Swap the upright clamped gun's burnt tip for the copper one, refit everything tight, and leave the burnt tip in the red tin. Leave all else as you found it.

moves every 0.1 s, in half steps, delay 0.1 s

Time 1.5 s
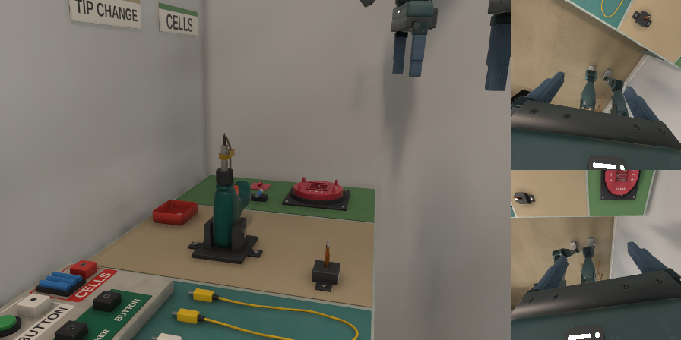C515 R578509473500600500505500600110e635415501 L573511366501600500505500600110e593471296

hold
B503502498
B509506494
B518512489
B527518484
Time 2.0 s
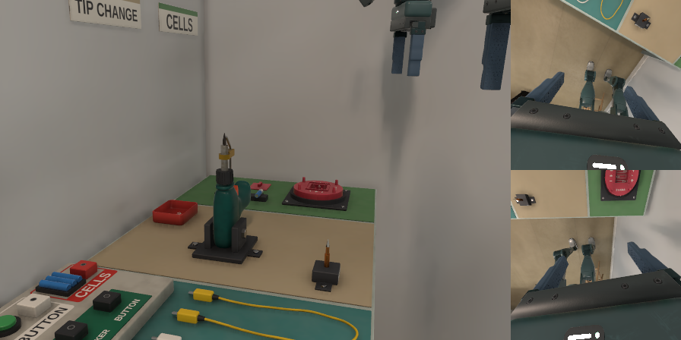C515 R577509473500600500507500600110e635415500 L570510366500600500506500600110e591471296

B535523479
B542527474
B547530471
B549532470
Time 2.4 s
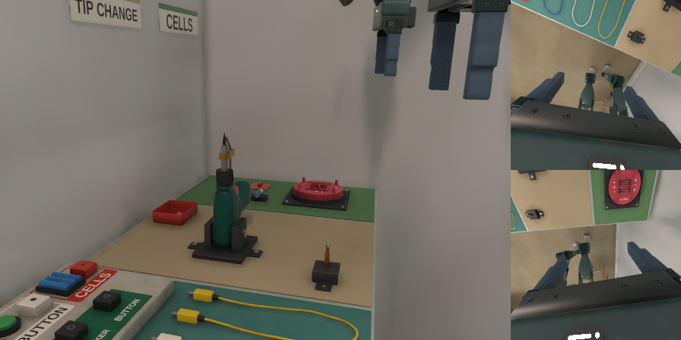C515 R565509469500600500514500599110e626415494 L551510364500600500513500599110e569471292

B550533469
B551533469
B549531470
B545528472
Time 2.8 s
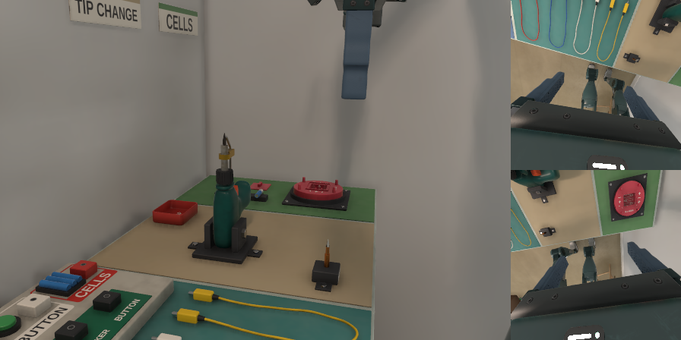C515 R548509466501600500523500597110e612415485 L524511362501600500523500597110e536471290

B539525476
B532521480
B524516485
B516511490
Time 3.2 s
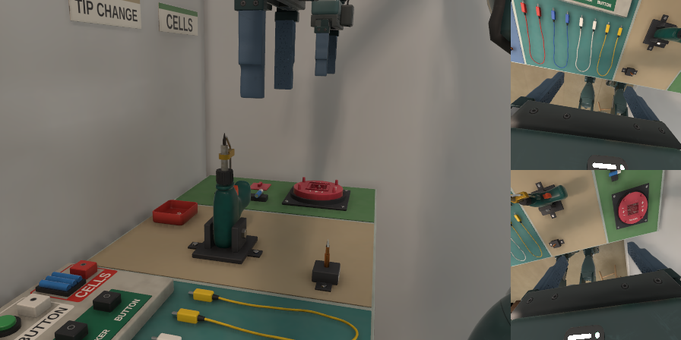C515 R536509465501600500530499595110e600415479 L504511364501600500530500595110e509471290

B507505496
hold
hold
hold
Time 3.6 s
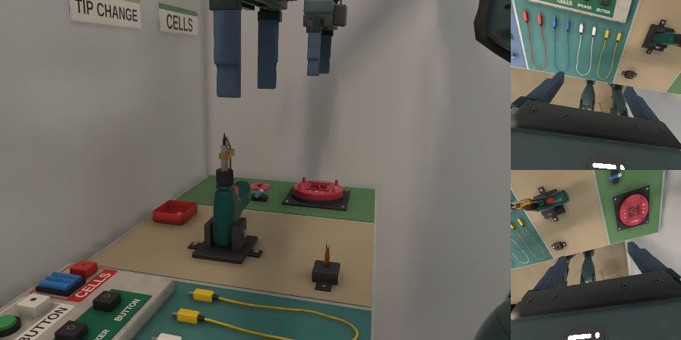C515 R534509465501600500531499595110e597415478 L501511364501600500531500595110e503471291

hold
hold
R502498501
R503496507500502500500
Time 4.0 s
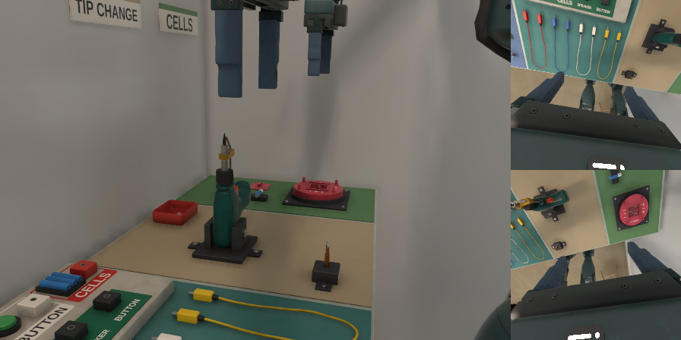C515 R534509465501600500531499595110e597415478 L501511364501600500531500595110e503471291

R507494515502504501500
R511490523500508503500
R515486530500510503500
R520484537500512503500
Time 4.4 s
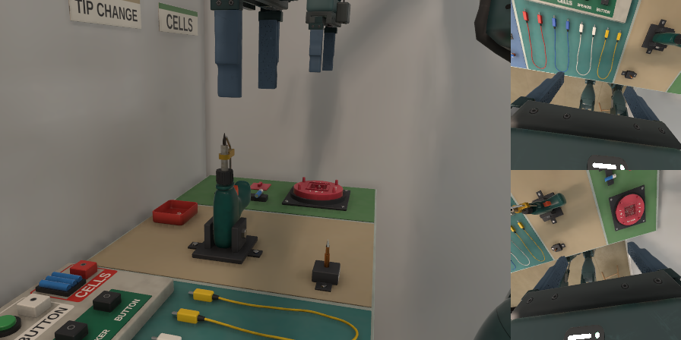C515 R536507469499600501535500594110e600415479 L501511364501600500531500595110e503471291

R525484540501512506500
R530484544501514506500e556514518
R535486544499516504500e561520521
R537490544497518505500e562524520
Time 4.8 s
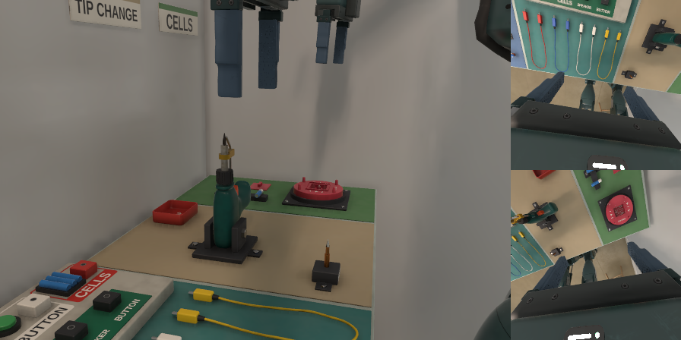C515 R542504478496600501545501589110e611417482 L501511364501600500531500595110e503471291

R541494542494518505500e565530519
R543498536492516504500e567538520
R542506530492514504500e563548522
R538514522489514505500e560556523
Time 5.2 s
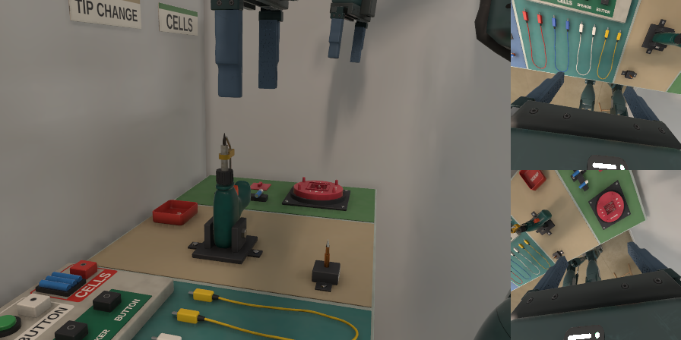C515 R551503487491600496556508583110e626424486 L501511364501600500531500595110e503471291

R535520513488512504500e553562523
R529526504486508502500e544568524
R522530493486504502500e534574524
R513534485484500501500e524580525
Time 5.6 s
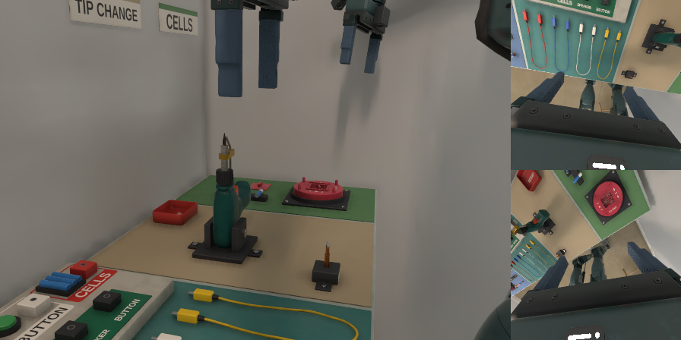C515 R558508489487598487561518577110e638438492 L501511364501600500531500595110e503471291

R502534477484496501500e511582525
R492532470487492501500e497578525
R487530464490488500500e485576524
R481528457490484500500e474574523
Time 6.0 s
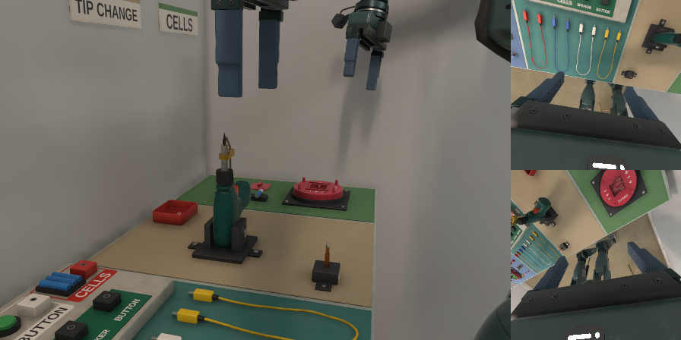C515 R558515484487596476558527577110e641455497 L501511364501600500531500595110e503471291

R475522453493480500500e464566523
R472516453498478499500e452556520
R471512455501478498500e446548518
R470508456503478500500
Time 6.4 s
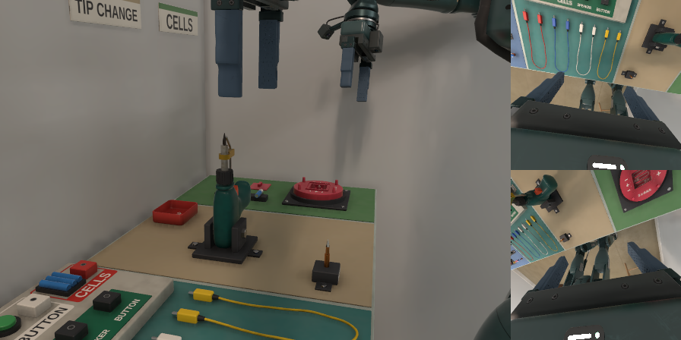C515 R553519473491595471546530584110e633470502 L501511364501600500531500595110e503472291

R470502459507476500500e437530512
R471498462510476500500e434508510
R473494466513476499500e438498508
R476492471516478499500e442496505
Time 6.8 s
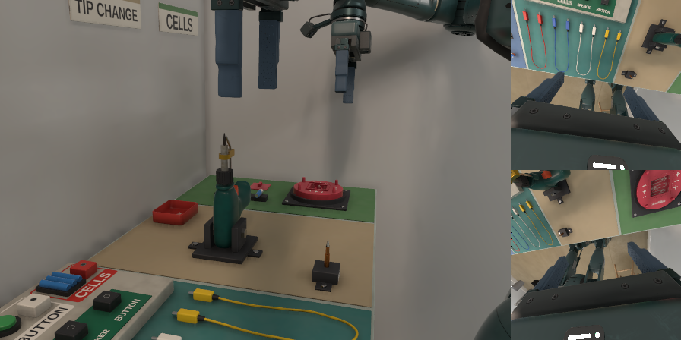C515 R546520465497597476530524592110e619477505 L501511364501600500531500595110e503471291

R477492477514480500500e447494502
R480490480514482500500e453490501
R484490484516486499500
R487490488516488502500e462484498
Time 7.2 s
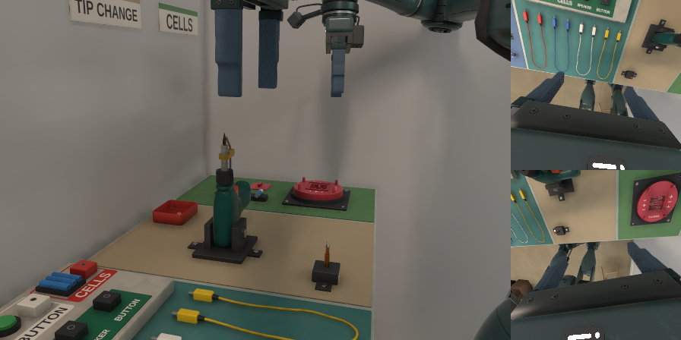C515 R542518460500599487515513598110e606475505 L501511364501600500531500595110e503471291

R489490492514488500500e470480498
R489490495512490501500e472484497
R491494496509494501500e481488496 Le502500501
R495496497507496500500e487494498
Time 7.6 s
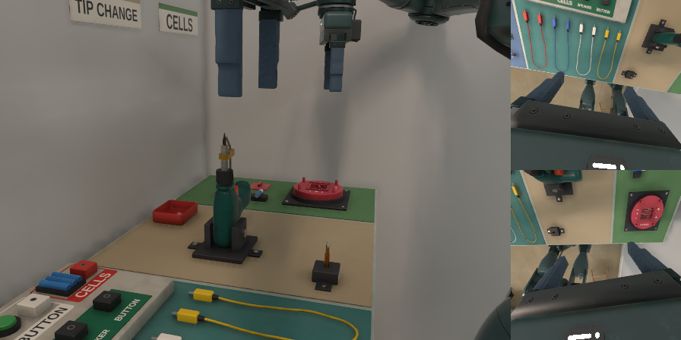C515 R539516458500600498507502600110e599472504 L501511364501600500531500595110e503471291

hold
R500498500
hold
hold
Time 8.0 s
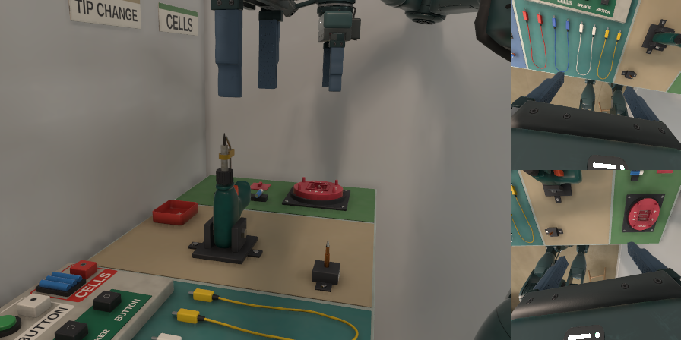C515 R539515458500600500506500600110e597471504 L501511364501600500531500595110e503472291

R500502500500514500460 L497502525500486500460
R500502500500536500460 L494504553500474500460
R500502500500568500460 L491506567500468500460
R500500500500594500460 L492506570500466500460
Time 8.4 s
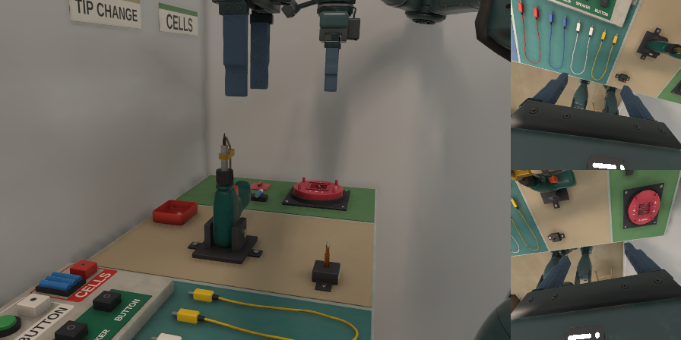C515 R539515458500600500526500597095e597471504 L500511371501600500518500598093e501471296

R500500500500604500460e503492500 L491506567500464500460
R500500500500610500461 L493506569502464501460
R500500500500610500500 L492504570502466501466
R500500500498608499500 L490504569500466500500
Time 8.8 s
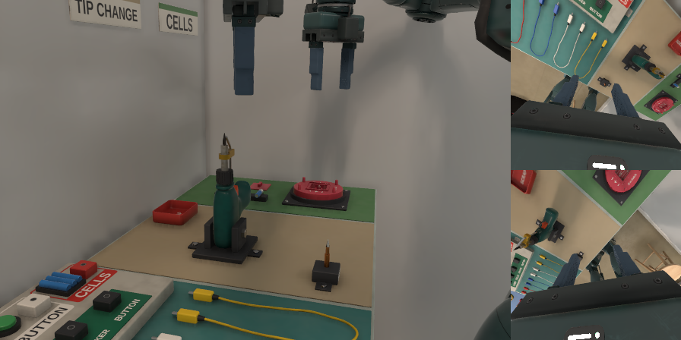C515 R539515458500600500588500548059e597470504 L498513387501600500491500600057e498471311

R500500500500608500500 L491506567500466500500
R500500500500602500500e503492500 L493506569502464501500
R500500500500562500500 L494506567502466501500
L491506567500466500500
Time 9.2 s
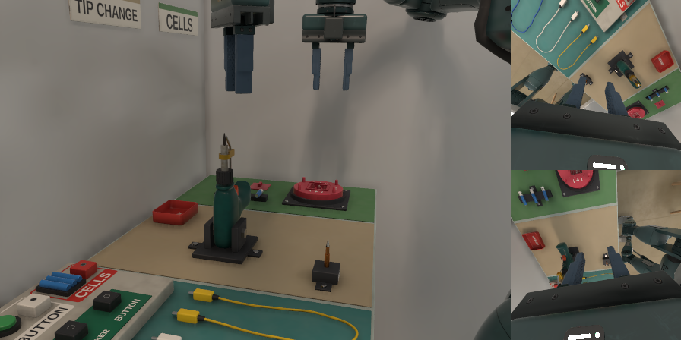C515 R539515458500600500597500475042e597470504 L496514402501600500464500593037e498471327

L490506569500466500500
L493506569502466501500
L493506569502466501500
L491506567502464501500
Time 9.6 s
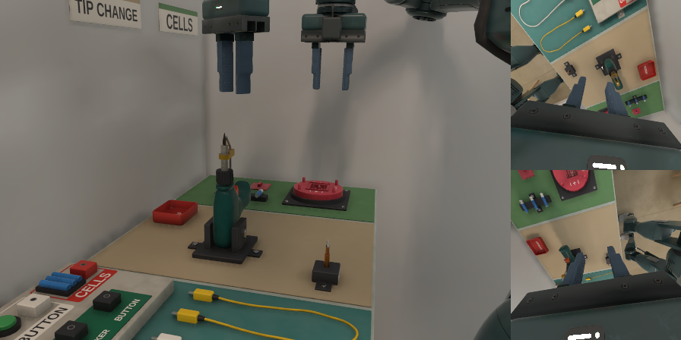C515 R539515458500600500596500471042e597469504 L495515417501600500441501581037e501470342

L492508563502464501500
L494514560500466500500
L494522553500466500500
L494530543500466503500
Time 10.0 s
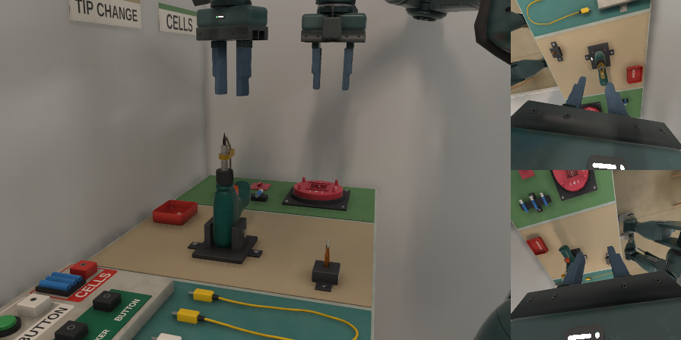C515 R539515458500600500596500471042e597469504 L493518431501600500421501562037e508470357

L494538533500466503500
L497546525500466500500
L498550516500468500500
L499546509502472501500
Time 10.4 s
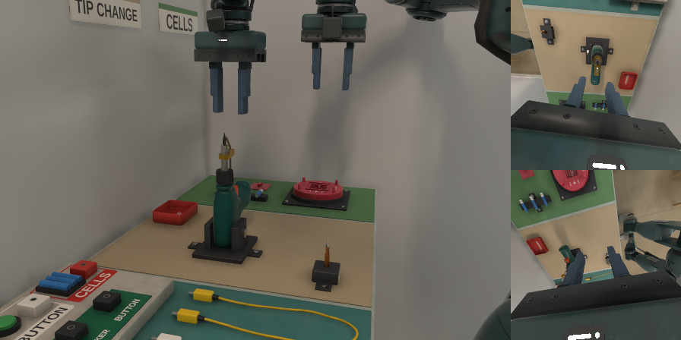C515 R539515458500600500596500471042e597469504 L492527438500600499408501539037e514473366

L499528504502484501500
hold
L500502500
hold
L498504499500500500490
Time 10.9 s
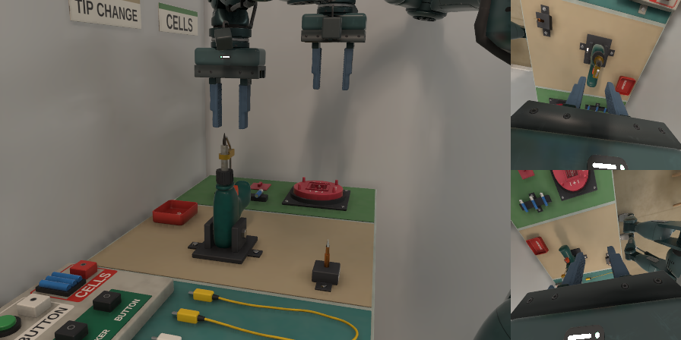C515 R539515458500600500596500471042e597469504 L492532439500600500404500529037e515477367

L498522496500496500500
L499542492500492500500
L497546493
L500540497
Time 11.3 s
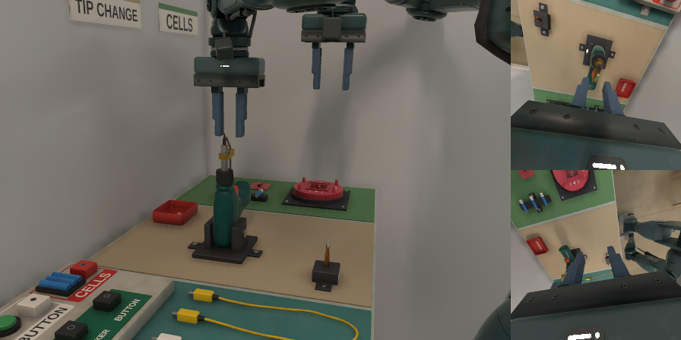C515 R539515458500600500596500471042e597469504 L492537438500600500404500526027e515479366

L502530501
L502522501
L500512500
hold
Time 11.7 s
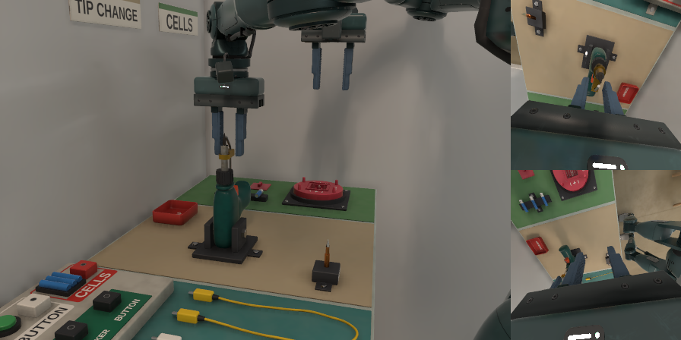C515 R539515458500600500596500471042e597469504 L492544437500600500403500526027e515483367

hold
hold
L500498500500500500474
hold
hold
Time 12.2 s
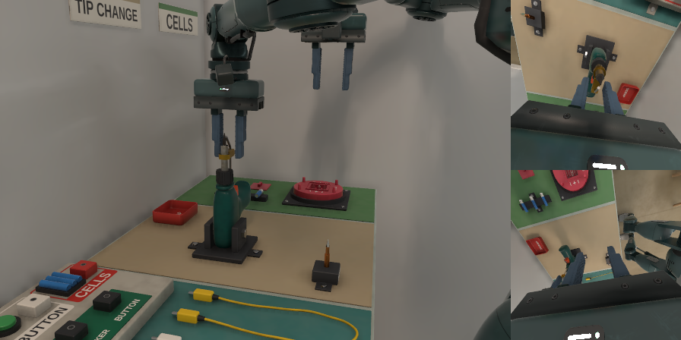C515 R539515458500600500596500471042e597469504 L491544437500600500403500526025e515483366

hold
hold
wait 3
L500494500500502500500
L500486500500504500500
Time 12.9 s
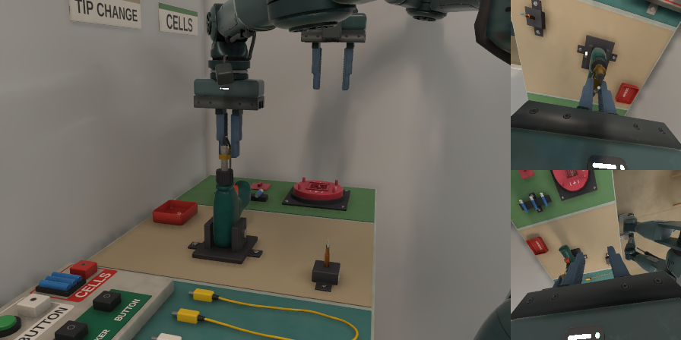C515 R539515458500600500596500471042e597469504 L491544437500600500403500526011e515483366

L500476500500506500500
R501498498 L501468498500506500500
L503466500502506501500
hold
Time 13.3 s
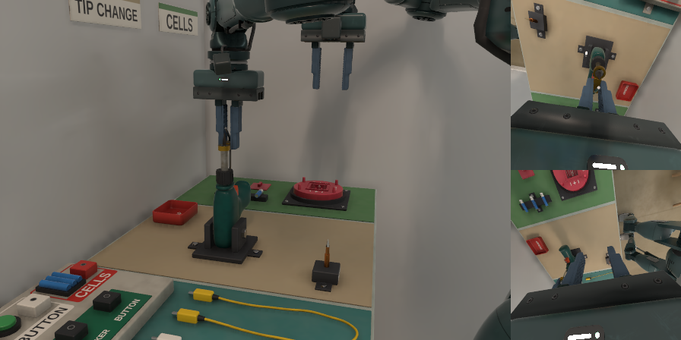C515 R539515458500600500596500471042e597469504 L492540437500600500404500529011e515481366

hold
hold
hold
hold
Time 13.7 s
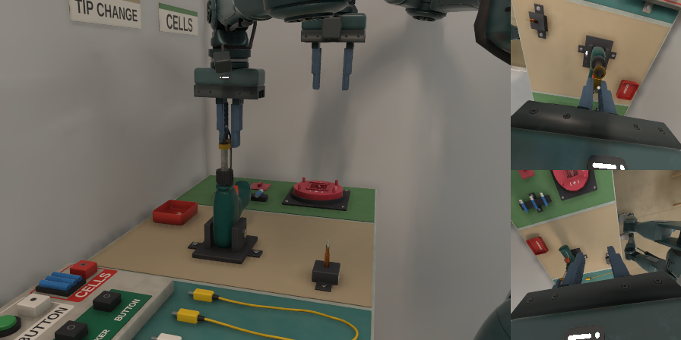C515 R539515458500600500596500471042e597469504 L492540437500600500405500530011e514481366

hold
L500502500
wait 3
L503498500500508500500
L504494498500518500500
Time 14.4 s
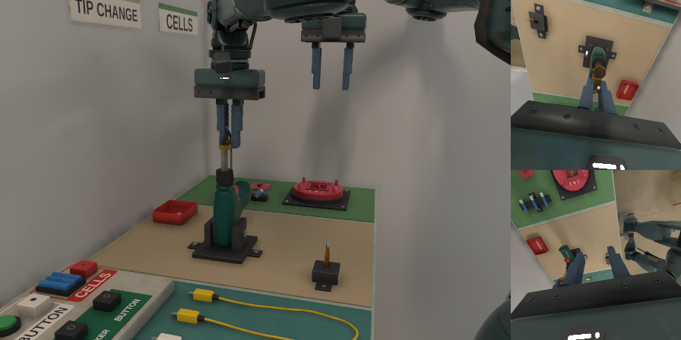C515 R538515458500600500596500471042e597469504 L492540437500600500405500531011e514481366

L504492498500526500500
L504488498498528499500
L505472496498526499500
L504454498500520500500
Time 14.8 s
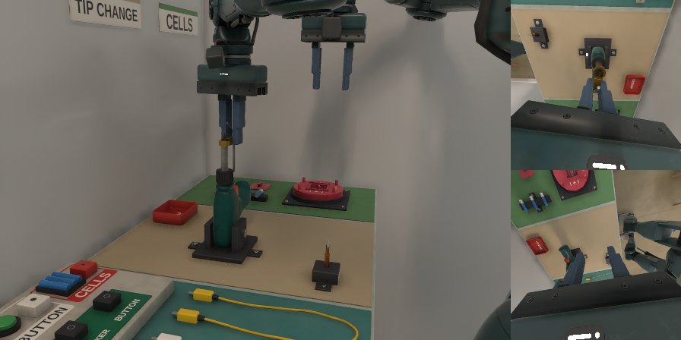C515 R538515458500600500596500471042e597469504 L493538437500600500412500548011e514480365

L502444497500516500500
L502438497500518500500
L499446494500524500500
L495456487500530500500
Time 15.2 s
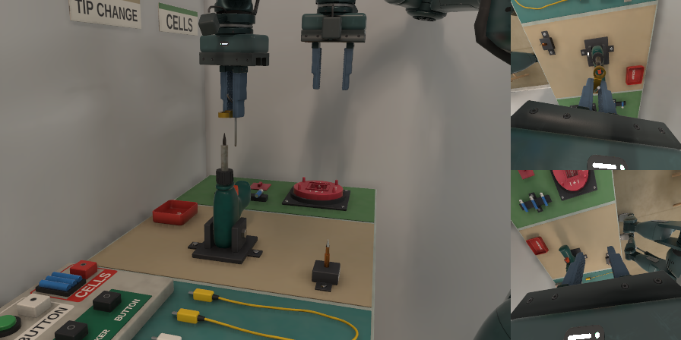C515 R539515458500600500596500471042e597469504 L493525436500600500421500561011e512474364

L492466477500534500500
L491476471500534500500
L489484463500534500500
L488492455498534499500
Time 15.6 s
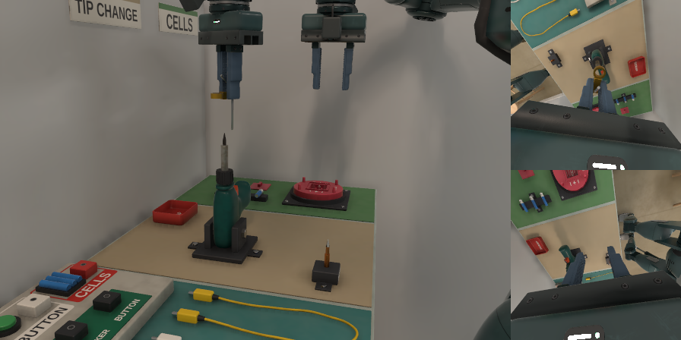C515 R539515458500600500596500471042e597469504 L492518431500600500439499579011e509470359

L484498450498534499500
L484502447500534500500
L483504444500534500500
L482504446500534500500
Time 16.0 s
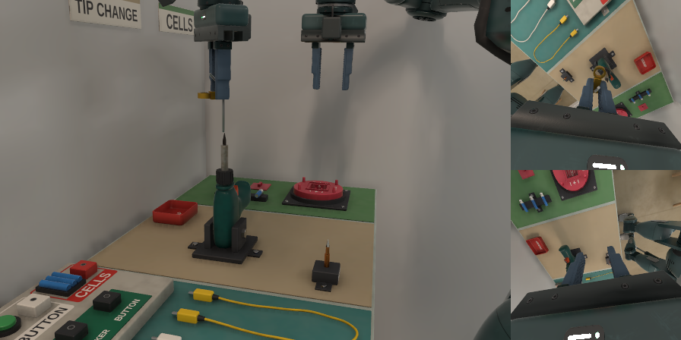C515 R538515458500600500596500471042e597469504 L488518419500600500462500593011e504470348

L484506447500534500500
L484508447498534499500
L484512447498534499500
R495500497 L484514450500534500500
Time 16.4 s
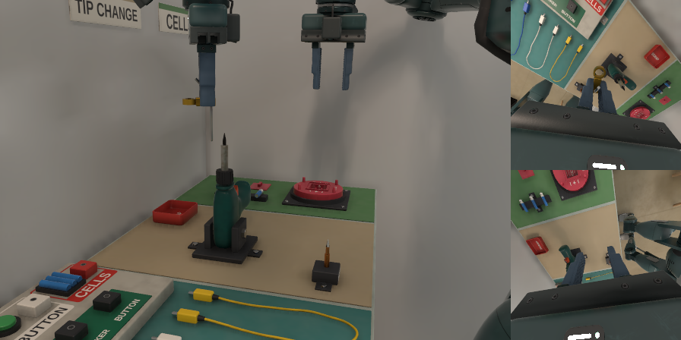C515 R539515458500600500596500471042e597469504 L485520407500600500488500599011e500471335

R472504485 L484516450500532500500
R445508471 L484520450498534499500
R423512457 L483522451498534499500
R412514452 L485524452500534500500
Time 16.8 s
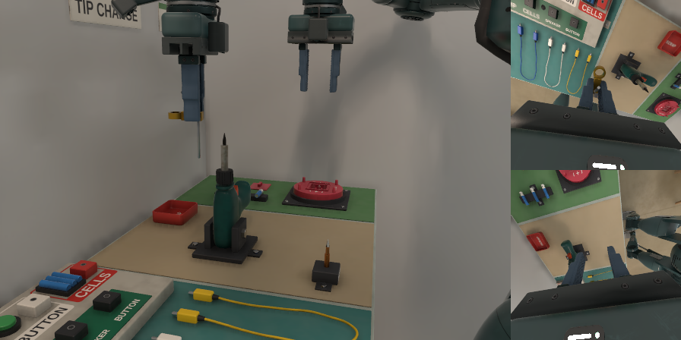C515 R530516453500600500596500471042e590469502 L481524396500600500514500599011e498473324

R408514449 L486526454500534500500
R408514449 L485528455500534500500
R407514451 L485532455500534500500
R407514451 L487534456500534500500
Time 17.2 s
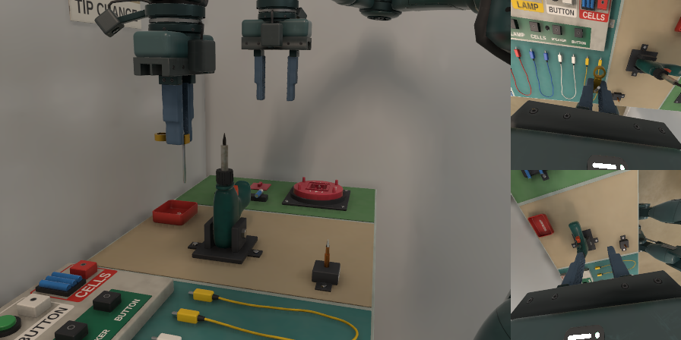C515 R510519442500600500596500472042e568470492 L478530385500600500540500592011e498476315

R412520452 L487534456500534500500
R424528458 L487534459500534500500
R450540474e465508460 L489534460500532500500
R474544489e482514480 L490528466499528502500e504506481
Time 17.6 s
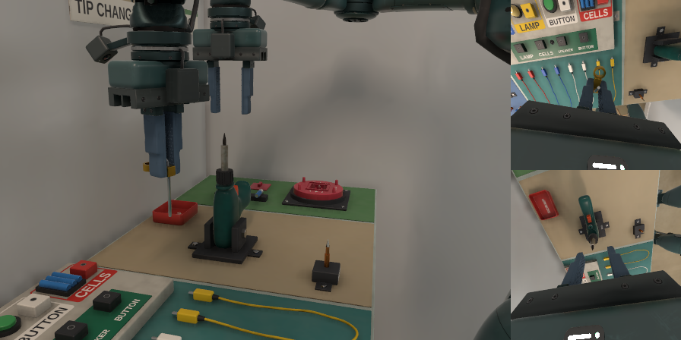C515 R492525432501600500596499472042e552472478 L476538376501600500563500578011e499480306

R492528497 L492516480499516502500e504506483
R497510500 L497506493
hold
hold
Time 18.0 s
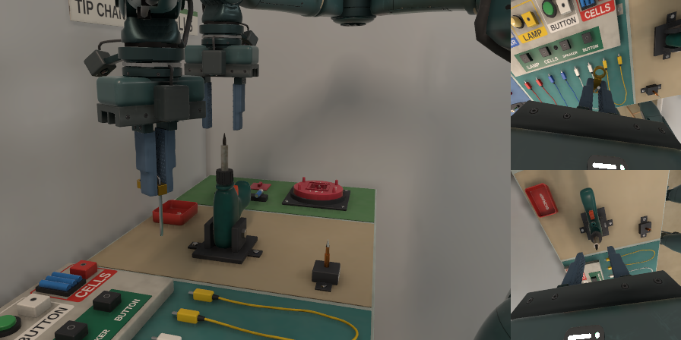C515 R490530431500600500596500471042e550475475 L474541372500600500570500571011e500481302

hold
R502500501 L500500500
R503514502500500500497
R505538506
R507556507
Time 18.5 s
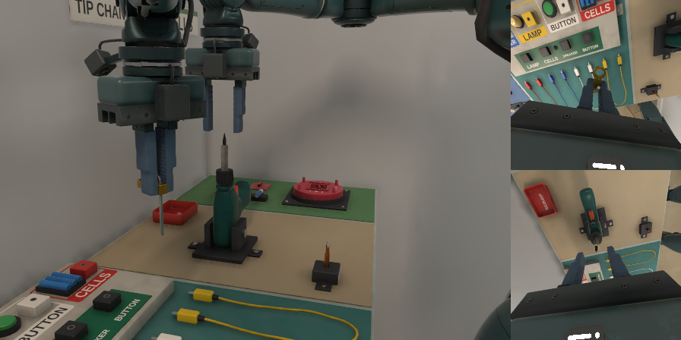C515 R490532431500600500596500472039e550475476 L474541372500600500570500571011e500481302

R504564505
R502562501
R500556500
R498544499e497516493
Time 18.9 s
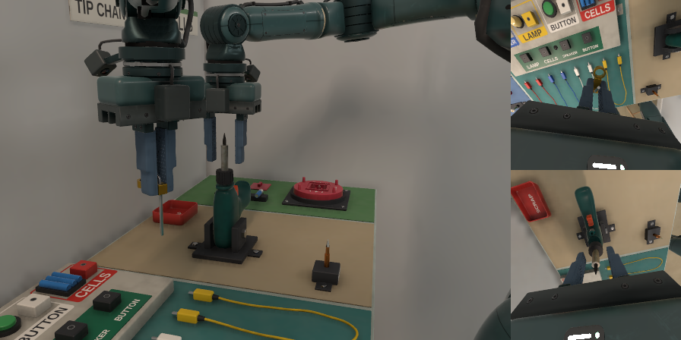C515 R491546432500600500596500471039e551482476 L474541372500600500570500571011e500481302

R500530500e498506496
R500518500
hold
hold
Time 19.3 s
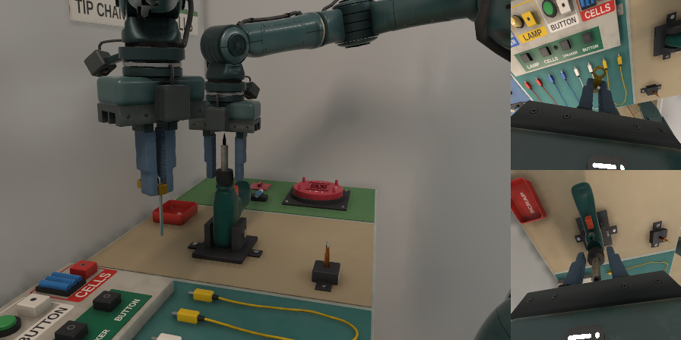C515 R491552432500600500596500471039e551485475 L474541372500600500570500571011e500481302

hold
hold
R500496497
R498492496
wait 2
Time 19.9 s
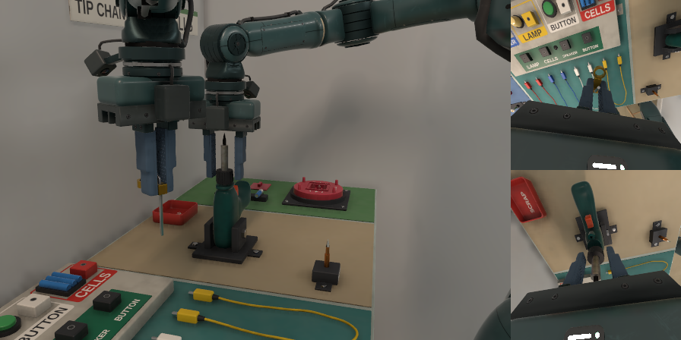C515 R491551432500600500596500471039e551484475 L474541372500600500570500571011e500481302

hold
R500500500500500500461
hold
hold
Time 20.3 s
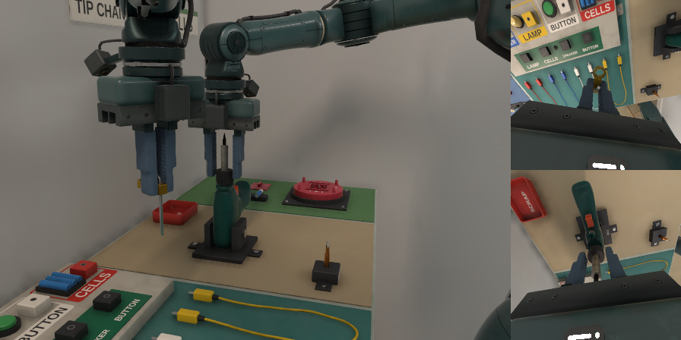C515 R490551432500600500596500471030e551484475 L474541372500600500570500571011e500481302

hold
hold
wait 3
R500500500500454500500
R500500500500408500500
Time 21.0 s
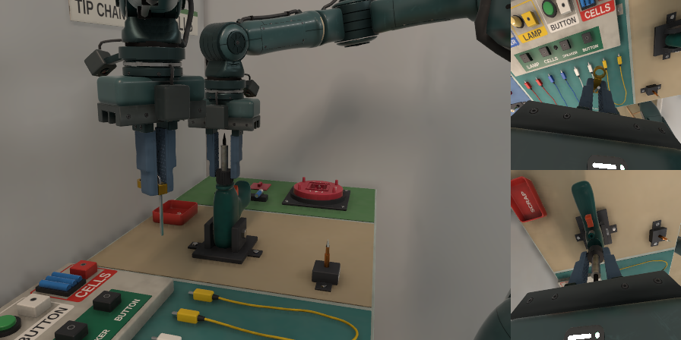C515 R490551432500600500597500476027e551484475 L474541372500600500570500571011e500481302

R500498500500392500500
R500498500500390500500e498492499
R500498500500390500500
R500498500500392500500
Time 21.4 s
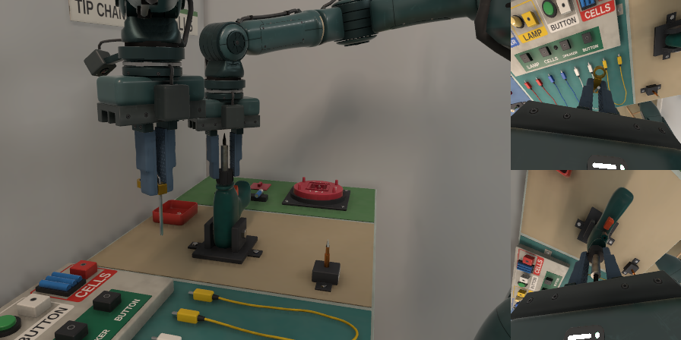C515 R490551432500600500584500555027e551484475 L474540372500600500570500571011e500481302

R500498500500392500500e499490502
R500498500500390500500
R500498500500390500500
R500498500500392500500
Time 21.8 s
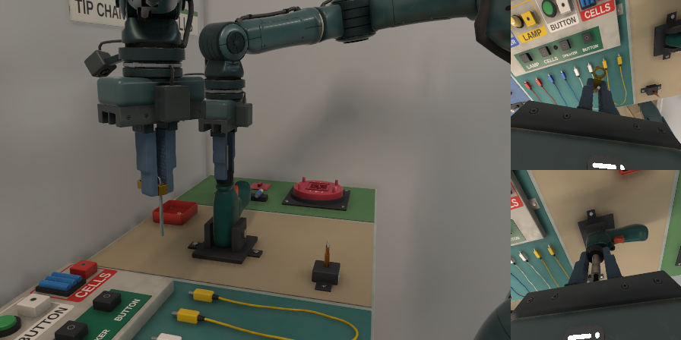C515 R490551432500600500516500599027e550482474 L474541372500600500570500571011e500481302

R500498500500392500500e500492500
R500496500500392500500
R500496500500392500500
R500496500499390502500e500492503
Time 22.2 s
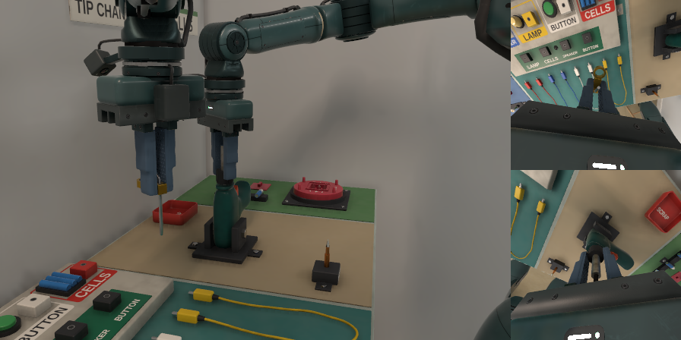C515 R490550432500600500438500579027e550482474 L474541372500600500570500571011e500481302

R500496500500392500500
R500496500500392500500
R500496500500390500500
R500496500500390500500e498494499
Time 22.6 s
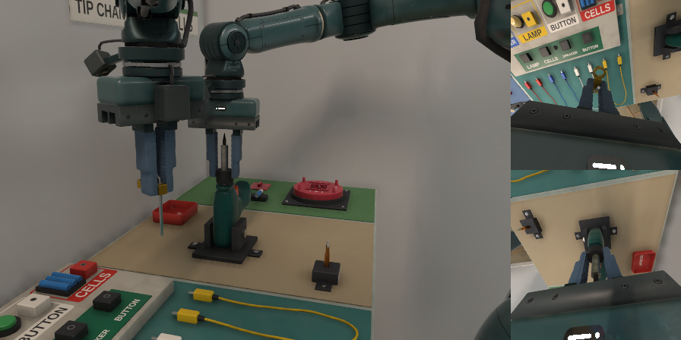C515 R490550431500600500400500508027e550481475 L474541372500600500570500571011e500481302

R500496500500390500500
R500496500500392500500
R500494500500392500500e500490503
R500494500500392500500
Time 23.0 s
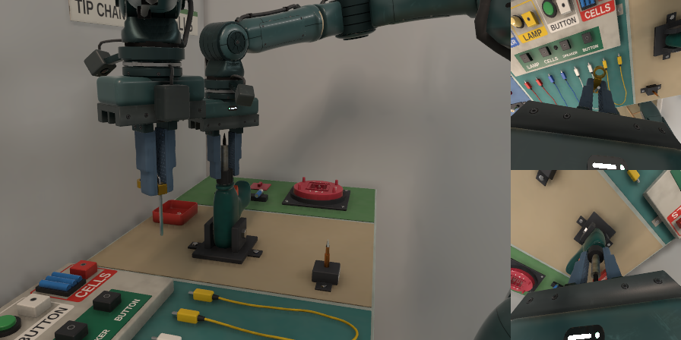C515 R491550431500600500428500431027e550481474 L474541372500600500570500571011e500481302

R500494500500392500500
R500494500500390500500
R500494500500392500500e498490499
R500494500500398500500
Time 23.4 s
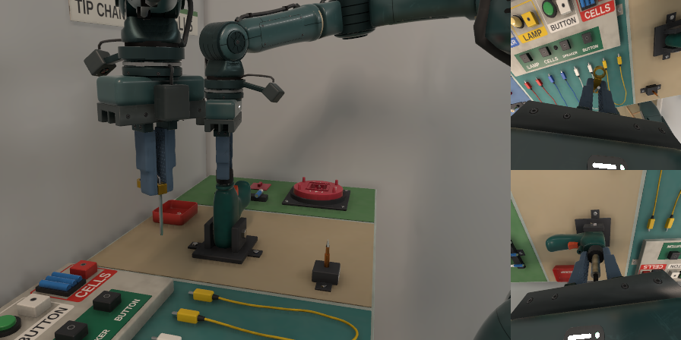C515 R491550432500600500503500400027e550480475 L474541372500600500570500571011e500481302

R500494500500438500500
R500494500500480500500
R500494500500496500500
hold
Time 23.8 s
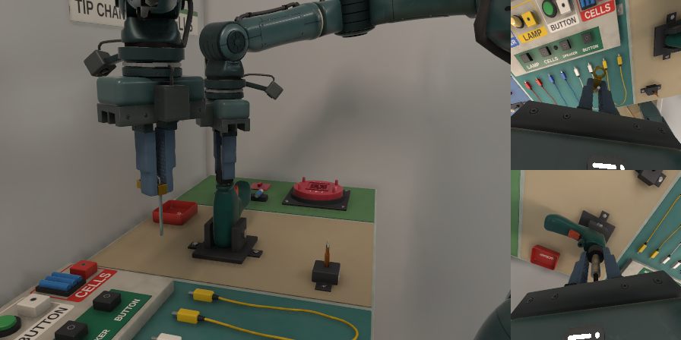C515 R491550432500600500540500408027e550480474 L474541372500600500570500571011e500481302

hold
R500494500500500500510
R500494500500500500509
hold
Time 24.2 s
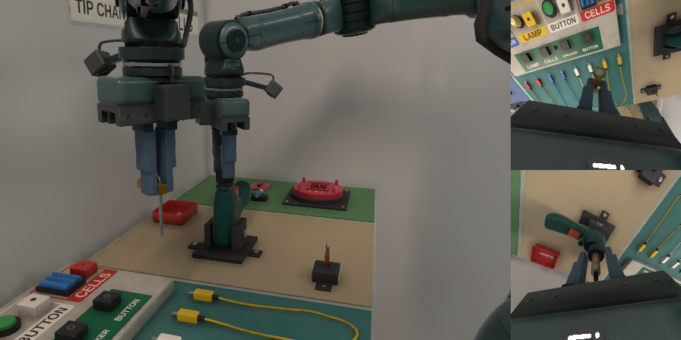C515 R490549431500600500540500408036e550479474 L474541372500600500570500571011e500481302

hold
R502502501500508500500
R500502500500546500500
R501502498500584500500
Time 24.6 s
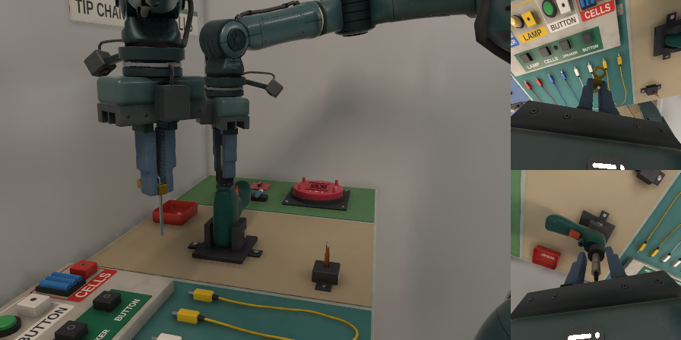C515 R490549432500600500533500406036e550479475 L474541372500600500570500571011e500481302

R501502498500600500500e502498501
R500500500500602500500
R500500500500604500500
R500502500500604500500
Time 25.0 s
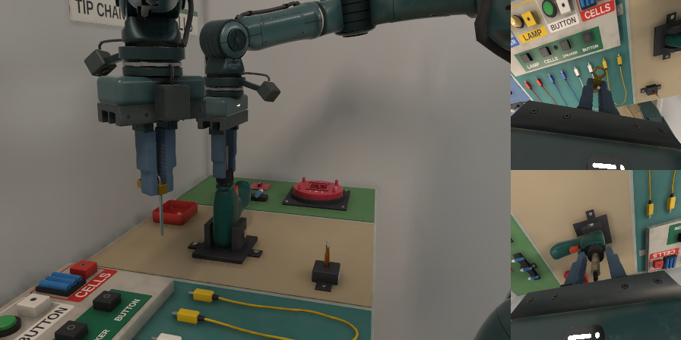C515 R490550431500600500459500409036e550479475 L474541372500600500570500571011e500481302

R500500500500604500500e502498501
R500500500500604500500
R500500500500604500500
R500502500498604499500e500502500
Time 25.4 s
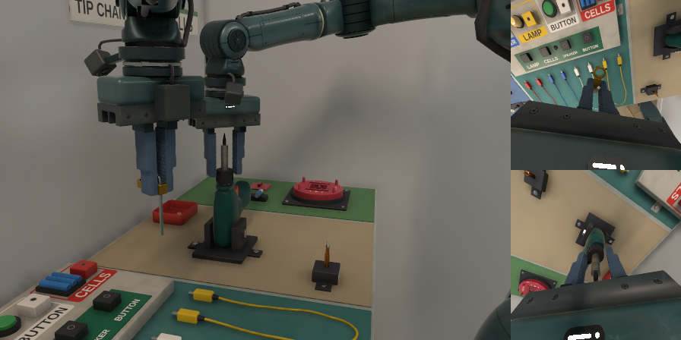C515 R490550431500600500406500465036e550480475 L474541372500600500570500571011e500481302

R500500500500602500500
R500500500500602500500
R501500498500604500500
R500500500500604500500e500500500
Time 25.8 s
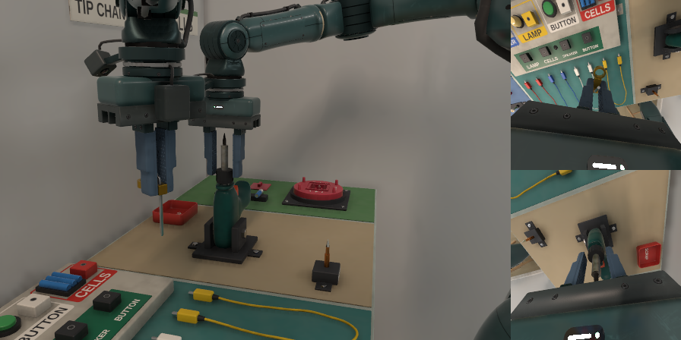C515 R491550431500600500409500542036e550481475 L474541372500600500570500571011e500481302

R500500500500604500500
R500500500500604500500
R500502500500602500500e502500501
R500502500498602499500
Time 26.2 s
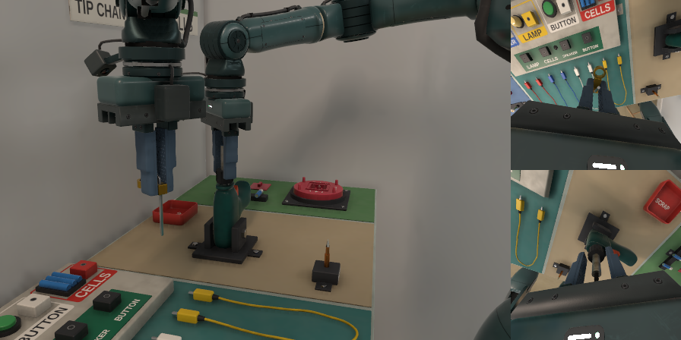C515 R491550431500600500467500594036e550482475 L474541372500600500570500571011e500481302

R500500500498604499500
R500500500500604500500
R500500500500604500500e500500500
R500500500500604500500
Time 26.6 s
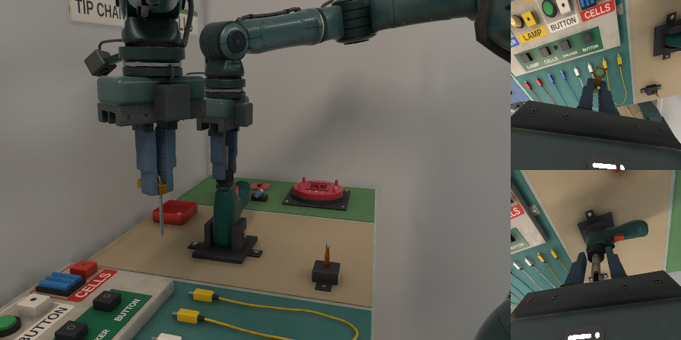C515 R491550431500600500544500590036e551483475 L474541372500600500570500571011e500481302

R500500500500602500500
R500502500500604500500e500502500
R500500500500604500500
R500500500500602500500
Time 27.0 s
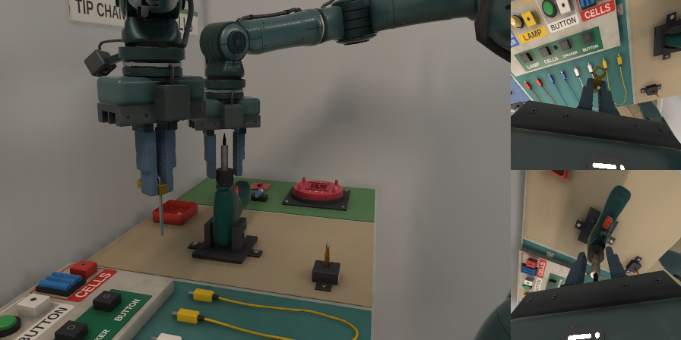C515 R490550432500600500595500531036e551483475 L474541372500600500570500571011e500481302

R500500500500604500500
R500502500500598500500e502500501
R500500500500560500500
R500498500500520500500
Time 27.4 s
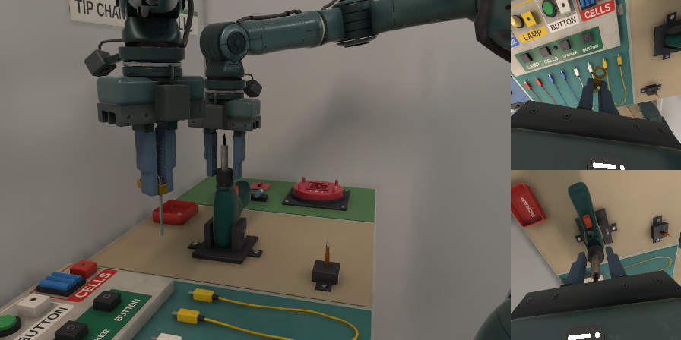C515 R490550432500600500592500460036e551484475 L474541372500600500570500571011e500481302

hold
R500500500500500500500
hold
R500500500500500500464
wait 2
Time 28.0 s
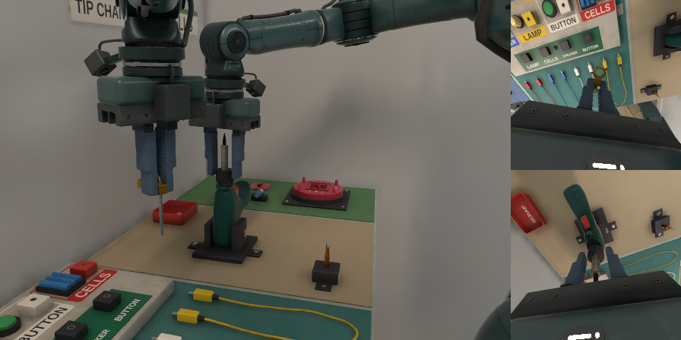C515 R490550432500600500590500457031e551484475 L474541372500600500570500571011e500481302

hold
R500500500500492500500
R500500500500454500500
R500500500500412500500
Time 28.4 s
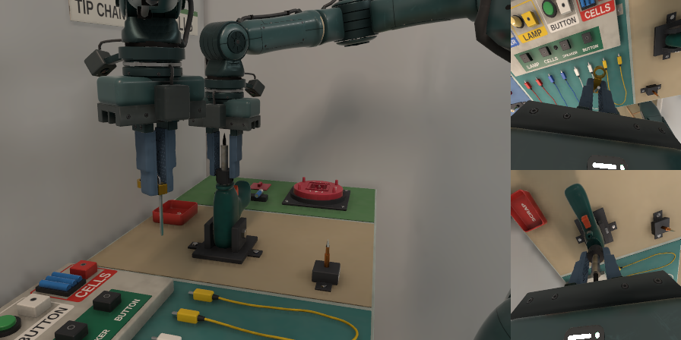C515 R490550432500600500593500463026e551484475 L474541372500600500570500571011e500481302

R500500500500394500500
R500500500500392500500e497494498
R500500500500392500500
R500500500500390500500
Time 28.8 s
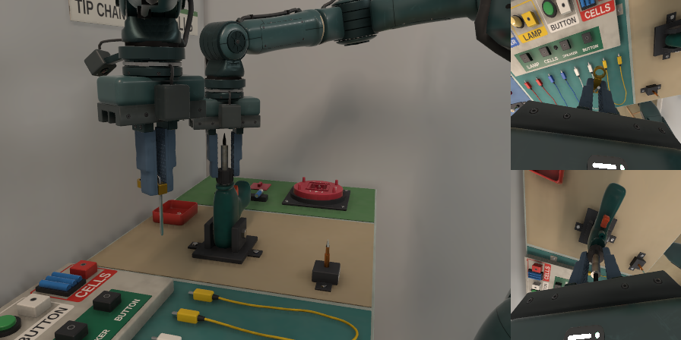C515 R490550432500600500591500541026e551484475 L474540372500600500570500571011e500481302

R500500500500392500500e497494498
R500498500500392500500
R500498500500392500500
R500498500500392500500e499490502
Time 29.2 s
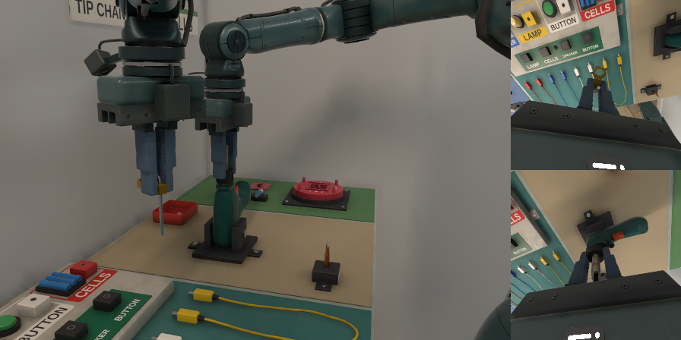C515 R490550432500600500532500595026e551483475 L474541372500600500570500571011e500481302

R500498500500390500500
R500498500500390500500
R500498500500392500500
R500498500500392500500e498494499
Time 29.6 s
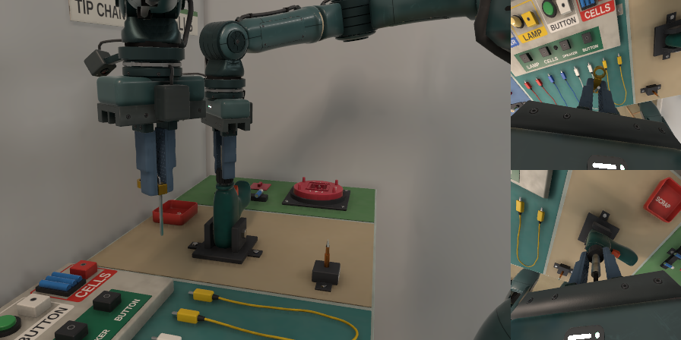C515 R490550432500600500451500587026e550482475 L474541372500600500570500571011e500481302

R500496500500392500500
R500496500500392500500
R500496500500392500500e498496499
R500496500500390500500
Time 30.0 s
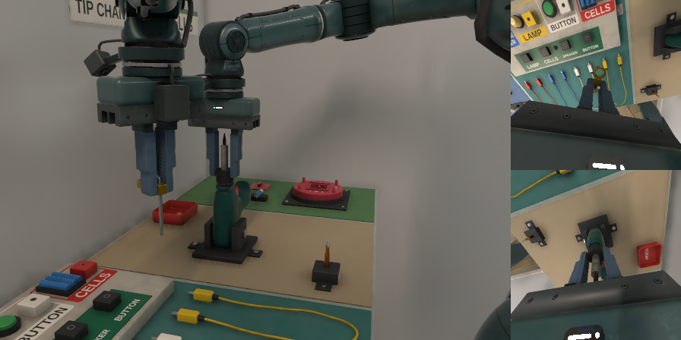C515 R490550432500600500403500523026e550481475 L474541372500600500570500571011e500481302

R500496500500390500500e497494498
R500496500500392500500
R500496500500390500500
R500496500500392500500e498494499
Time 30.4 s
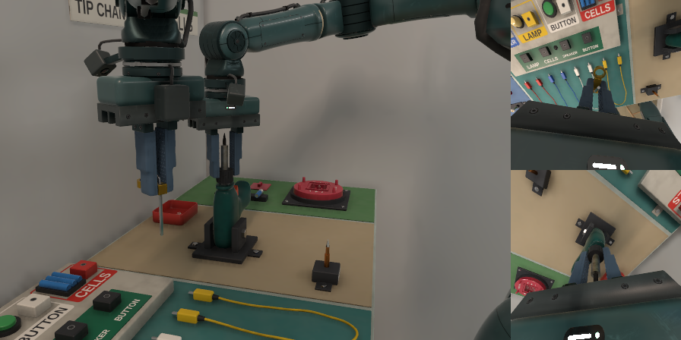C515 R490550432500600500418500443026e550480474 L474541372500600500570500571011e500481302

R500494500500392500500
R500494500500390500500
R500494500500392500500e500492503
R500494500500400500500
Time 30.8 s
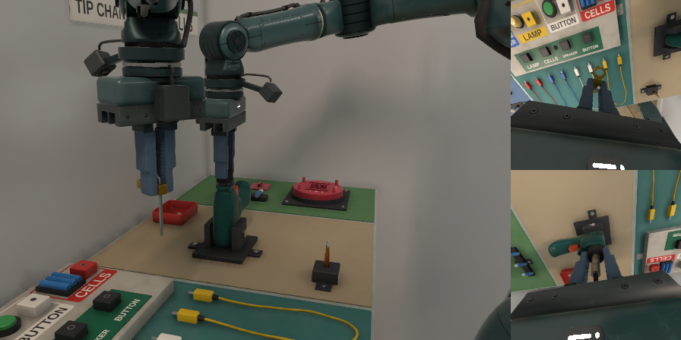C515 R490550432500600500487500401026e550480474 L474541372500600500570500571011e500481302

R500494500500436500500
hold
hold
R500494500500500500500
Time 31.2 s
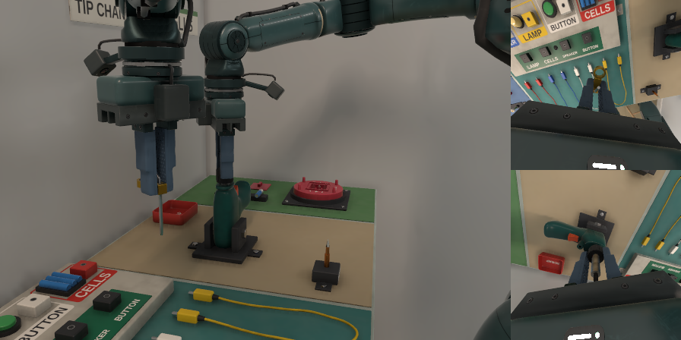C515 R490550432500600500525500403026e550480474 L474541372500600500570500571011e500481302

hold
R500494500500500500510
hold
hold
hold
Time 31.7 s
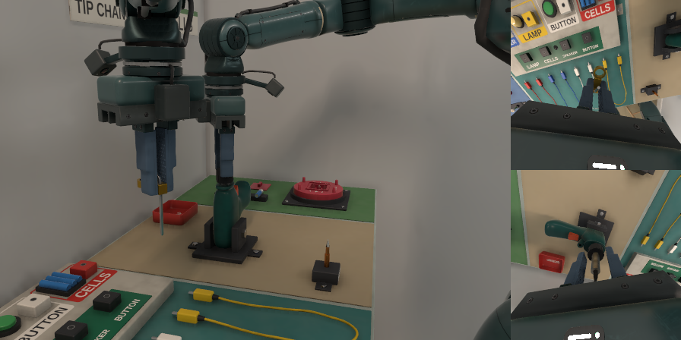C515 R490549431500600500525500403036e550479475 L474541372500600500570500571011e500481302

R500504500500508500500
R501502498500546500500
R501500498500586500500e502496501
R502502501500604500500
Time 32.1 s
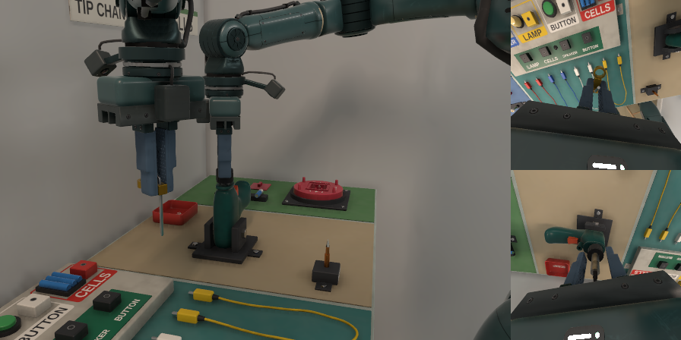C515 R490549431500600500501500400036e550480474 L474541372500600500570500571011e500481302

R500502500500608500500
R500502500500610500500
R500500500500608500500e500500500
R500500500500608500500
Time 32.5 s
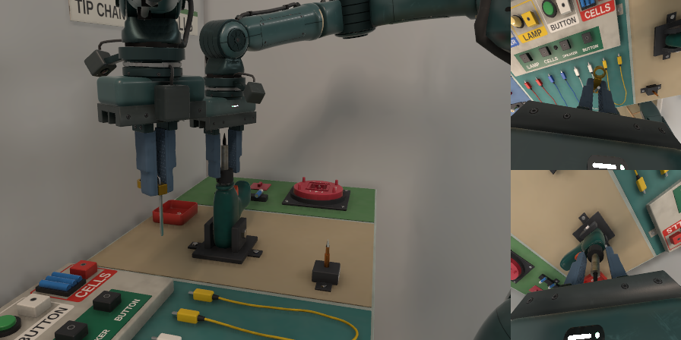C515 R490550431500600500427500432036e550480475 L474541372500600500570500571011e500481302

R500500500500610500500
R500502500498610499500e500500500
R500500500500608500500
R500500500500608500500
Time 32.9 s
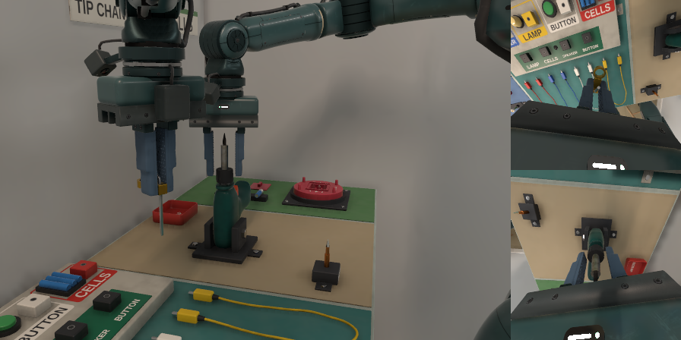C515 R490550432500600500400500508036e550480475 L474541372500600500570500571011e500481302

R501502498500608500500
R500500500500608500500e500500500
R500500500500608500500
R500500500500610500500
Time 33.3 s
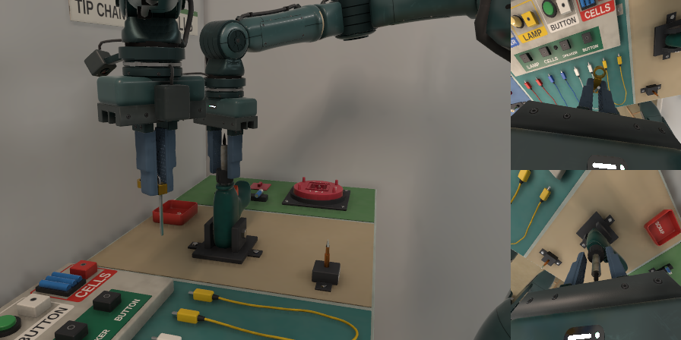C515 R490550431500600500439500579036e550481475 L474541372500600500570500571011e500481302

R500502500500608500500e500502500
R500500500500608500500
R500500500500608500500
R500500500500610500500
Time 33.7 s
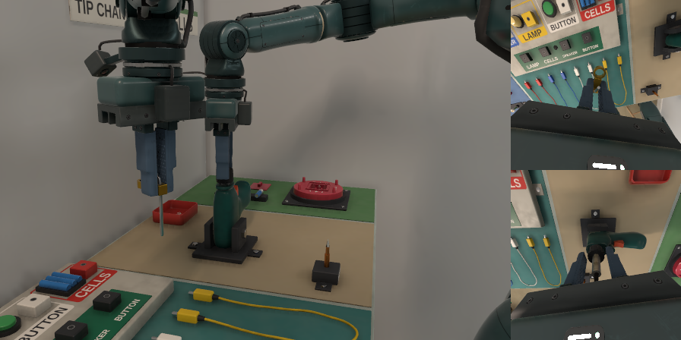C515 R490550431500600500517500599036e550482475 L474541372500600500570500571011e500481302

R500500500498610499500e500500500
R500500500500608500500
R500500500500608500500
R501502498500608500500
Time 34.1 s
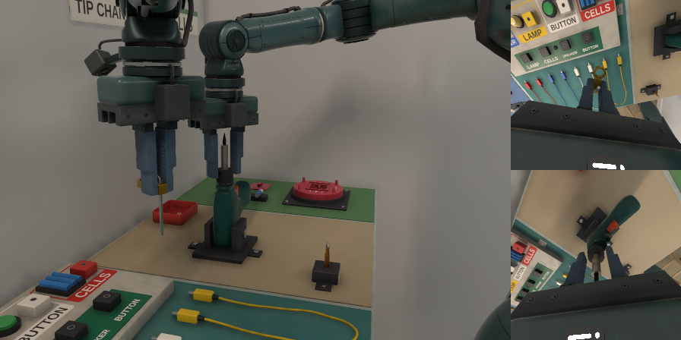C515 R490550431500600500585500553036e550483474 L474541372500600500570500571011e500481302

R500500500500608500500e500502500
R500502500500610500500
R500500500500602500500
R500500500500564500500
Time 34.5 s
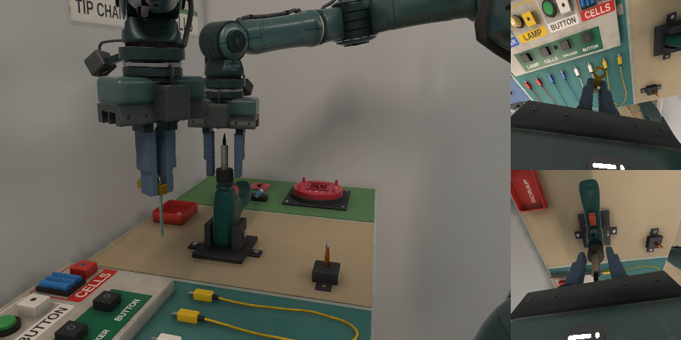C515 R490550431500600500597500474036e551484475 L474541372500600500570500571011e500481302

R500500500
R500500500500502500500
hold
R500500500500500500463
hold
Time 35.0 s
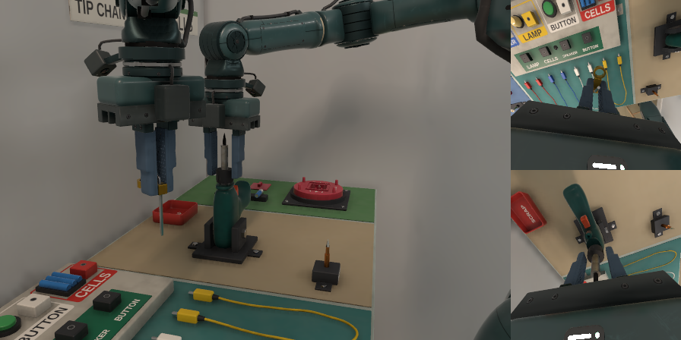C515 R490550431500600500590500457036e551485475 L474541372500600500570500571011e500481302

hold
hold
R500500500500492500500
R500500500500454500500e497492498
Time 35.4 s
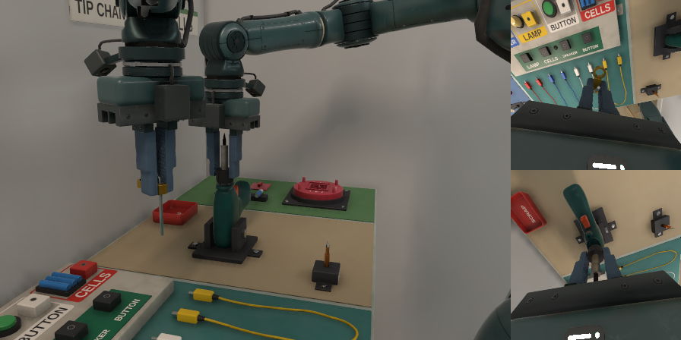C515 R490550431500600500590500457027e551485475 L474541372500600500570500571011e500481302

R500500500500412500500
R500500500500394500500
R500498500500392500500e500490503
R500498500500392500500
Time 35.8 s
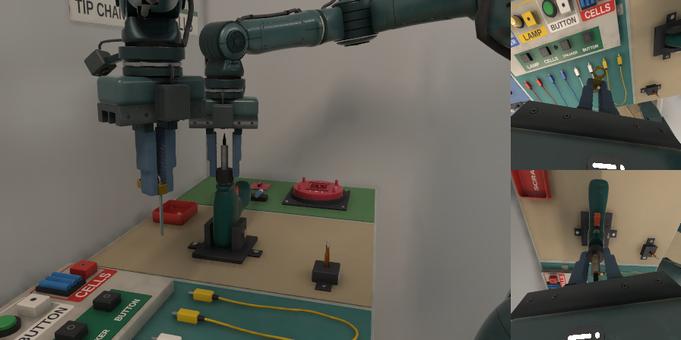C515 R490550431500600500599500511027e551484474 L474541372500600500570500571011e500481302

R500498500500392500500
R500498500499392502500
R500498500500392500500e498494499
R500498500500392500500
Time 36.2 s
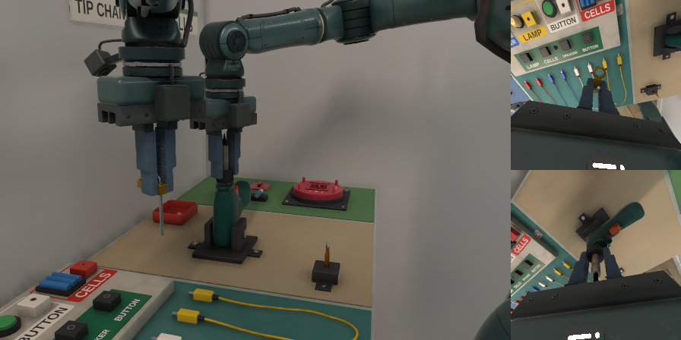C515 R491550431500600500559500581027e551483475 L474541372500600500570500571011e500481302

R498498499499392502500
R498498499500392500500e498494499
R498498499500390500500
R498496499499392502500
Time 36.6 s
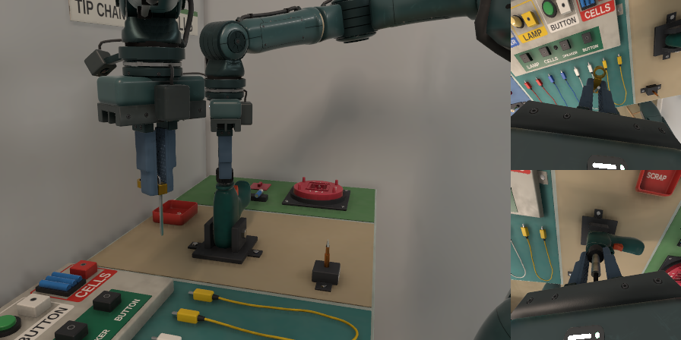C515 R491550432500600500480500598027e550482474 L474541372500600500570500571011e500481302

R498496499499390502500e500492503
R498496499500392500500
R498496499500390500500
R498496499498390499500e500494500
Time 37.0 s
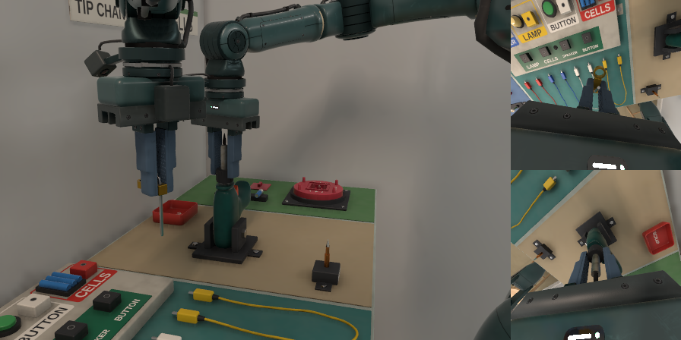C515 R491550432500600501414500551027e550481475 L474541372500600500570500571011e500481302

R498496499500392500500
R500496497500392500500
R501496498498392499500e498496499
R501494498500392500500
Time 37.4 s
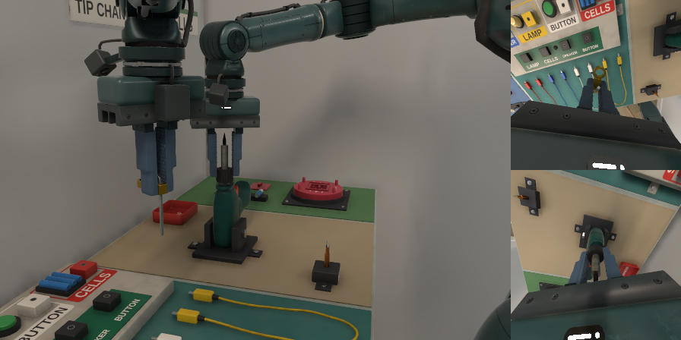C515 R490550432500600500404500471027e550481475 L474541372500600500570500571011e500481302

R501494498500392500500
R501494498500392500500e497496498
R501494498500392500500
R501494498500390500500
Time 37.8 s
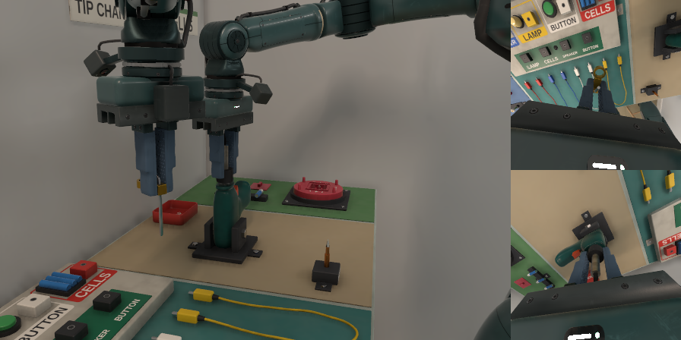C515 R490550432500600500457500410027e550480475 L474541372500600500570500571011e500481302

R500494500500398500500e497494498
R500494500500438500500
R500494500500478500500
hold
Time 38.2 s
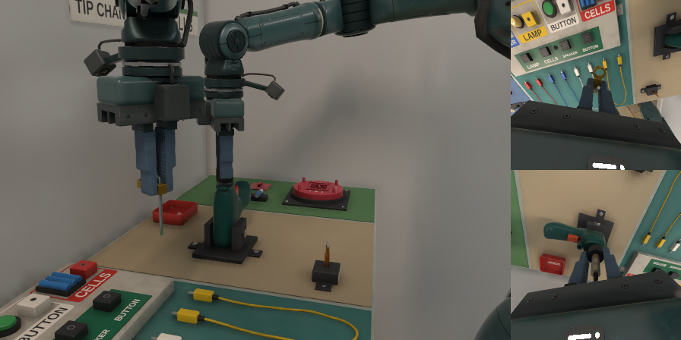C515 R490550431500600500524500403027e550479474 L474541372500600500570500571011e500480302

hold
R500494500500502500510
R500494500500502500509
R500494500500500500500
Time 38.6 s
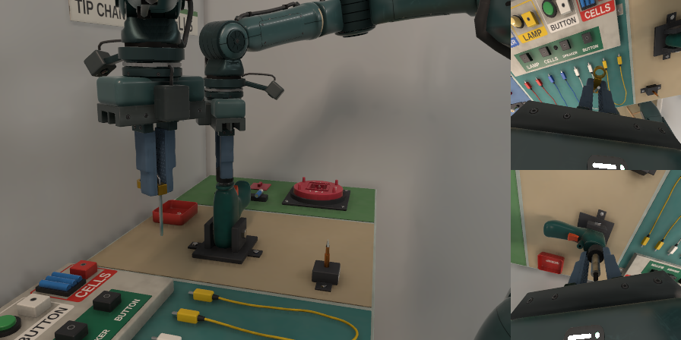C515 R490550431500600500525500403027e550479474 L474541372500600500570500571011e500481302

hold
R502504501500508500500
R503502500500546500500
R503500500500586500500e498502499
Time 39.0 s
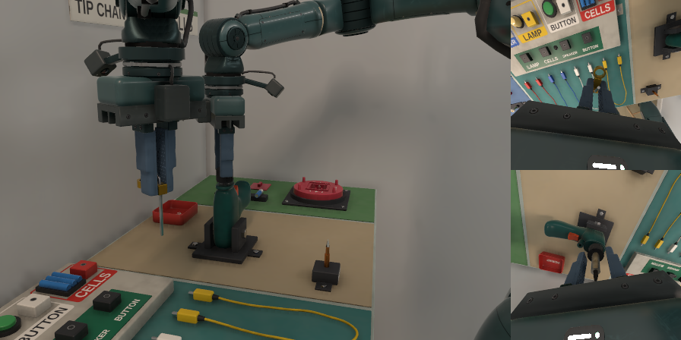C515 R490549432500600500523500403036e550479475 L474541372500600500570500571011e500481302

R500502500501606498500
R500502500500610500500e497502498
R500500500500608500500
R500498500500608500500e498500499
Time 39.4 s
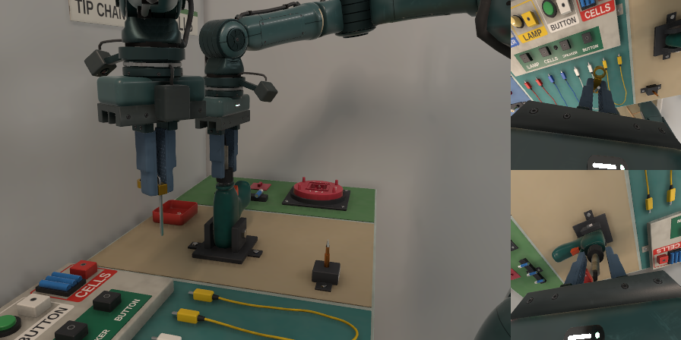C515 R490550431500600500451500413036e550480474 L474541372500600500570500571011e500481302

R500500500500610500500
R500502500500608500500
R500502500500608500500e502500501
R500500500500608500500
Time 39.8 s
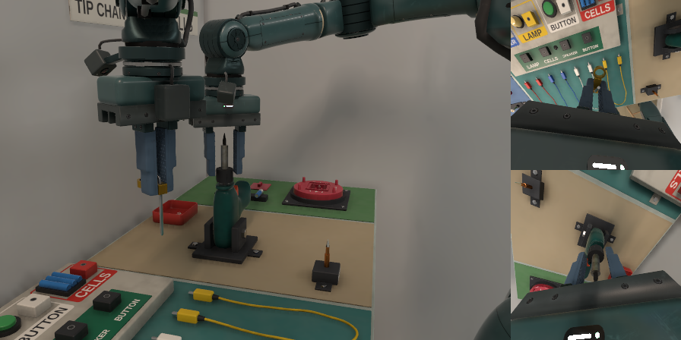C515 R490549431500600500403500477036e550481474 L474541372500600500570500571011e500481302

R500500500500608500500
R500500500500610500500e500502500
R500500500500610500500
R500500500500608500500
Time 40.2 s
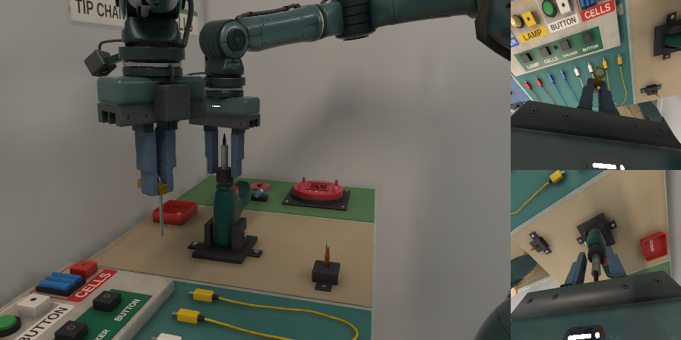C515 R490550431500600500418500557036e550481474 L474541372500600500570500571011e500481302

R500502500500608500500e502500501
R500502500500608500500
R500500500500608500500
R500500500500608500500e502502501
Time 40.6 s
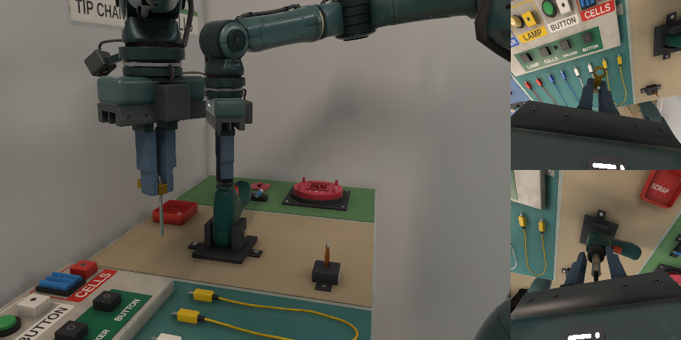C515 R490550431500600500487500599036e550481474 L474541372500600500570500571011e500481302

R502500501500610500500
R500500500500608500500
R500502500500608500500e503500502
R500500500500610500500
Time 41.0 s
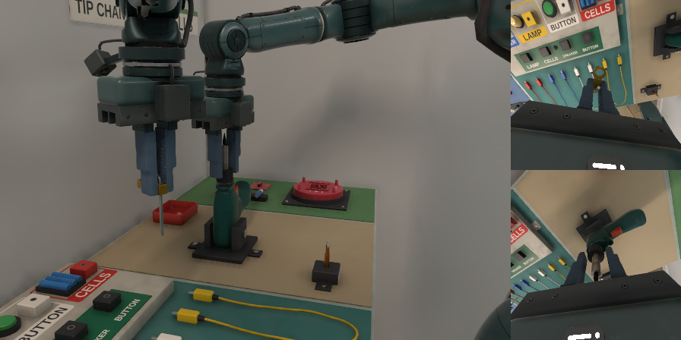C515 R490550432500600500564500577036e550483475 L474541372500600500570500571011e500481302

R500498500500610500500
R500502500500608500500
R500502500500608500500e502502501
R500502500500600500500
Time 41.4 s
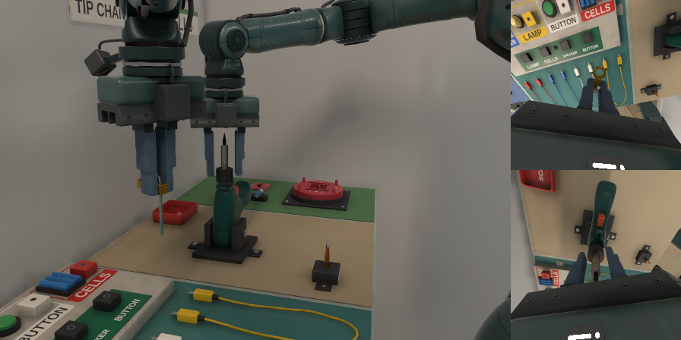C515 R490550432500600500600500504036e551484475 L474541372500600500570500571011e500481302

R500500500500562500500
R500500500500522500500
hold
hold
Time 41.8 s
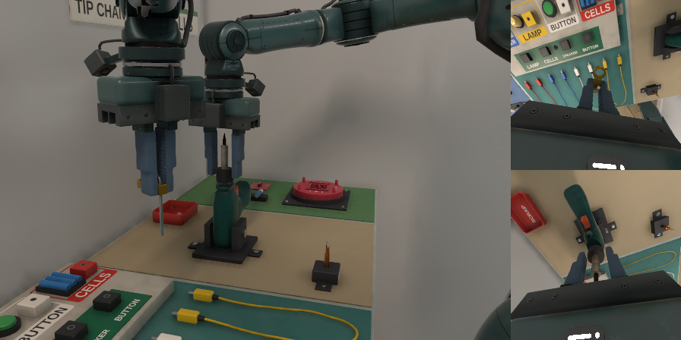C515 R490550432500600500590500457036e551484475 L474541372500600500570500571011e500481302

R501500498500498500464
hold
R500500500
hold
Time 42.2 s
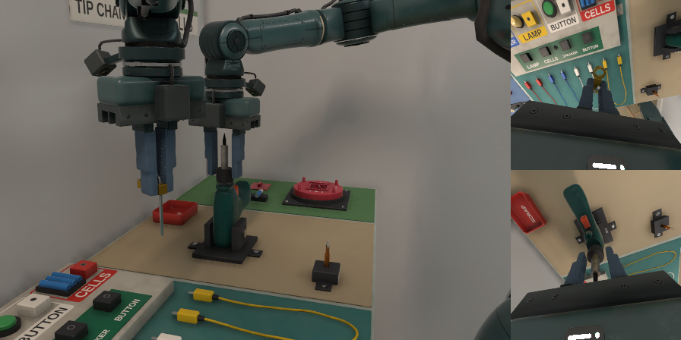C515 R491550431500600500590500457036e551484475 L474541372500600500570500571011e500481302

hold
hold
hold
hold
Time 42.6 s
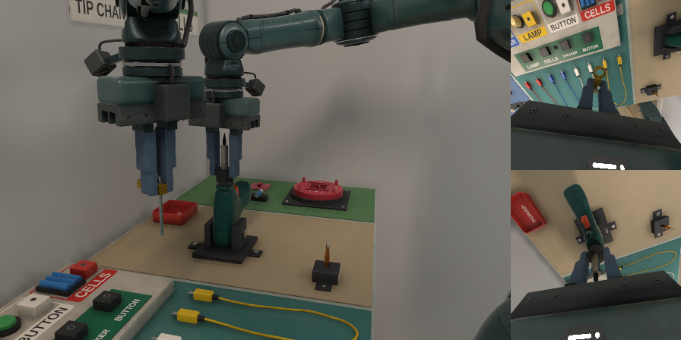C515 R490550431500600500590500457026e551484475 L474541372500600500570500571011e500481302

R500500500500494500500
R500500500500454500500
R500498500500412500500
R500498500500396500500e500492500
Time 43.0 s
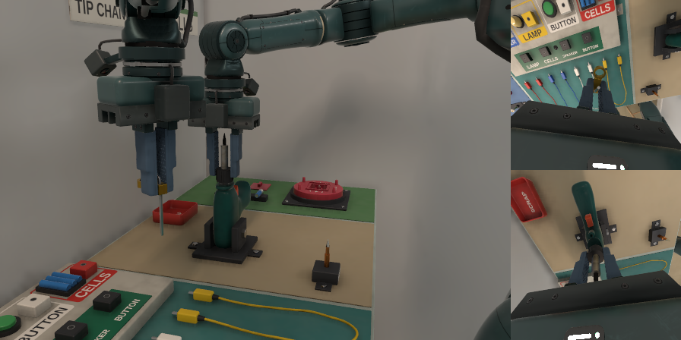C515 R490550431500600500598500481026e551484475 L474541372500600500570500571011e500481302

R500498500500392500500
R500498500500392500500
R500498500499392502500e497494500
R500498500500392500500
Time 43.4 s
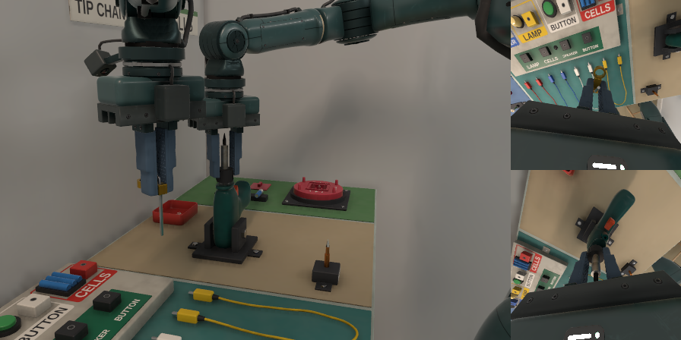C515 R490550432500600500581500559026e551483474 L474541372500600500570500571011e500481302

R500498500500390500500
R500498500499392502500e499492502
R500498500500392500500
R500496500500392500500
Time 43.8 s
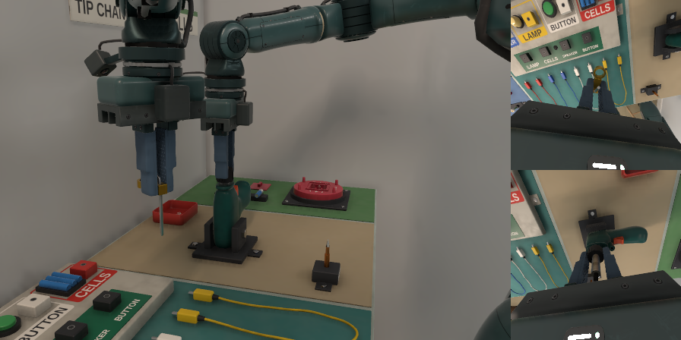C515 R491550432500600500511500599026e550482475 L474541372500600500570500571011e500481302

R500496500500390500500
R500496500500392500500e497494498
R500496500500392500500
R500496500500392500500
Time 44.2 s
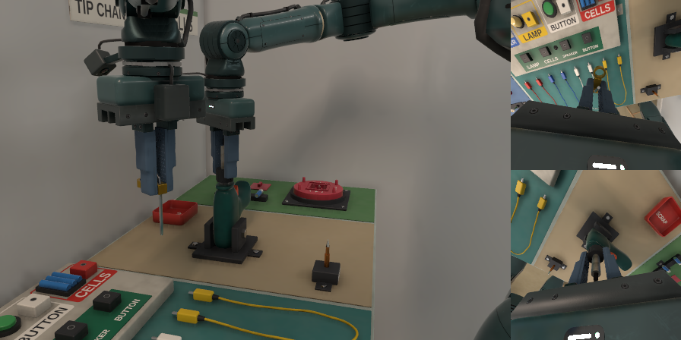C515 R491550432500600500434500575026e550481475 L474540372500600500570500571011e500481302

R500496500500392500500e497494498
R500496500500390500500
R500496500500390500500
R500496500500390500500e499490502
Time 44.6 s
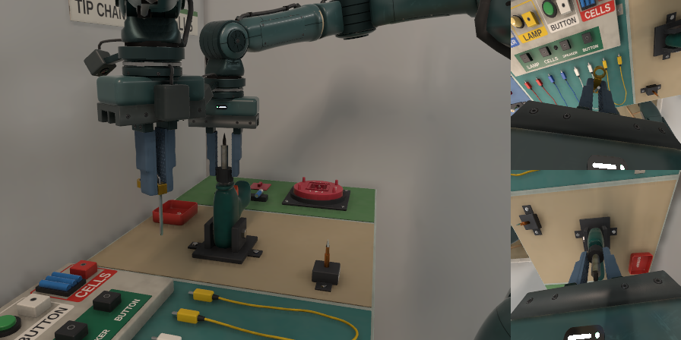C515 R490550432500600500400500502026e550481475 L474541372500600500570500571011e500481302

R500494500500390500500
R500494500500392500500
R500494500500392500500
R500494500500390500500e500492500
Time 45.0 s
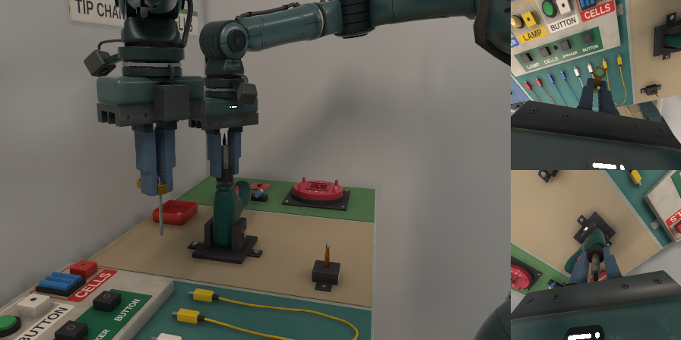C515 R490550432500600500431500427026e550480475 L474541372500600500570500571011e500481302

R500494500500392500500
R500494500500392500500
R500494500500398500500
R500494500500438500500
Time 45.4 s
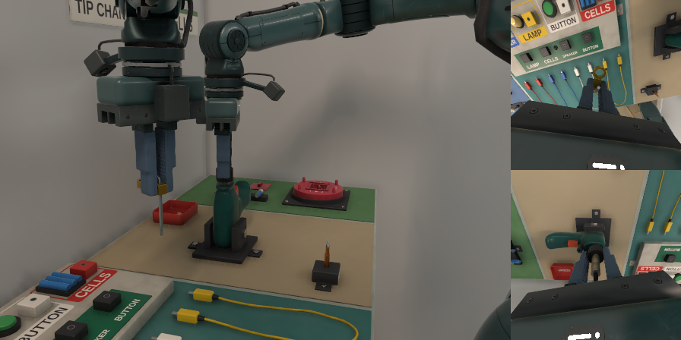C515 R490550432500600500507500400026e550480475 L474541372500600500570500571011e500481302

R500494500500478500500
hold
hold
R500494500500500500510
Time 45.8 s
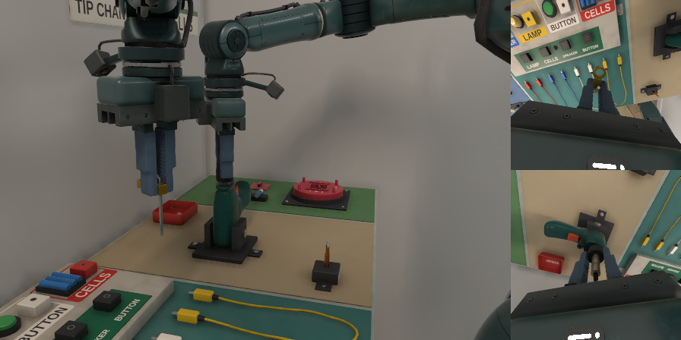C515 R490550431500600500525500403026e550480475 L474541372500600500570500571011e500481302

hold
hold
hold
R503502500500508500500e497496498
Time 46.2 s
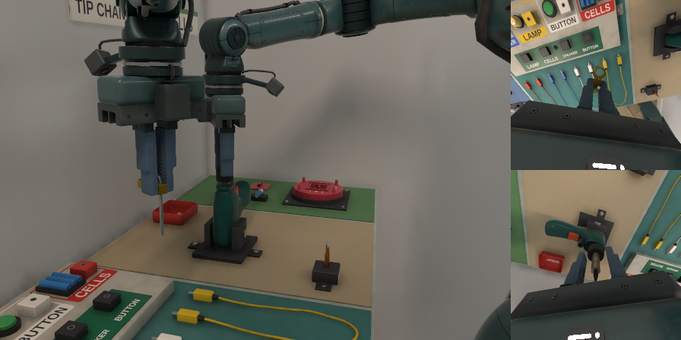C515 R490549431500600500525500403036e550480475 L474541372500600500570500571011e500481302

R501502498500544500500e498492499
R500502500500584500500
R500502500500600500500
R500500500500602500500
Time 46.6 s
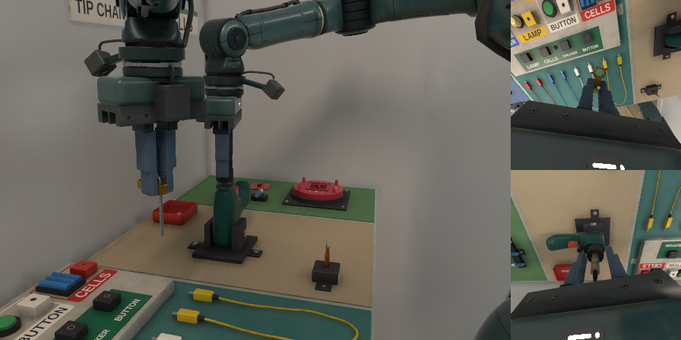C515 R490549431500600500483500402036e550479474 L474541372500600500570500571011e500481302

R502500501500604500500e498502499
R502500501500604500500
R500500500500604500500
R500502500498604499500e498500499
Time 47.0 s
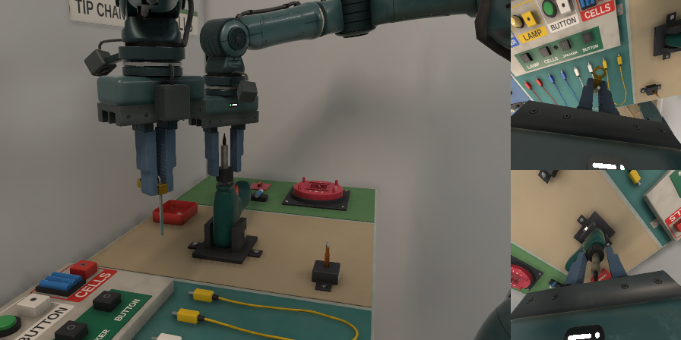C515 R491549432500600500418500443036e550480475 L474541372500600500570500571011e500481302

R500500500500604500500
R500500500500604500500
R501500498500604500500
R500500500500602500500e498498499
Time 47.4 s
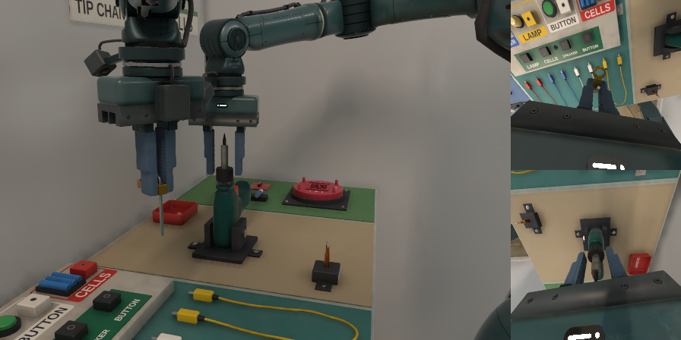C515 R491549431500600500402500520036e550480475 L474541372500600500570500571011e500481302

R498500499500602500500
R498500499500604500500
R500502500500604500500
R502500501500604500500e498502499
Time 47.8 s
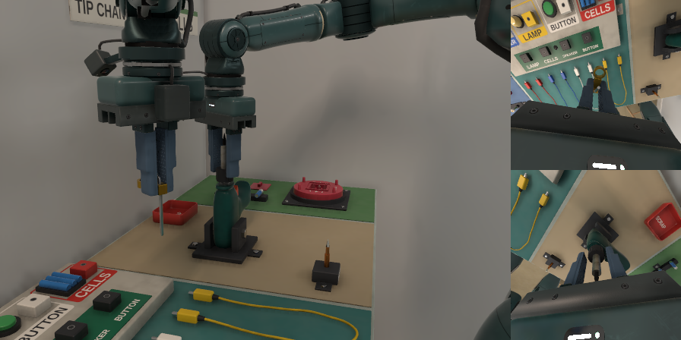C515 R490549431500600500445500584036e550481475 L474541372500600500570500571011e500481302

R502500501500604500500
R500500500500604500500e500500500
R500502500498604499500
R500500500500604500500
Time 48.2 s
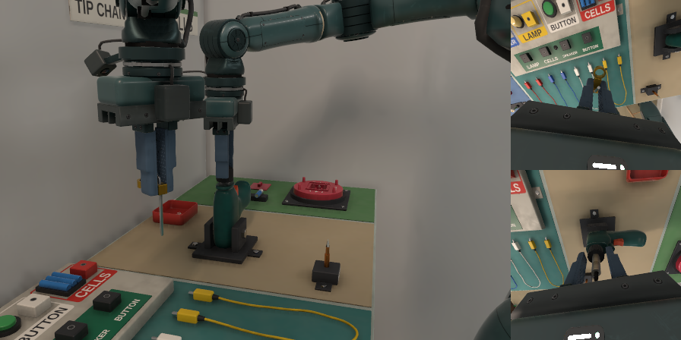C515 R490550431500600500521500598036e550482475 L474541372500600500570500571011e500481302

R500500500500604500500e500500500
R500500500500604500500
R500500500500604500500
R500502500500602500500
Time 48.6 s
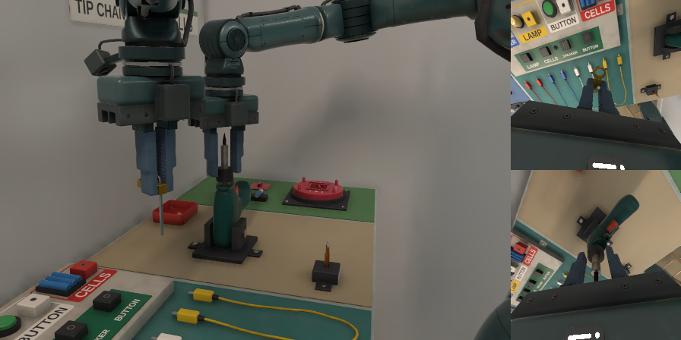C515 R490550432500600500585500553036e550482475 L474541372500600500570500571011e500481302

R500500500500604500500e500500500
R500500500500604500500
R500500500500604500500
R500502500500596500500
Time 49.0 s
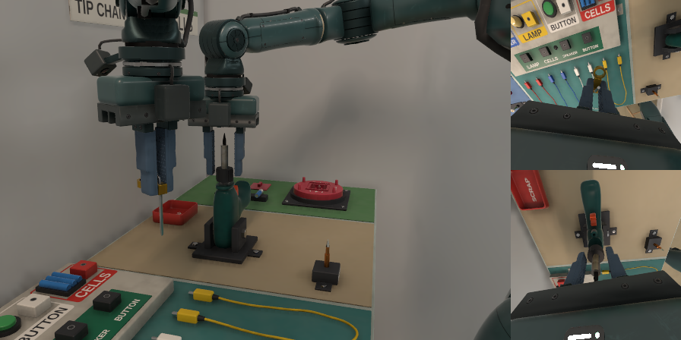C515 R490550431500600500597500476036e551483475 L474541372500600500570500571011e500481302

R500500500500558500500e498500499
R500500500500520500500
hold
hold
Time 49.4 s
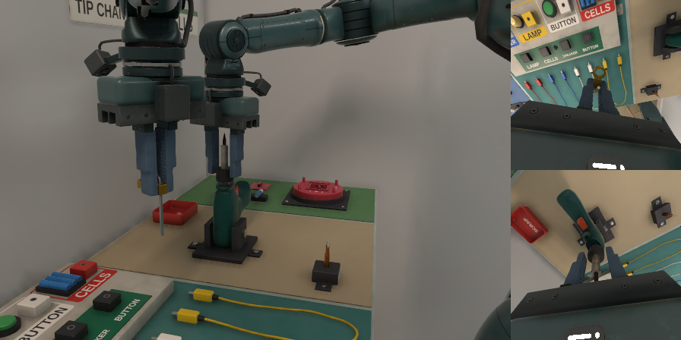C515 R490550432500600500582500443036e551484475 L474541372500600500570500571011e500481302

R500500500500498500463
hold
R500500500500500500500
hold
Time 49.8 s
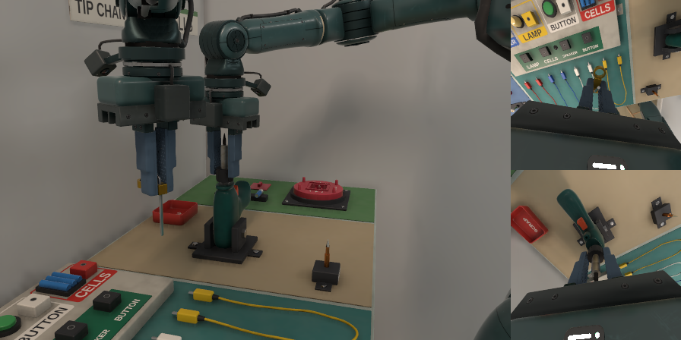C515 R490550432500600500583500444027e551484475 L474541372500600500570500571011e500481302

R500500500500494500500
R500498500500456500500
R500498500500418500500
R500498500500400500500e498494499
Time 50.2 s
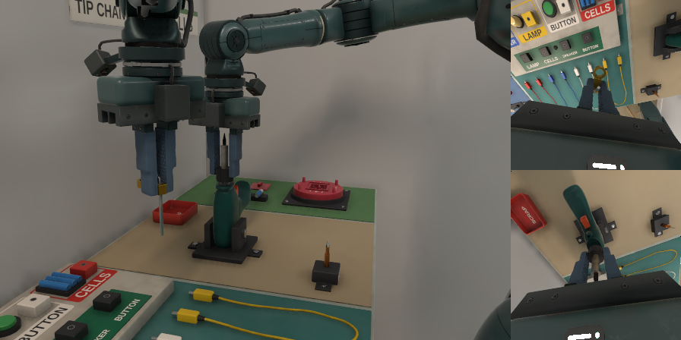C515 R490550432500600500593500464027e551484475 L474541372500600500570500571011e500481302

R500498500500398500500
R500498500500398500500
R500498500500398500500e500488503
R500496500500398500500
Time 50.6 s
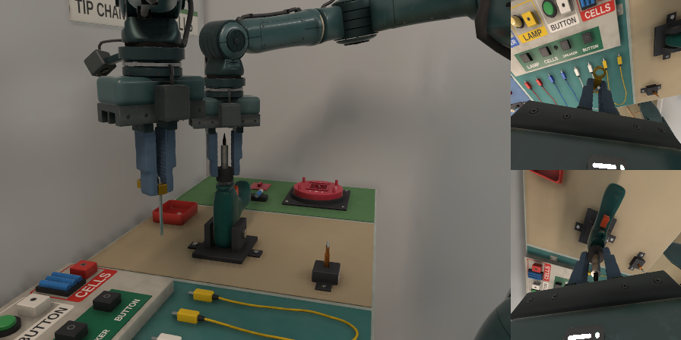C515 R490550432500600500592500539027e551483474 L474541372500600500570500571011e500481302

R500496500500396500500
R500496500499398502500
R500496500500398500500e498494499
R500496500500398500500
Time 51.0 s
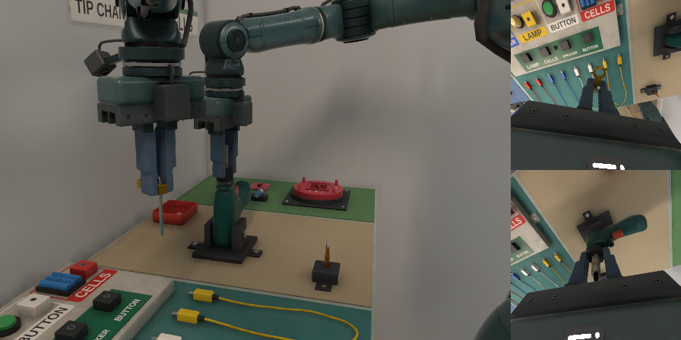C515 R490550432500600500537500593027e550482475 L474541372500600500570500571011e500481302

R500496500499396502500
R500496500500398500500e500490503
R500494500500398500500
R500494500500398500500
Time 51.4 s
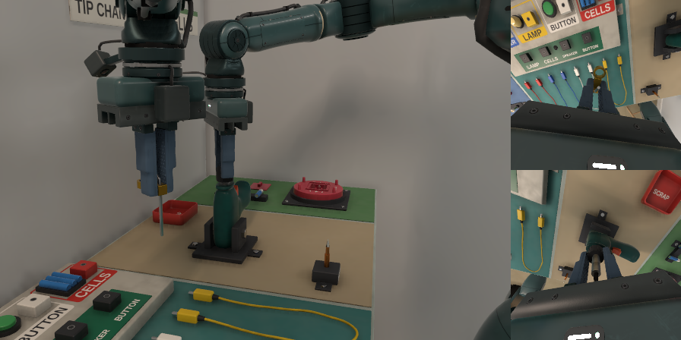C515 R490550432500600500460500592027e550481475 L474541372500600500570500571011e500481302

R500494500500398500500
R500494500500398500500e500490500
R500494500500398500500
R500494500500396500500
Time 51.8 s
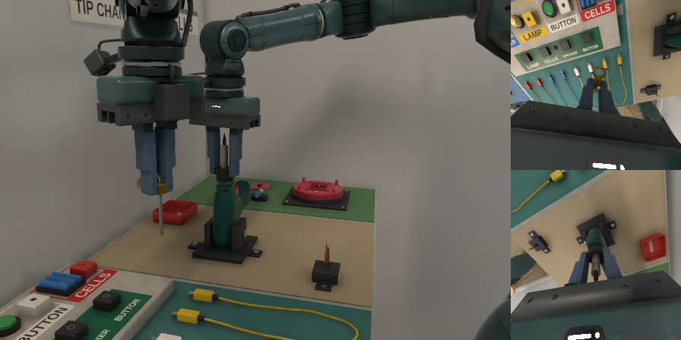C515 R490550432500600500407500537027e550480475 L474540372500600500570500572011e500481302

R500494500500404500500
R501498498500442500500
R501502498500480500500
hold
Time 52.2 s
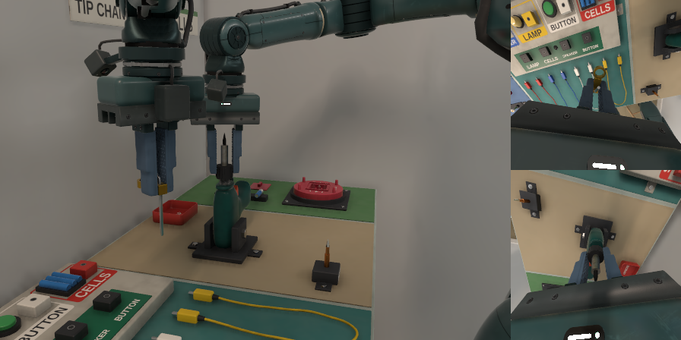C515 R490549431500600500402500483027e550480475 L474541372500600500570500571011e500481302

hold
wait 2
R500500500500500500510
R500500500500500500507
hold
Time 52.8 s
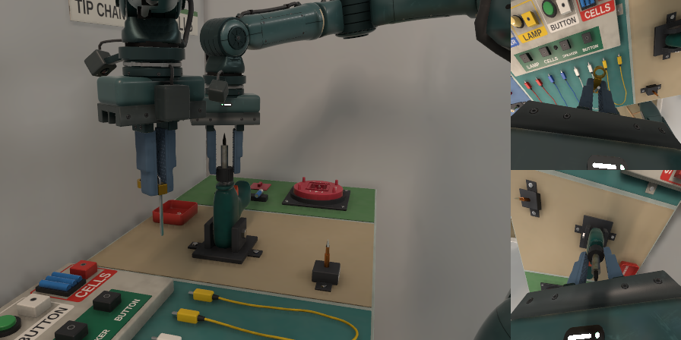C515 R490549431499600500402499482034e550480475 L474541372500600500570500571011e500481302

hold
R500500500500522500500
R500500500498558499500e498496499
R500500500498582499500
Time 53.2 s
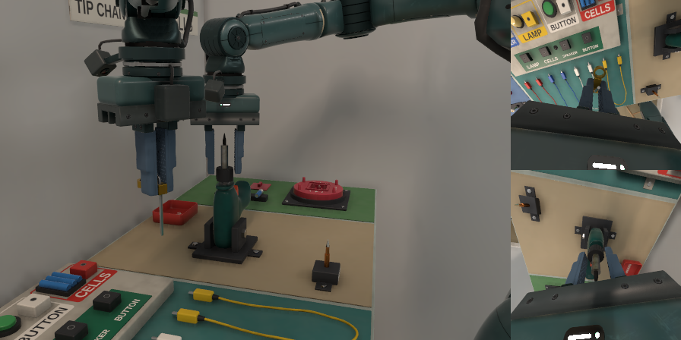C515 R490549431500600500400500495034e550480475 L474541372500600500570500571011e500481302

R500500500500590500500
R502500501501592498500
R500500500501592498500e500496500
R500500500500592500500
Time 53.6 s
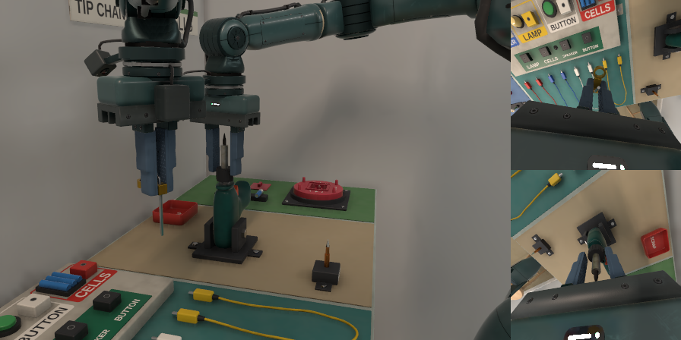C515 R491549431500600500420500560034e550481475 L474541372500600500570500571011e500481302

R500498500500592500500
R500500500500590500500
R500502500500592500500
R500492500500570500500e498496499
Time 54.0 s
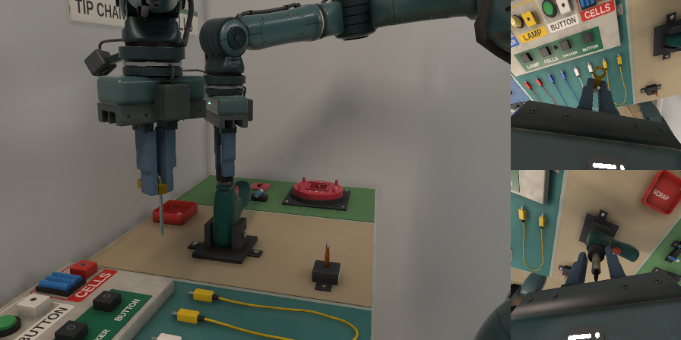C515 R491549431500600500477500597034e550481475 L474541372500600500570500571011e500481302

R500478500500534500500e500482503
R500470500
R500470500
R500476500
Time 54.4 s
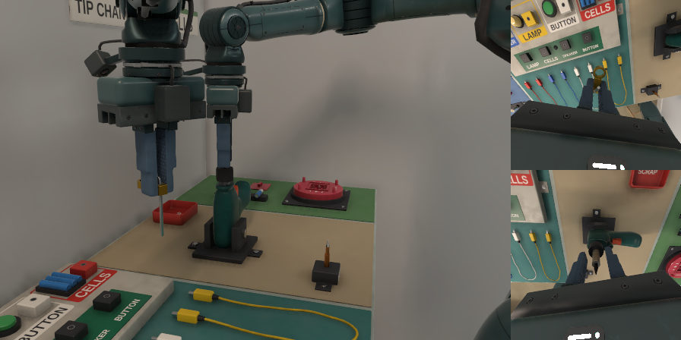C515 R491544431500600500501500600034e550479475 L474541372500600500570500571011e500481302

R500488500
hold
hold
R500500500500500500466
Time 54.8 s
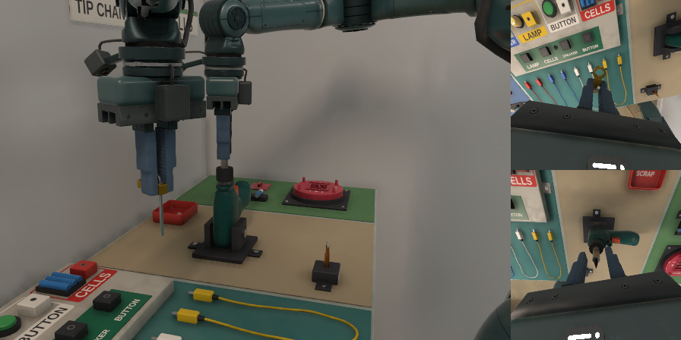C515 R490542431500600500501500600034e550477475 L474541372500600500570500571011e500481302

hold
hold
hold
hold
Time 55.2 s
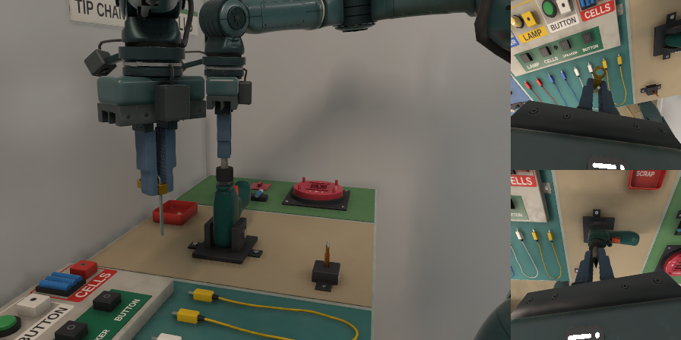C515 R490542431500600500501500600011e550477475 L474541372500600500570500571011e500481302

hold
hold
R500494500
R500488500
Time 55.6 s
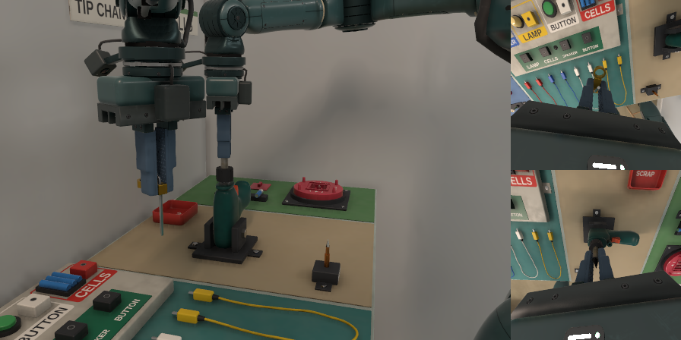C515 R490542431500600500501500600011e550477475 L474541372500600500570500571011e500481302

R500486500
R500486500
R500482500
R500478500
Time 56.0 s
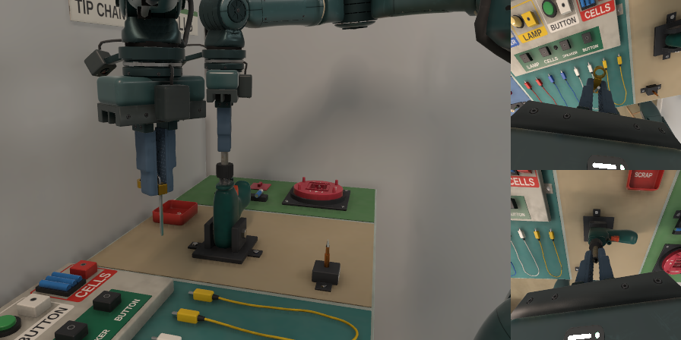C515 R491539431500600500501500600011e551476476 L474541372500600500570500571011e500481302

R500484500
hold
hold
hold
R500476500
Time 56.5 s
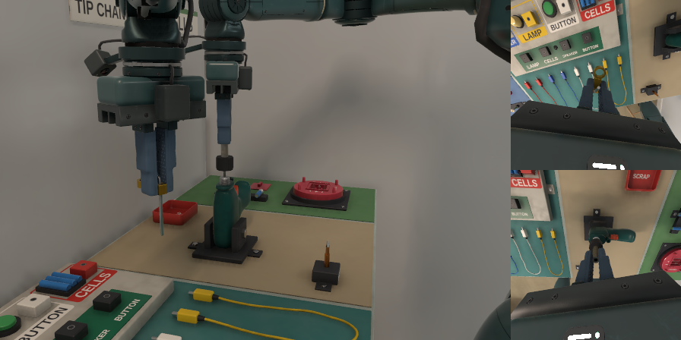C515 R491536431500600500501500600011e551475476 L474541372500600500570500571011e500481302

R500450500
R500438500
R500436500
R500436500e500464497
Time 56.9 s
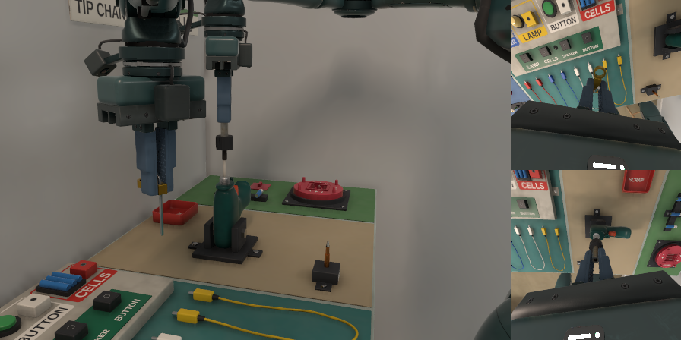C515 R491525431500600500501500600011e551471476 L474541372500600500570500571011e500481302

R504438501
R534452504500498500500
R560476509
R566524510498498499500
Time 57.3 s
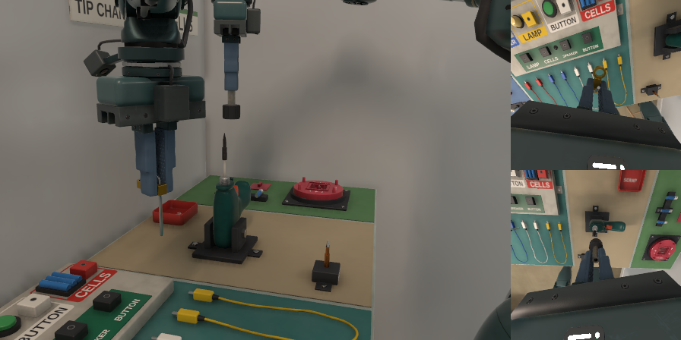C515 R495514432499600500500500600011e553464478 L474541372500600500570500571011e500481302

R557566509500498497500
R550590509501498498500e527534527
R544594507500496500500
R544594507
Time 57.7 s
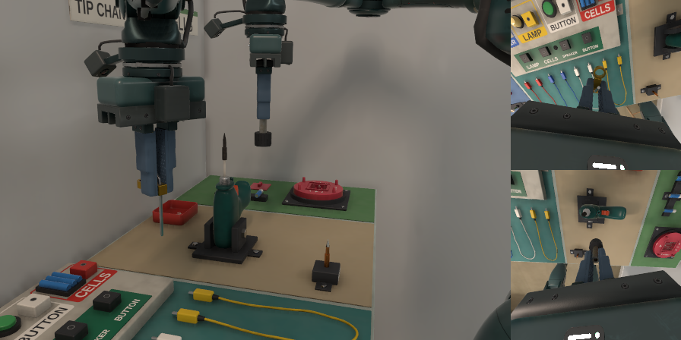C515 R508529434500600501499499600011e560470486 L474541372500600500570500571011e500482302

R544594507
R544594507500498500500
R543594506
R537594504500498500500e518538506
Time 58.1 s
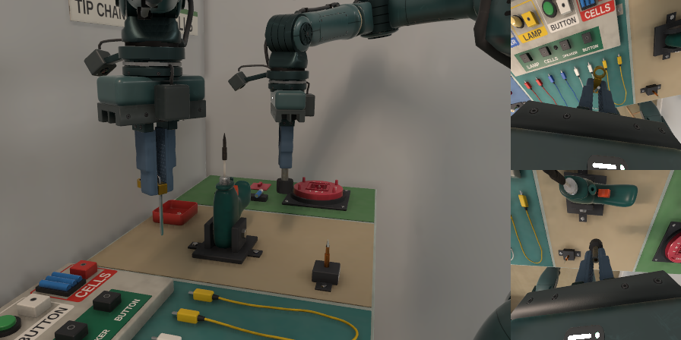C515 R518549436500600500497500600011e566480490 L474541372500600500570500571011e500482302

R531594505500498500500e513536499
R518582503
R506568502
R500548500
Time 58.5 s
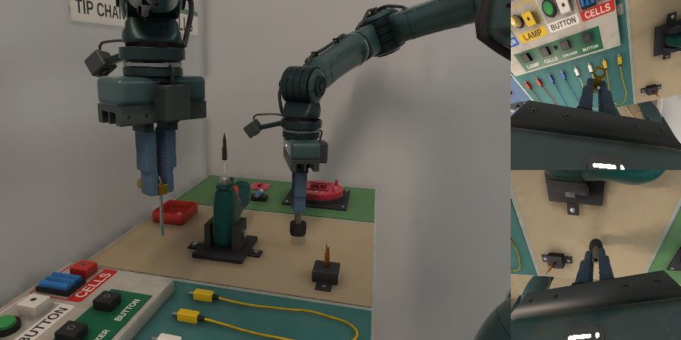C515 R523569436500600500496500600011e569488490 L474541372500600500570500571011e500481302

R500530500
R500522500
R500518500
R500510500
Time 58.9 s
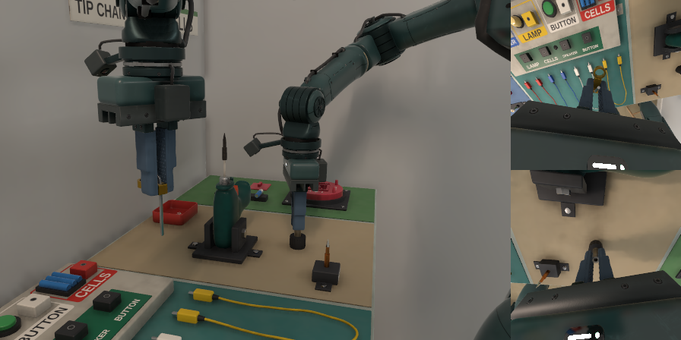C515 R523576436500600500496500600011e569493489 L474541372500600500570500571011e500481302

hold
hold
R500506500500500500519
hold
hold
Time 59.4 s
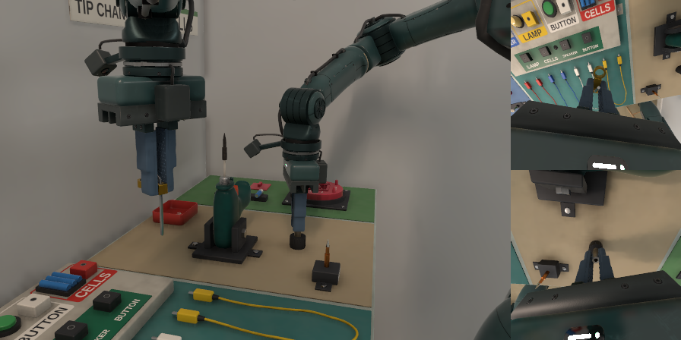C515 R523576436500600500496500600016e569493489 L475541372500600500570500571011e500481302

hold
hold
hold
R499482502
R499450502
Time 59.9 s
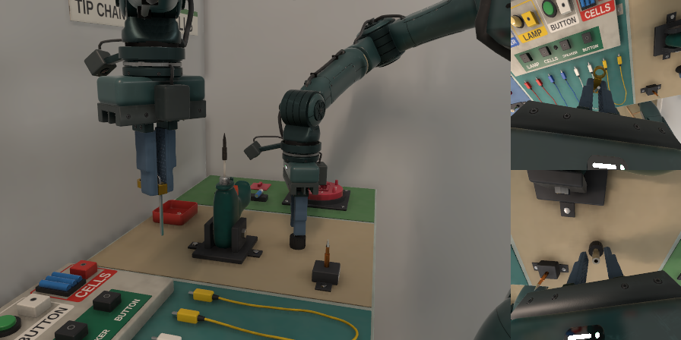C515 R523577436500600500496500600030e569493489 L474541372500600500570500571011e500481302

R490422497e497460510
R475408494500502500500e486454502
R460404494e477454494
R450404491498502499500
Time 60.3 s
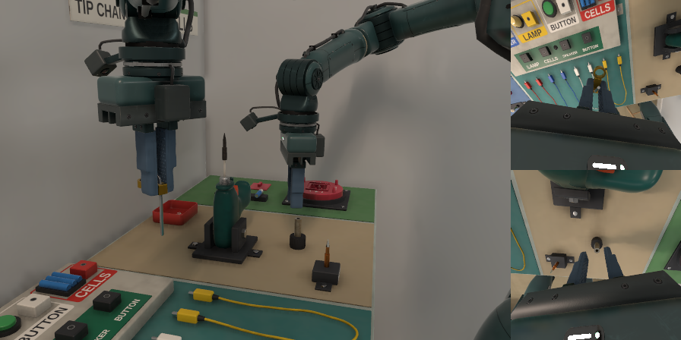C515 R520562436500600500496500600030e568486490 L474541372500600500570500571011e500481302

R445406491
R444408492500502500500
R440408491500504500500
R435412491
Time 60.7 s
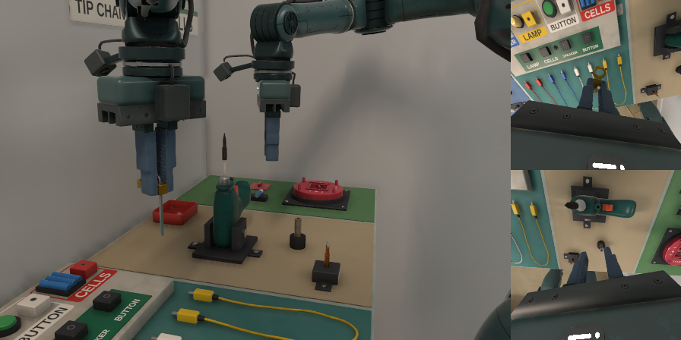C515 R509540434500600500498500600030e562477487 L474541372500600500570500571011e500481302

R432444488500502500500e459470461 Le500500500
R429492489502502501500e456490454
R444534492502502501500
R472556497
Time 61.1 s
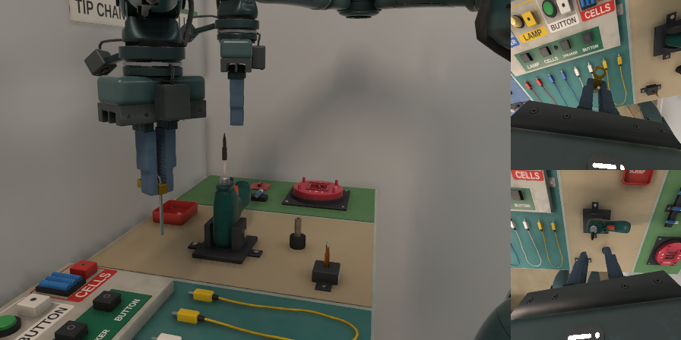C515 R494529432500600500500500600030e553471478 L474541372500600500570500571011e500481302

R494556501
R502540501
R502522501
R500510500
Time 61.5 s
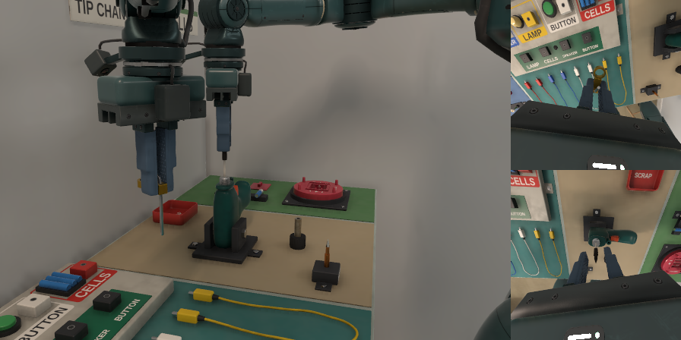C515 R490539431500600500500500600030e551477476 L474541372500600500570500571011e500481302

hold
hold
hold
R500498500500500500470
hold
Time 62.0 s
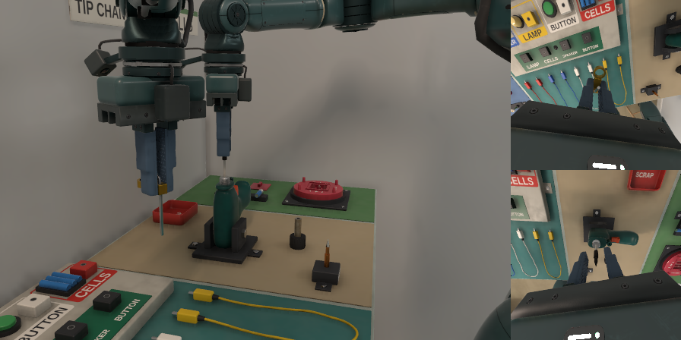C515 R490540431500600500500500600030e551477476 L474541372500600500570500571011e500481302

R500500500
hold
hold
hold
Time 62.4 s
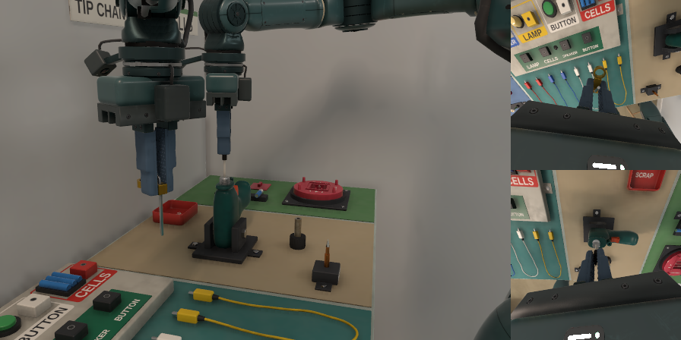C515 R490540431500600500500500600007e551477476 L474541372500600500570500571011e500481302

R500490500
R500470500
R500454500
R500450500
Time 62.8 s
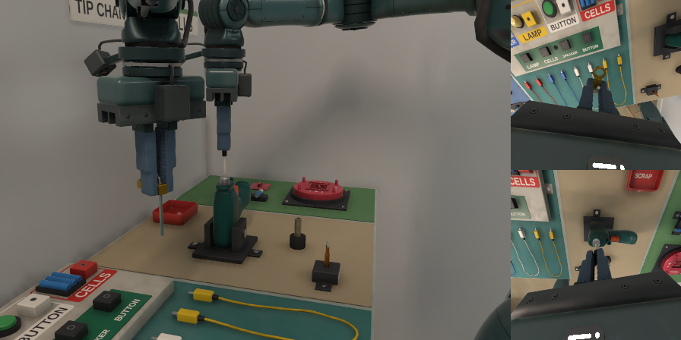C515 R490537431500600500500500600006e551476476 L474541372500600500570500571011e500481302

R491452513500498507500e506470509 Le500500500
R472458536501494516500
R458478556502490521500
R450510570503488524500
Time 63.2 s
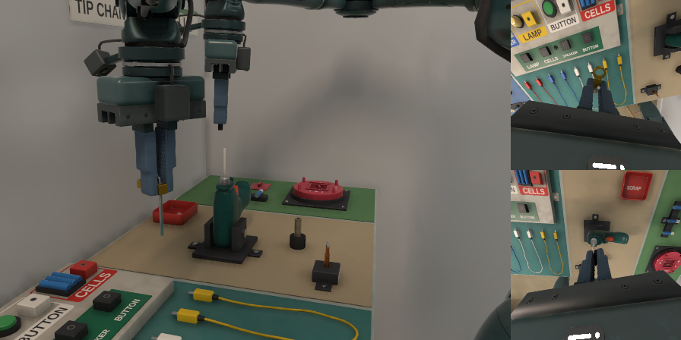C515 R488527435494600500498500600006e552470478 L474541372500600500570500571011e500481302

R448542573503490524500
R451562566504490525500
R455572559505490523500
R459574557505490523500e515536510
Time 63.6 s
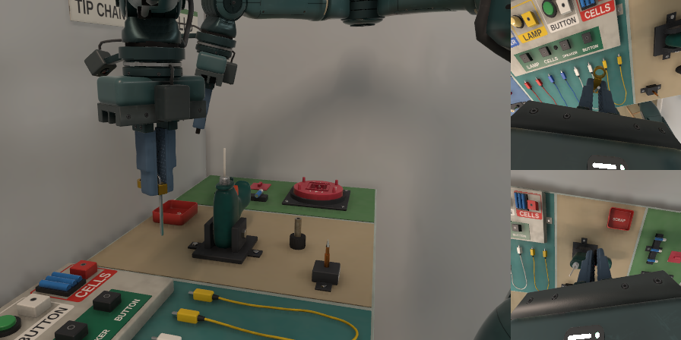C515 R476534450476597501490496599006e557476483 L474541372500600500570500571011e500481302

R459576557505492523500e513536506
R459576554505492523500
R460576553505490523500
R460578553505490523500
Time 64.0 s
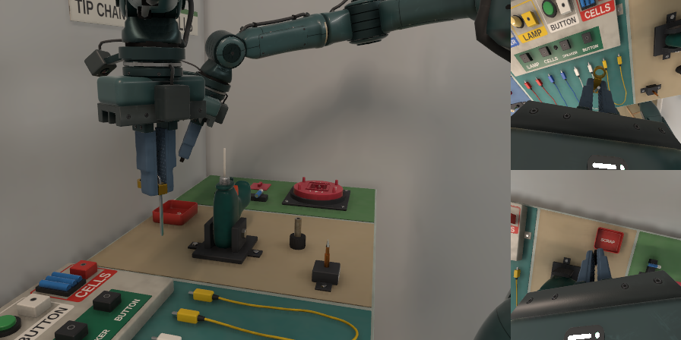C515 R467551463460592503484490598006e559484484 L474541372500600500570500571011e500481302

R467574543505492521500
R480566525504494518500
R489548509504496512500
R497522500
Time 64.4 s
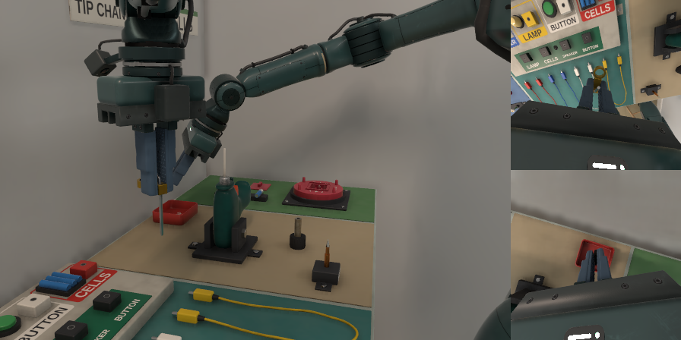C515 R460566472446584503480484597006e560495481 L474541372500600500570500571011e500481302

hold
R500500500
hold
hold
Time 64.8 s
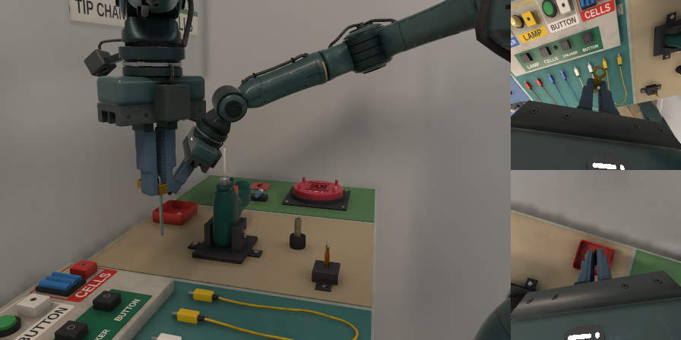C515 R460569472444583503480483596006e560497480 L474541372500600500570500571011e500481302

R502522497
R502542497
R500544497e491514481
R501534498e492512484
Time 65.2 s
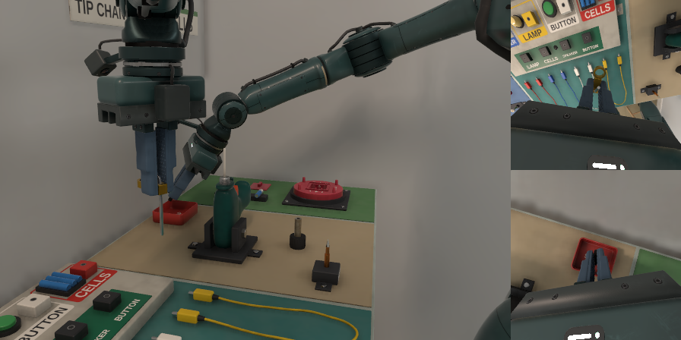C515 R460574472444583503480483596006e559499478 L474541372500600500570500571011e500481302

R500524500502500501500
R500520500
R500512500
hold
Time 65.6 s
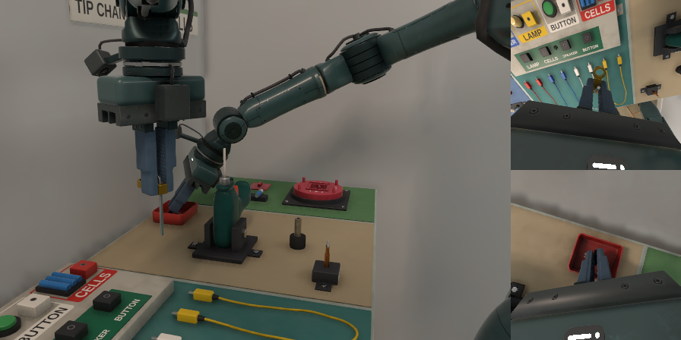C515 R460580472444583503480483596006e558502475 L474541372500600500570500571011e500481302

hold
hold
R500500500500500500513
hold
hold
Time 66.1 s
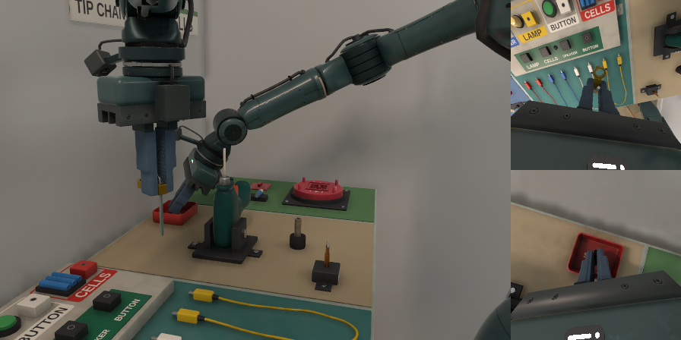C515 R460581472444583503480483596008e558502475 L474541372500600500570500571011e500481302

hold
R507488500
R520468500
R524442500498500499500
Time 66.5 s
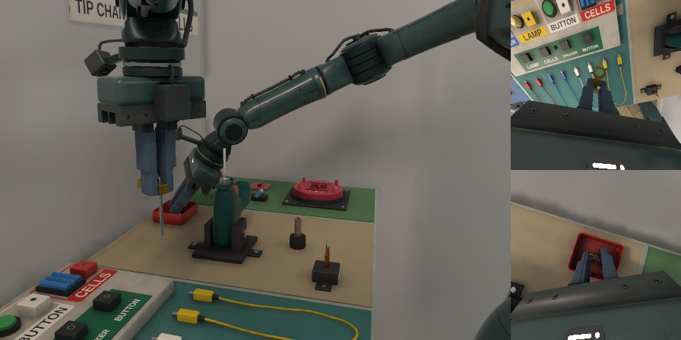C515 R460580471444583503480483596019e558501476 L474541372500600500570500571011e500481302

R521422498498502496500
R530414496497504490500e524446542
R552420493496504485500e530442544
R573430483496506482500
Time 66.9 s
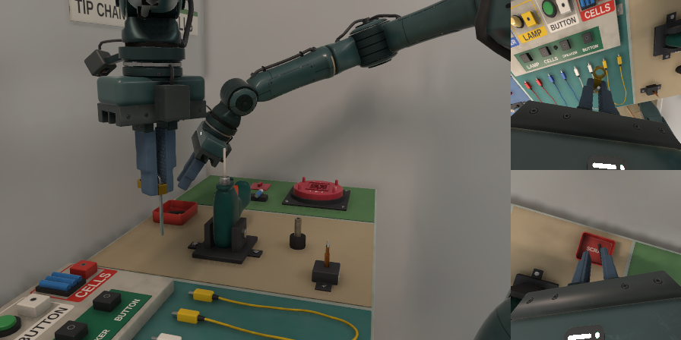C515 R466564471447585503481484597019e564492486 L474541372500600500570500571011e500481302

R586444468494508481500
R590460453494508481500
R589478438494506481500
R585492428496506482500
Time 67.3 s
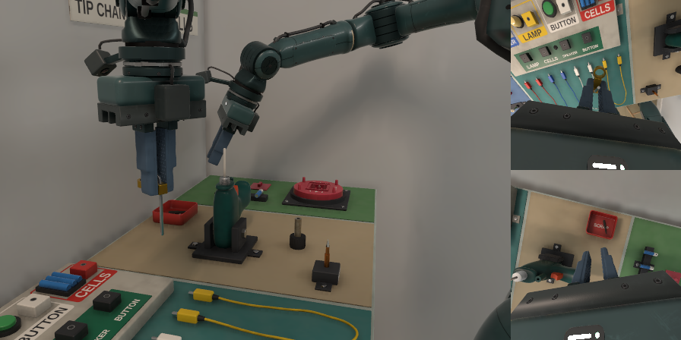C515 R484551465458591503484490598019e573484494 L474541372500600500570500571011e500481302

R582500423496506482500e505494503
R580504419496508482500e492494497
R580504419497508480500
R576506417497506480500
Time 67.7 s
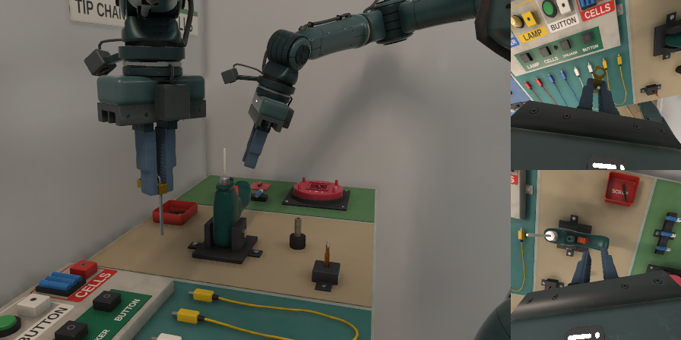C515 R503550448470595502489495599019e575482495 L474541372500600500570500571011e500481302

R573510415497506483500
R568516411497506483500
R562518409497508483500e452518464
R557522406498508482500
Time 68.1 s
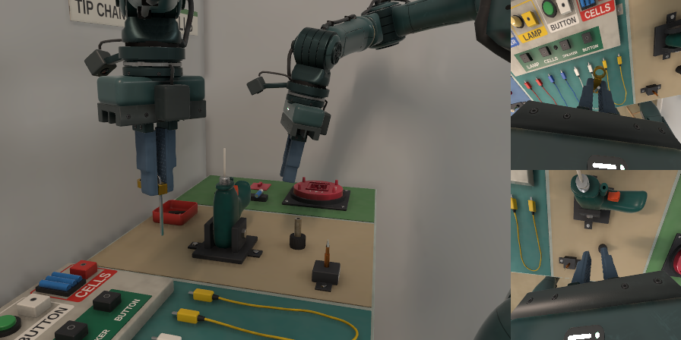C515 R519552430483598501493498600019e569485491 L474541372500600500570500571011e500481302

R551526404498506482500
R541534419497506483500
R528546446498506486500
R517544473499504492500
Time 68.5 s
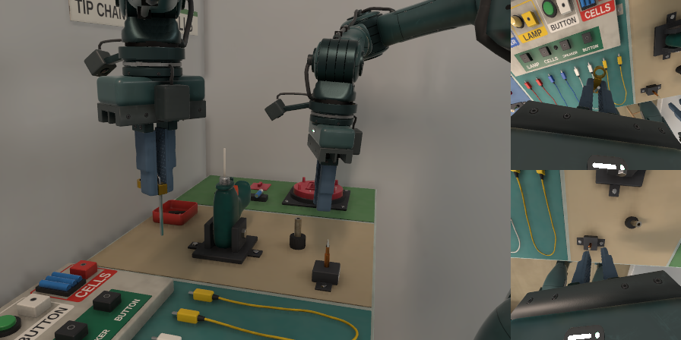C515 R530558410496600501499499600019e557492480 L474541372500600500570500571011e500481302

R507522490498502496500
hold
R498498499500500500500
hold
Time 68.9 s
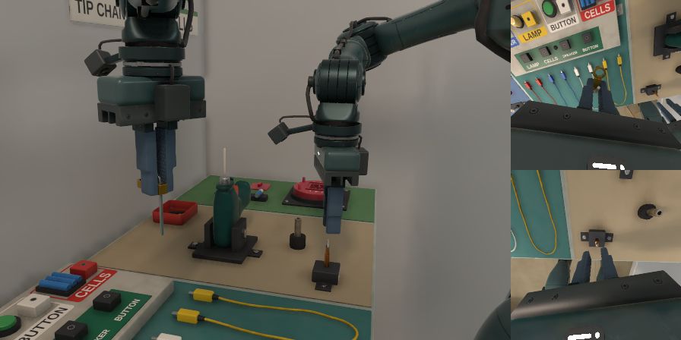C515 R532564406500600500501500600019e556496476 L474541372500600500570500571011e500481302

R499500502
hold
hold
hold
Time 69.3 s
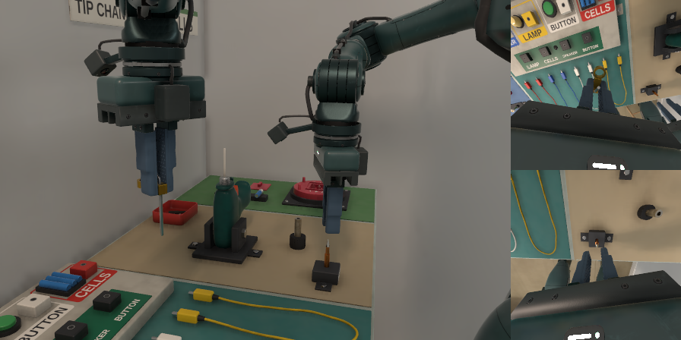C515 R532564406500600500501500600019e556496476 L474541372500600500570500571011e500481302

R502500501
hold
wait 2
R496524502500500500510
R494548505
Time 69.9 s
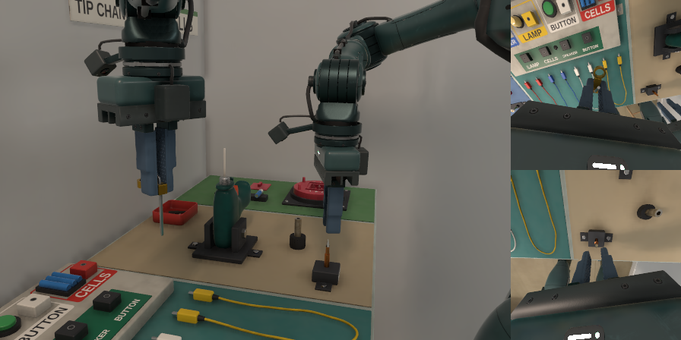C515 R532564407500600500501500600019e556496477 L474541372500600500570500571011e500481302

R497550505e505518496
R499542502e502514494
R500532500e502512494
R500524500
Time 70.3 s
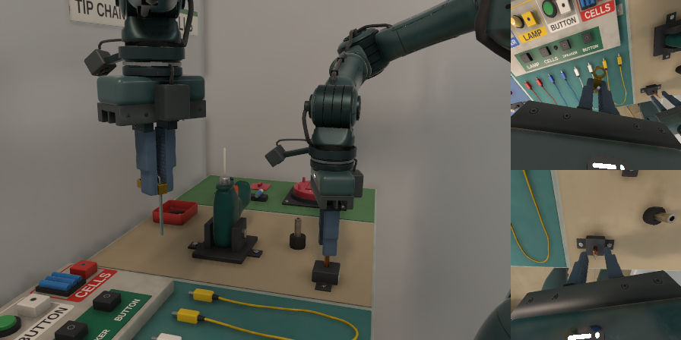C515 R531574407500600500501500600029e557500475 L474541372500600500570500571011e500481302

R500512500
hold
hold
hold
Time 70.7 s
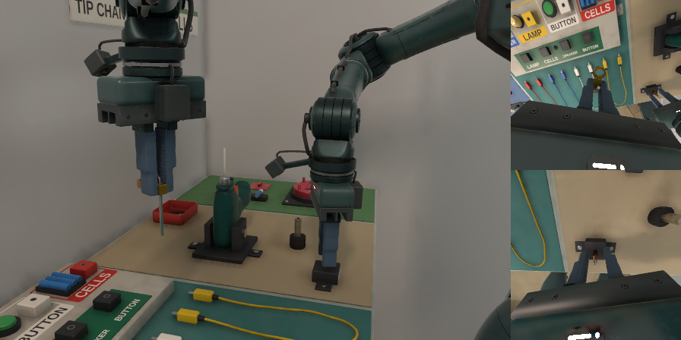C515 R532577407500600500501500600029e557501475 L474541372500600500570500571011e500481302

hold
hold
R500500497
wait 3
R500500500500500500470
hold
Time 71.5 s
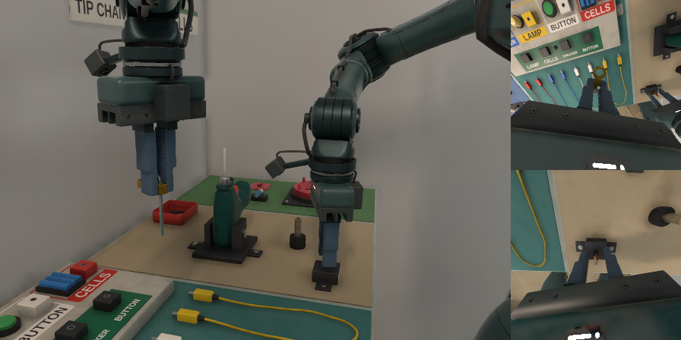C515 R531577407500600500501500600029e557502474 L474541372500600500570500571011e500481302

hold
hold
hold
hold
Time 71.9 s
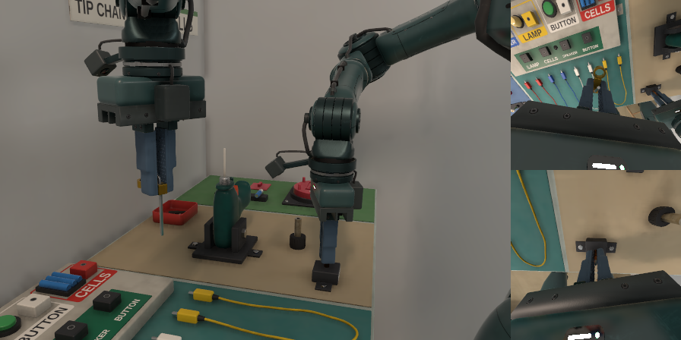C515 R531577407500600500501500600007e557502474 L474541372500600500570500571011e500481302

R500488500
R500468500
R496450502
R492436504
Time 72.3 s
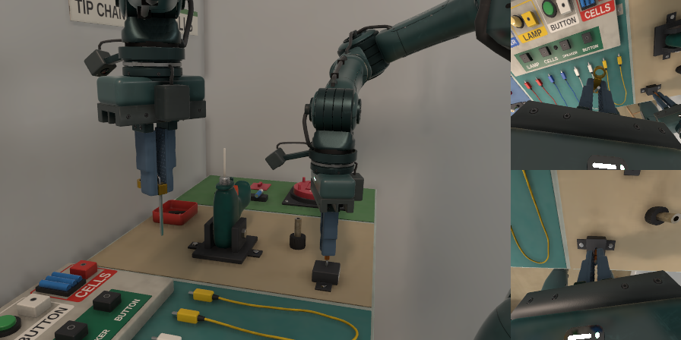C515 R531572407500600500501500600007e557500475 L474541372500600500570500571011e500481302

R481428513
R461424524
R449422530e494448513
R445420532e493446510
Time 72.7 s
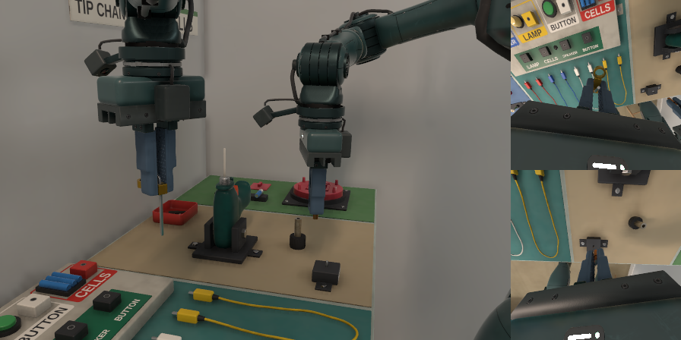C515 R525556411500600500501500600007e556492478 L474541372500600500570500571011e500481302

R445420532
R447422533
R444422534
R442424533
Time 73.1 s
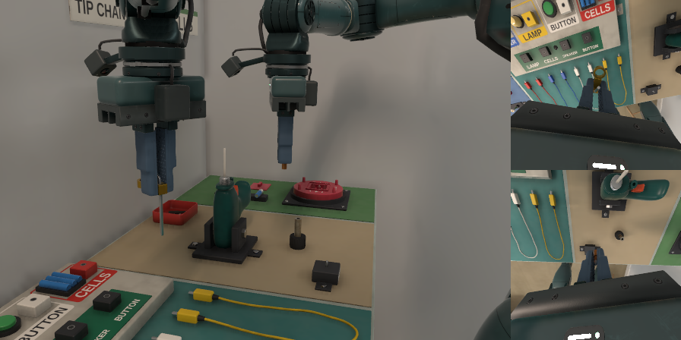C515 R513538418500600500501500600007e555481480 L474541372500600500570500571011e500481302

R438434535
R431448542
R429476545
R435510540e488494486
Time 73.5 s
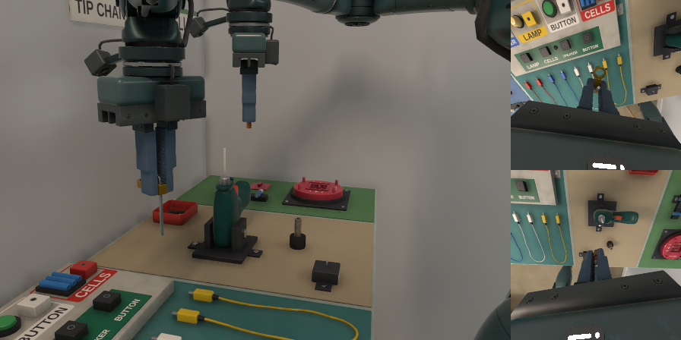C515 R499525427500600500501500600007e553474479 L474541372500600500570500571011e500481302

R454534526e490508486
R479540512
R496536502
R502526501
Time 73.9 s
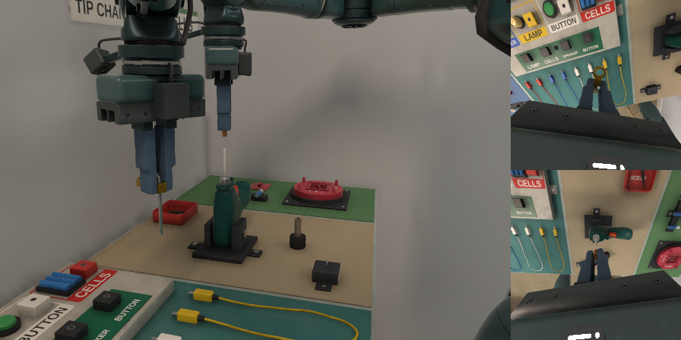C515 R491532432500600500501500600007e551475476 L474541372500600500570500571011e500480302

R500512500
hold
hold
hold
R500504500
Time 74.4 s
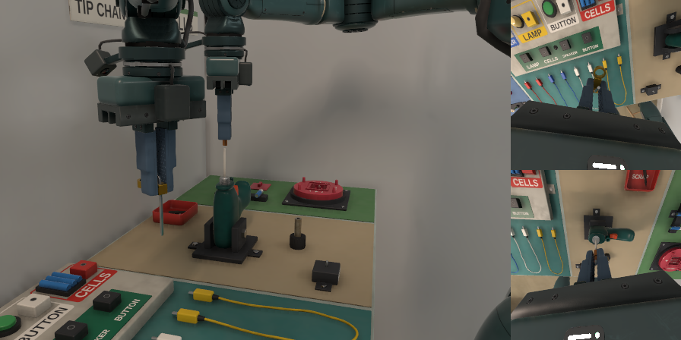C515 R491534431500600500501500600007e551478476 L474541372500600500570500571011e500480302

R500508500
R500510500
R500508500
hold
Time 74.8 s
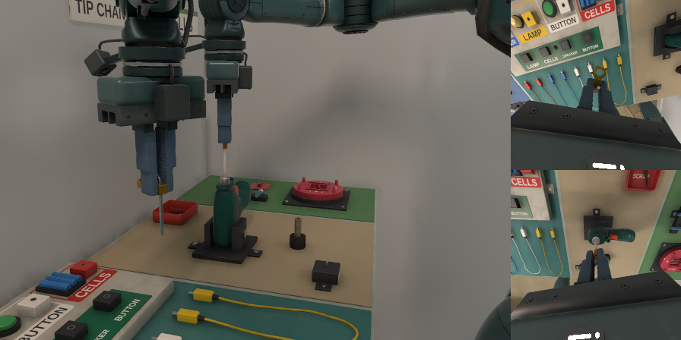C515 R491536432500600500501500600007e551478476 L474541372500600500570500571011e500480302

hold
hold
R501512498
R501524498
R502524501
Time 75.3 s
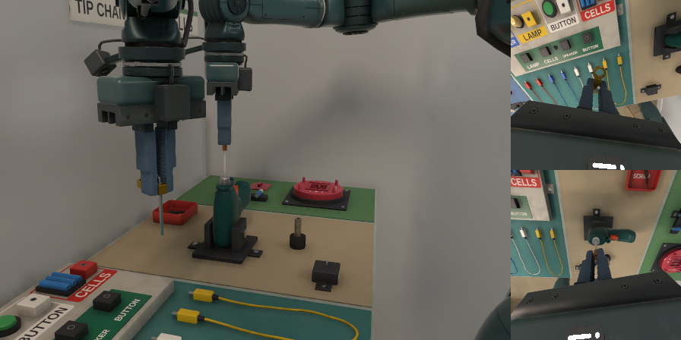C515 R491537432500600500501500600007e551479476 L474541372500600500570500571011e500480302

R502516501
R501508498
R501504498
hold
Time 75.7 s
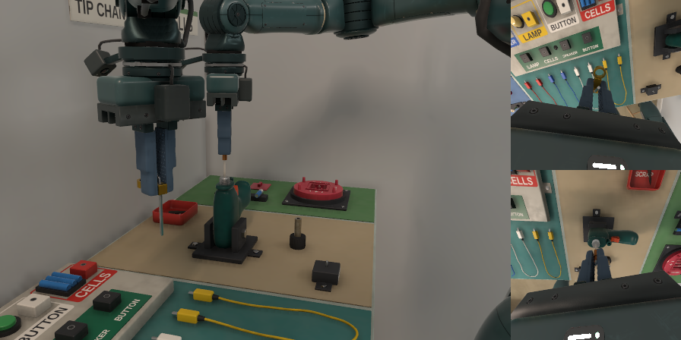C515 R491540432500600500501500600007e551481475 L474541372500600500570500571011e500480302

hold
R503504500500500500527
hold
hold
hold
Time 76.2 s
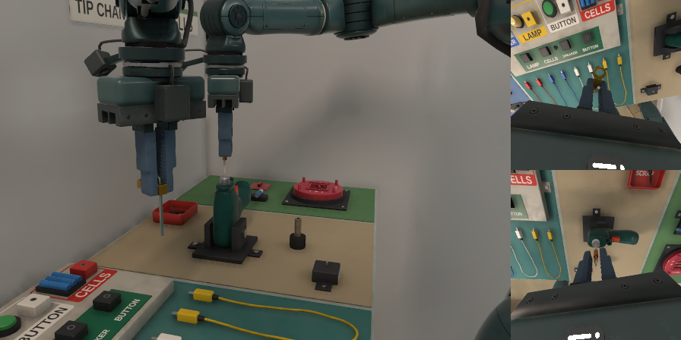C515 R491541431500600500501500600020e551481476 L474541372500600500570500571011e500480302

hold
hold
R497480500
R497448500
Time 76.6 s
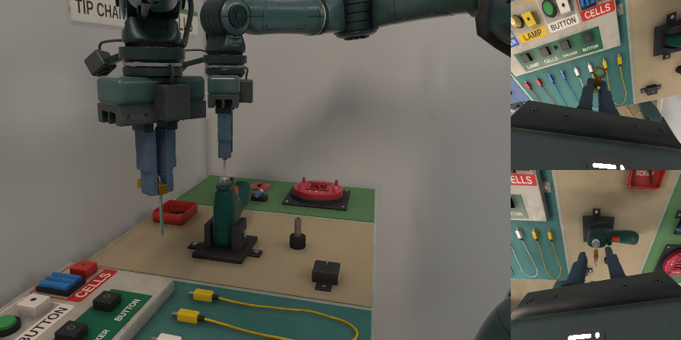C515 R491541431500600500501500600033e551481476 L474541372500600500570500571011e500480302

R500420500
R504402501
R522438503e510468514
R550512506e528500533
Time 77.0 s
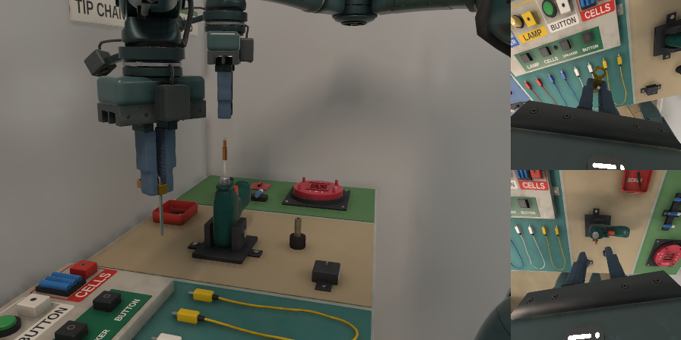C515 R491523432499600500501500600033e551474476 L474541372500600500570500571011e500480302

R566570510e540530541
R568588512e542544537
R566588510e541542532
R567590509e542538530
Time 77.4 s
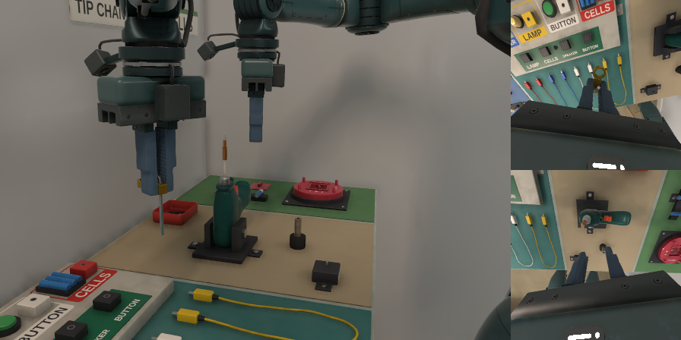C515 R505537434500600500501500600033e559478484 L474541372500600500570500571011e500480302

R565588509
R566588510
R555584509
R534576504
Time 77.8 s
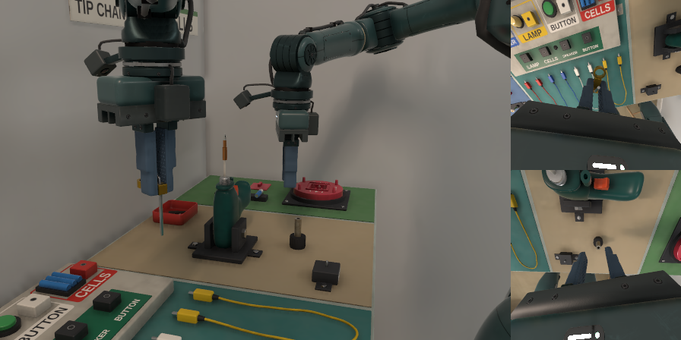C515 R520557436500600500501500600033e568487490 L474541372500600500570500571011e500480302

R516556502
R504526501
R500504500
hold
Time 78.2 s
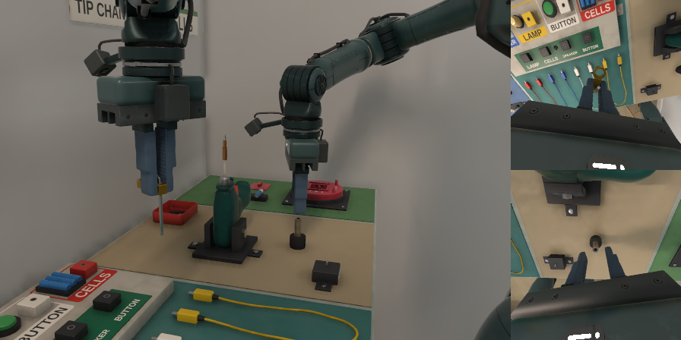C515 R523566436500600500501500600033e571493491 L474541372500600500570500571011e500480302

hold
R500518500
R500536500
R498536499
R500528500
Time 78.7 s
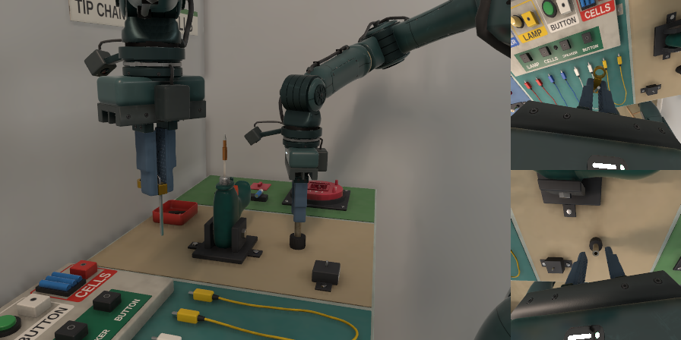C515 R523571436500600500501500600033e571494490 L474541372500600500570500571011e500480302

R500522500e496504495
R500516500
R500510500
R500504500
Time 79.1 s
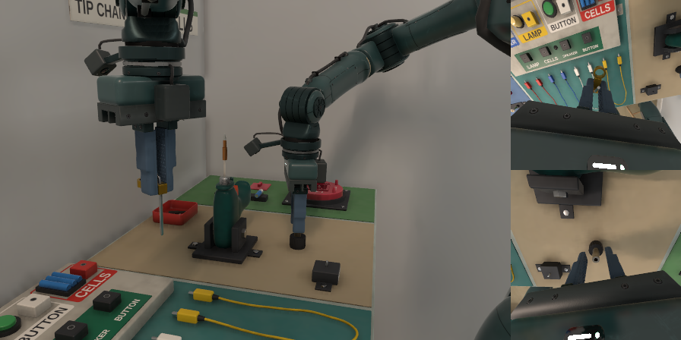C515 R523576436500600500501500600033e571496489 L474541372500600500570500571011e500480302

hold
hold
R500500500500500500466
hold
hold
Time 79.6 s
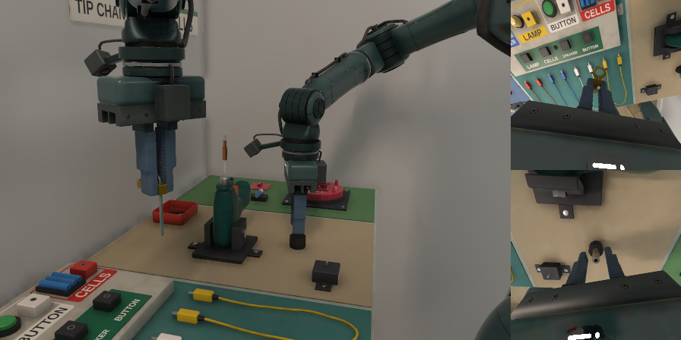C515 R523576436500600500501500600027e571496489 L474541372500600500570500571011e500480302

hold
hold
hold
R500496500
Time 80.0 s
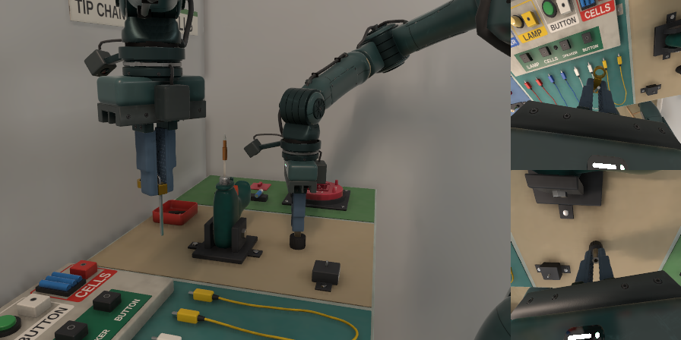C515 R523576436500600500501500600011e571496489 L474541372500600500570500571011e500480302

R500480500
R498458499
R494438498
R487422498
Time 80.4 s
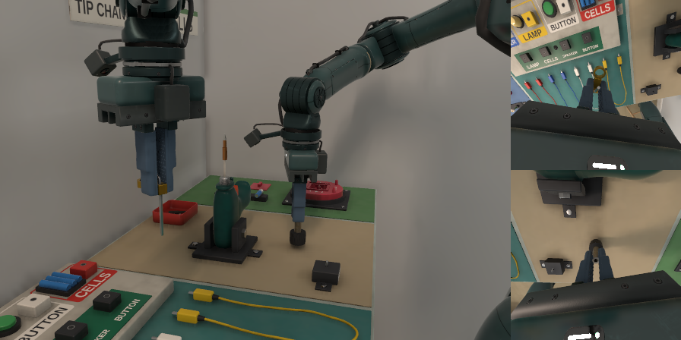C515 R523570436500600500501500600011e571494489 L474541372500600500570500571011e500480302

R475412497
R465408494e477454498
R460406494
R460408494
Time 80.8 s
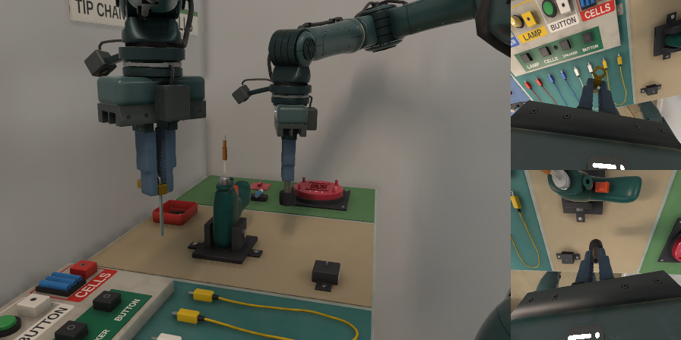C515 R517550435500600500501500600011e568486490 L474541372500600500570500571011e500480302

R460408494
R460406494
R460406494
R460408494e472452480
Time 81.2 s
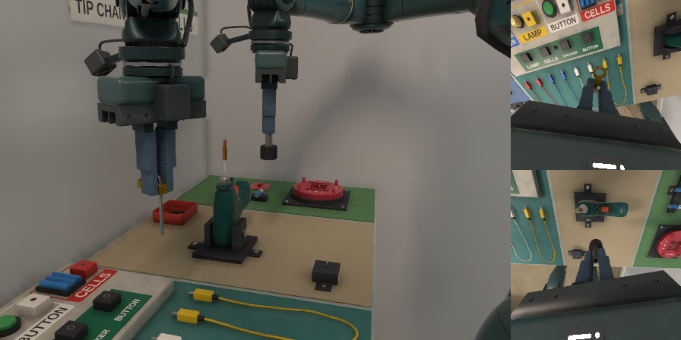C515 R508529434500600500501500600011e562477487 L474541372500600500570500571011e500480302

R451414492
R443428491
R440474491
R444516492
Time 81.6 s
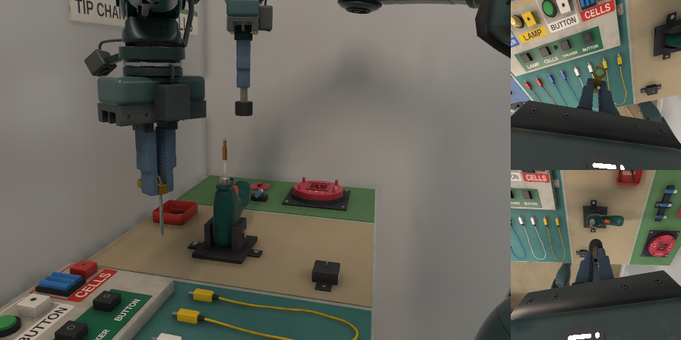C515 R497512432500600500501500600011e555468481 L474541372500600500570500571011e500480302

R465540494
R488544499
R500542500
R502540501
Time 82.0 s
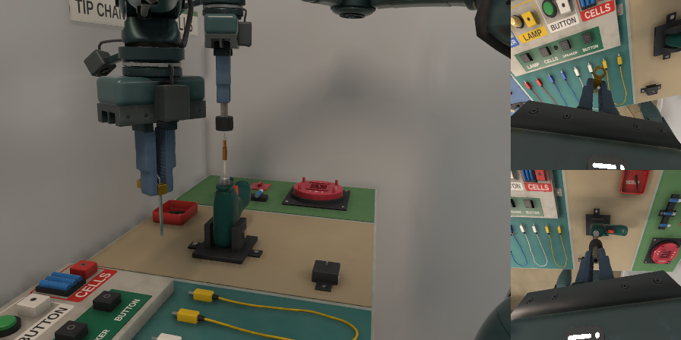C515 R490520431500600500501500600011e550471476 L474541372500600500570500571011e500480302

R500528500
R500516500
R500506500
hold
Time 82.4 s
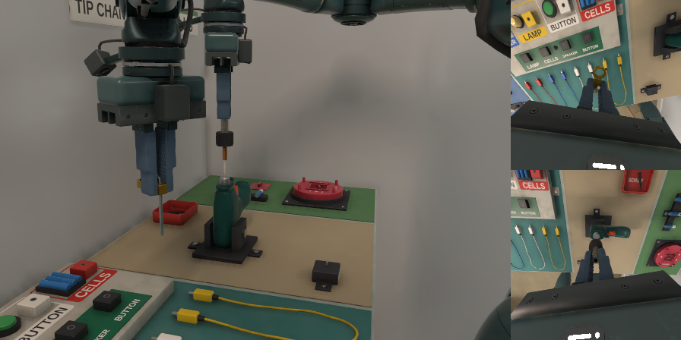C515 R490526431500600500501500600011e551474476 L474541372500600500570500571011e500480302

hold
R502510501
R502520501
R500520500e502502501
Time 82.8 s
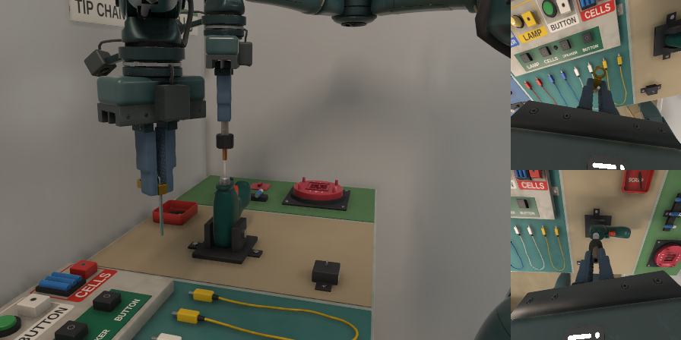C515 R491527432500600500501500600011e551475476 L474541372500600500570500571011e500480302

R500512500
R500504500
R500502500
hold
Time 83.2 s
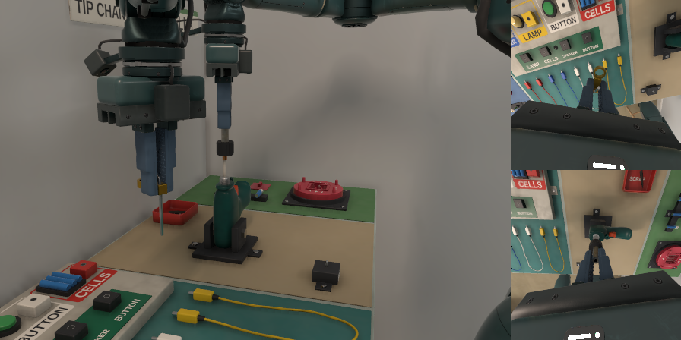C515 R491529432500600500501500600011e551475476 L474541372500600500570500571011e500480302

hold
R500514500
R500530500
R500534500
R500534500
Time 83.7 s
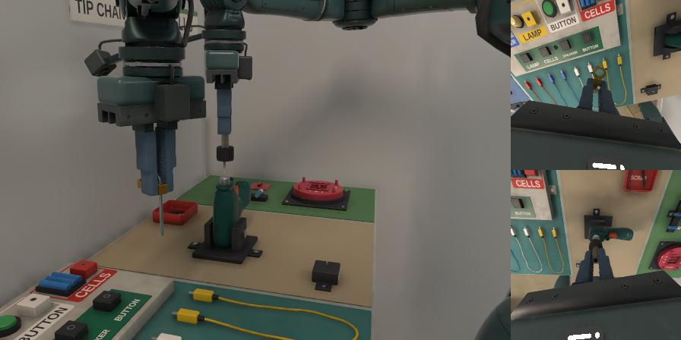C515 R491533431500600500501500600011e551477476 L474541372500600500570500571011e500480302

R500534500
R500530500
R500524500
R500516500
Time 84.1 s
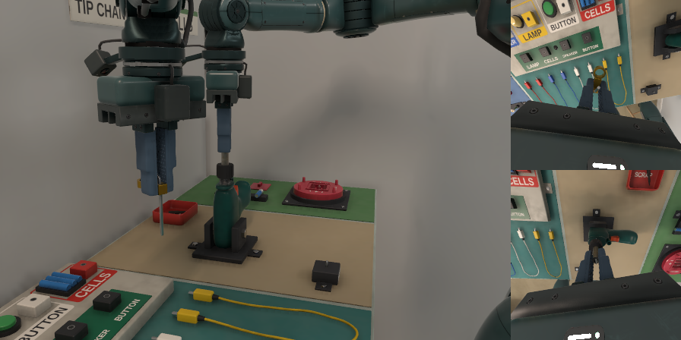C515 R491540432500600500501500600011e551481475 L474541372500600500570500571011e500480302

hold
R500504500
hold
hold
R500504500500500500527
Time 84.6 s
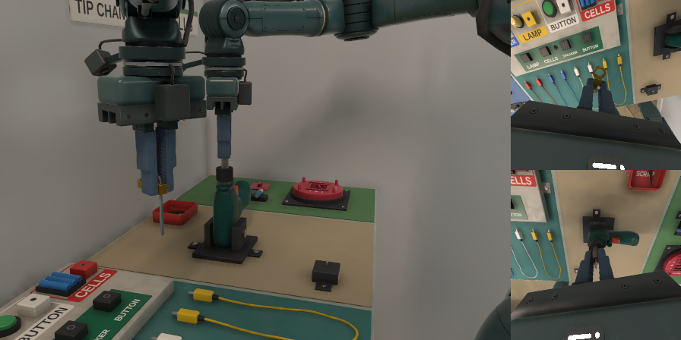C515 R490542432500600500501500600011e551482475 L475541372500600500570500571011e500480302

hold
hold
hold
hold
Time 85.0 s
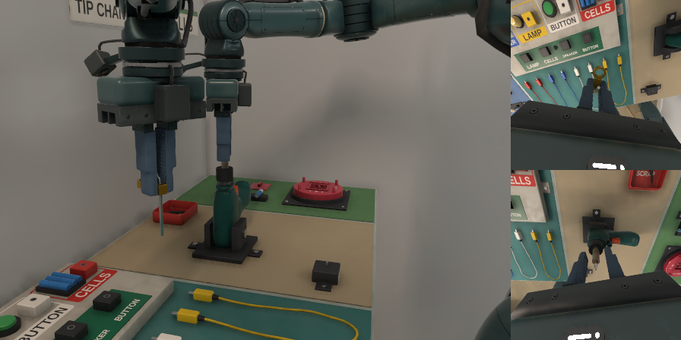C515 R490542432500600500501500600036e551482475 L474541372500600500570500571011e500480302

hold
R500500500500478500500
R500500500500436500500
R500500500500408500500e500488503
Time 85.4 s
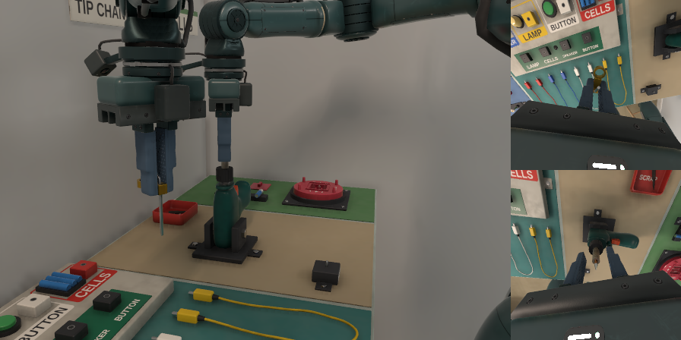C515 R490542431500600500487500599038e551482475 L474541372500600500570500571011e500480302

R500500500500402500500
R500498500500402500500
R500498500500402500500
R500500500500400500500
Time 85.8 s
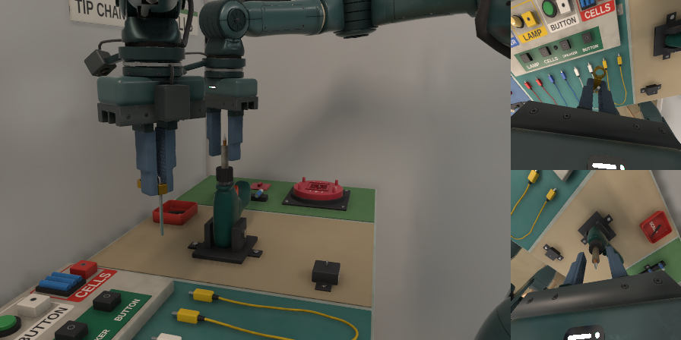C515 R490542431500600500423500563038e551480475 L474541372500600500570500571011e500481302

R500502500500402500500e500494500
R500500500500402500500
R500500500500400500500
R500500500500400500500
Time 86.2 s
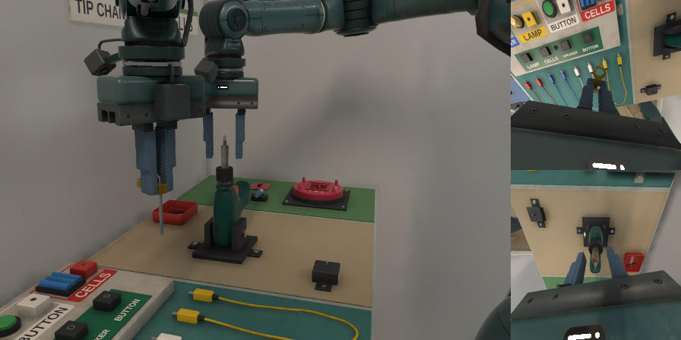C515 R490542431500600500400500493038e551480475 L474541372500600500570500571011e500480302

R500500500500402500500e498494499
R500500500500402500500
R500500500500400500500
R500500500500400500500
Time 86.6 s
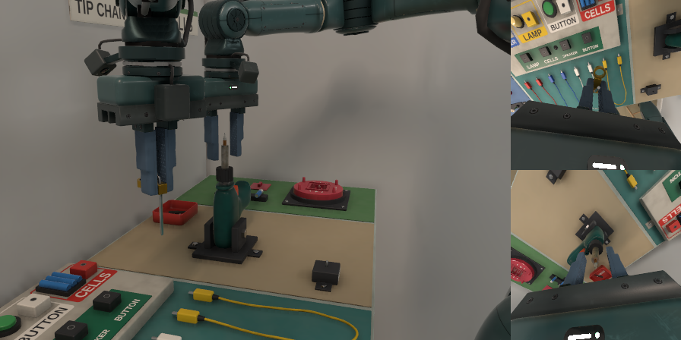C515 R490542431500600500433500426038e551479475 L474541372500600500570500571011e500480302

R500500500500402500500e500494500
R500500500500402500500
R500500500499400502500
R500508500499424502500
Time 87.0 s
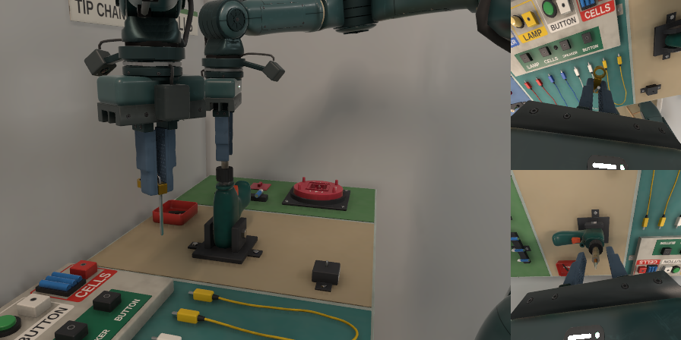C515 R490542431500600500502500400038e551478475 L474541372500600500570500571011e500480302

R500522500500464500500
R500532500
R500532500e496510495
R500524500e500502500
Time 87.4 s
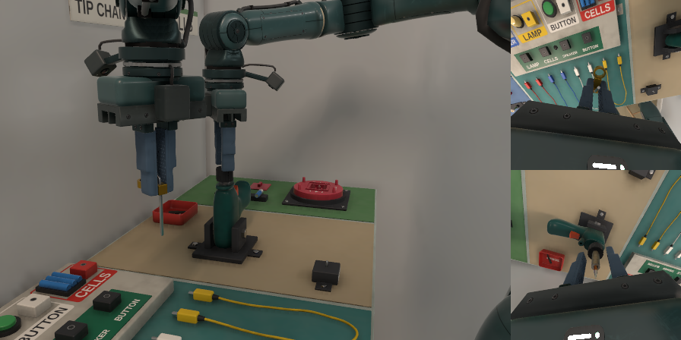C515 R491547431500600500528500404038e551481475 L474541372500600500570500571011e500480302

R500510500e500504500
Re500502500
hold
hold
R500500500500500500462
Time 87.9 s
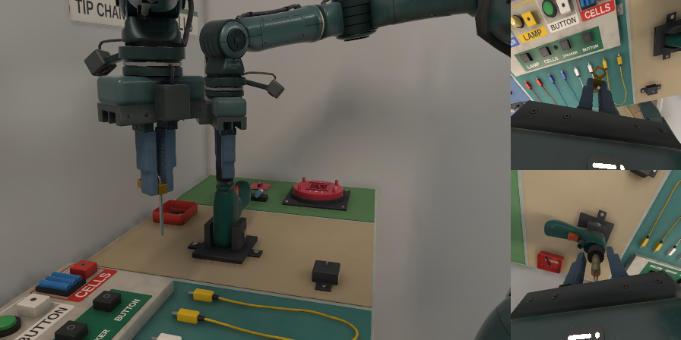C515 R491550431500600500527500404038e550481475 L474541372500600500570500571011e500480302

hold
hold
hold
hold
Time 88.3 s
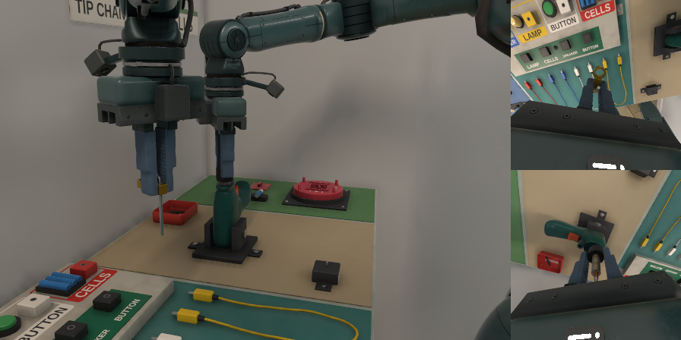C515 R491550432500600500527500404027e550481475 L474541372500600500570500571011e500480302

hold
R500500500500524500500
R500500500500566500500
R500500500500594500500
R500500500500600500500e500500500
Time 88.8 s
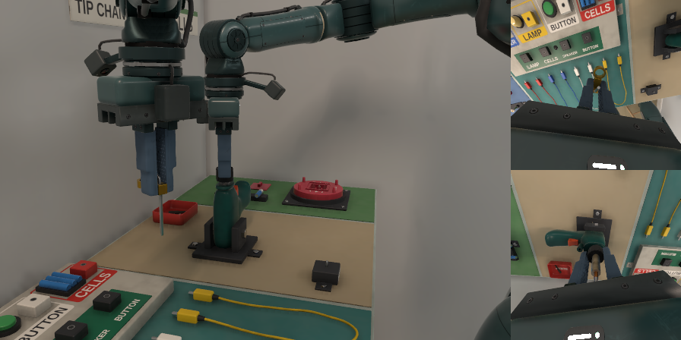C515 R491550432500600500494500400027e551482475 L474541372500600500570500571011e500480302

R500500500500600500500
R500500500500602500500
R500502500500604500500
R500502500500604500500e500502500
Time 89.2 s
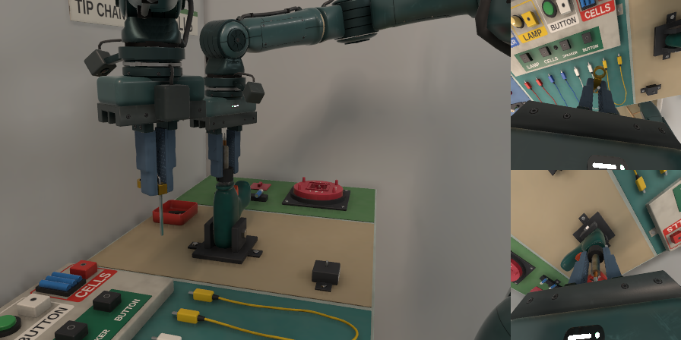C515 R490550431500600500426500433027e551483475 L474541372500600500570500571011e500480302

R500502500500602500500
R500502500500604500500
R500502500500602500500
R500502500500602500500e500502500
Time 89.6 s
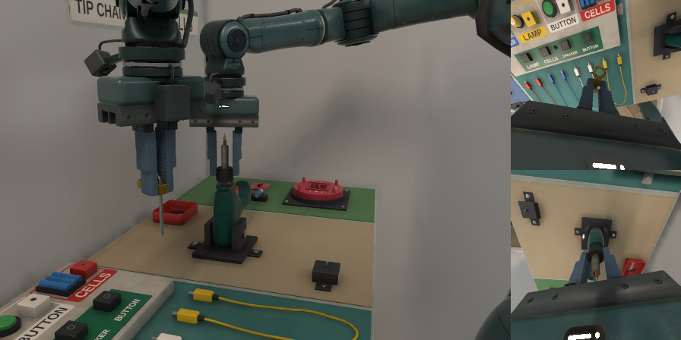C515 R490550431500600500400500506027e551484475 L474541372500600500570500571011e500480302

R500502500500602500500
R500502500500602500500
R500502500500604500500
R500502500498604499500
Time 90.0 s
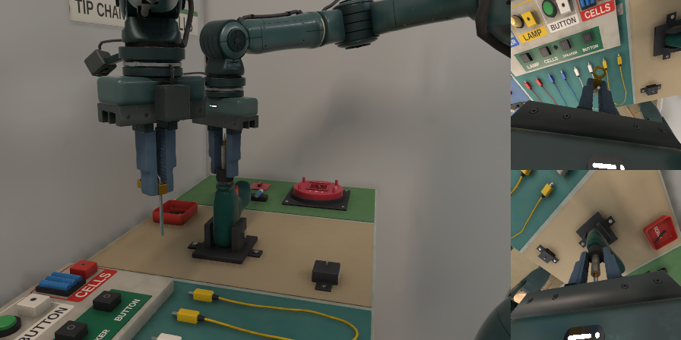C515 R490550432500600500433500574027e551485474 L474541372500600500570500571011e500480302

R500502500498602499500e501506498
R500502500500602500500
R500502500500602500500
R500502500498604499500e502506501
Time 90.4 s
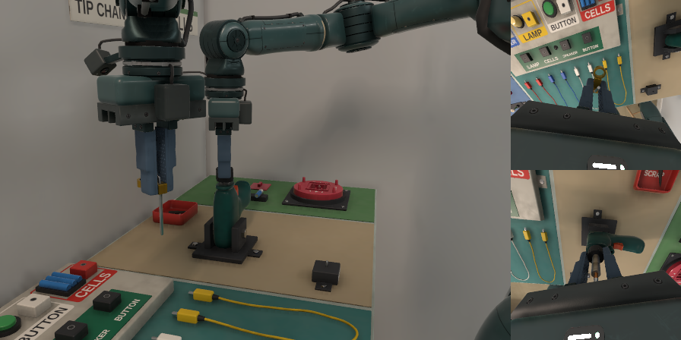C515 R490550432500600500505500600027e552487474 L474541372500600500570500571011e500480302

R501502498500602500500
R501504498500602500500
R501504498498602499500
R501504498500604500500e503506500
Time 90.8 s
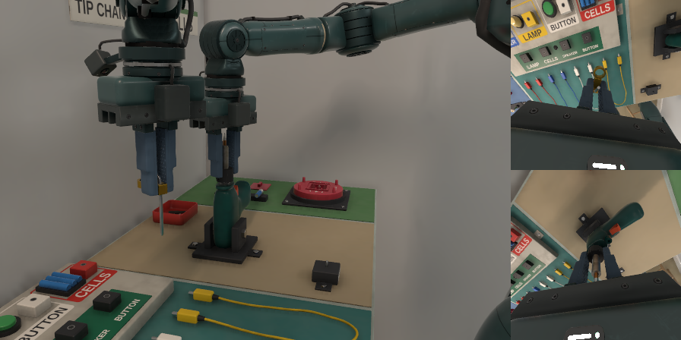C515 R490550432500600500575500567027e552489474 L474541372500600500570500571011e500480302

R501504498500602500500
R501504498498602499500
R501504498500602500500
R501504498500602500500e503508500
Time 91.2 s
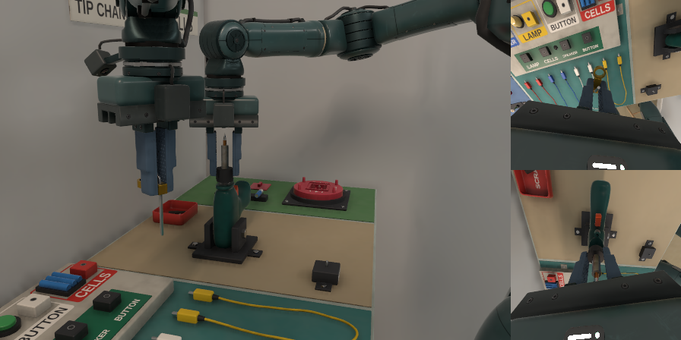C515 R490550432500600500600500495027e552491474 L474541372500600500570500571011e500480302

R501504498500580500500
R500504500500538500500
hold
hold
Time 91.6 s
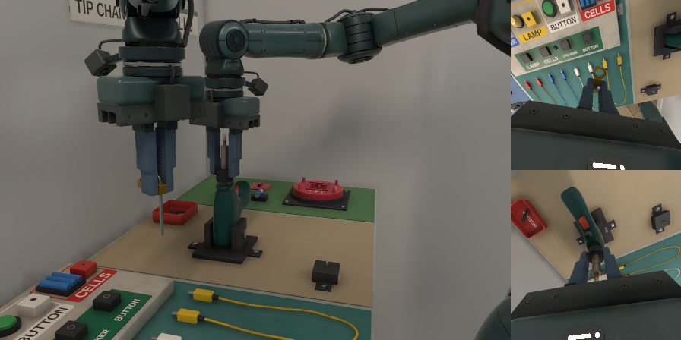C515 R490550432500600500587500450027e552492473 L475541372500600500570500571011e500480302

R500504500500500500510
R501504498500500500509
hold
hold
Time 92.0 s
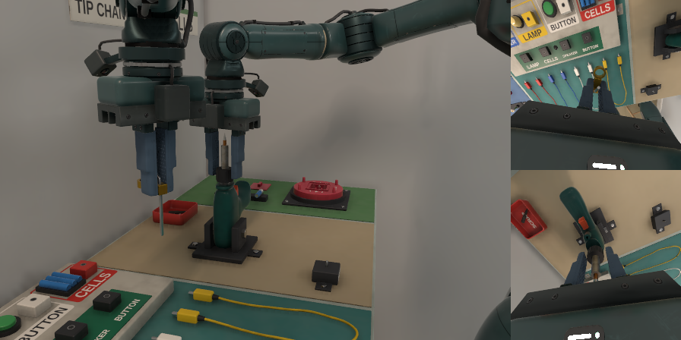C515 R491550432500600500587500450036e552492473 L474541372500600500570500571011e500480302

R500498500500492500500
R499500502500456500500
R499500502499418502500
R500498500499400502500
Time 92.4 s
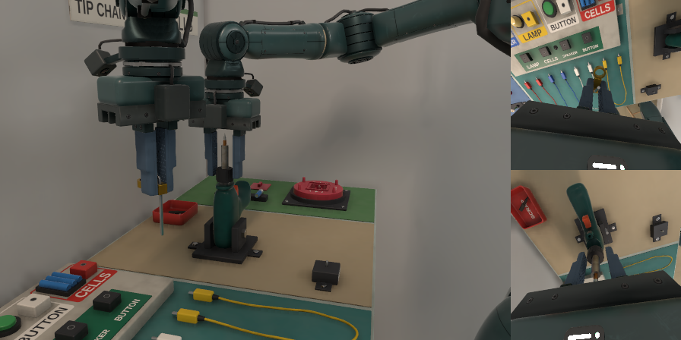C515 R490550432500600500596500471036e552492473 L474541372500600500570500571011e500480302

R500498500500398500500e496484502
R500500500500400500500
R498500499500400500500
R500500500500398500500
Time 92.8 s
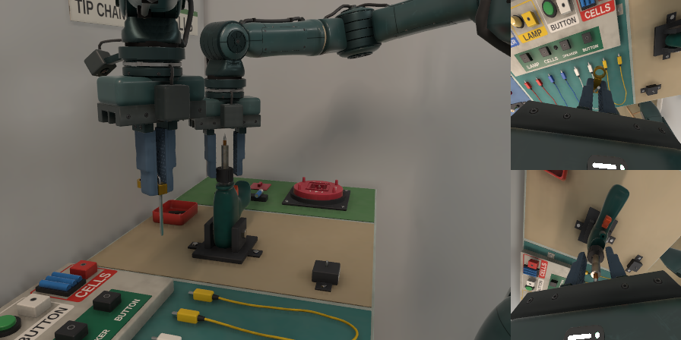C515 R491550432500600500588500547036e552490474 L474541372500600500570500571011e500480302

R500500500500398500500e497490500
R500500500500398500500
R500500500500398500500
R500500500500398500500
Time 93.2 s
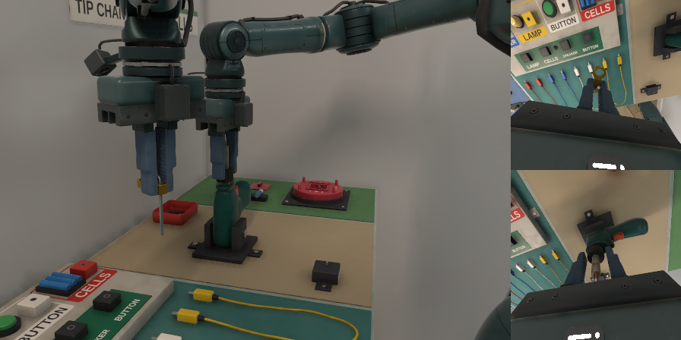C515 R491550432500600500530500596036e552488474 L474541372500600500570500571011e500480302

R500498500500400500500e496488499
R500498500500398500500
R500500500500398500500
R500500500500400500500
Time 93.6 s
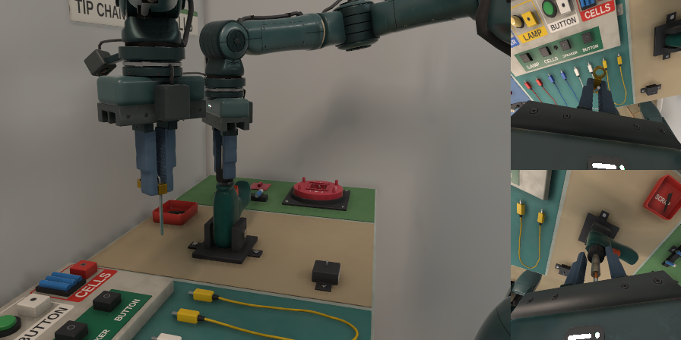C515 R491550431500600500454500589036e551486474 L474541372500600500570500571011e500480302

R500500500500400500500e497488500
R500500500500398500500
R500500500500398500500
R500500500500398500500
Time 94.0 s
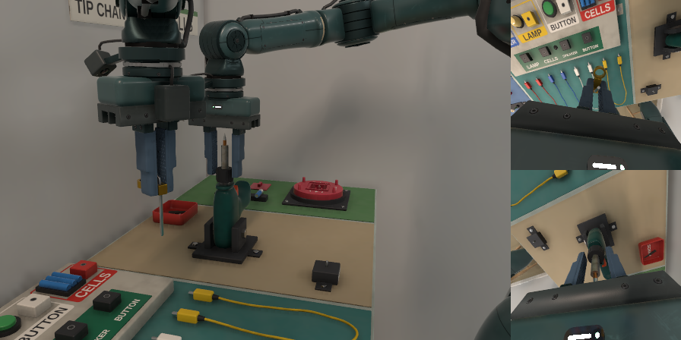C515 R490550431500600500405500531036e551484474 L474541372500600500570500571011e500480302

R500500500500398500500
R500500500500398500500e500488503
R500500500500398500500
R500498500499398502500
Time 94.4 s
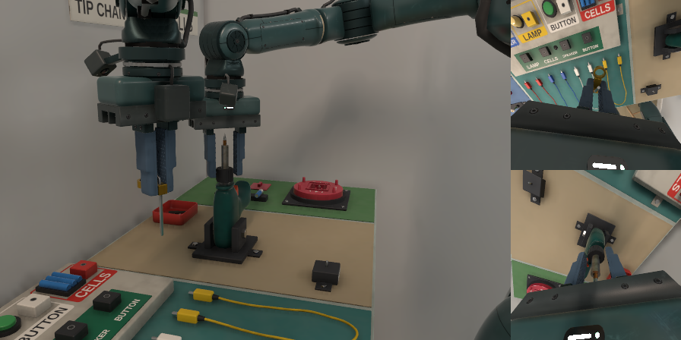C515 R490550432500600500411500455036e551483474 L474541372500600500570500571011e500480302

R500500500500400500500
R500500500500398500500e498492499
R500500500500398500500
R500500500500400500500
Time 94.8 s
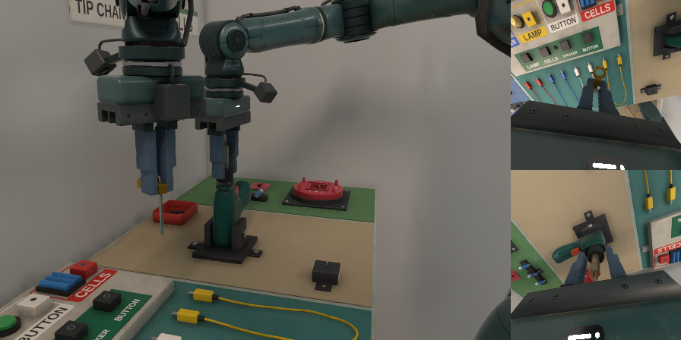C515 R490550431500600500468500405036e551482474 L474540372500600500570500571011e500480302

R500500500500406500500
R500500500500440500500
hold
hold
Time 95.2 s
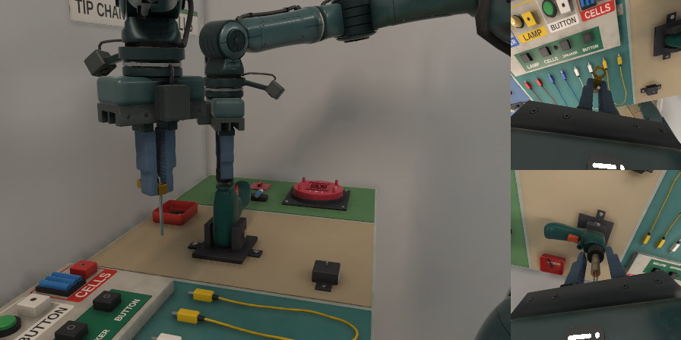C515 R490550431500600500523500403036e550482474 L474541372500600500570500571011e500480302

hold
R500500500500500500464
hold
hold
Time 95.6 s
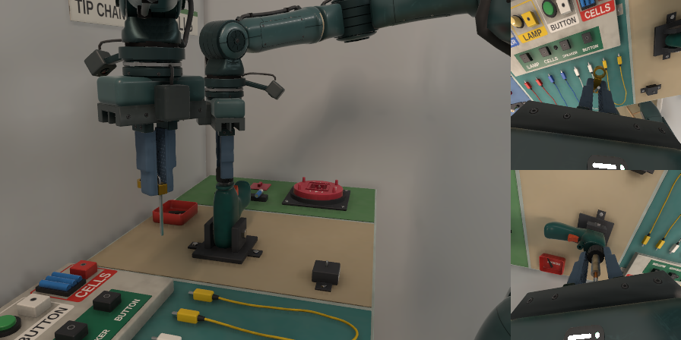C515 R491550432500600500523500403027e550482474 L474541372500600500570500571011e500480302

hold
R500500500500524500500
R500500500500568500500e498498499
R500500500500598500500
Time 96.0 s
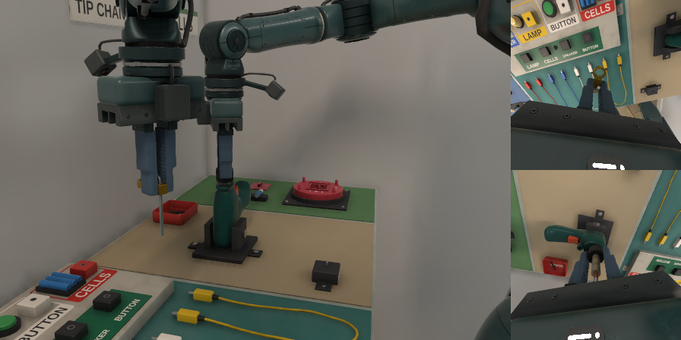C515 R491550432500600500508500400026e551482474 L474541372500600500570500571011e500480302

R500500500500606500500
R500500500500608500500e500504500
R500500500500606500500
R500500500500606500500
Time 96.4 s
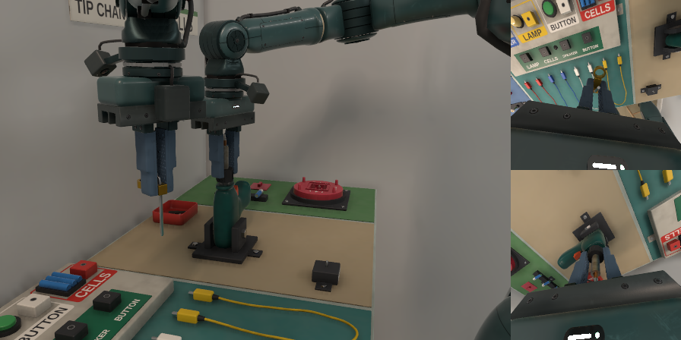C515 R490550432500600500433500426026e551483474 L474541372500600500570500571011e500480302

R500500500500608500500e502502501
R500500500500608500500
R500500500500608500500
R500500500500606500500
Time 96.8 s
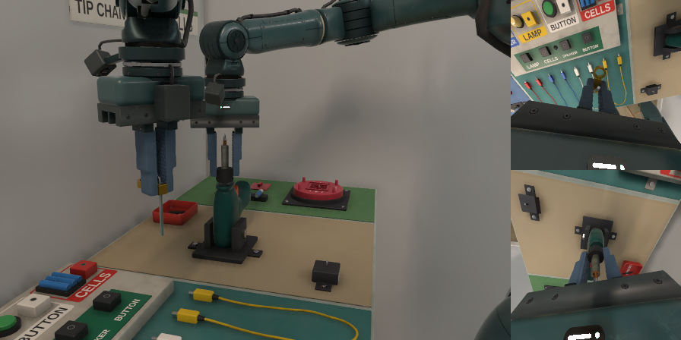C515 R490550431500600500400500498026e551484475 L474541372500600500570500571011e500480302

R500500500500606500500e500502500
R500500500500606500500
R500500500500608500500
R500500500500608500500
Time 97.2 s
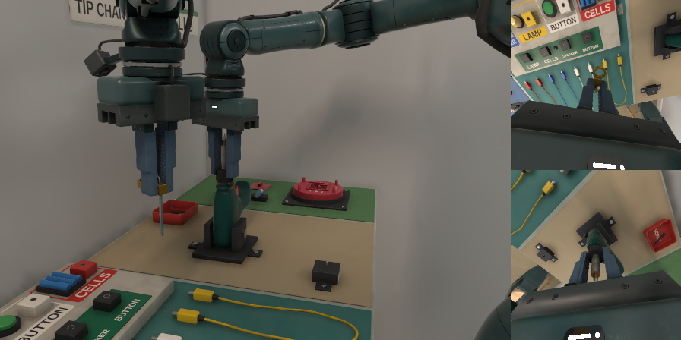C515 R490550432500600500430500572026e551485475 L474541372500600500570500571011e500480302

R500500500500606500500e500500500
R500500500500606500500
R500500500500608500500
R500500500498608499500
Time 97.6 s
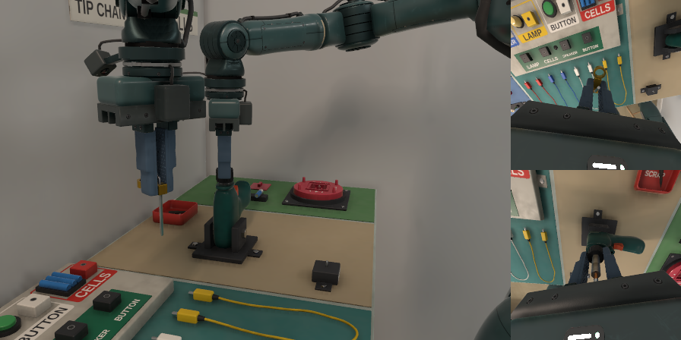C515 R490550432500600500505500600026e551486474 L474541372500600500570500571011e500481302

R500500500498608499500
R500500500500606500500e501506498
R500500500500606500500
R500500500500606500500
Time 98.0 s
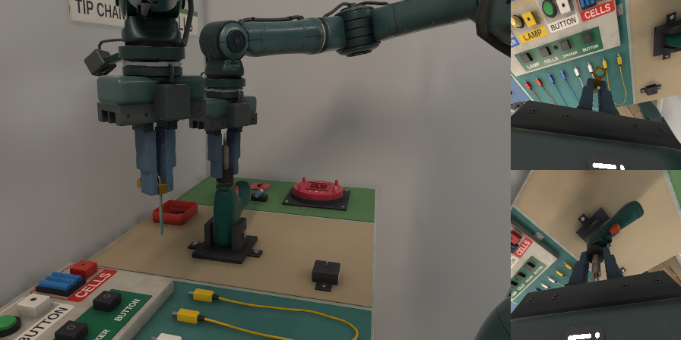C515 R490550432500600500576500565026e552489474 L474540372500600500570500571011e500480302

R500500500500608500500e503508500
R500500500500608500500
R501500498500608500500
R500500500500584500500e500504500
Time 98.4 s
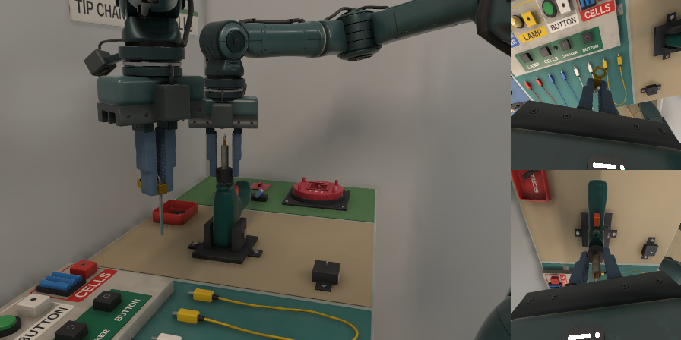C515 R490550432500600500599500488026e552491474 L474541372500600500570500571011e500480302

R500500500500540500500
hold
hold
hold
R500500500500500500510
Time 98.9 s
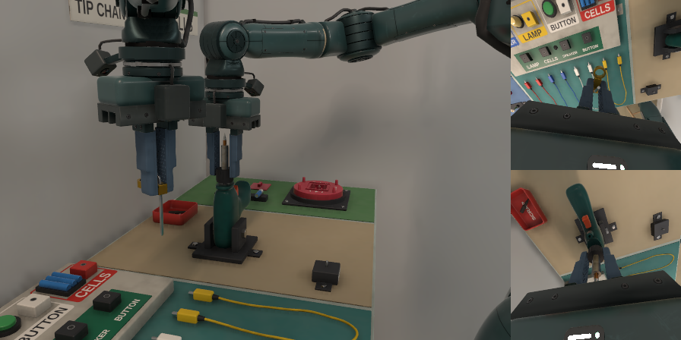C515 R490550432500600500592500461026e552491474 L474541372500600500570500571011e500480302

hold
hold
hold
R500500500500474500500
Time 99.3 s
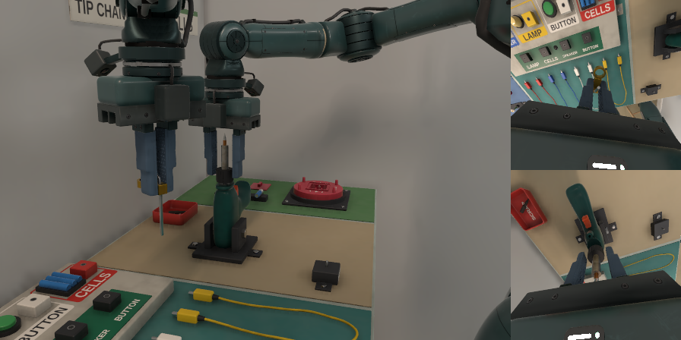C515 R490550432500600500592500461036e552491474 L474541372500600500570500571011e500480302

R500500500500430500500
R500500500500402500500
R500500500500396500500e499488502
R500500500500394500500
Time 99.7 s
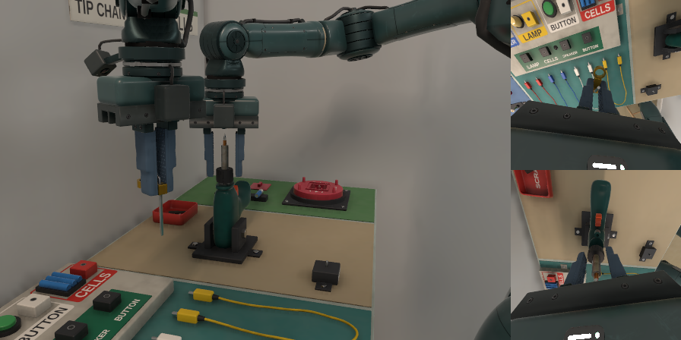C515 R490550432500600500599500515036e552491474 L474541372500600500570500571011e500480302

R500500500500392500500
R500500500500392500500
R500498500500392500500e496486502
R500500500500392500500
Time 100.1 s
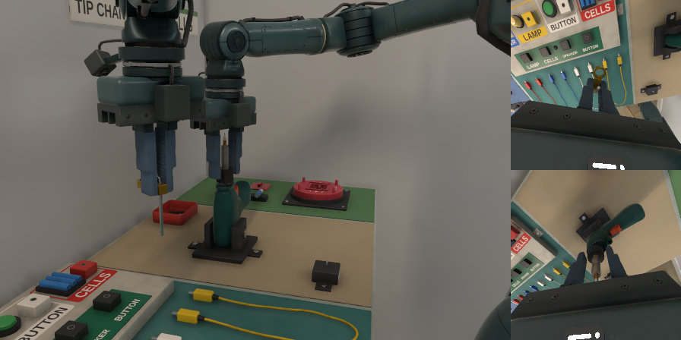C515 R490550432500600500557500582036e552489474 L474541372500600500570500571011e500480302

R500500500500392500500
R500500500500392500500
R500500500500394500500e497486500
R500500500500394500500
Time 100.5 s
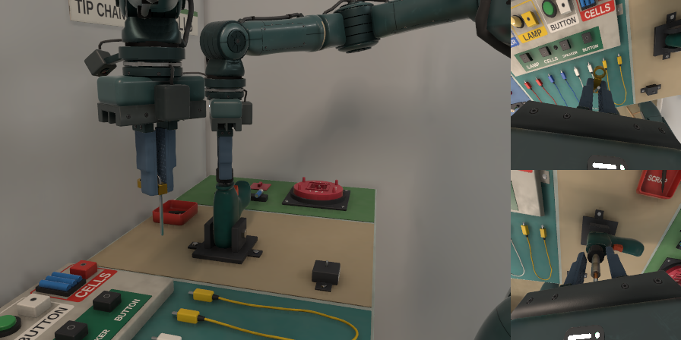C515 R490550432500600500478500598036e552487474 L474541372500600500570500571011e500480302

R500500500500392500500
R500500500500392500500
R500500500500394500500
R500500500500392500500e499488502
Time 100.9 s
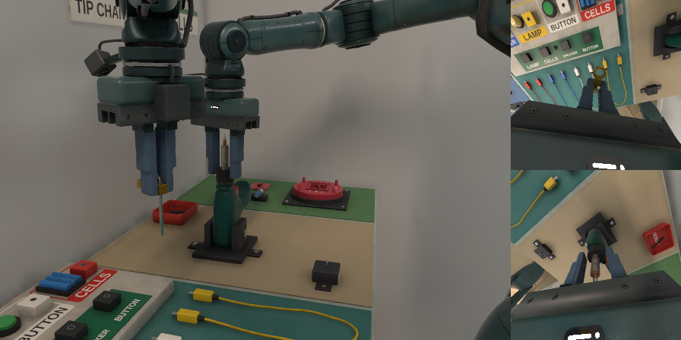C515 R490550432500600500414500550036e551485475 L474541372500600500570500571011e500480302

R500500500500394500500
R500498500500394500500
R500498500500394500500
R500500500500392500500e498492499
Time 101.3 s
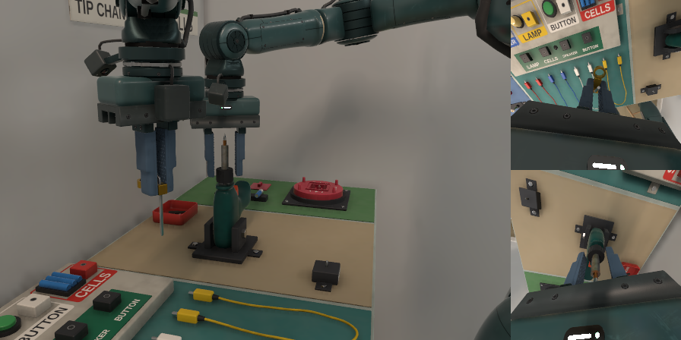C515 R491550432500600500404500472036e551484475 L474541372500600500570500571011e500481302

R500500500500392500500
R500500500499392502500
R500502500499394502500
R500500500500392500500e497494498
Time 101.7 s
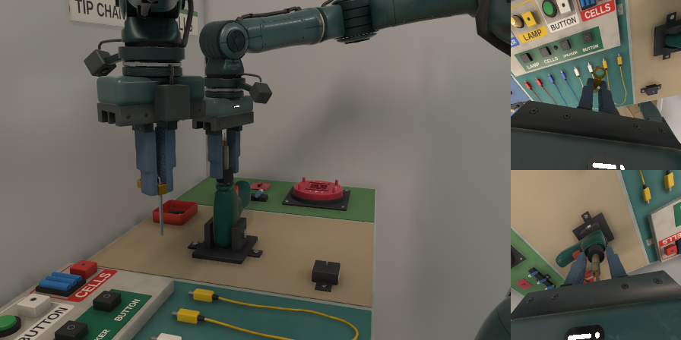C515 R491550432500600500456500410036e551483475 L474541372500600500570500571011e500480302

R500500500500392500500
R500500500500418500500
R500500500500462500500
R500500500
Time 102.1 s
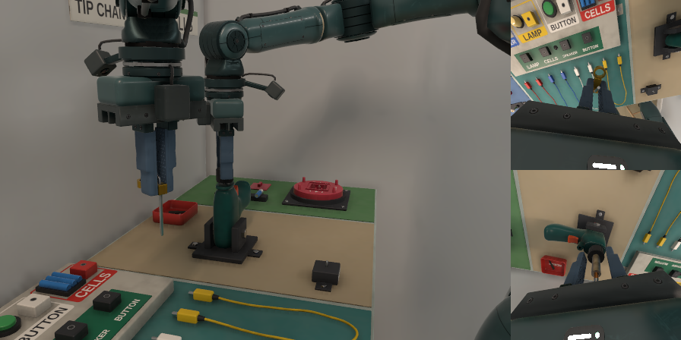C515 R491550432500600500522500402036e551482474 L474541372500600500570500571011e500480302

hold
hold
R500500500500500500463
hold
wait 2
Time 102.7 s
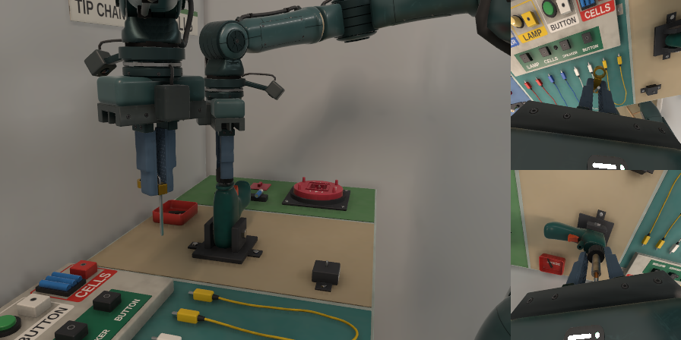C515 R490550432500600500523500403027e551482474 L474541372500600500570500571011e500480302

hold
hold
R500500500500524500500
R500500500500568500500e498500499
R500500500500598500500
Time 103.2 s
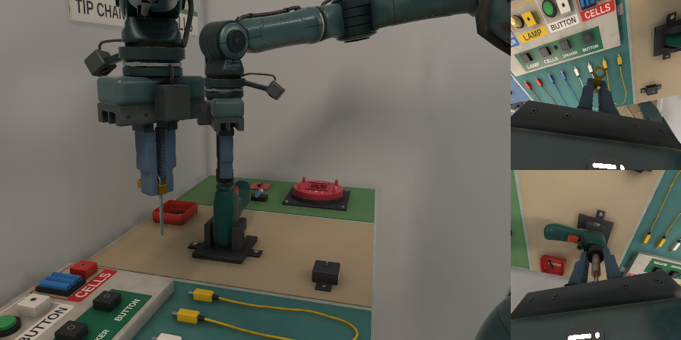C515 R490550432500600500515500401027e551482474 L474541372500600500570500571011e500480302

R500500500500606500500
R500500500500608500500e498502499
R500500500500606500500
R500500500500606500500
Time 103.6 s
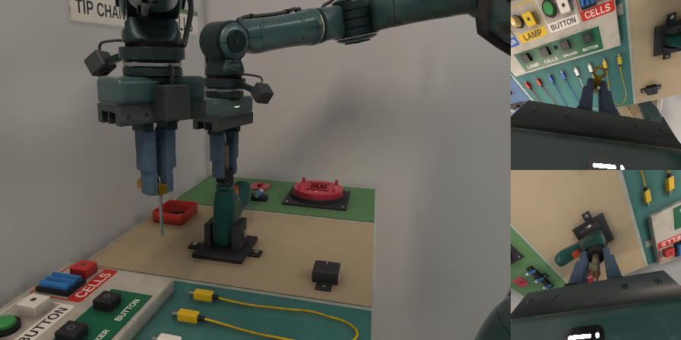C515 R490550432500600500441500419027e551483474 L474541372500600500570500571011e500480302

R500500500500608500500e500502500
R500500500500608500500
R500500500500606500500
R500500500500606500500
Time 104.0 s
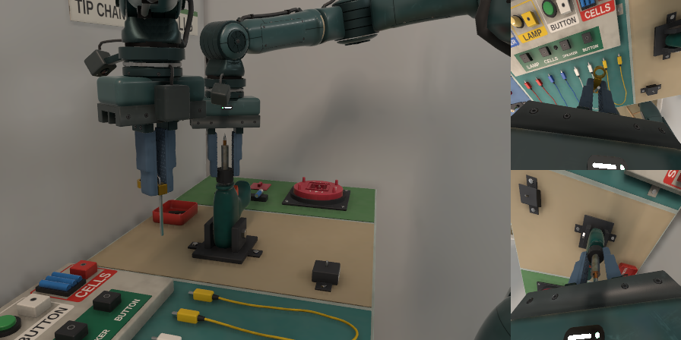C515 R490550431500600500401500488027e551484475 L474541372500600500570500571011e500480302

R500500500500608500500e500500500
R500500500500608500500
R500500500498606499500
R500500500498608499500
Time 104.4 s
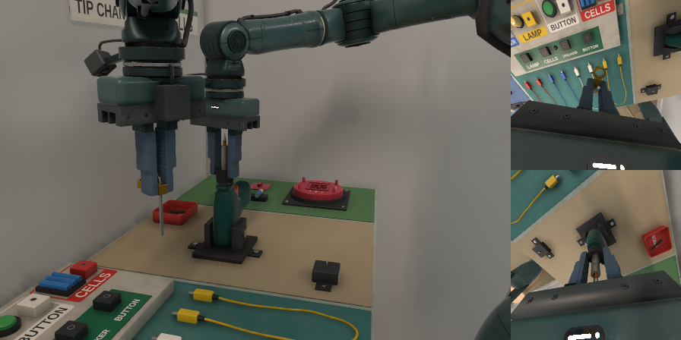C515 R490550432500600500423500564027e551485475 L474541372500600500570500571011e500480302

R500500500500606500500
R500500500498606499500e500502500
R500500500498608499500
R500500500498608499500
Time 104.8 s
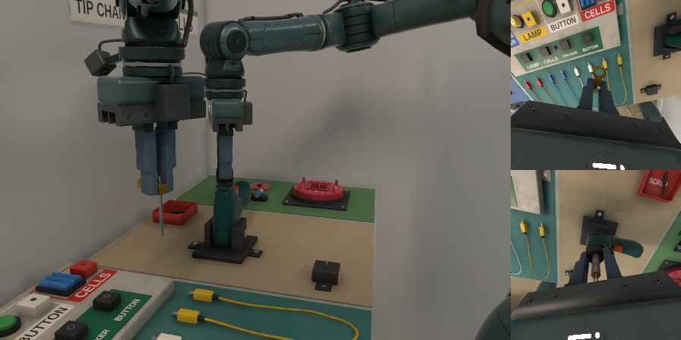C515 R490550432500600500495500600027e551486474 L474541372500600500570500571011e500480302

R500500500498608499500
R500500500500608500500e503506500
R500500500500608500500
R500500500500608500500
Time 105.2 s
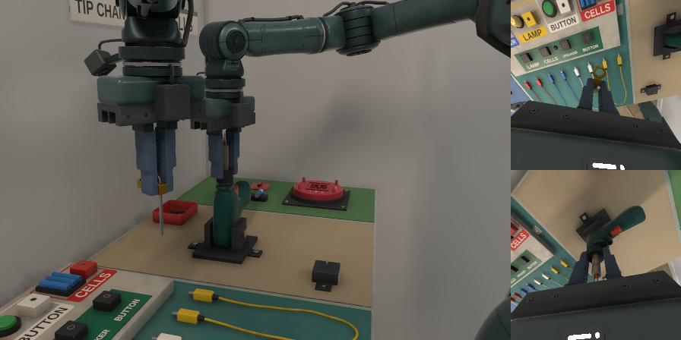C515 R490550432500600500570500572027e552488474 L474540372500600500570500571011e500480302

R500500500500606500500e503510500
R500500500500606500500
R500500500500608500500e501508498
R500500500500582500500
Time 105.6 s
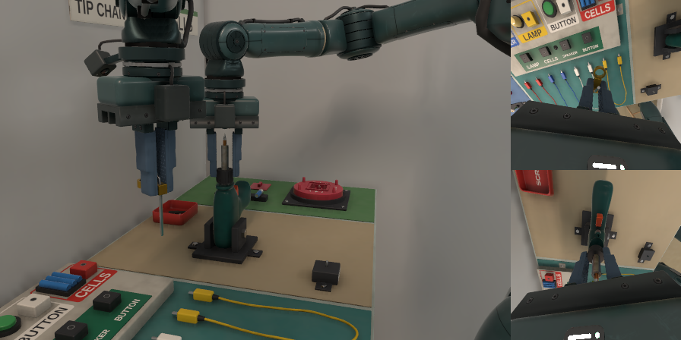C515 R490550432500600500600500498027e552491474 L474541372500600500570500571011e500480302

R500500500500538500500
R500500500500510500500
hold
hold
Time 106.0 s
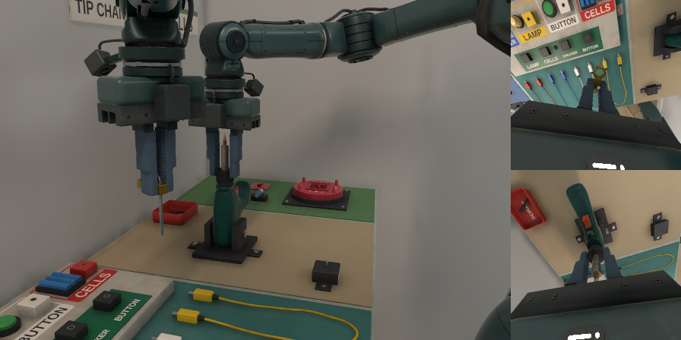C515 R490550432500600500592500461027e552492474 L474541372500600500570500571011e500480302

R500500500500500500510
R500500500500500500509
hold
hold
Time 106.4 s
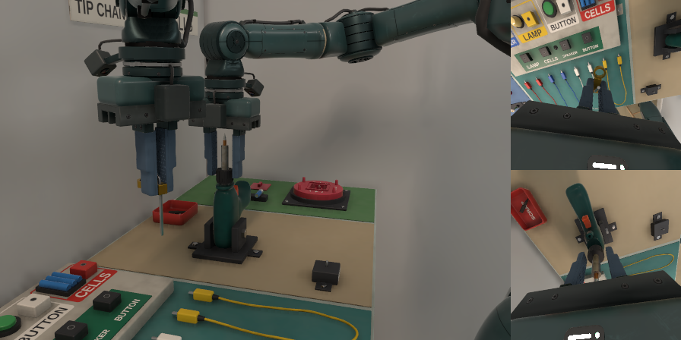C515 R490550432500600500592500461036e552492474 L474541372500600500570500571011e500480302

R500500500500476500500
R500500500500432500500
R500500500500402500500e498486503
R500500500500392500500
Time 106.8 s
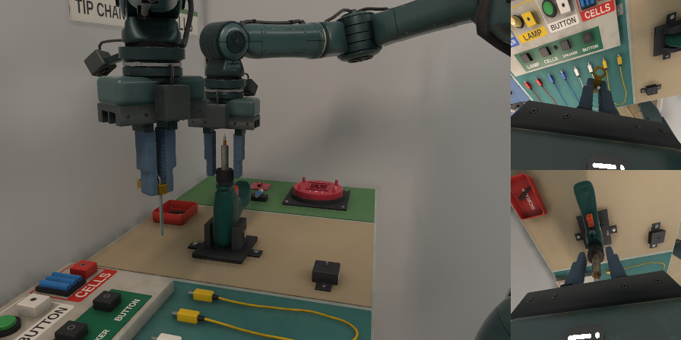C515 R490550432500600500599500484036e552491474 L474541372500600500570500571011e500480302

R500500500500392500500
R500500500500394500500
R500500500500394500500e497488500
R500500500500392500500
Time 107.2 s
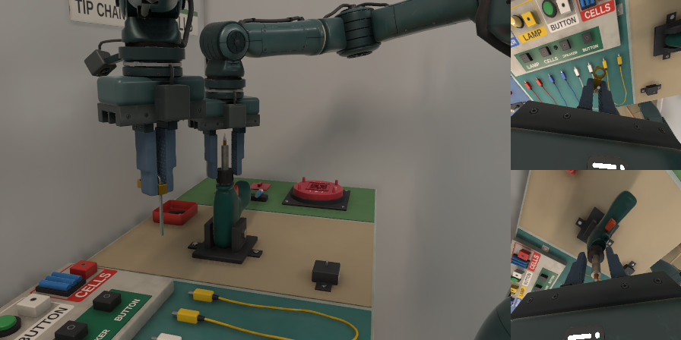C515 R490550432500600500579500561036e552489474 L474541372500600500570500571011e500480302

R500500500500392500500
R500500500500394500500
R500500500500394500500e497490500
R500500500500394500500
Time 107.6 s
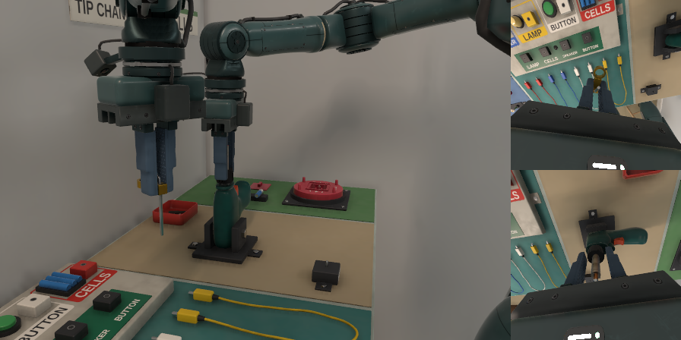C515 R490550432500600500509500600036e552487474 L474541372500600500570500571011e500480302

R500500500500394500500
R500500500500392500500e497490500
R500500500500392500500
R500500500500394500500
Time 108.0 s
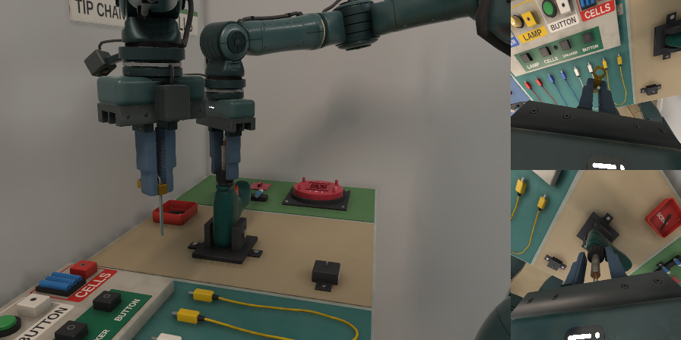C515 R490550432500600500433500574036e551485475 L474541372500600500570500571011e500480302

R500500500500392500500
R500500500500392500500e498492499
R500500500500394500500
R500500500500392500500
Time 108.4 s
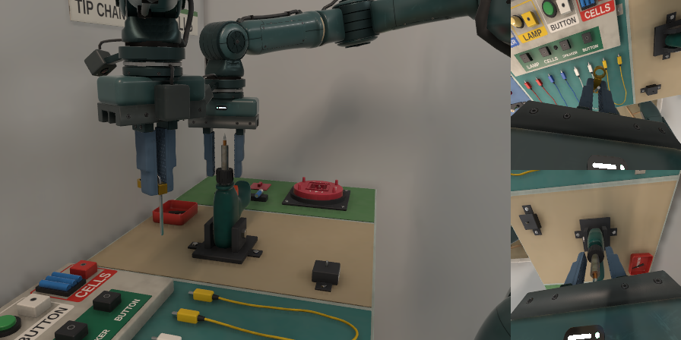C515 R490550432500600500400500502036e551484474 L474540372500600500570500571011e500480302

R500500500500392500500e499490502
R500500500500394500500
R500500500500394500500
R500500500500394500500
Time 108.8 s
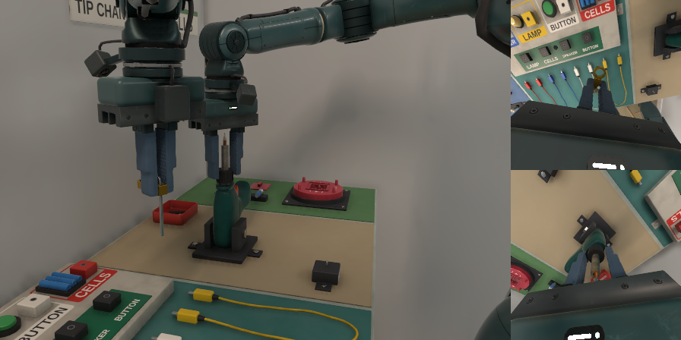C515 R490550432500600500431500428036e551483474 L474541372500600500570500571011e500480302

R500500500499392502500e500494503
R500500500499392502500
R500500500500418500500
R500498500500462500500
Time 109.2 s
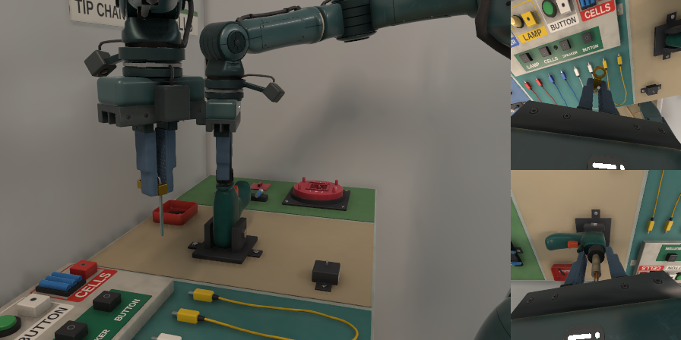C515 R490550432500600500506500400036e551482475 L474541372500600500570500571011e500481302

hold
R500500500500500500500
hold
R500500500500500500464
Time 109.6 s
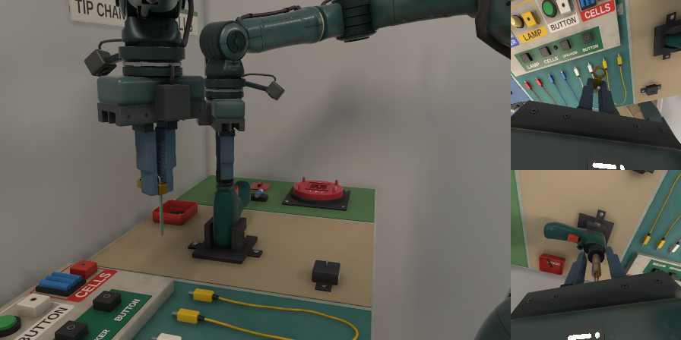C515 R490550432500600500523500403036e551482475 L474541372500600500570500571011e500481302

R500500500
hold
hold
R500500500500524500500
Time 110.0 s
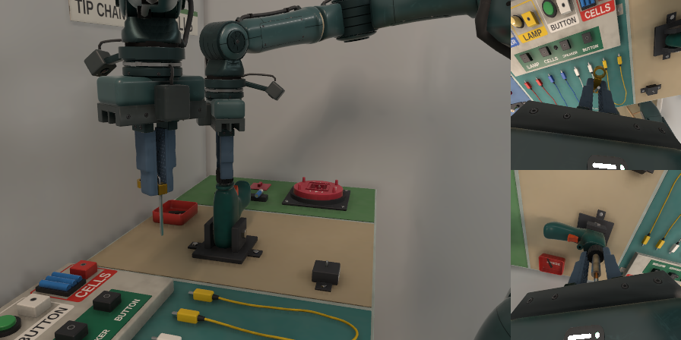C515 R490550432500600500523500403027e550482475 L474541372500600500570500571011e500481302

R500500500500568500500e500498500
R500500500500598500500
R500500500500606500500
R500500500500608500500
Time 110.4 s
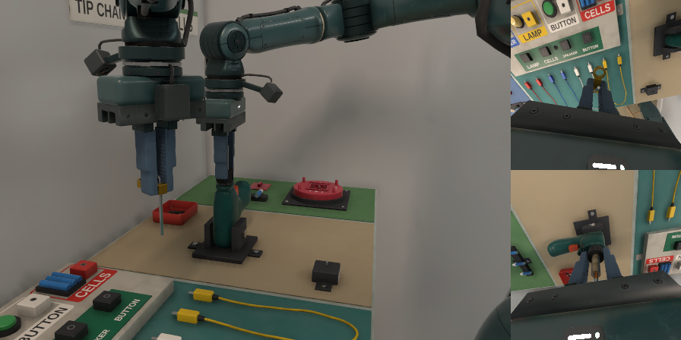C515 R490550432500600500469500405027e551482475 L474541372500600500570500571011e500480302

R500500500500606500500e500500500
R500500500500606500500
R500500500500608500500
R500500500500608500500
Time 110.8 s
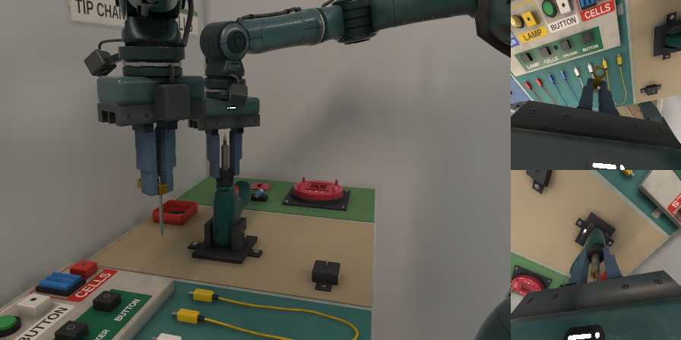C515 R490550432500600500409500458027e551483475 L474541372500600500570500571011e500480302

R500500500500606500500e502500501
R500500500500608500500
R500500500500608500500
R500500500500608500500
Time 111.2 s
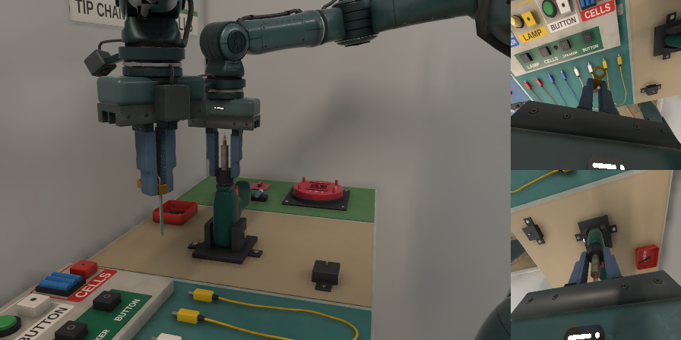C515 R490550432500600500408500538027e551484475 L474541372500600500570500571011e500480302

R500500500500608500500e500506497
R500500500500608500500
R500500500500606500500
R500500500500606500500e500504500
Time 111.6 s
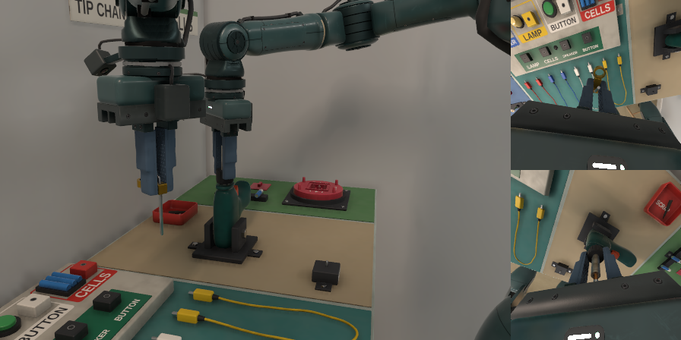C515 R490550432500600500465500594027e551486474 L474541372500600500570500571011e500480302

R500500500500608500500
R500500500500608500500
R500500500500606500500
R500500500500606500500e500502500
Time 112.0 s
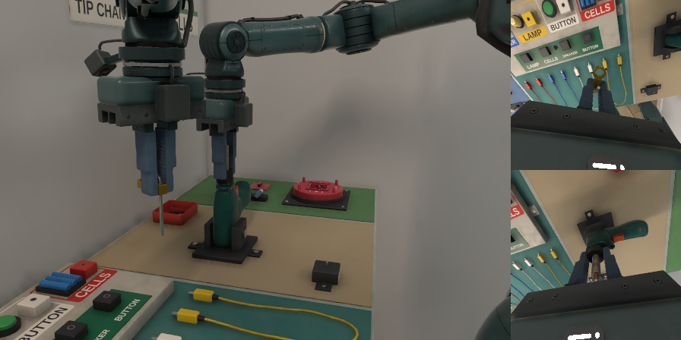C515 R490550432500600500545500589027e552488474 L474541372500600500570500571011e500480302

R500500500500606500500
R500500500500608500500
R500500500500608500500
R500500500500608500500e501508498
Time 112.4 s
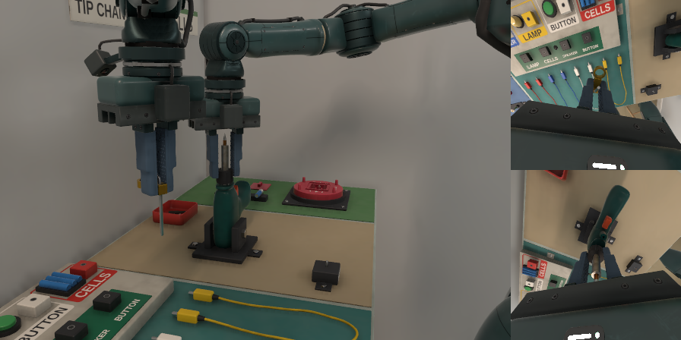C515 R490550432500600500596500528027e552489474 L474541372500600500570500571011e500480302

R500500500500606500500
R500500500500582500500
R500500500500540500500
hold
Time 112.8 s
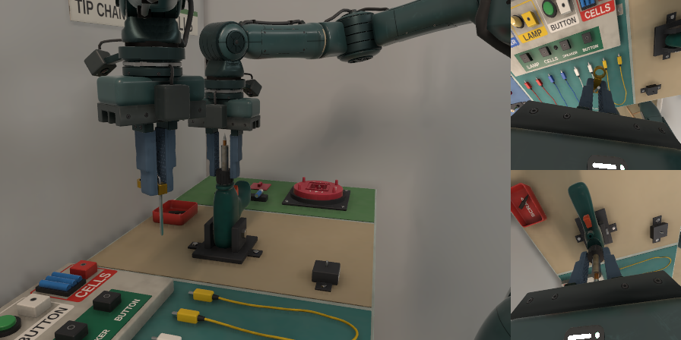C515 R490550432500600500593500462027e552492474 L474541372500600500570500571011e500480302

hold
R500500500500498500510
R500500500500500500509
R500500500500500500500
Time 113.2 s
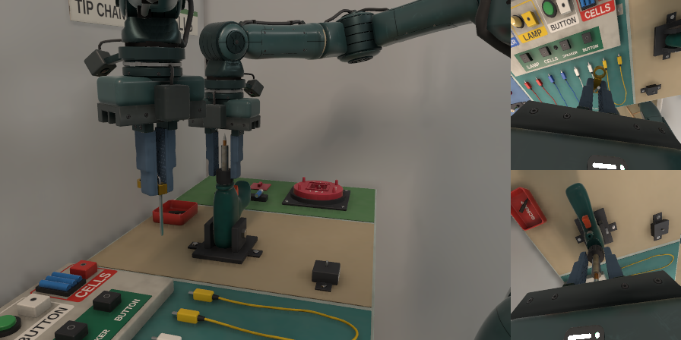C515 R490550432500600500592500461035e552492474 L474541372500600500570500571011e500480302

hold
R500500500500492500500
R500500500500456500500
R500500500500418500500e499490502
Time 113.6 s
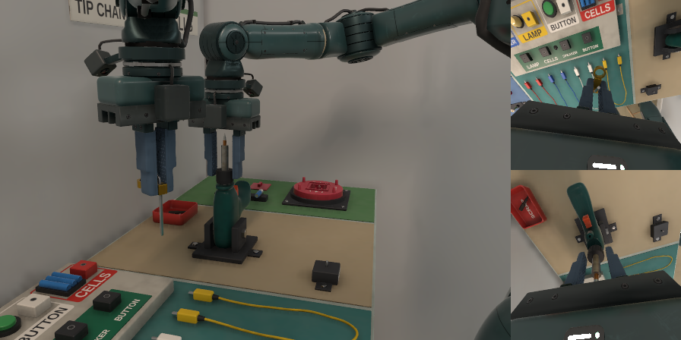C515 R490550432500600500595500468036e552492474 L474541372500600500570500571011e500480302

R500500500500402500500
R500500500500400500500
R500500500500398500500e498486503
R500500500500398500500
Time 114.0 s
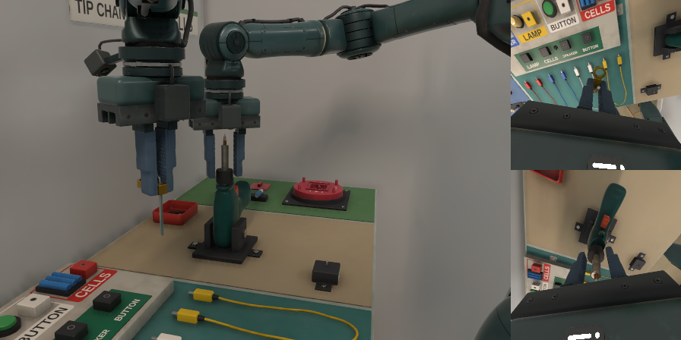C515 R490550432500600500592500540036e552490474 L474541372500600500570500571011e500480302

R500500500500398500500
R501500498498398499500
R500500500500398500500e497488500
R498500499500396500500
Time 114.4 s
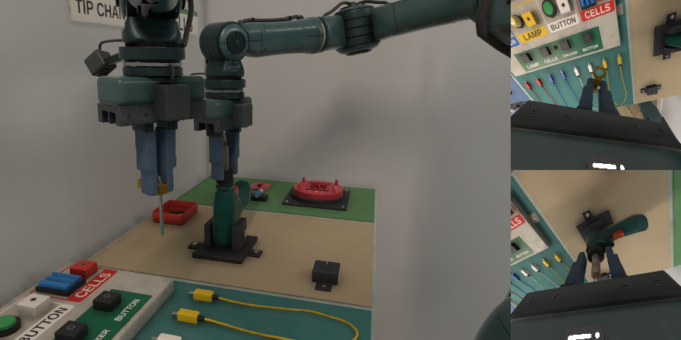C515 R491550431500600500537500593036e552488474 L474541372500600500570500571011e500480302

R500500500500398500500
R500500500500398500500
R499500502500398500500e500488503
R500500500500398500500
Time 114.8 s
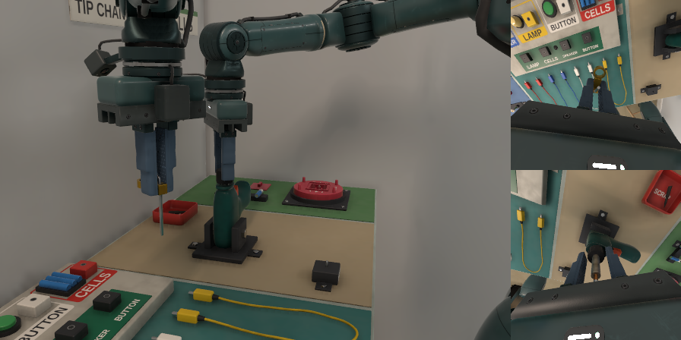C515 R490550431500600500460500592036e551486474 L474541372500600500570500571011e500480302

R500500500500398500500
R500500500500398500500
R500500500500398500500
R500500500500398500500e499488502
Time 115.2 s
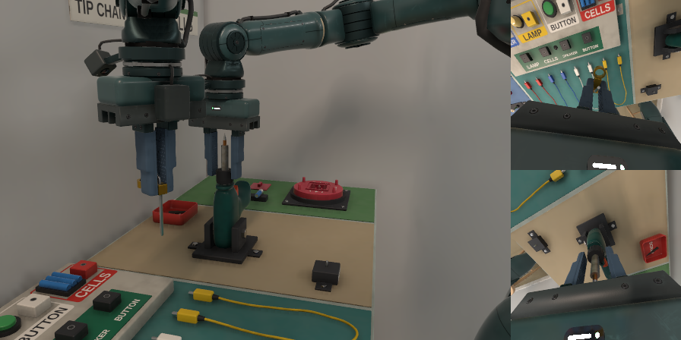C515 R490550432500600500407500537036e551485474 L474541372500600500570500571011e500480302

R500500500500398500500
R500500500500398500500
R500500500500398500500
R500500500500398500500
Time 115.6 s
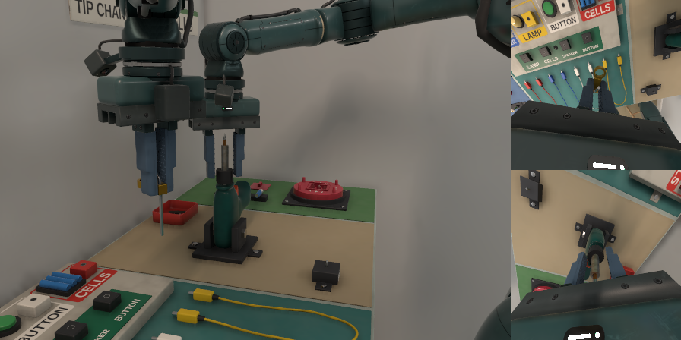C515 R490551432500600500408500461036e551483474 L474541372500600500570500571011e500481302

R500500500500398500500e498494499
R500500500500398500500
R500500500499398502500
R500500500499398502500e499492502
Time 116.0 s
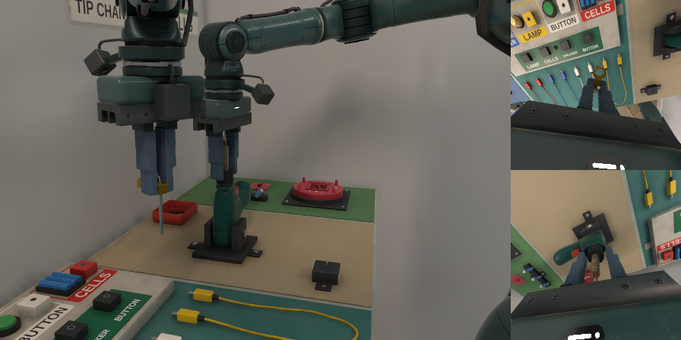C515 R490550431500600500463500407036e550483474 L474541372500600500570500571011e500480302

R500500500500398500500
R500500500500406500500
R500500500500442500500
hold
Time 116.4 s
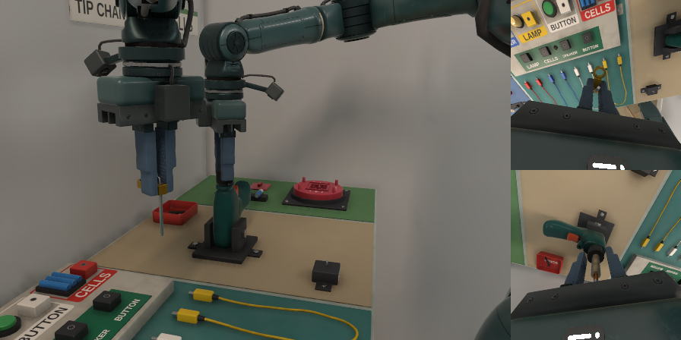C515 R490551432500600500532500405036e550482474 L474541372500600500570500571011e500480302

hold
R500500500500500500500
hold
R500500500500500500464
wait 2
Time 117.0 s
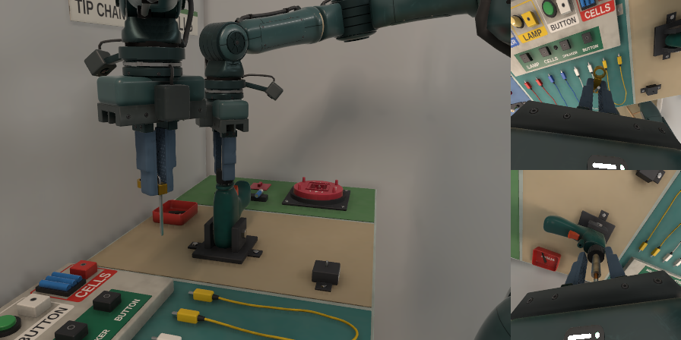C515 R490551432500600500536500407029e550482474 L474541372500600500570500571011e500480302

hold
R500500500500508500500
R500500500500546500500
R500500500500586500500e500500500
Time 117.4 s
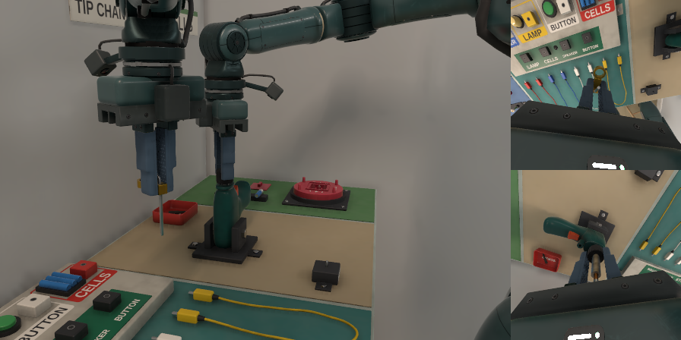C515 R490551431500600500529500404026e550482474 L474541372500600500570500571011e500480302

R500500500500604500500
R500500500500608500500
R500500500500608500500e500502500
R500500500500608500500
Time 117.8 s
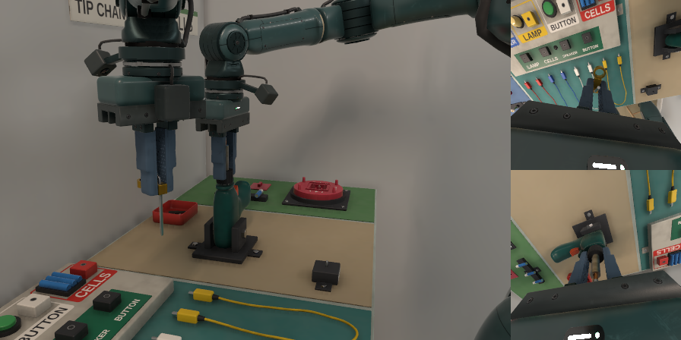C515 R490551432500600500452500412026e551483474 L474541372500600500570500571011e500480302

R500500500500608500500
R500500500500608500500
R500500500500608500500e500500500
R500500500500608500500
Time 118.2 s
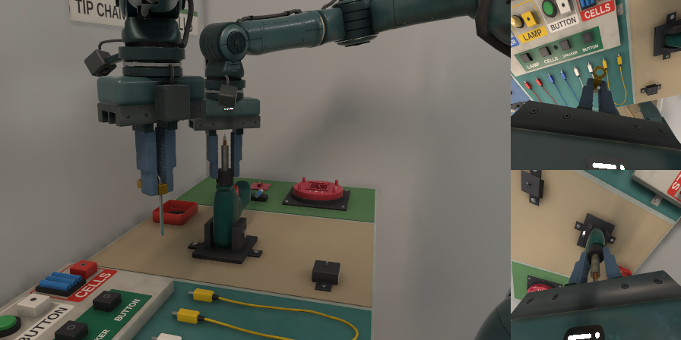C515 R490551432500600500403500475026e551484474 L474541372500600500570500571011e500480302

R498500499500608500500
R498500499500608500500
R498500499500608500500e501506498
R500500500500608500500
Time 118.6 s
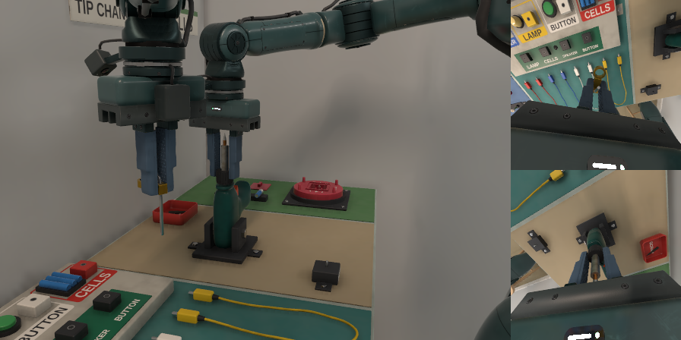C515 R490551432500600500416500554026e551485474 L475541372500600500570500571011e500480302

R500500500500608500500e500502500
R498500499500608500500
R498500499500608500500
R498500499500606500500
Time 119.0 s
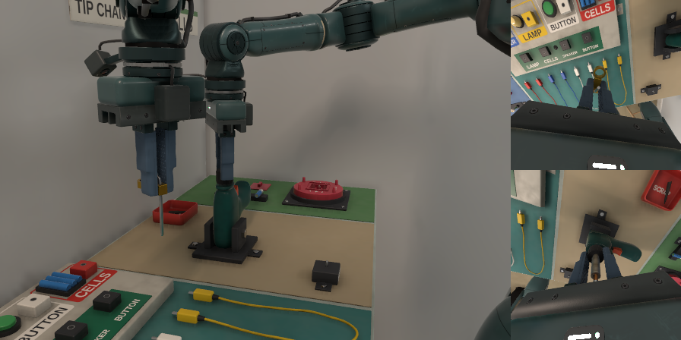C515 R490551432500600500484500599026e551486474 L474541372500600500570500571011e500480302

R500500500500608500500e500502500
R500500500500600500500
R500500500500564500500
hold
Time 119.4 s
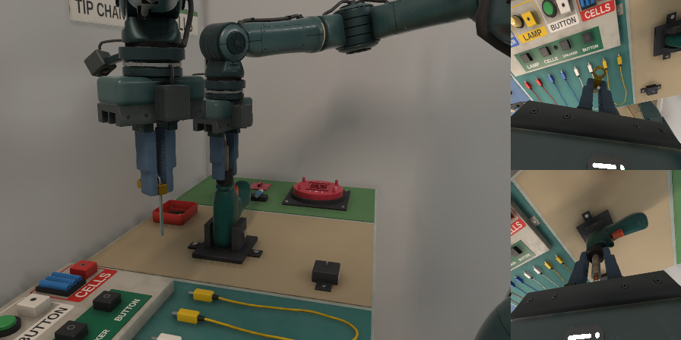C515 R490551432500600500554500584027e552487474 L474541372500600500570500571011e500480302

hold
hold
R500500500500504500511
hold
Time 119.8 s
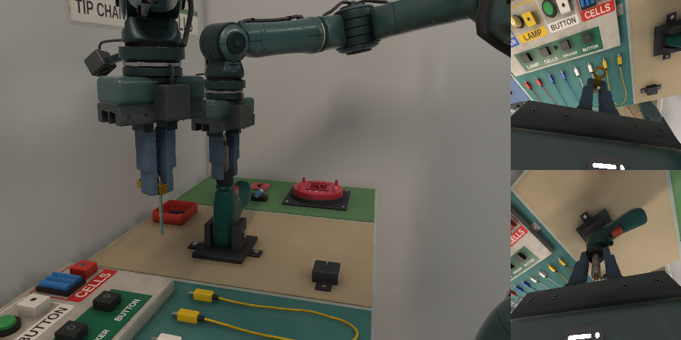C515 R490551432500600500558500582028e552488474 L474541372500600500570500571011e500480302

hold
hold
R500484500 L503492510501492498500
R500456500 L507480525501478498500
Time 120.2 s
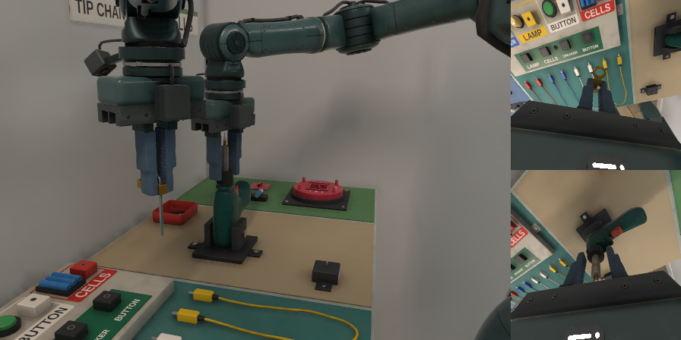C515 R491550432500600500559500581038e552488474 L475540372500600500569500572011e500480302

R498430499 L510470534500470500500
R500412500 L511468540499466502500
R507404505 L511468540500464500500
R519406511e509452519 L512468538500464500500
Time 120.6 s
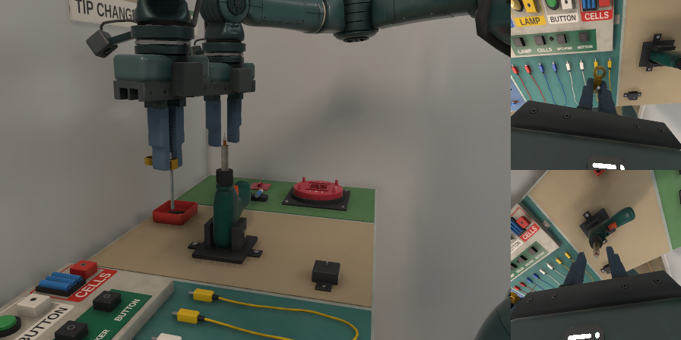C515 R491534431500600500559500581038e551482475 L477534380500600500551500586011e499478308

R539424521e524462532 L511468540500464500500
R564452534e546480550 L511470543500466500500
R582474544e563492560 L511474543500466500500
R588484548e572494561 L511476543502464501500
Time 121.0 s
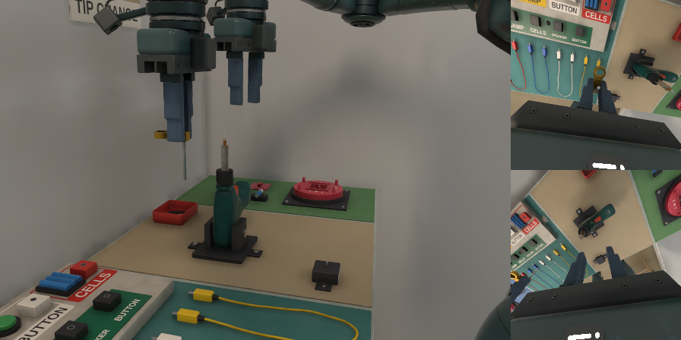C515 R501519437499600500559500581038e557474483 L479528389500600500525500597011e498475316

R590488547 L511476543502464501500
R588490545 L514480542500464500500
R587486547 L512478545500464500500
R590490547 L512484545500464500500
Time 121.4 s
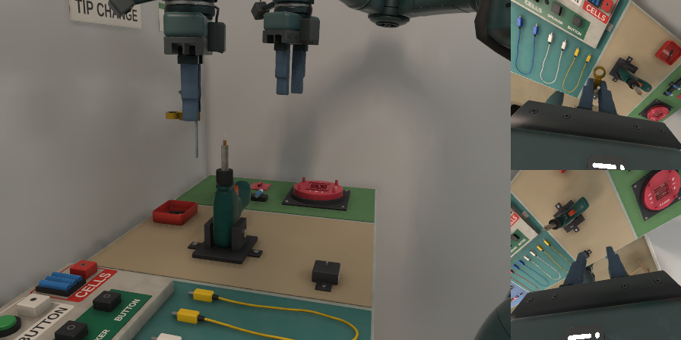C515 R521516448499600500559500581038e574473496 L482522399500600500497500600011e498474325

R580490542 L512486545500466500500
R564492534 L514488546500466500500
R541496522 L514490546502464501500
R516498509 L514492546502464501500
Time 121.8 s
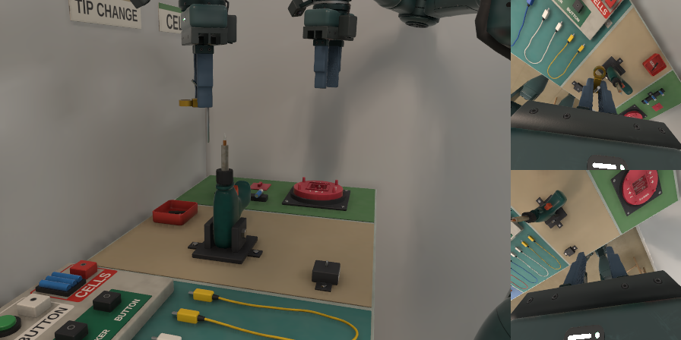C515 R537514456499600500559500581038e593473503 L484519409500600500470500596011e500472335

L512494548500464500500
L512496548500466500500
L514498549500466500500
L514498552502464501500
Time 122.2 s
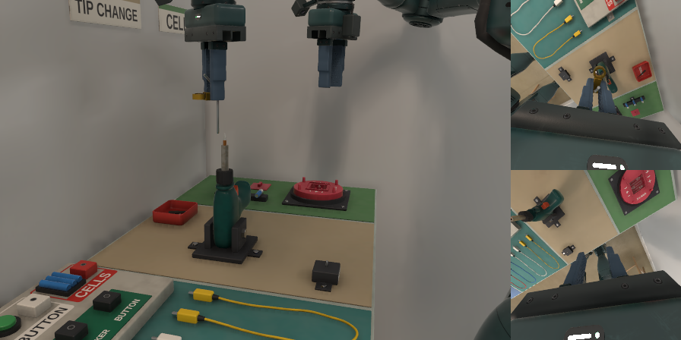C515 R538514457500600500559500581038e595473503 L487518420500600500445500584011e503470346

L514498549502464501500
L512500545500466500500
L511504543500466500500
L511512537502464501500
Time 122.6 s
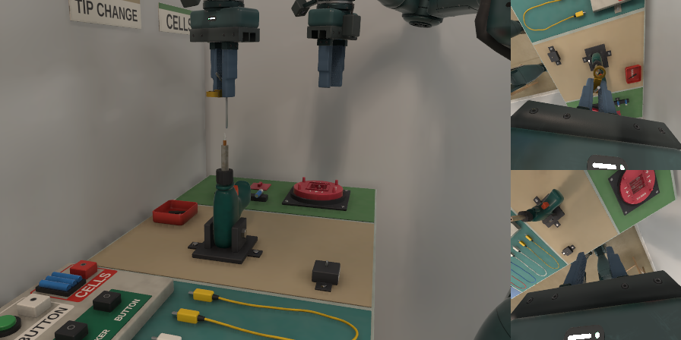C515 R538514457500600500559500581038e595473503 L490518431500600500425500566011e508469357

L506520529502464501500
L505528521500466500500
L504536515500466500500
L503542510500464500500
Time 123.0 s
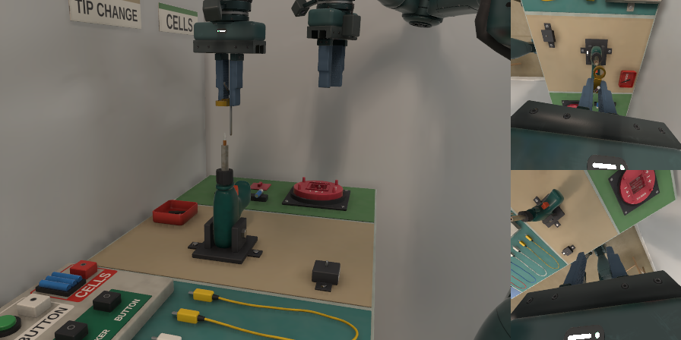C515 R538514457500600500559500581038e595473503 L492523437500600500410500543011e513471364

L500546503500472500500
L500550500
L500544500500498500500
L500536500
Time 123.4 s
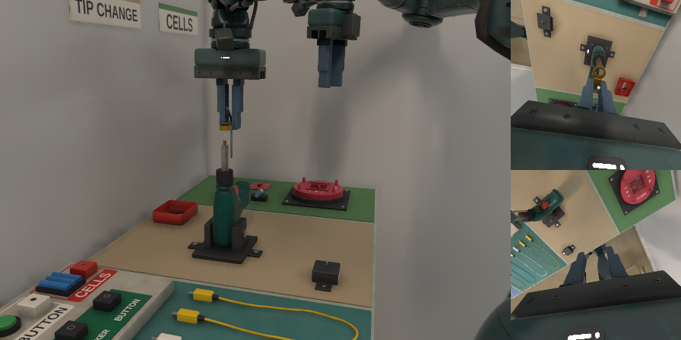C515 R538514457500600500559500581038e595473503 L492534437500600500404500528011e514476366

R502500501 L500522500
hold
hold
hold
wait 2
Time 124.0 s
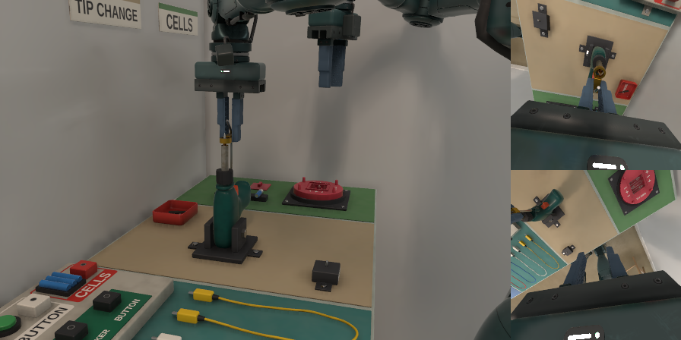C515 R538514457500600500559500581038e596473503 L492537437500600500404500528011e515479366

L500498500
hold
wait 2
L497506500
L497512500
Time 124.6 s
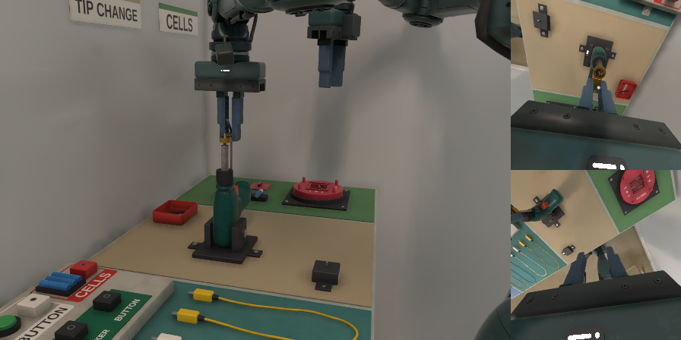C515 R538514457500600500559500581038e596473503 L492537437500600500404500528011e514479366

L500512500
L503510500
hold
L500508500501500498500
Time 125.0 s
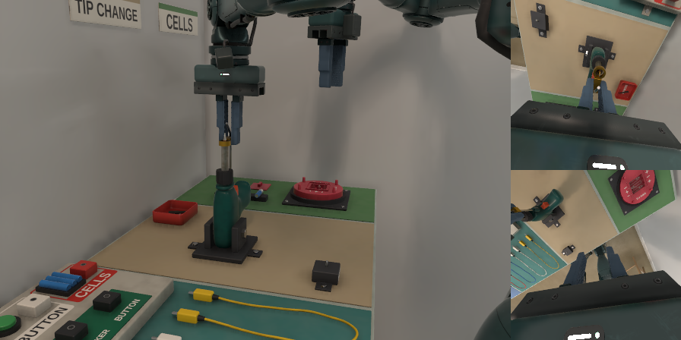C515 R538514457500600500559500581038e596473503 L492539437499600500404499528011e515480366

hold
hold
L500500500511500498500
L500492500520500497500
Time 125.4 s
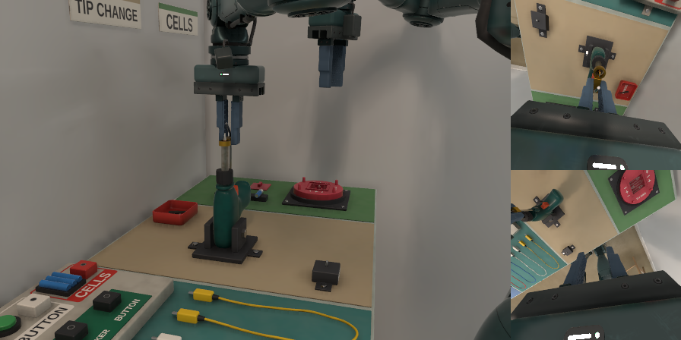C515 R538514457500600500559500581038e596473503 L492539437500600500404500528011e515480366

R498500499 L500490497523500495500
L500492497522500496500
L501498498514500498500
L500504500
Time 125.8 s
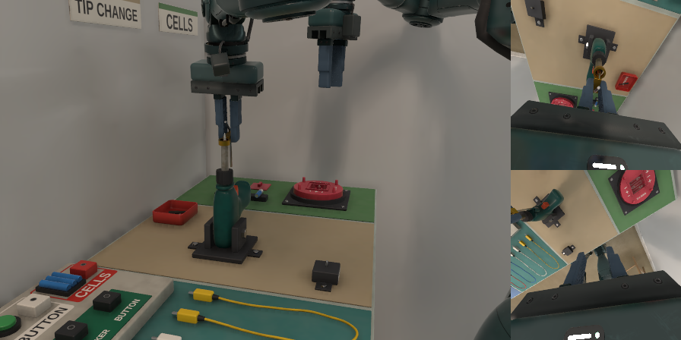C515 R538514457500600500559500581038e595473503 L492537437502599517404497527011e508481356

L499504504
L500504507
L501502506
L501502506
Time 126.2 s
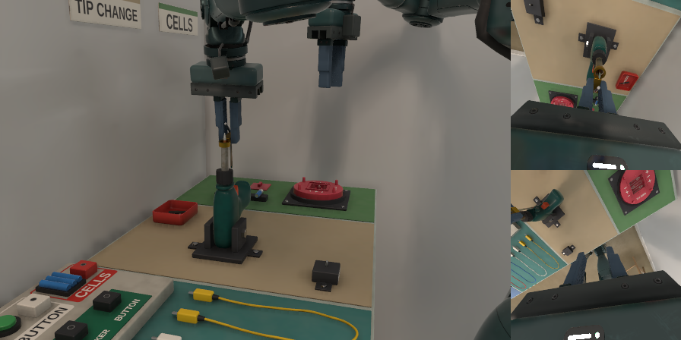C515 R538514457500600500559500581038e595473503 L492538438503599517404498527011e508482355

L500502507497500500500
L501504506493500503500
L502506504488500504500
L500506503483500503500
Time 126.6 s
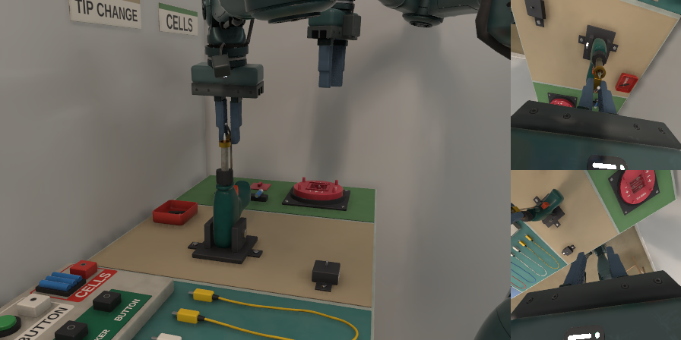C515 R538514457500600500559500581038e595473503 L492538438502599512404498527011e509482358

L500508500482500502500
L500506500486500502500
L501506498
hold
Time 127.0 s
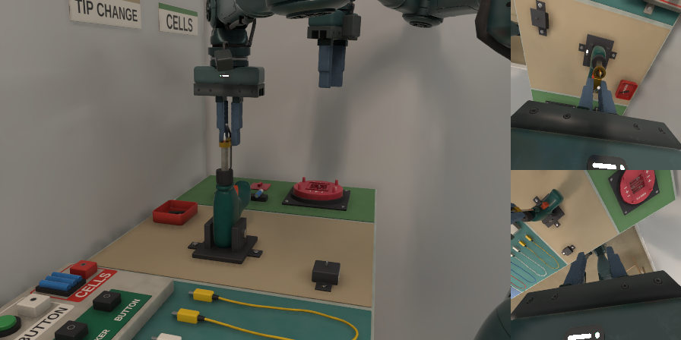C515 R538514457500600500559500581038e595473503 L492539438500600500404500527011e515480366

L500504500500502500500
L500504500
hold
hold
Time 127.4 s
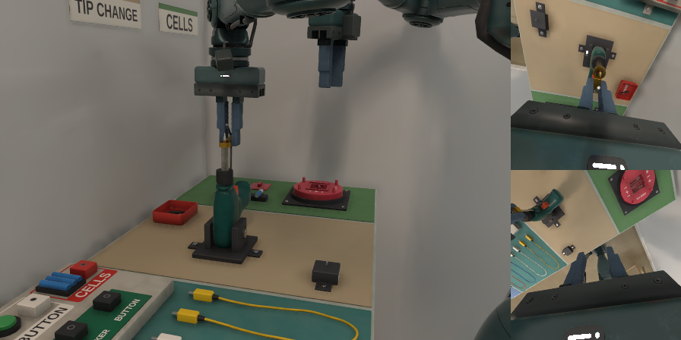C515 R538514457500600500559500581038e595473503 L492539437500600500404500528011e515480366

L497502500
hold
L498502499
L501500496
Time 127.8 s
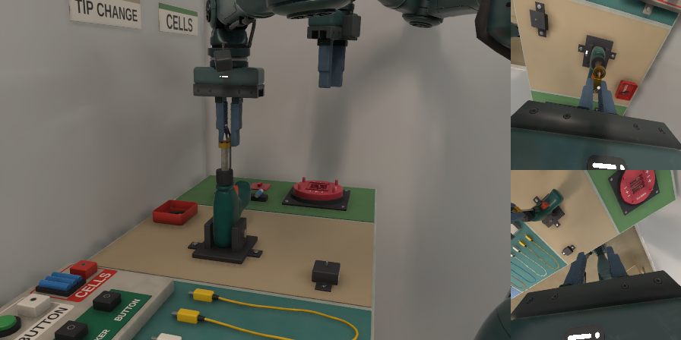C515 R538514457500600500559500581038e595473503 L491540437500600500404500528011e515480366

L502500497
L503500500
L502500504
hold
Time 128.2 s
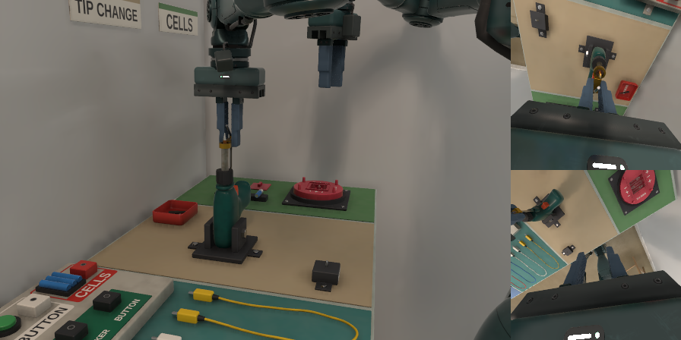C515 R538514457500600500559500581038e595473503 L492540437500600500404500528011e514480365

L499500502
L498500503
L499502502
L501502498
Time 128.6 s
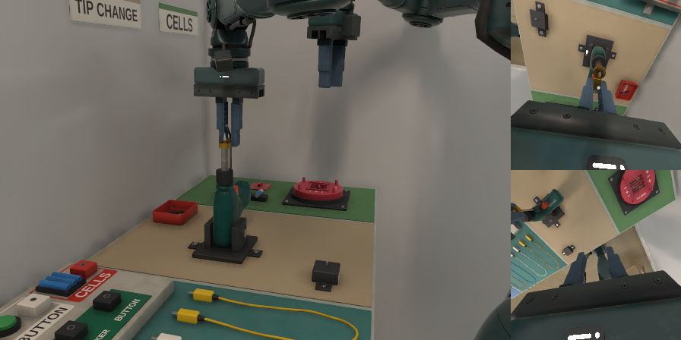C515 R538514457500600500559500581038e595473503 L492540438500600500404500528011e515480366

hold
hold
hold
L498506499
L498510499
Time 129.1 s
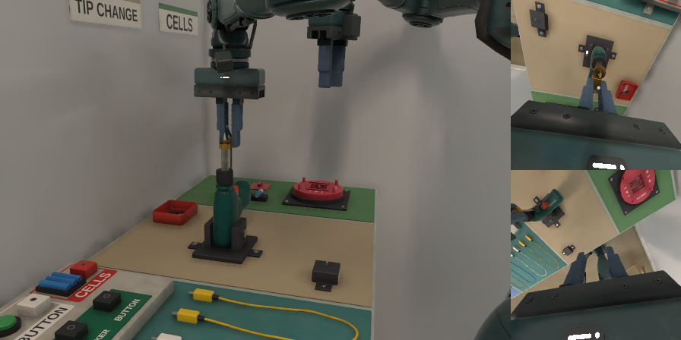C515 R538514457500600500559500581038e595473503 L492540437500600500404500528011e515480366

L498510499
L500508500
hold
hold
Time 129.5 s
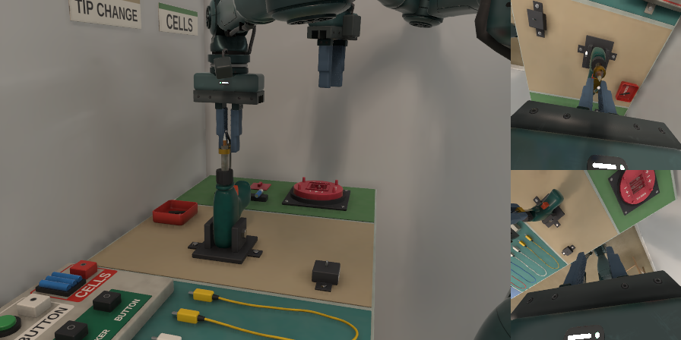C515 R538514457500600500559500581038e595473503 L492542437500600500404500528011e515481366

hold
L500508500
L500518500
L500524500
L500524500
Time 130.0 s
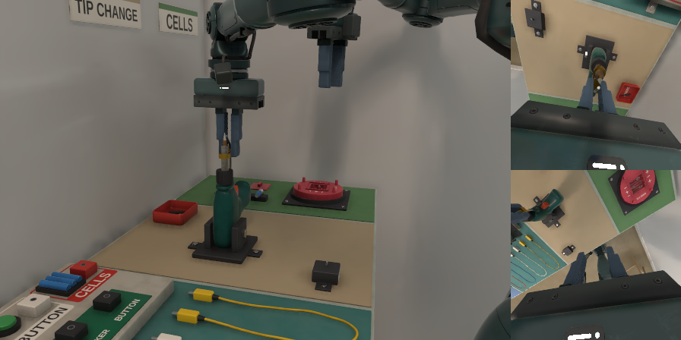C515 R538514457500600500559500581038e595473503 L492544437500600500404500528011e515482366

L500536500
L500544500
L500546500
hold
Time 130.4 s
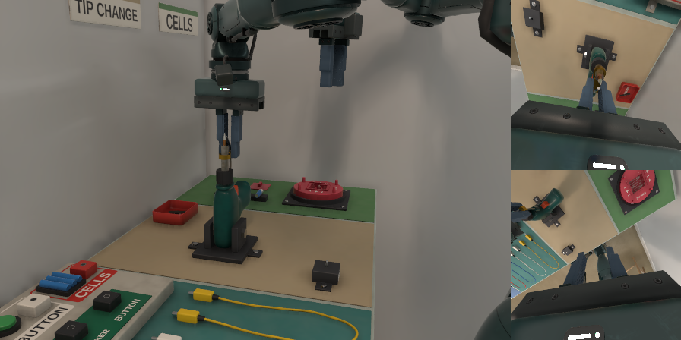C515 R539514456500600501559500581038e595472503 L492545437499600501404499528011e516482367

L500542500
hold
hold
L500522500
L500508500
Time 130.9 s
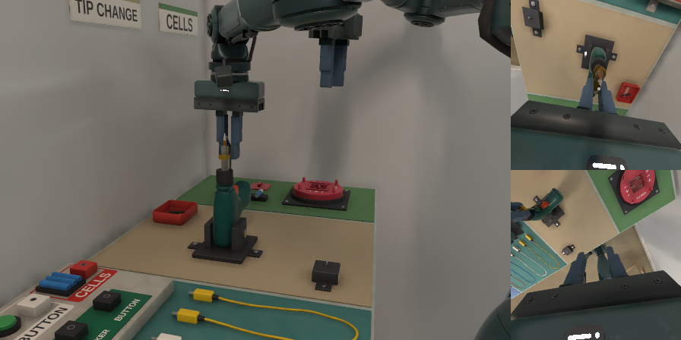C515 R539514456500600501559500581038e595473503 L492545437499600501404499528011e516483367

L500498500
L500494500
L500492500
hold
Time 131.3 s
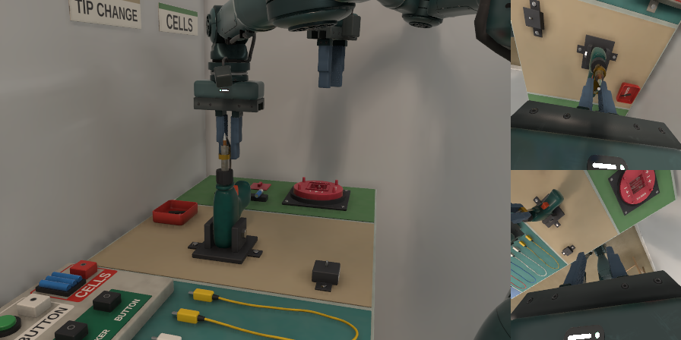C515 R538514457500600500559500581038e595473503 L492545437500600501404500528011e515483366

hold
L500492500498498499523
hold
L501496498
hold
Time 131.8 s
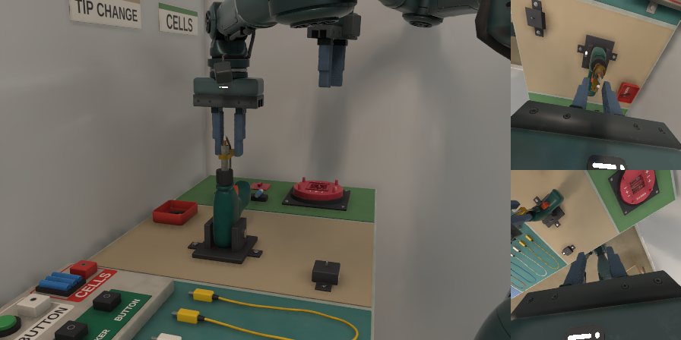C515 R538514457500600500559500581038e595473503 L491544437500600500404500527029e515482367

hold
hold
L500486500
L500460500
L500434497
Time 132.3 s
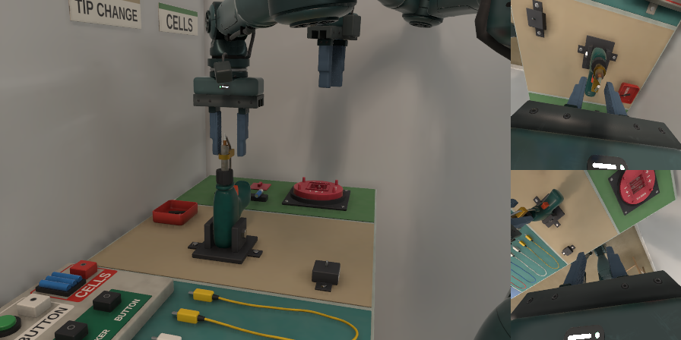C515 R538514457500600500559500581038e595473503 L491543437500600500404500527034e515481367

L503416492
L506418475
L511436447
L516458423500500500500
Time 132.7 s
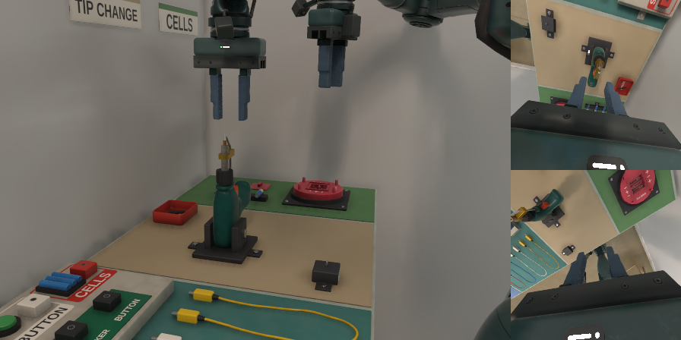C515 R538514457500600500559500581038e595473503 L492526435500600500404500527034e511473362

L518478410
L519490415
L517496431
L511498454
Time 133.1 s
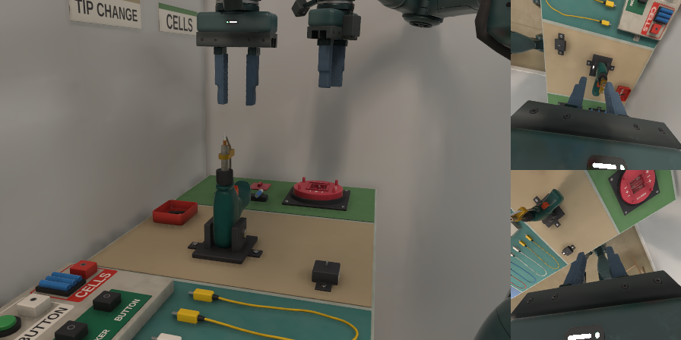C515 R538514457500600500559500581038e595473503 L496520417500600501404500527034e502471342

hold
L502502497
hold
hold
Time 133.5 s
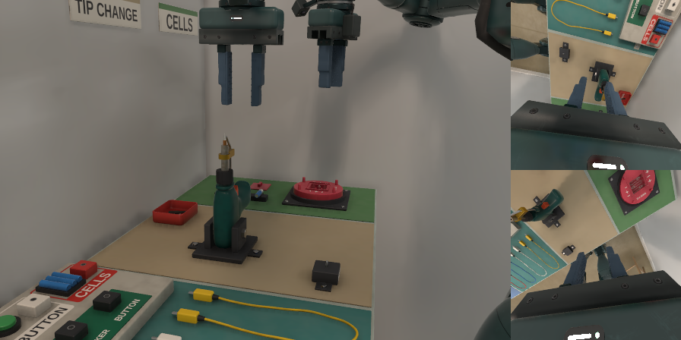C515 R538514457500600500559500581038e595473503 L498519411500600500404500527034e500471336

hold
hold
hold
hold
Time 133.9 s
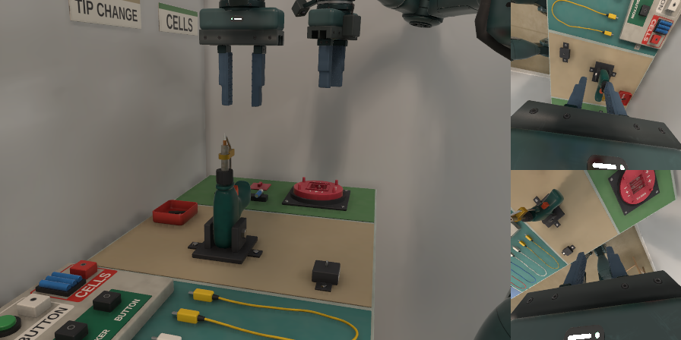C515 R538514457500600500559500581038e595473503 L498519411500600500404500527034e500471337

hold
hold
hold
hold
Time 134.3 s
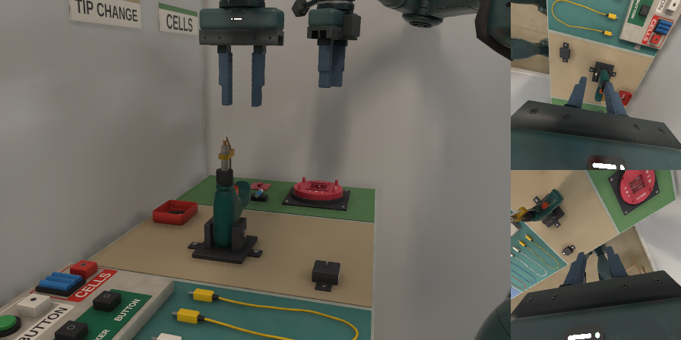C515 R538514457500600500559500581038e595473503 L498519411500600500404500527034e500471337

done
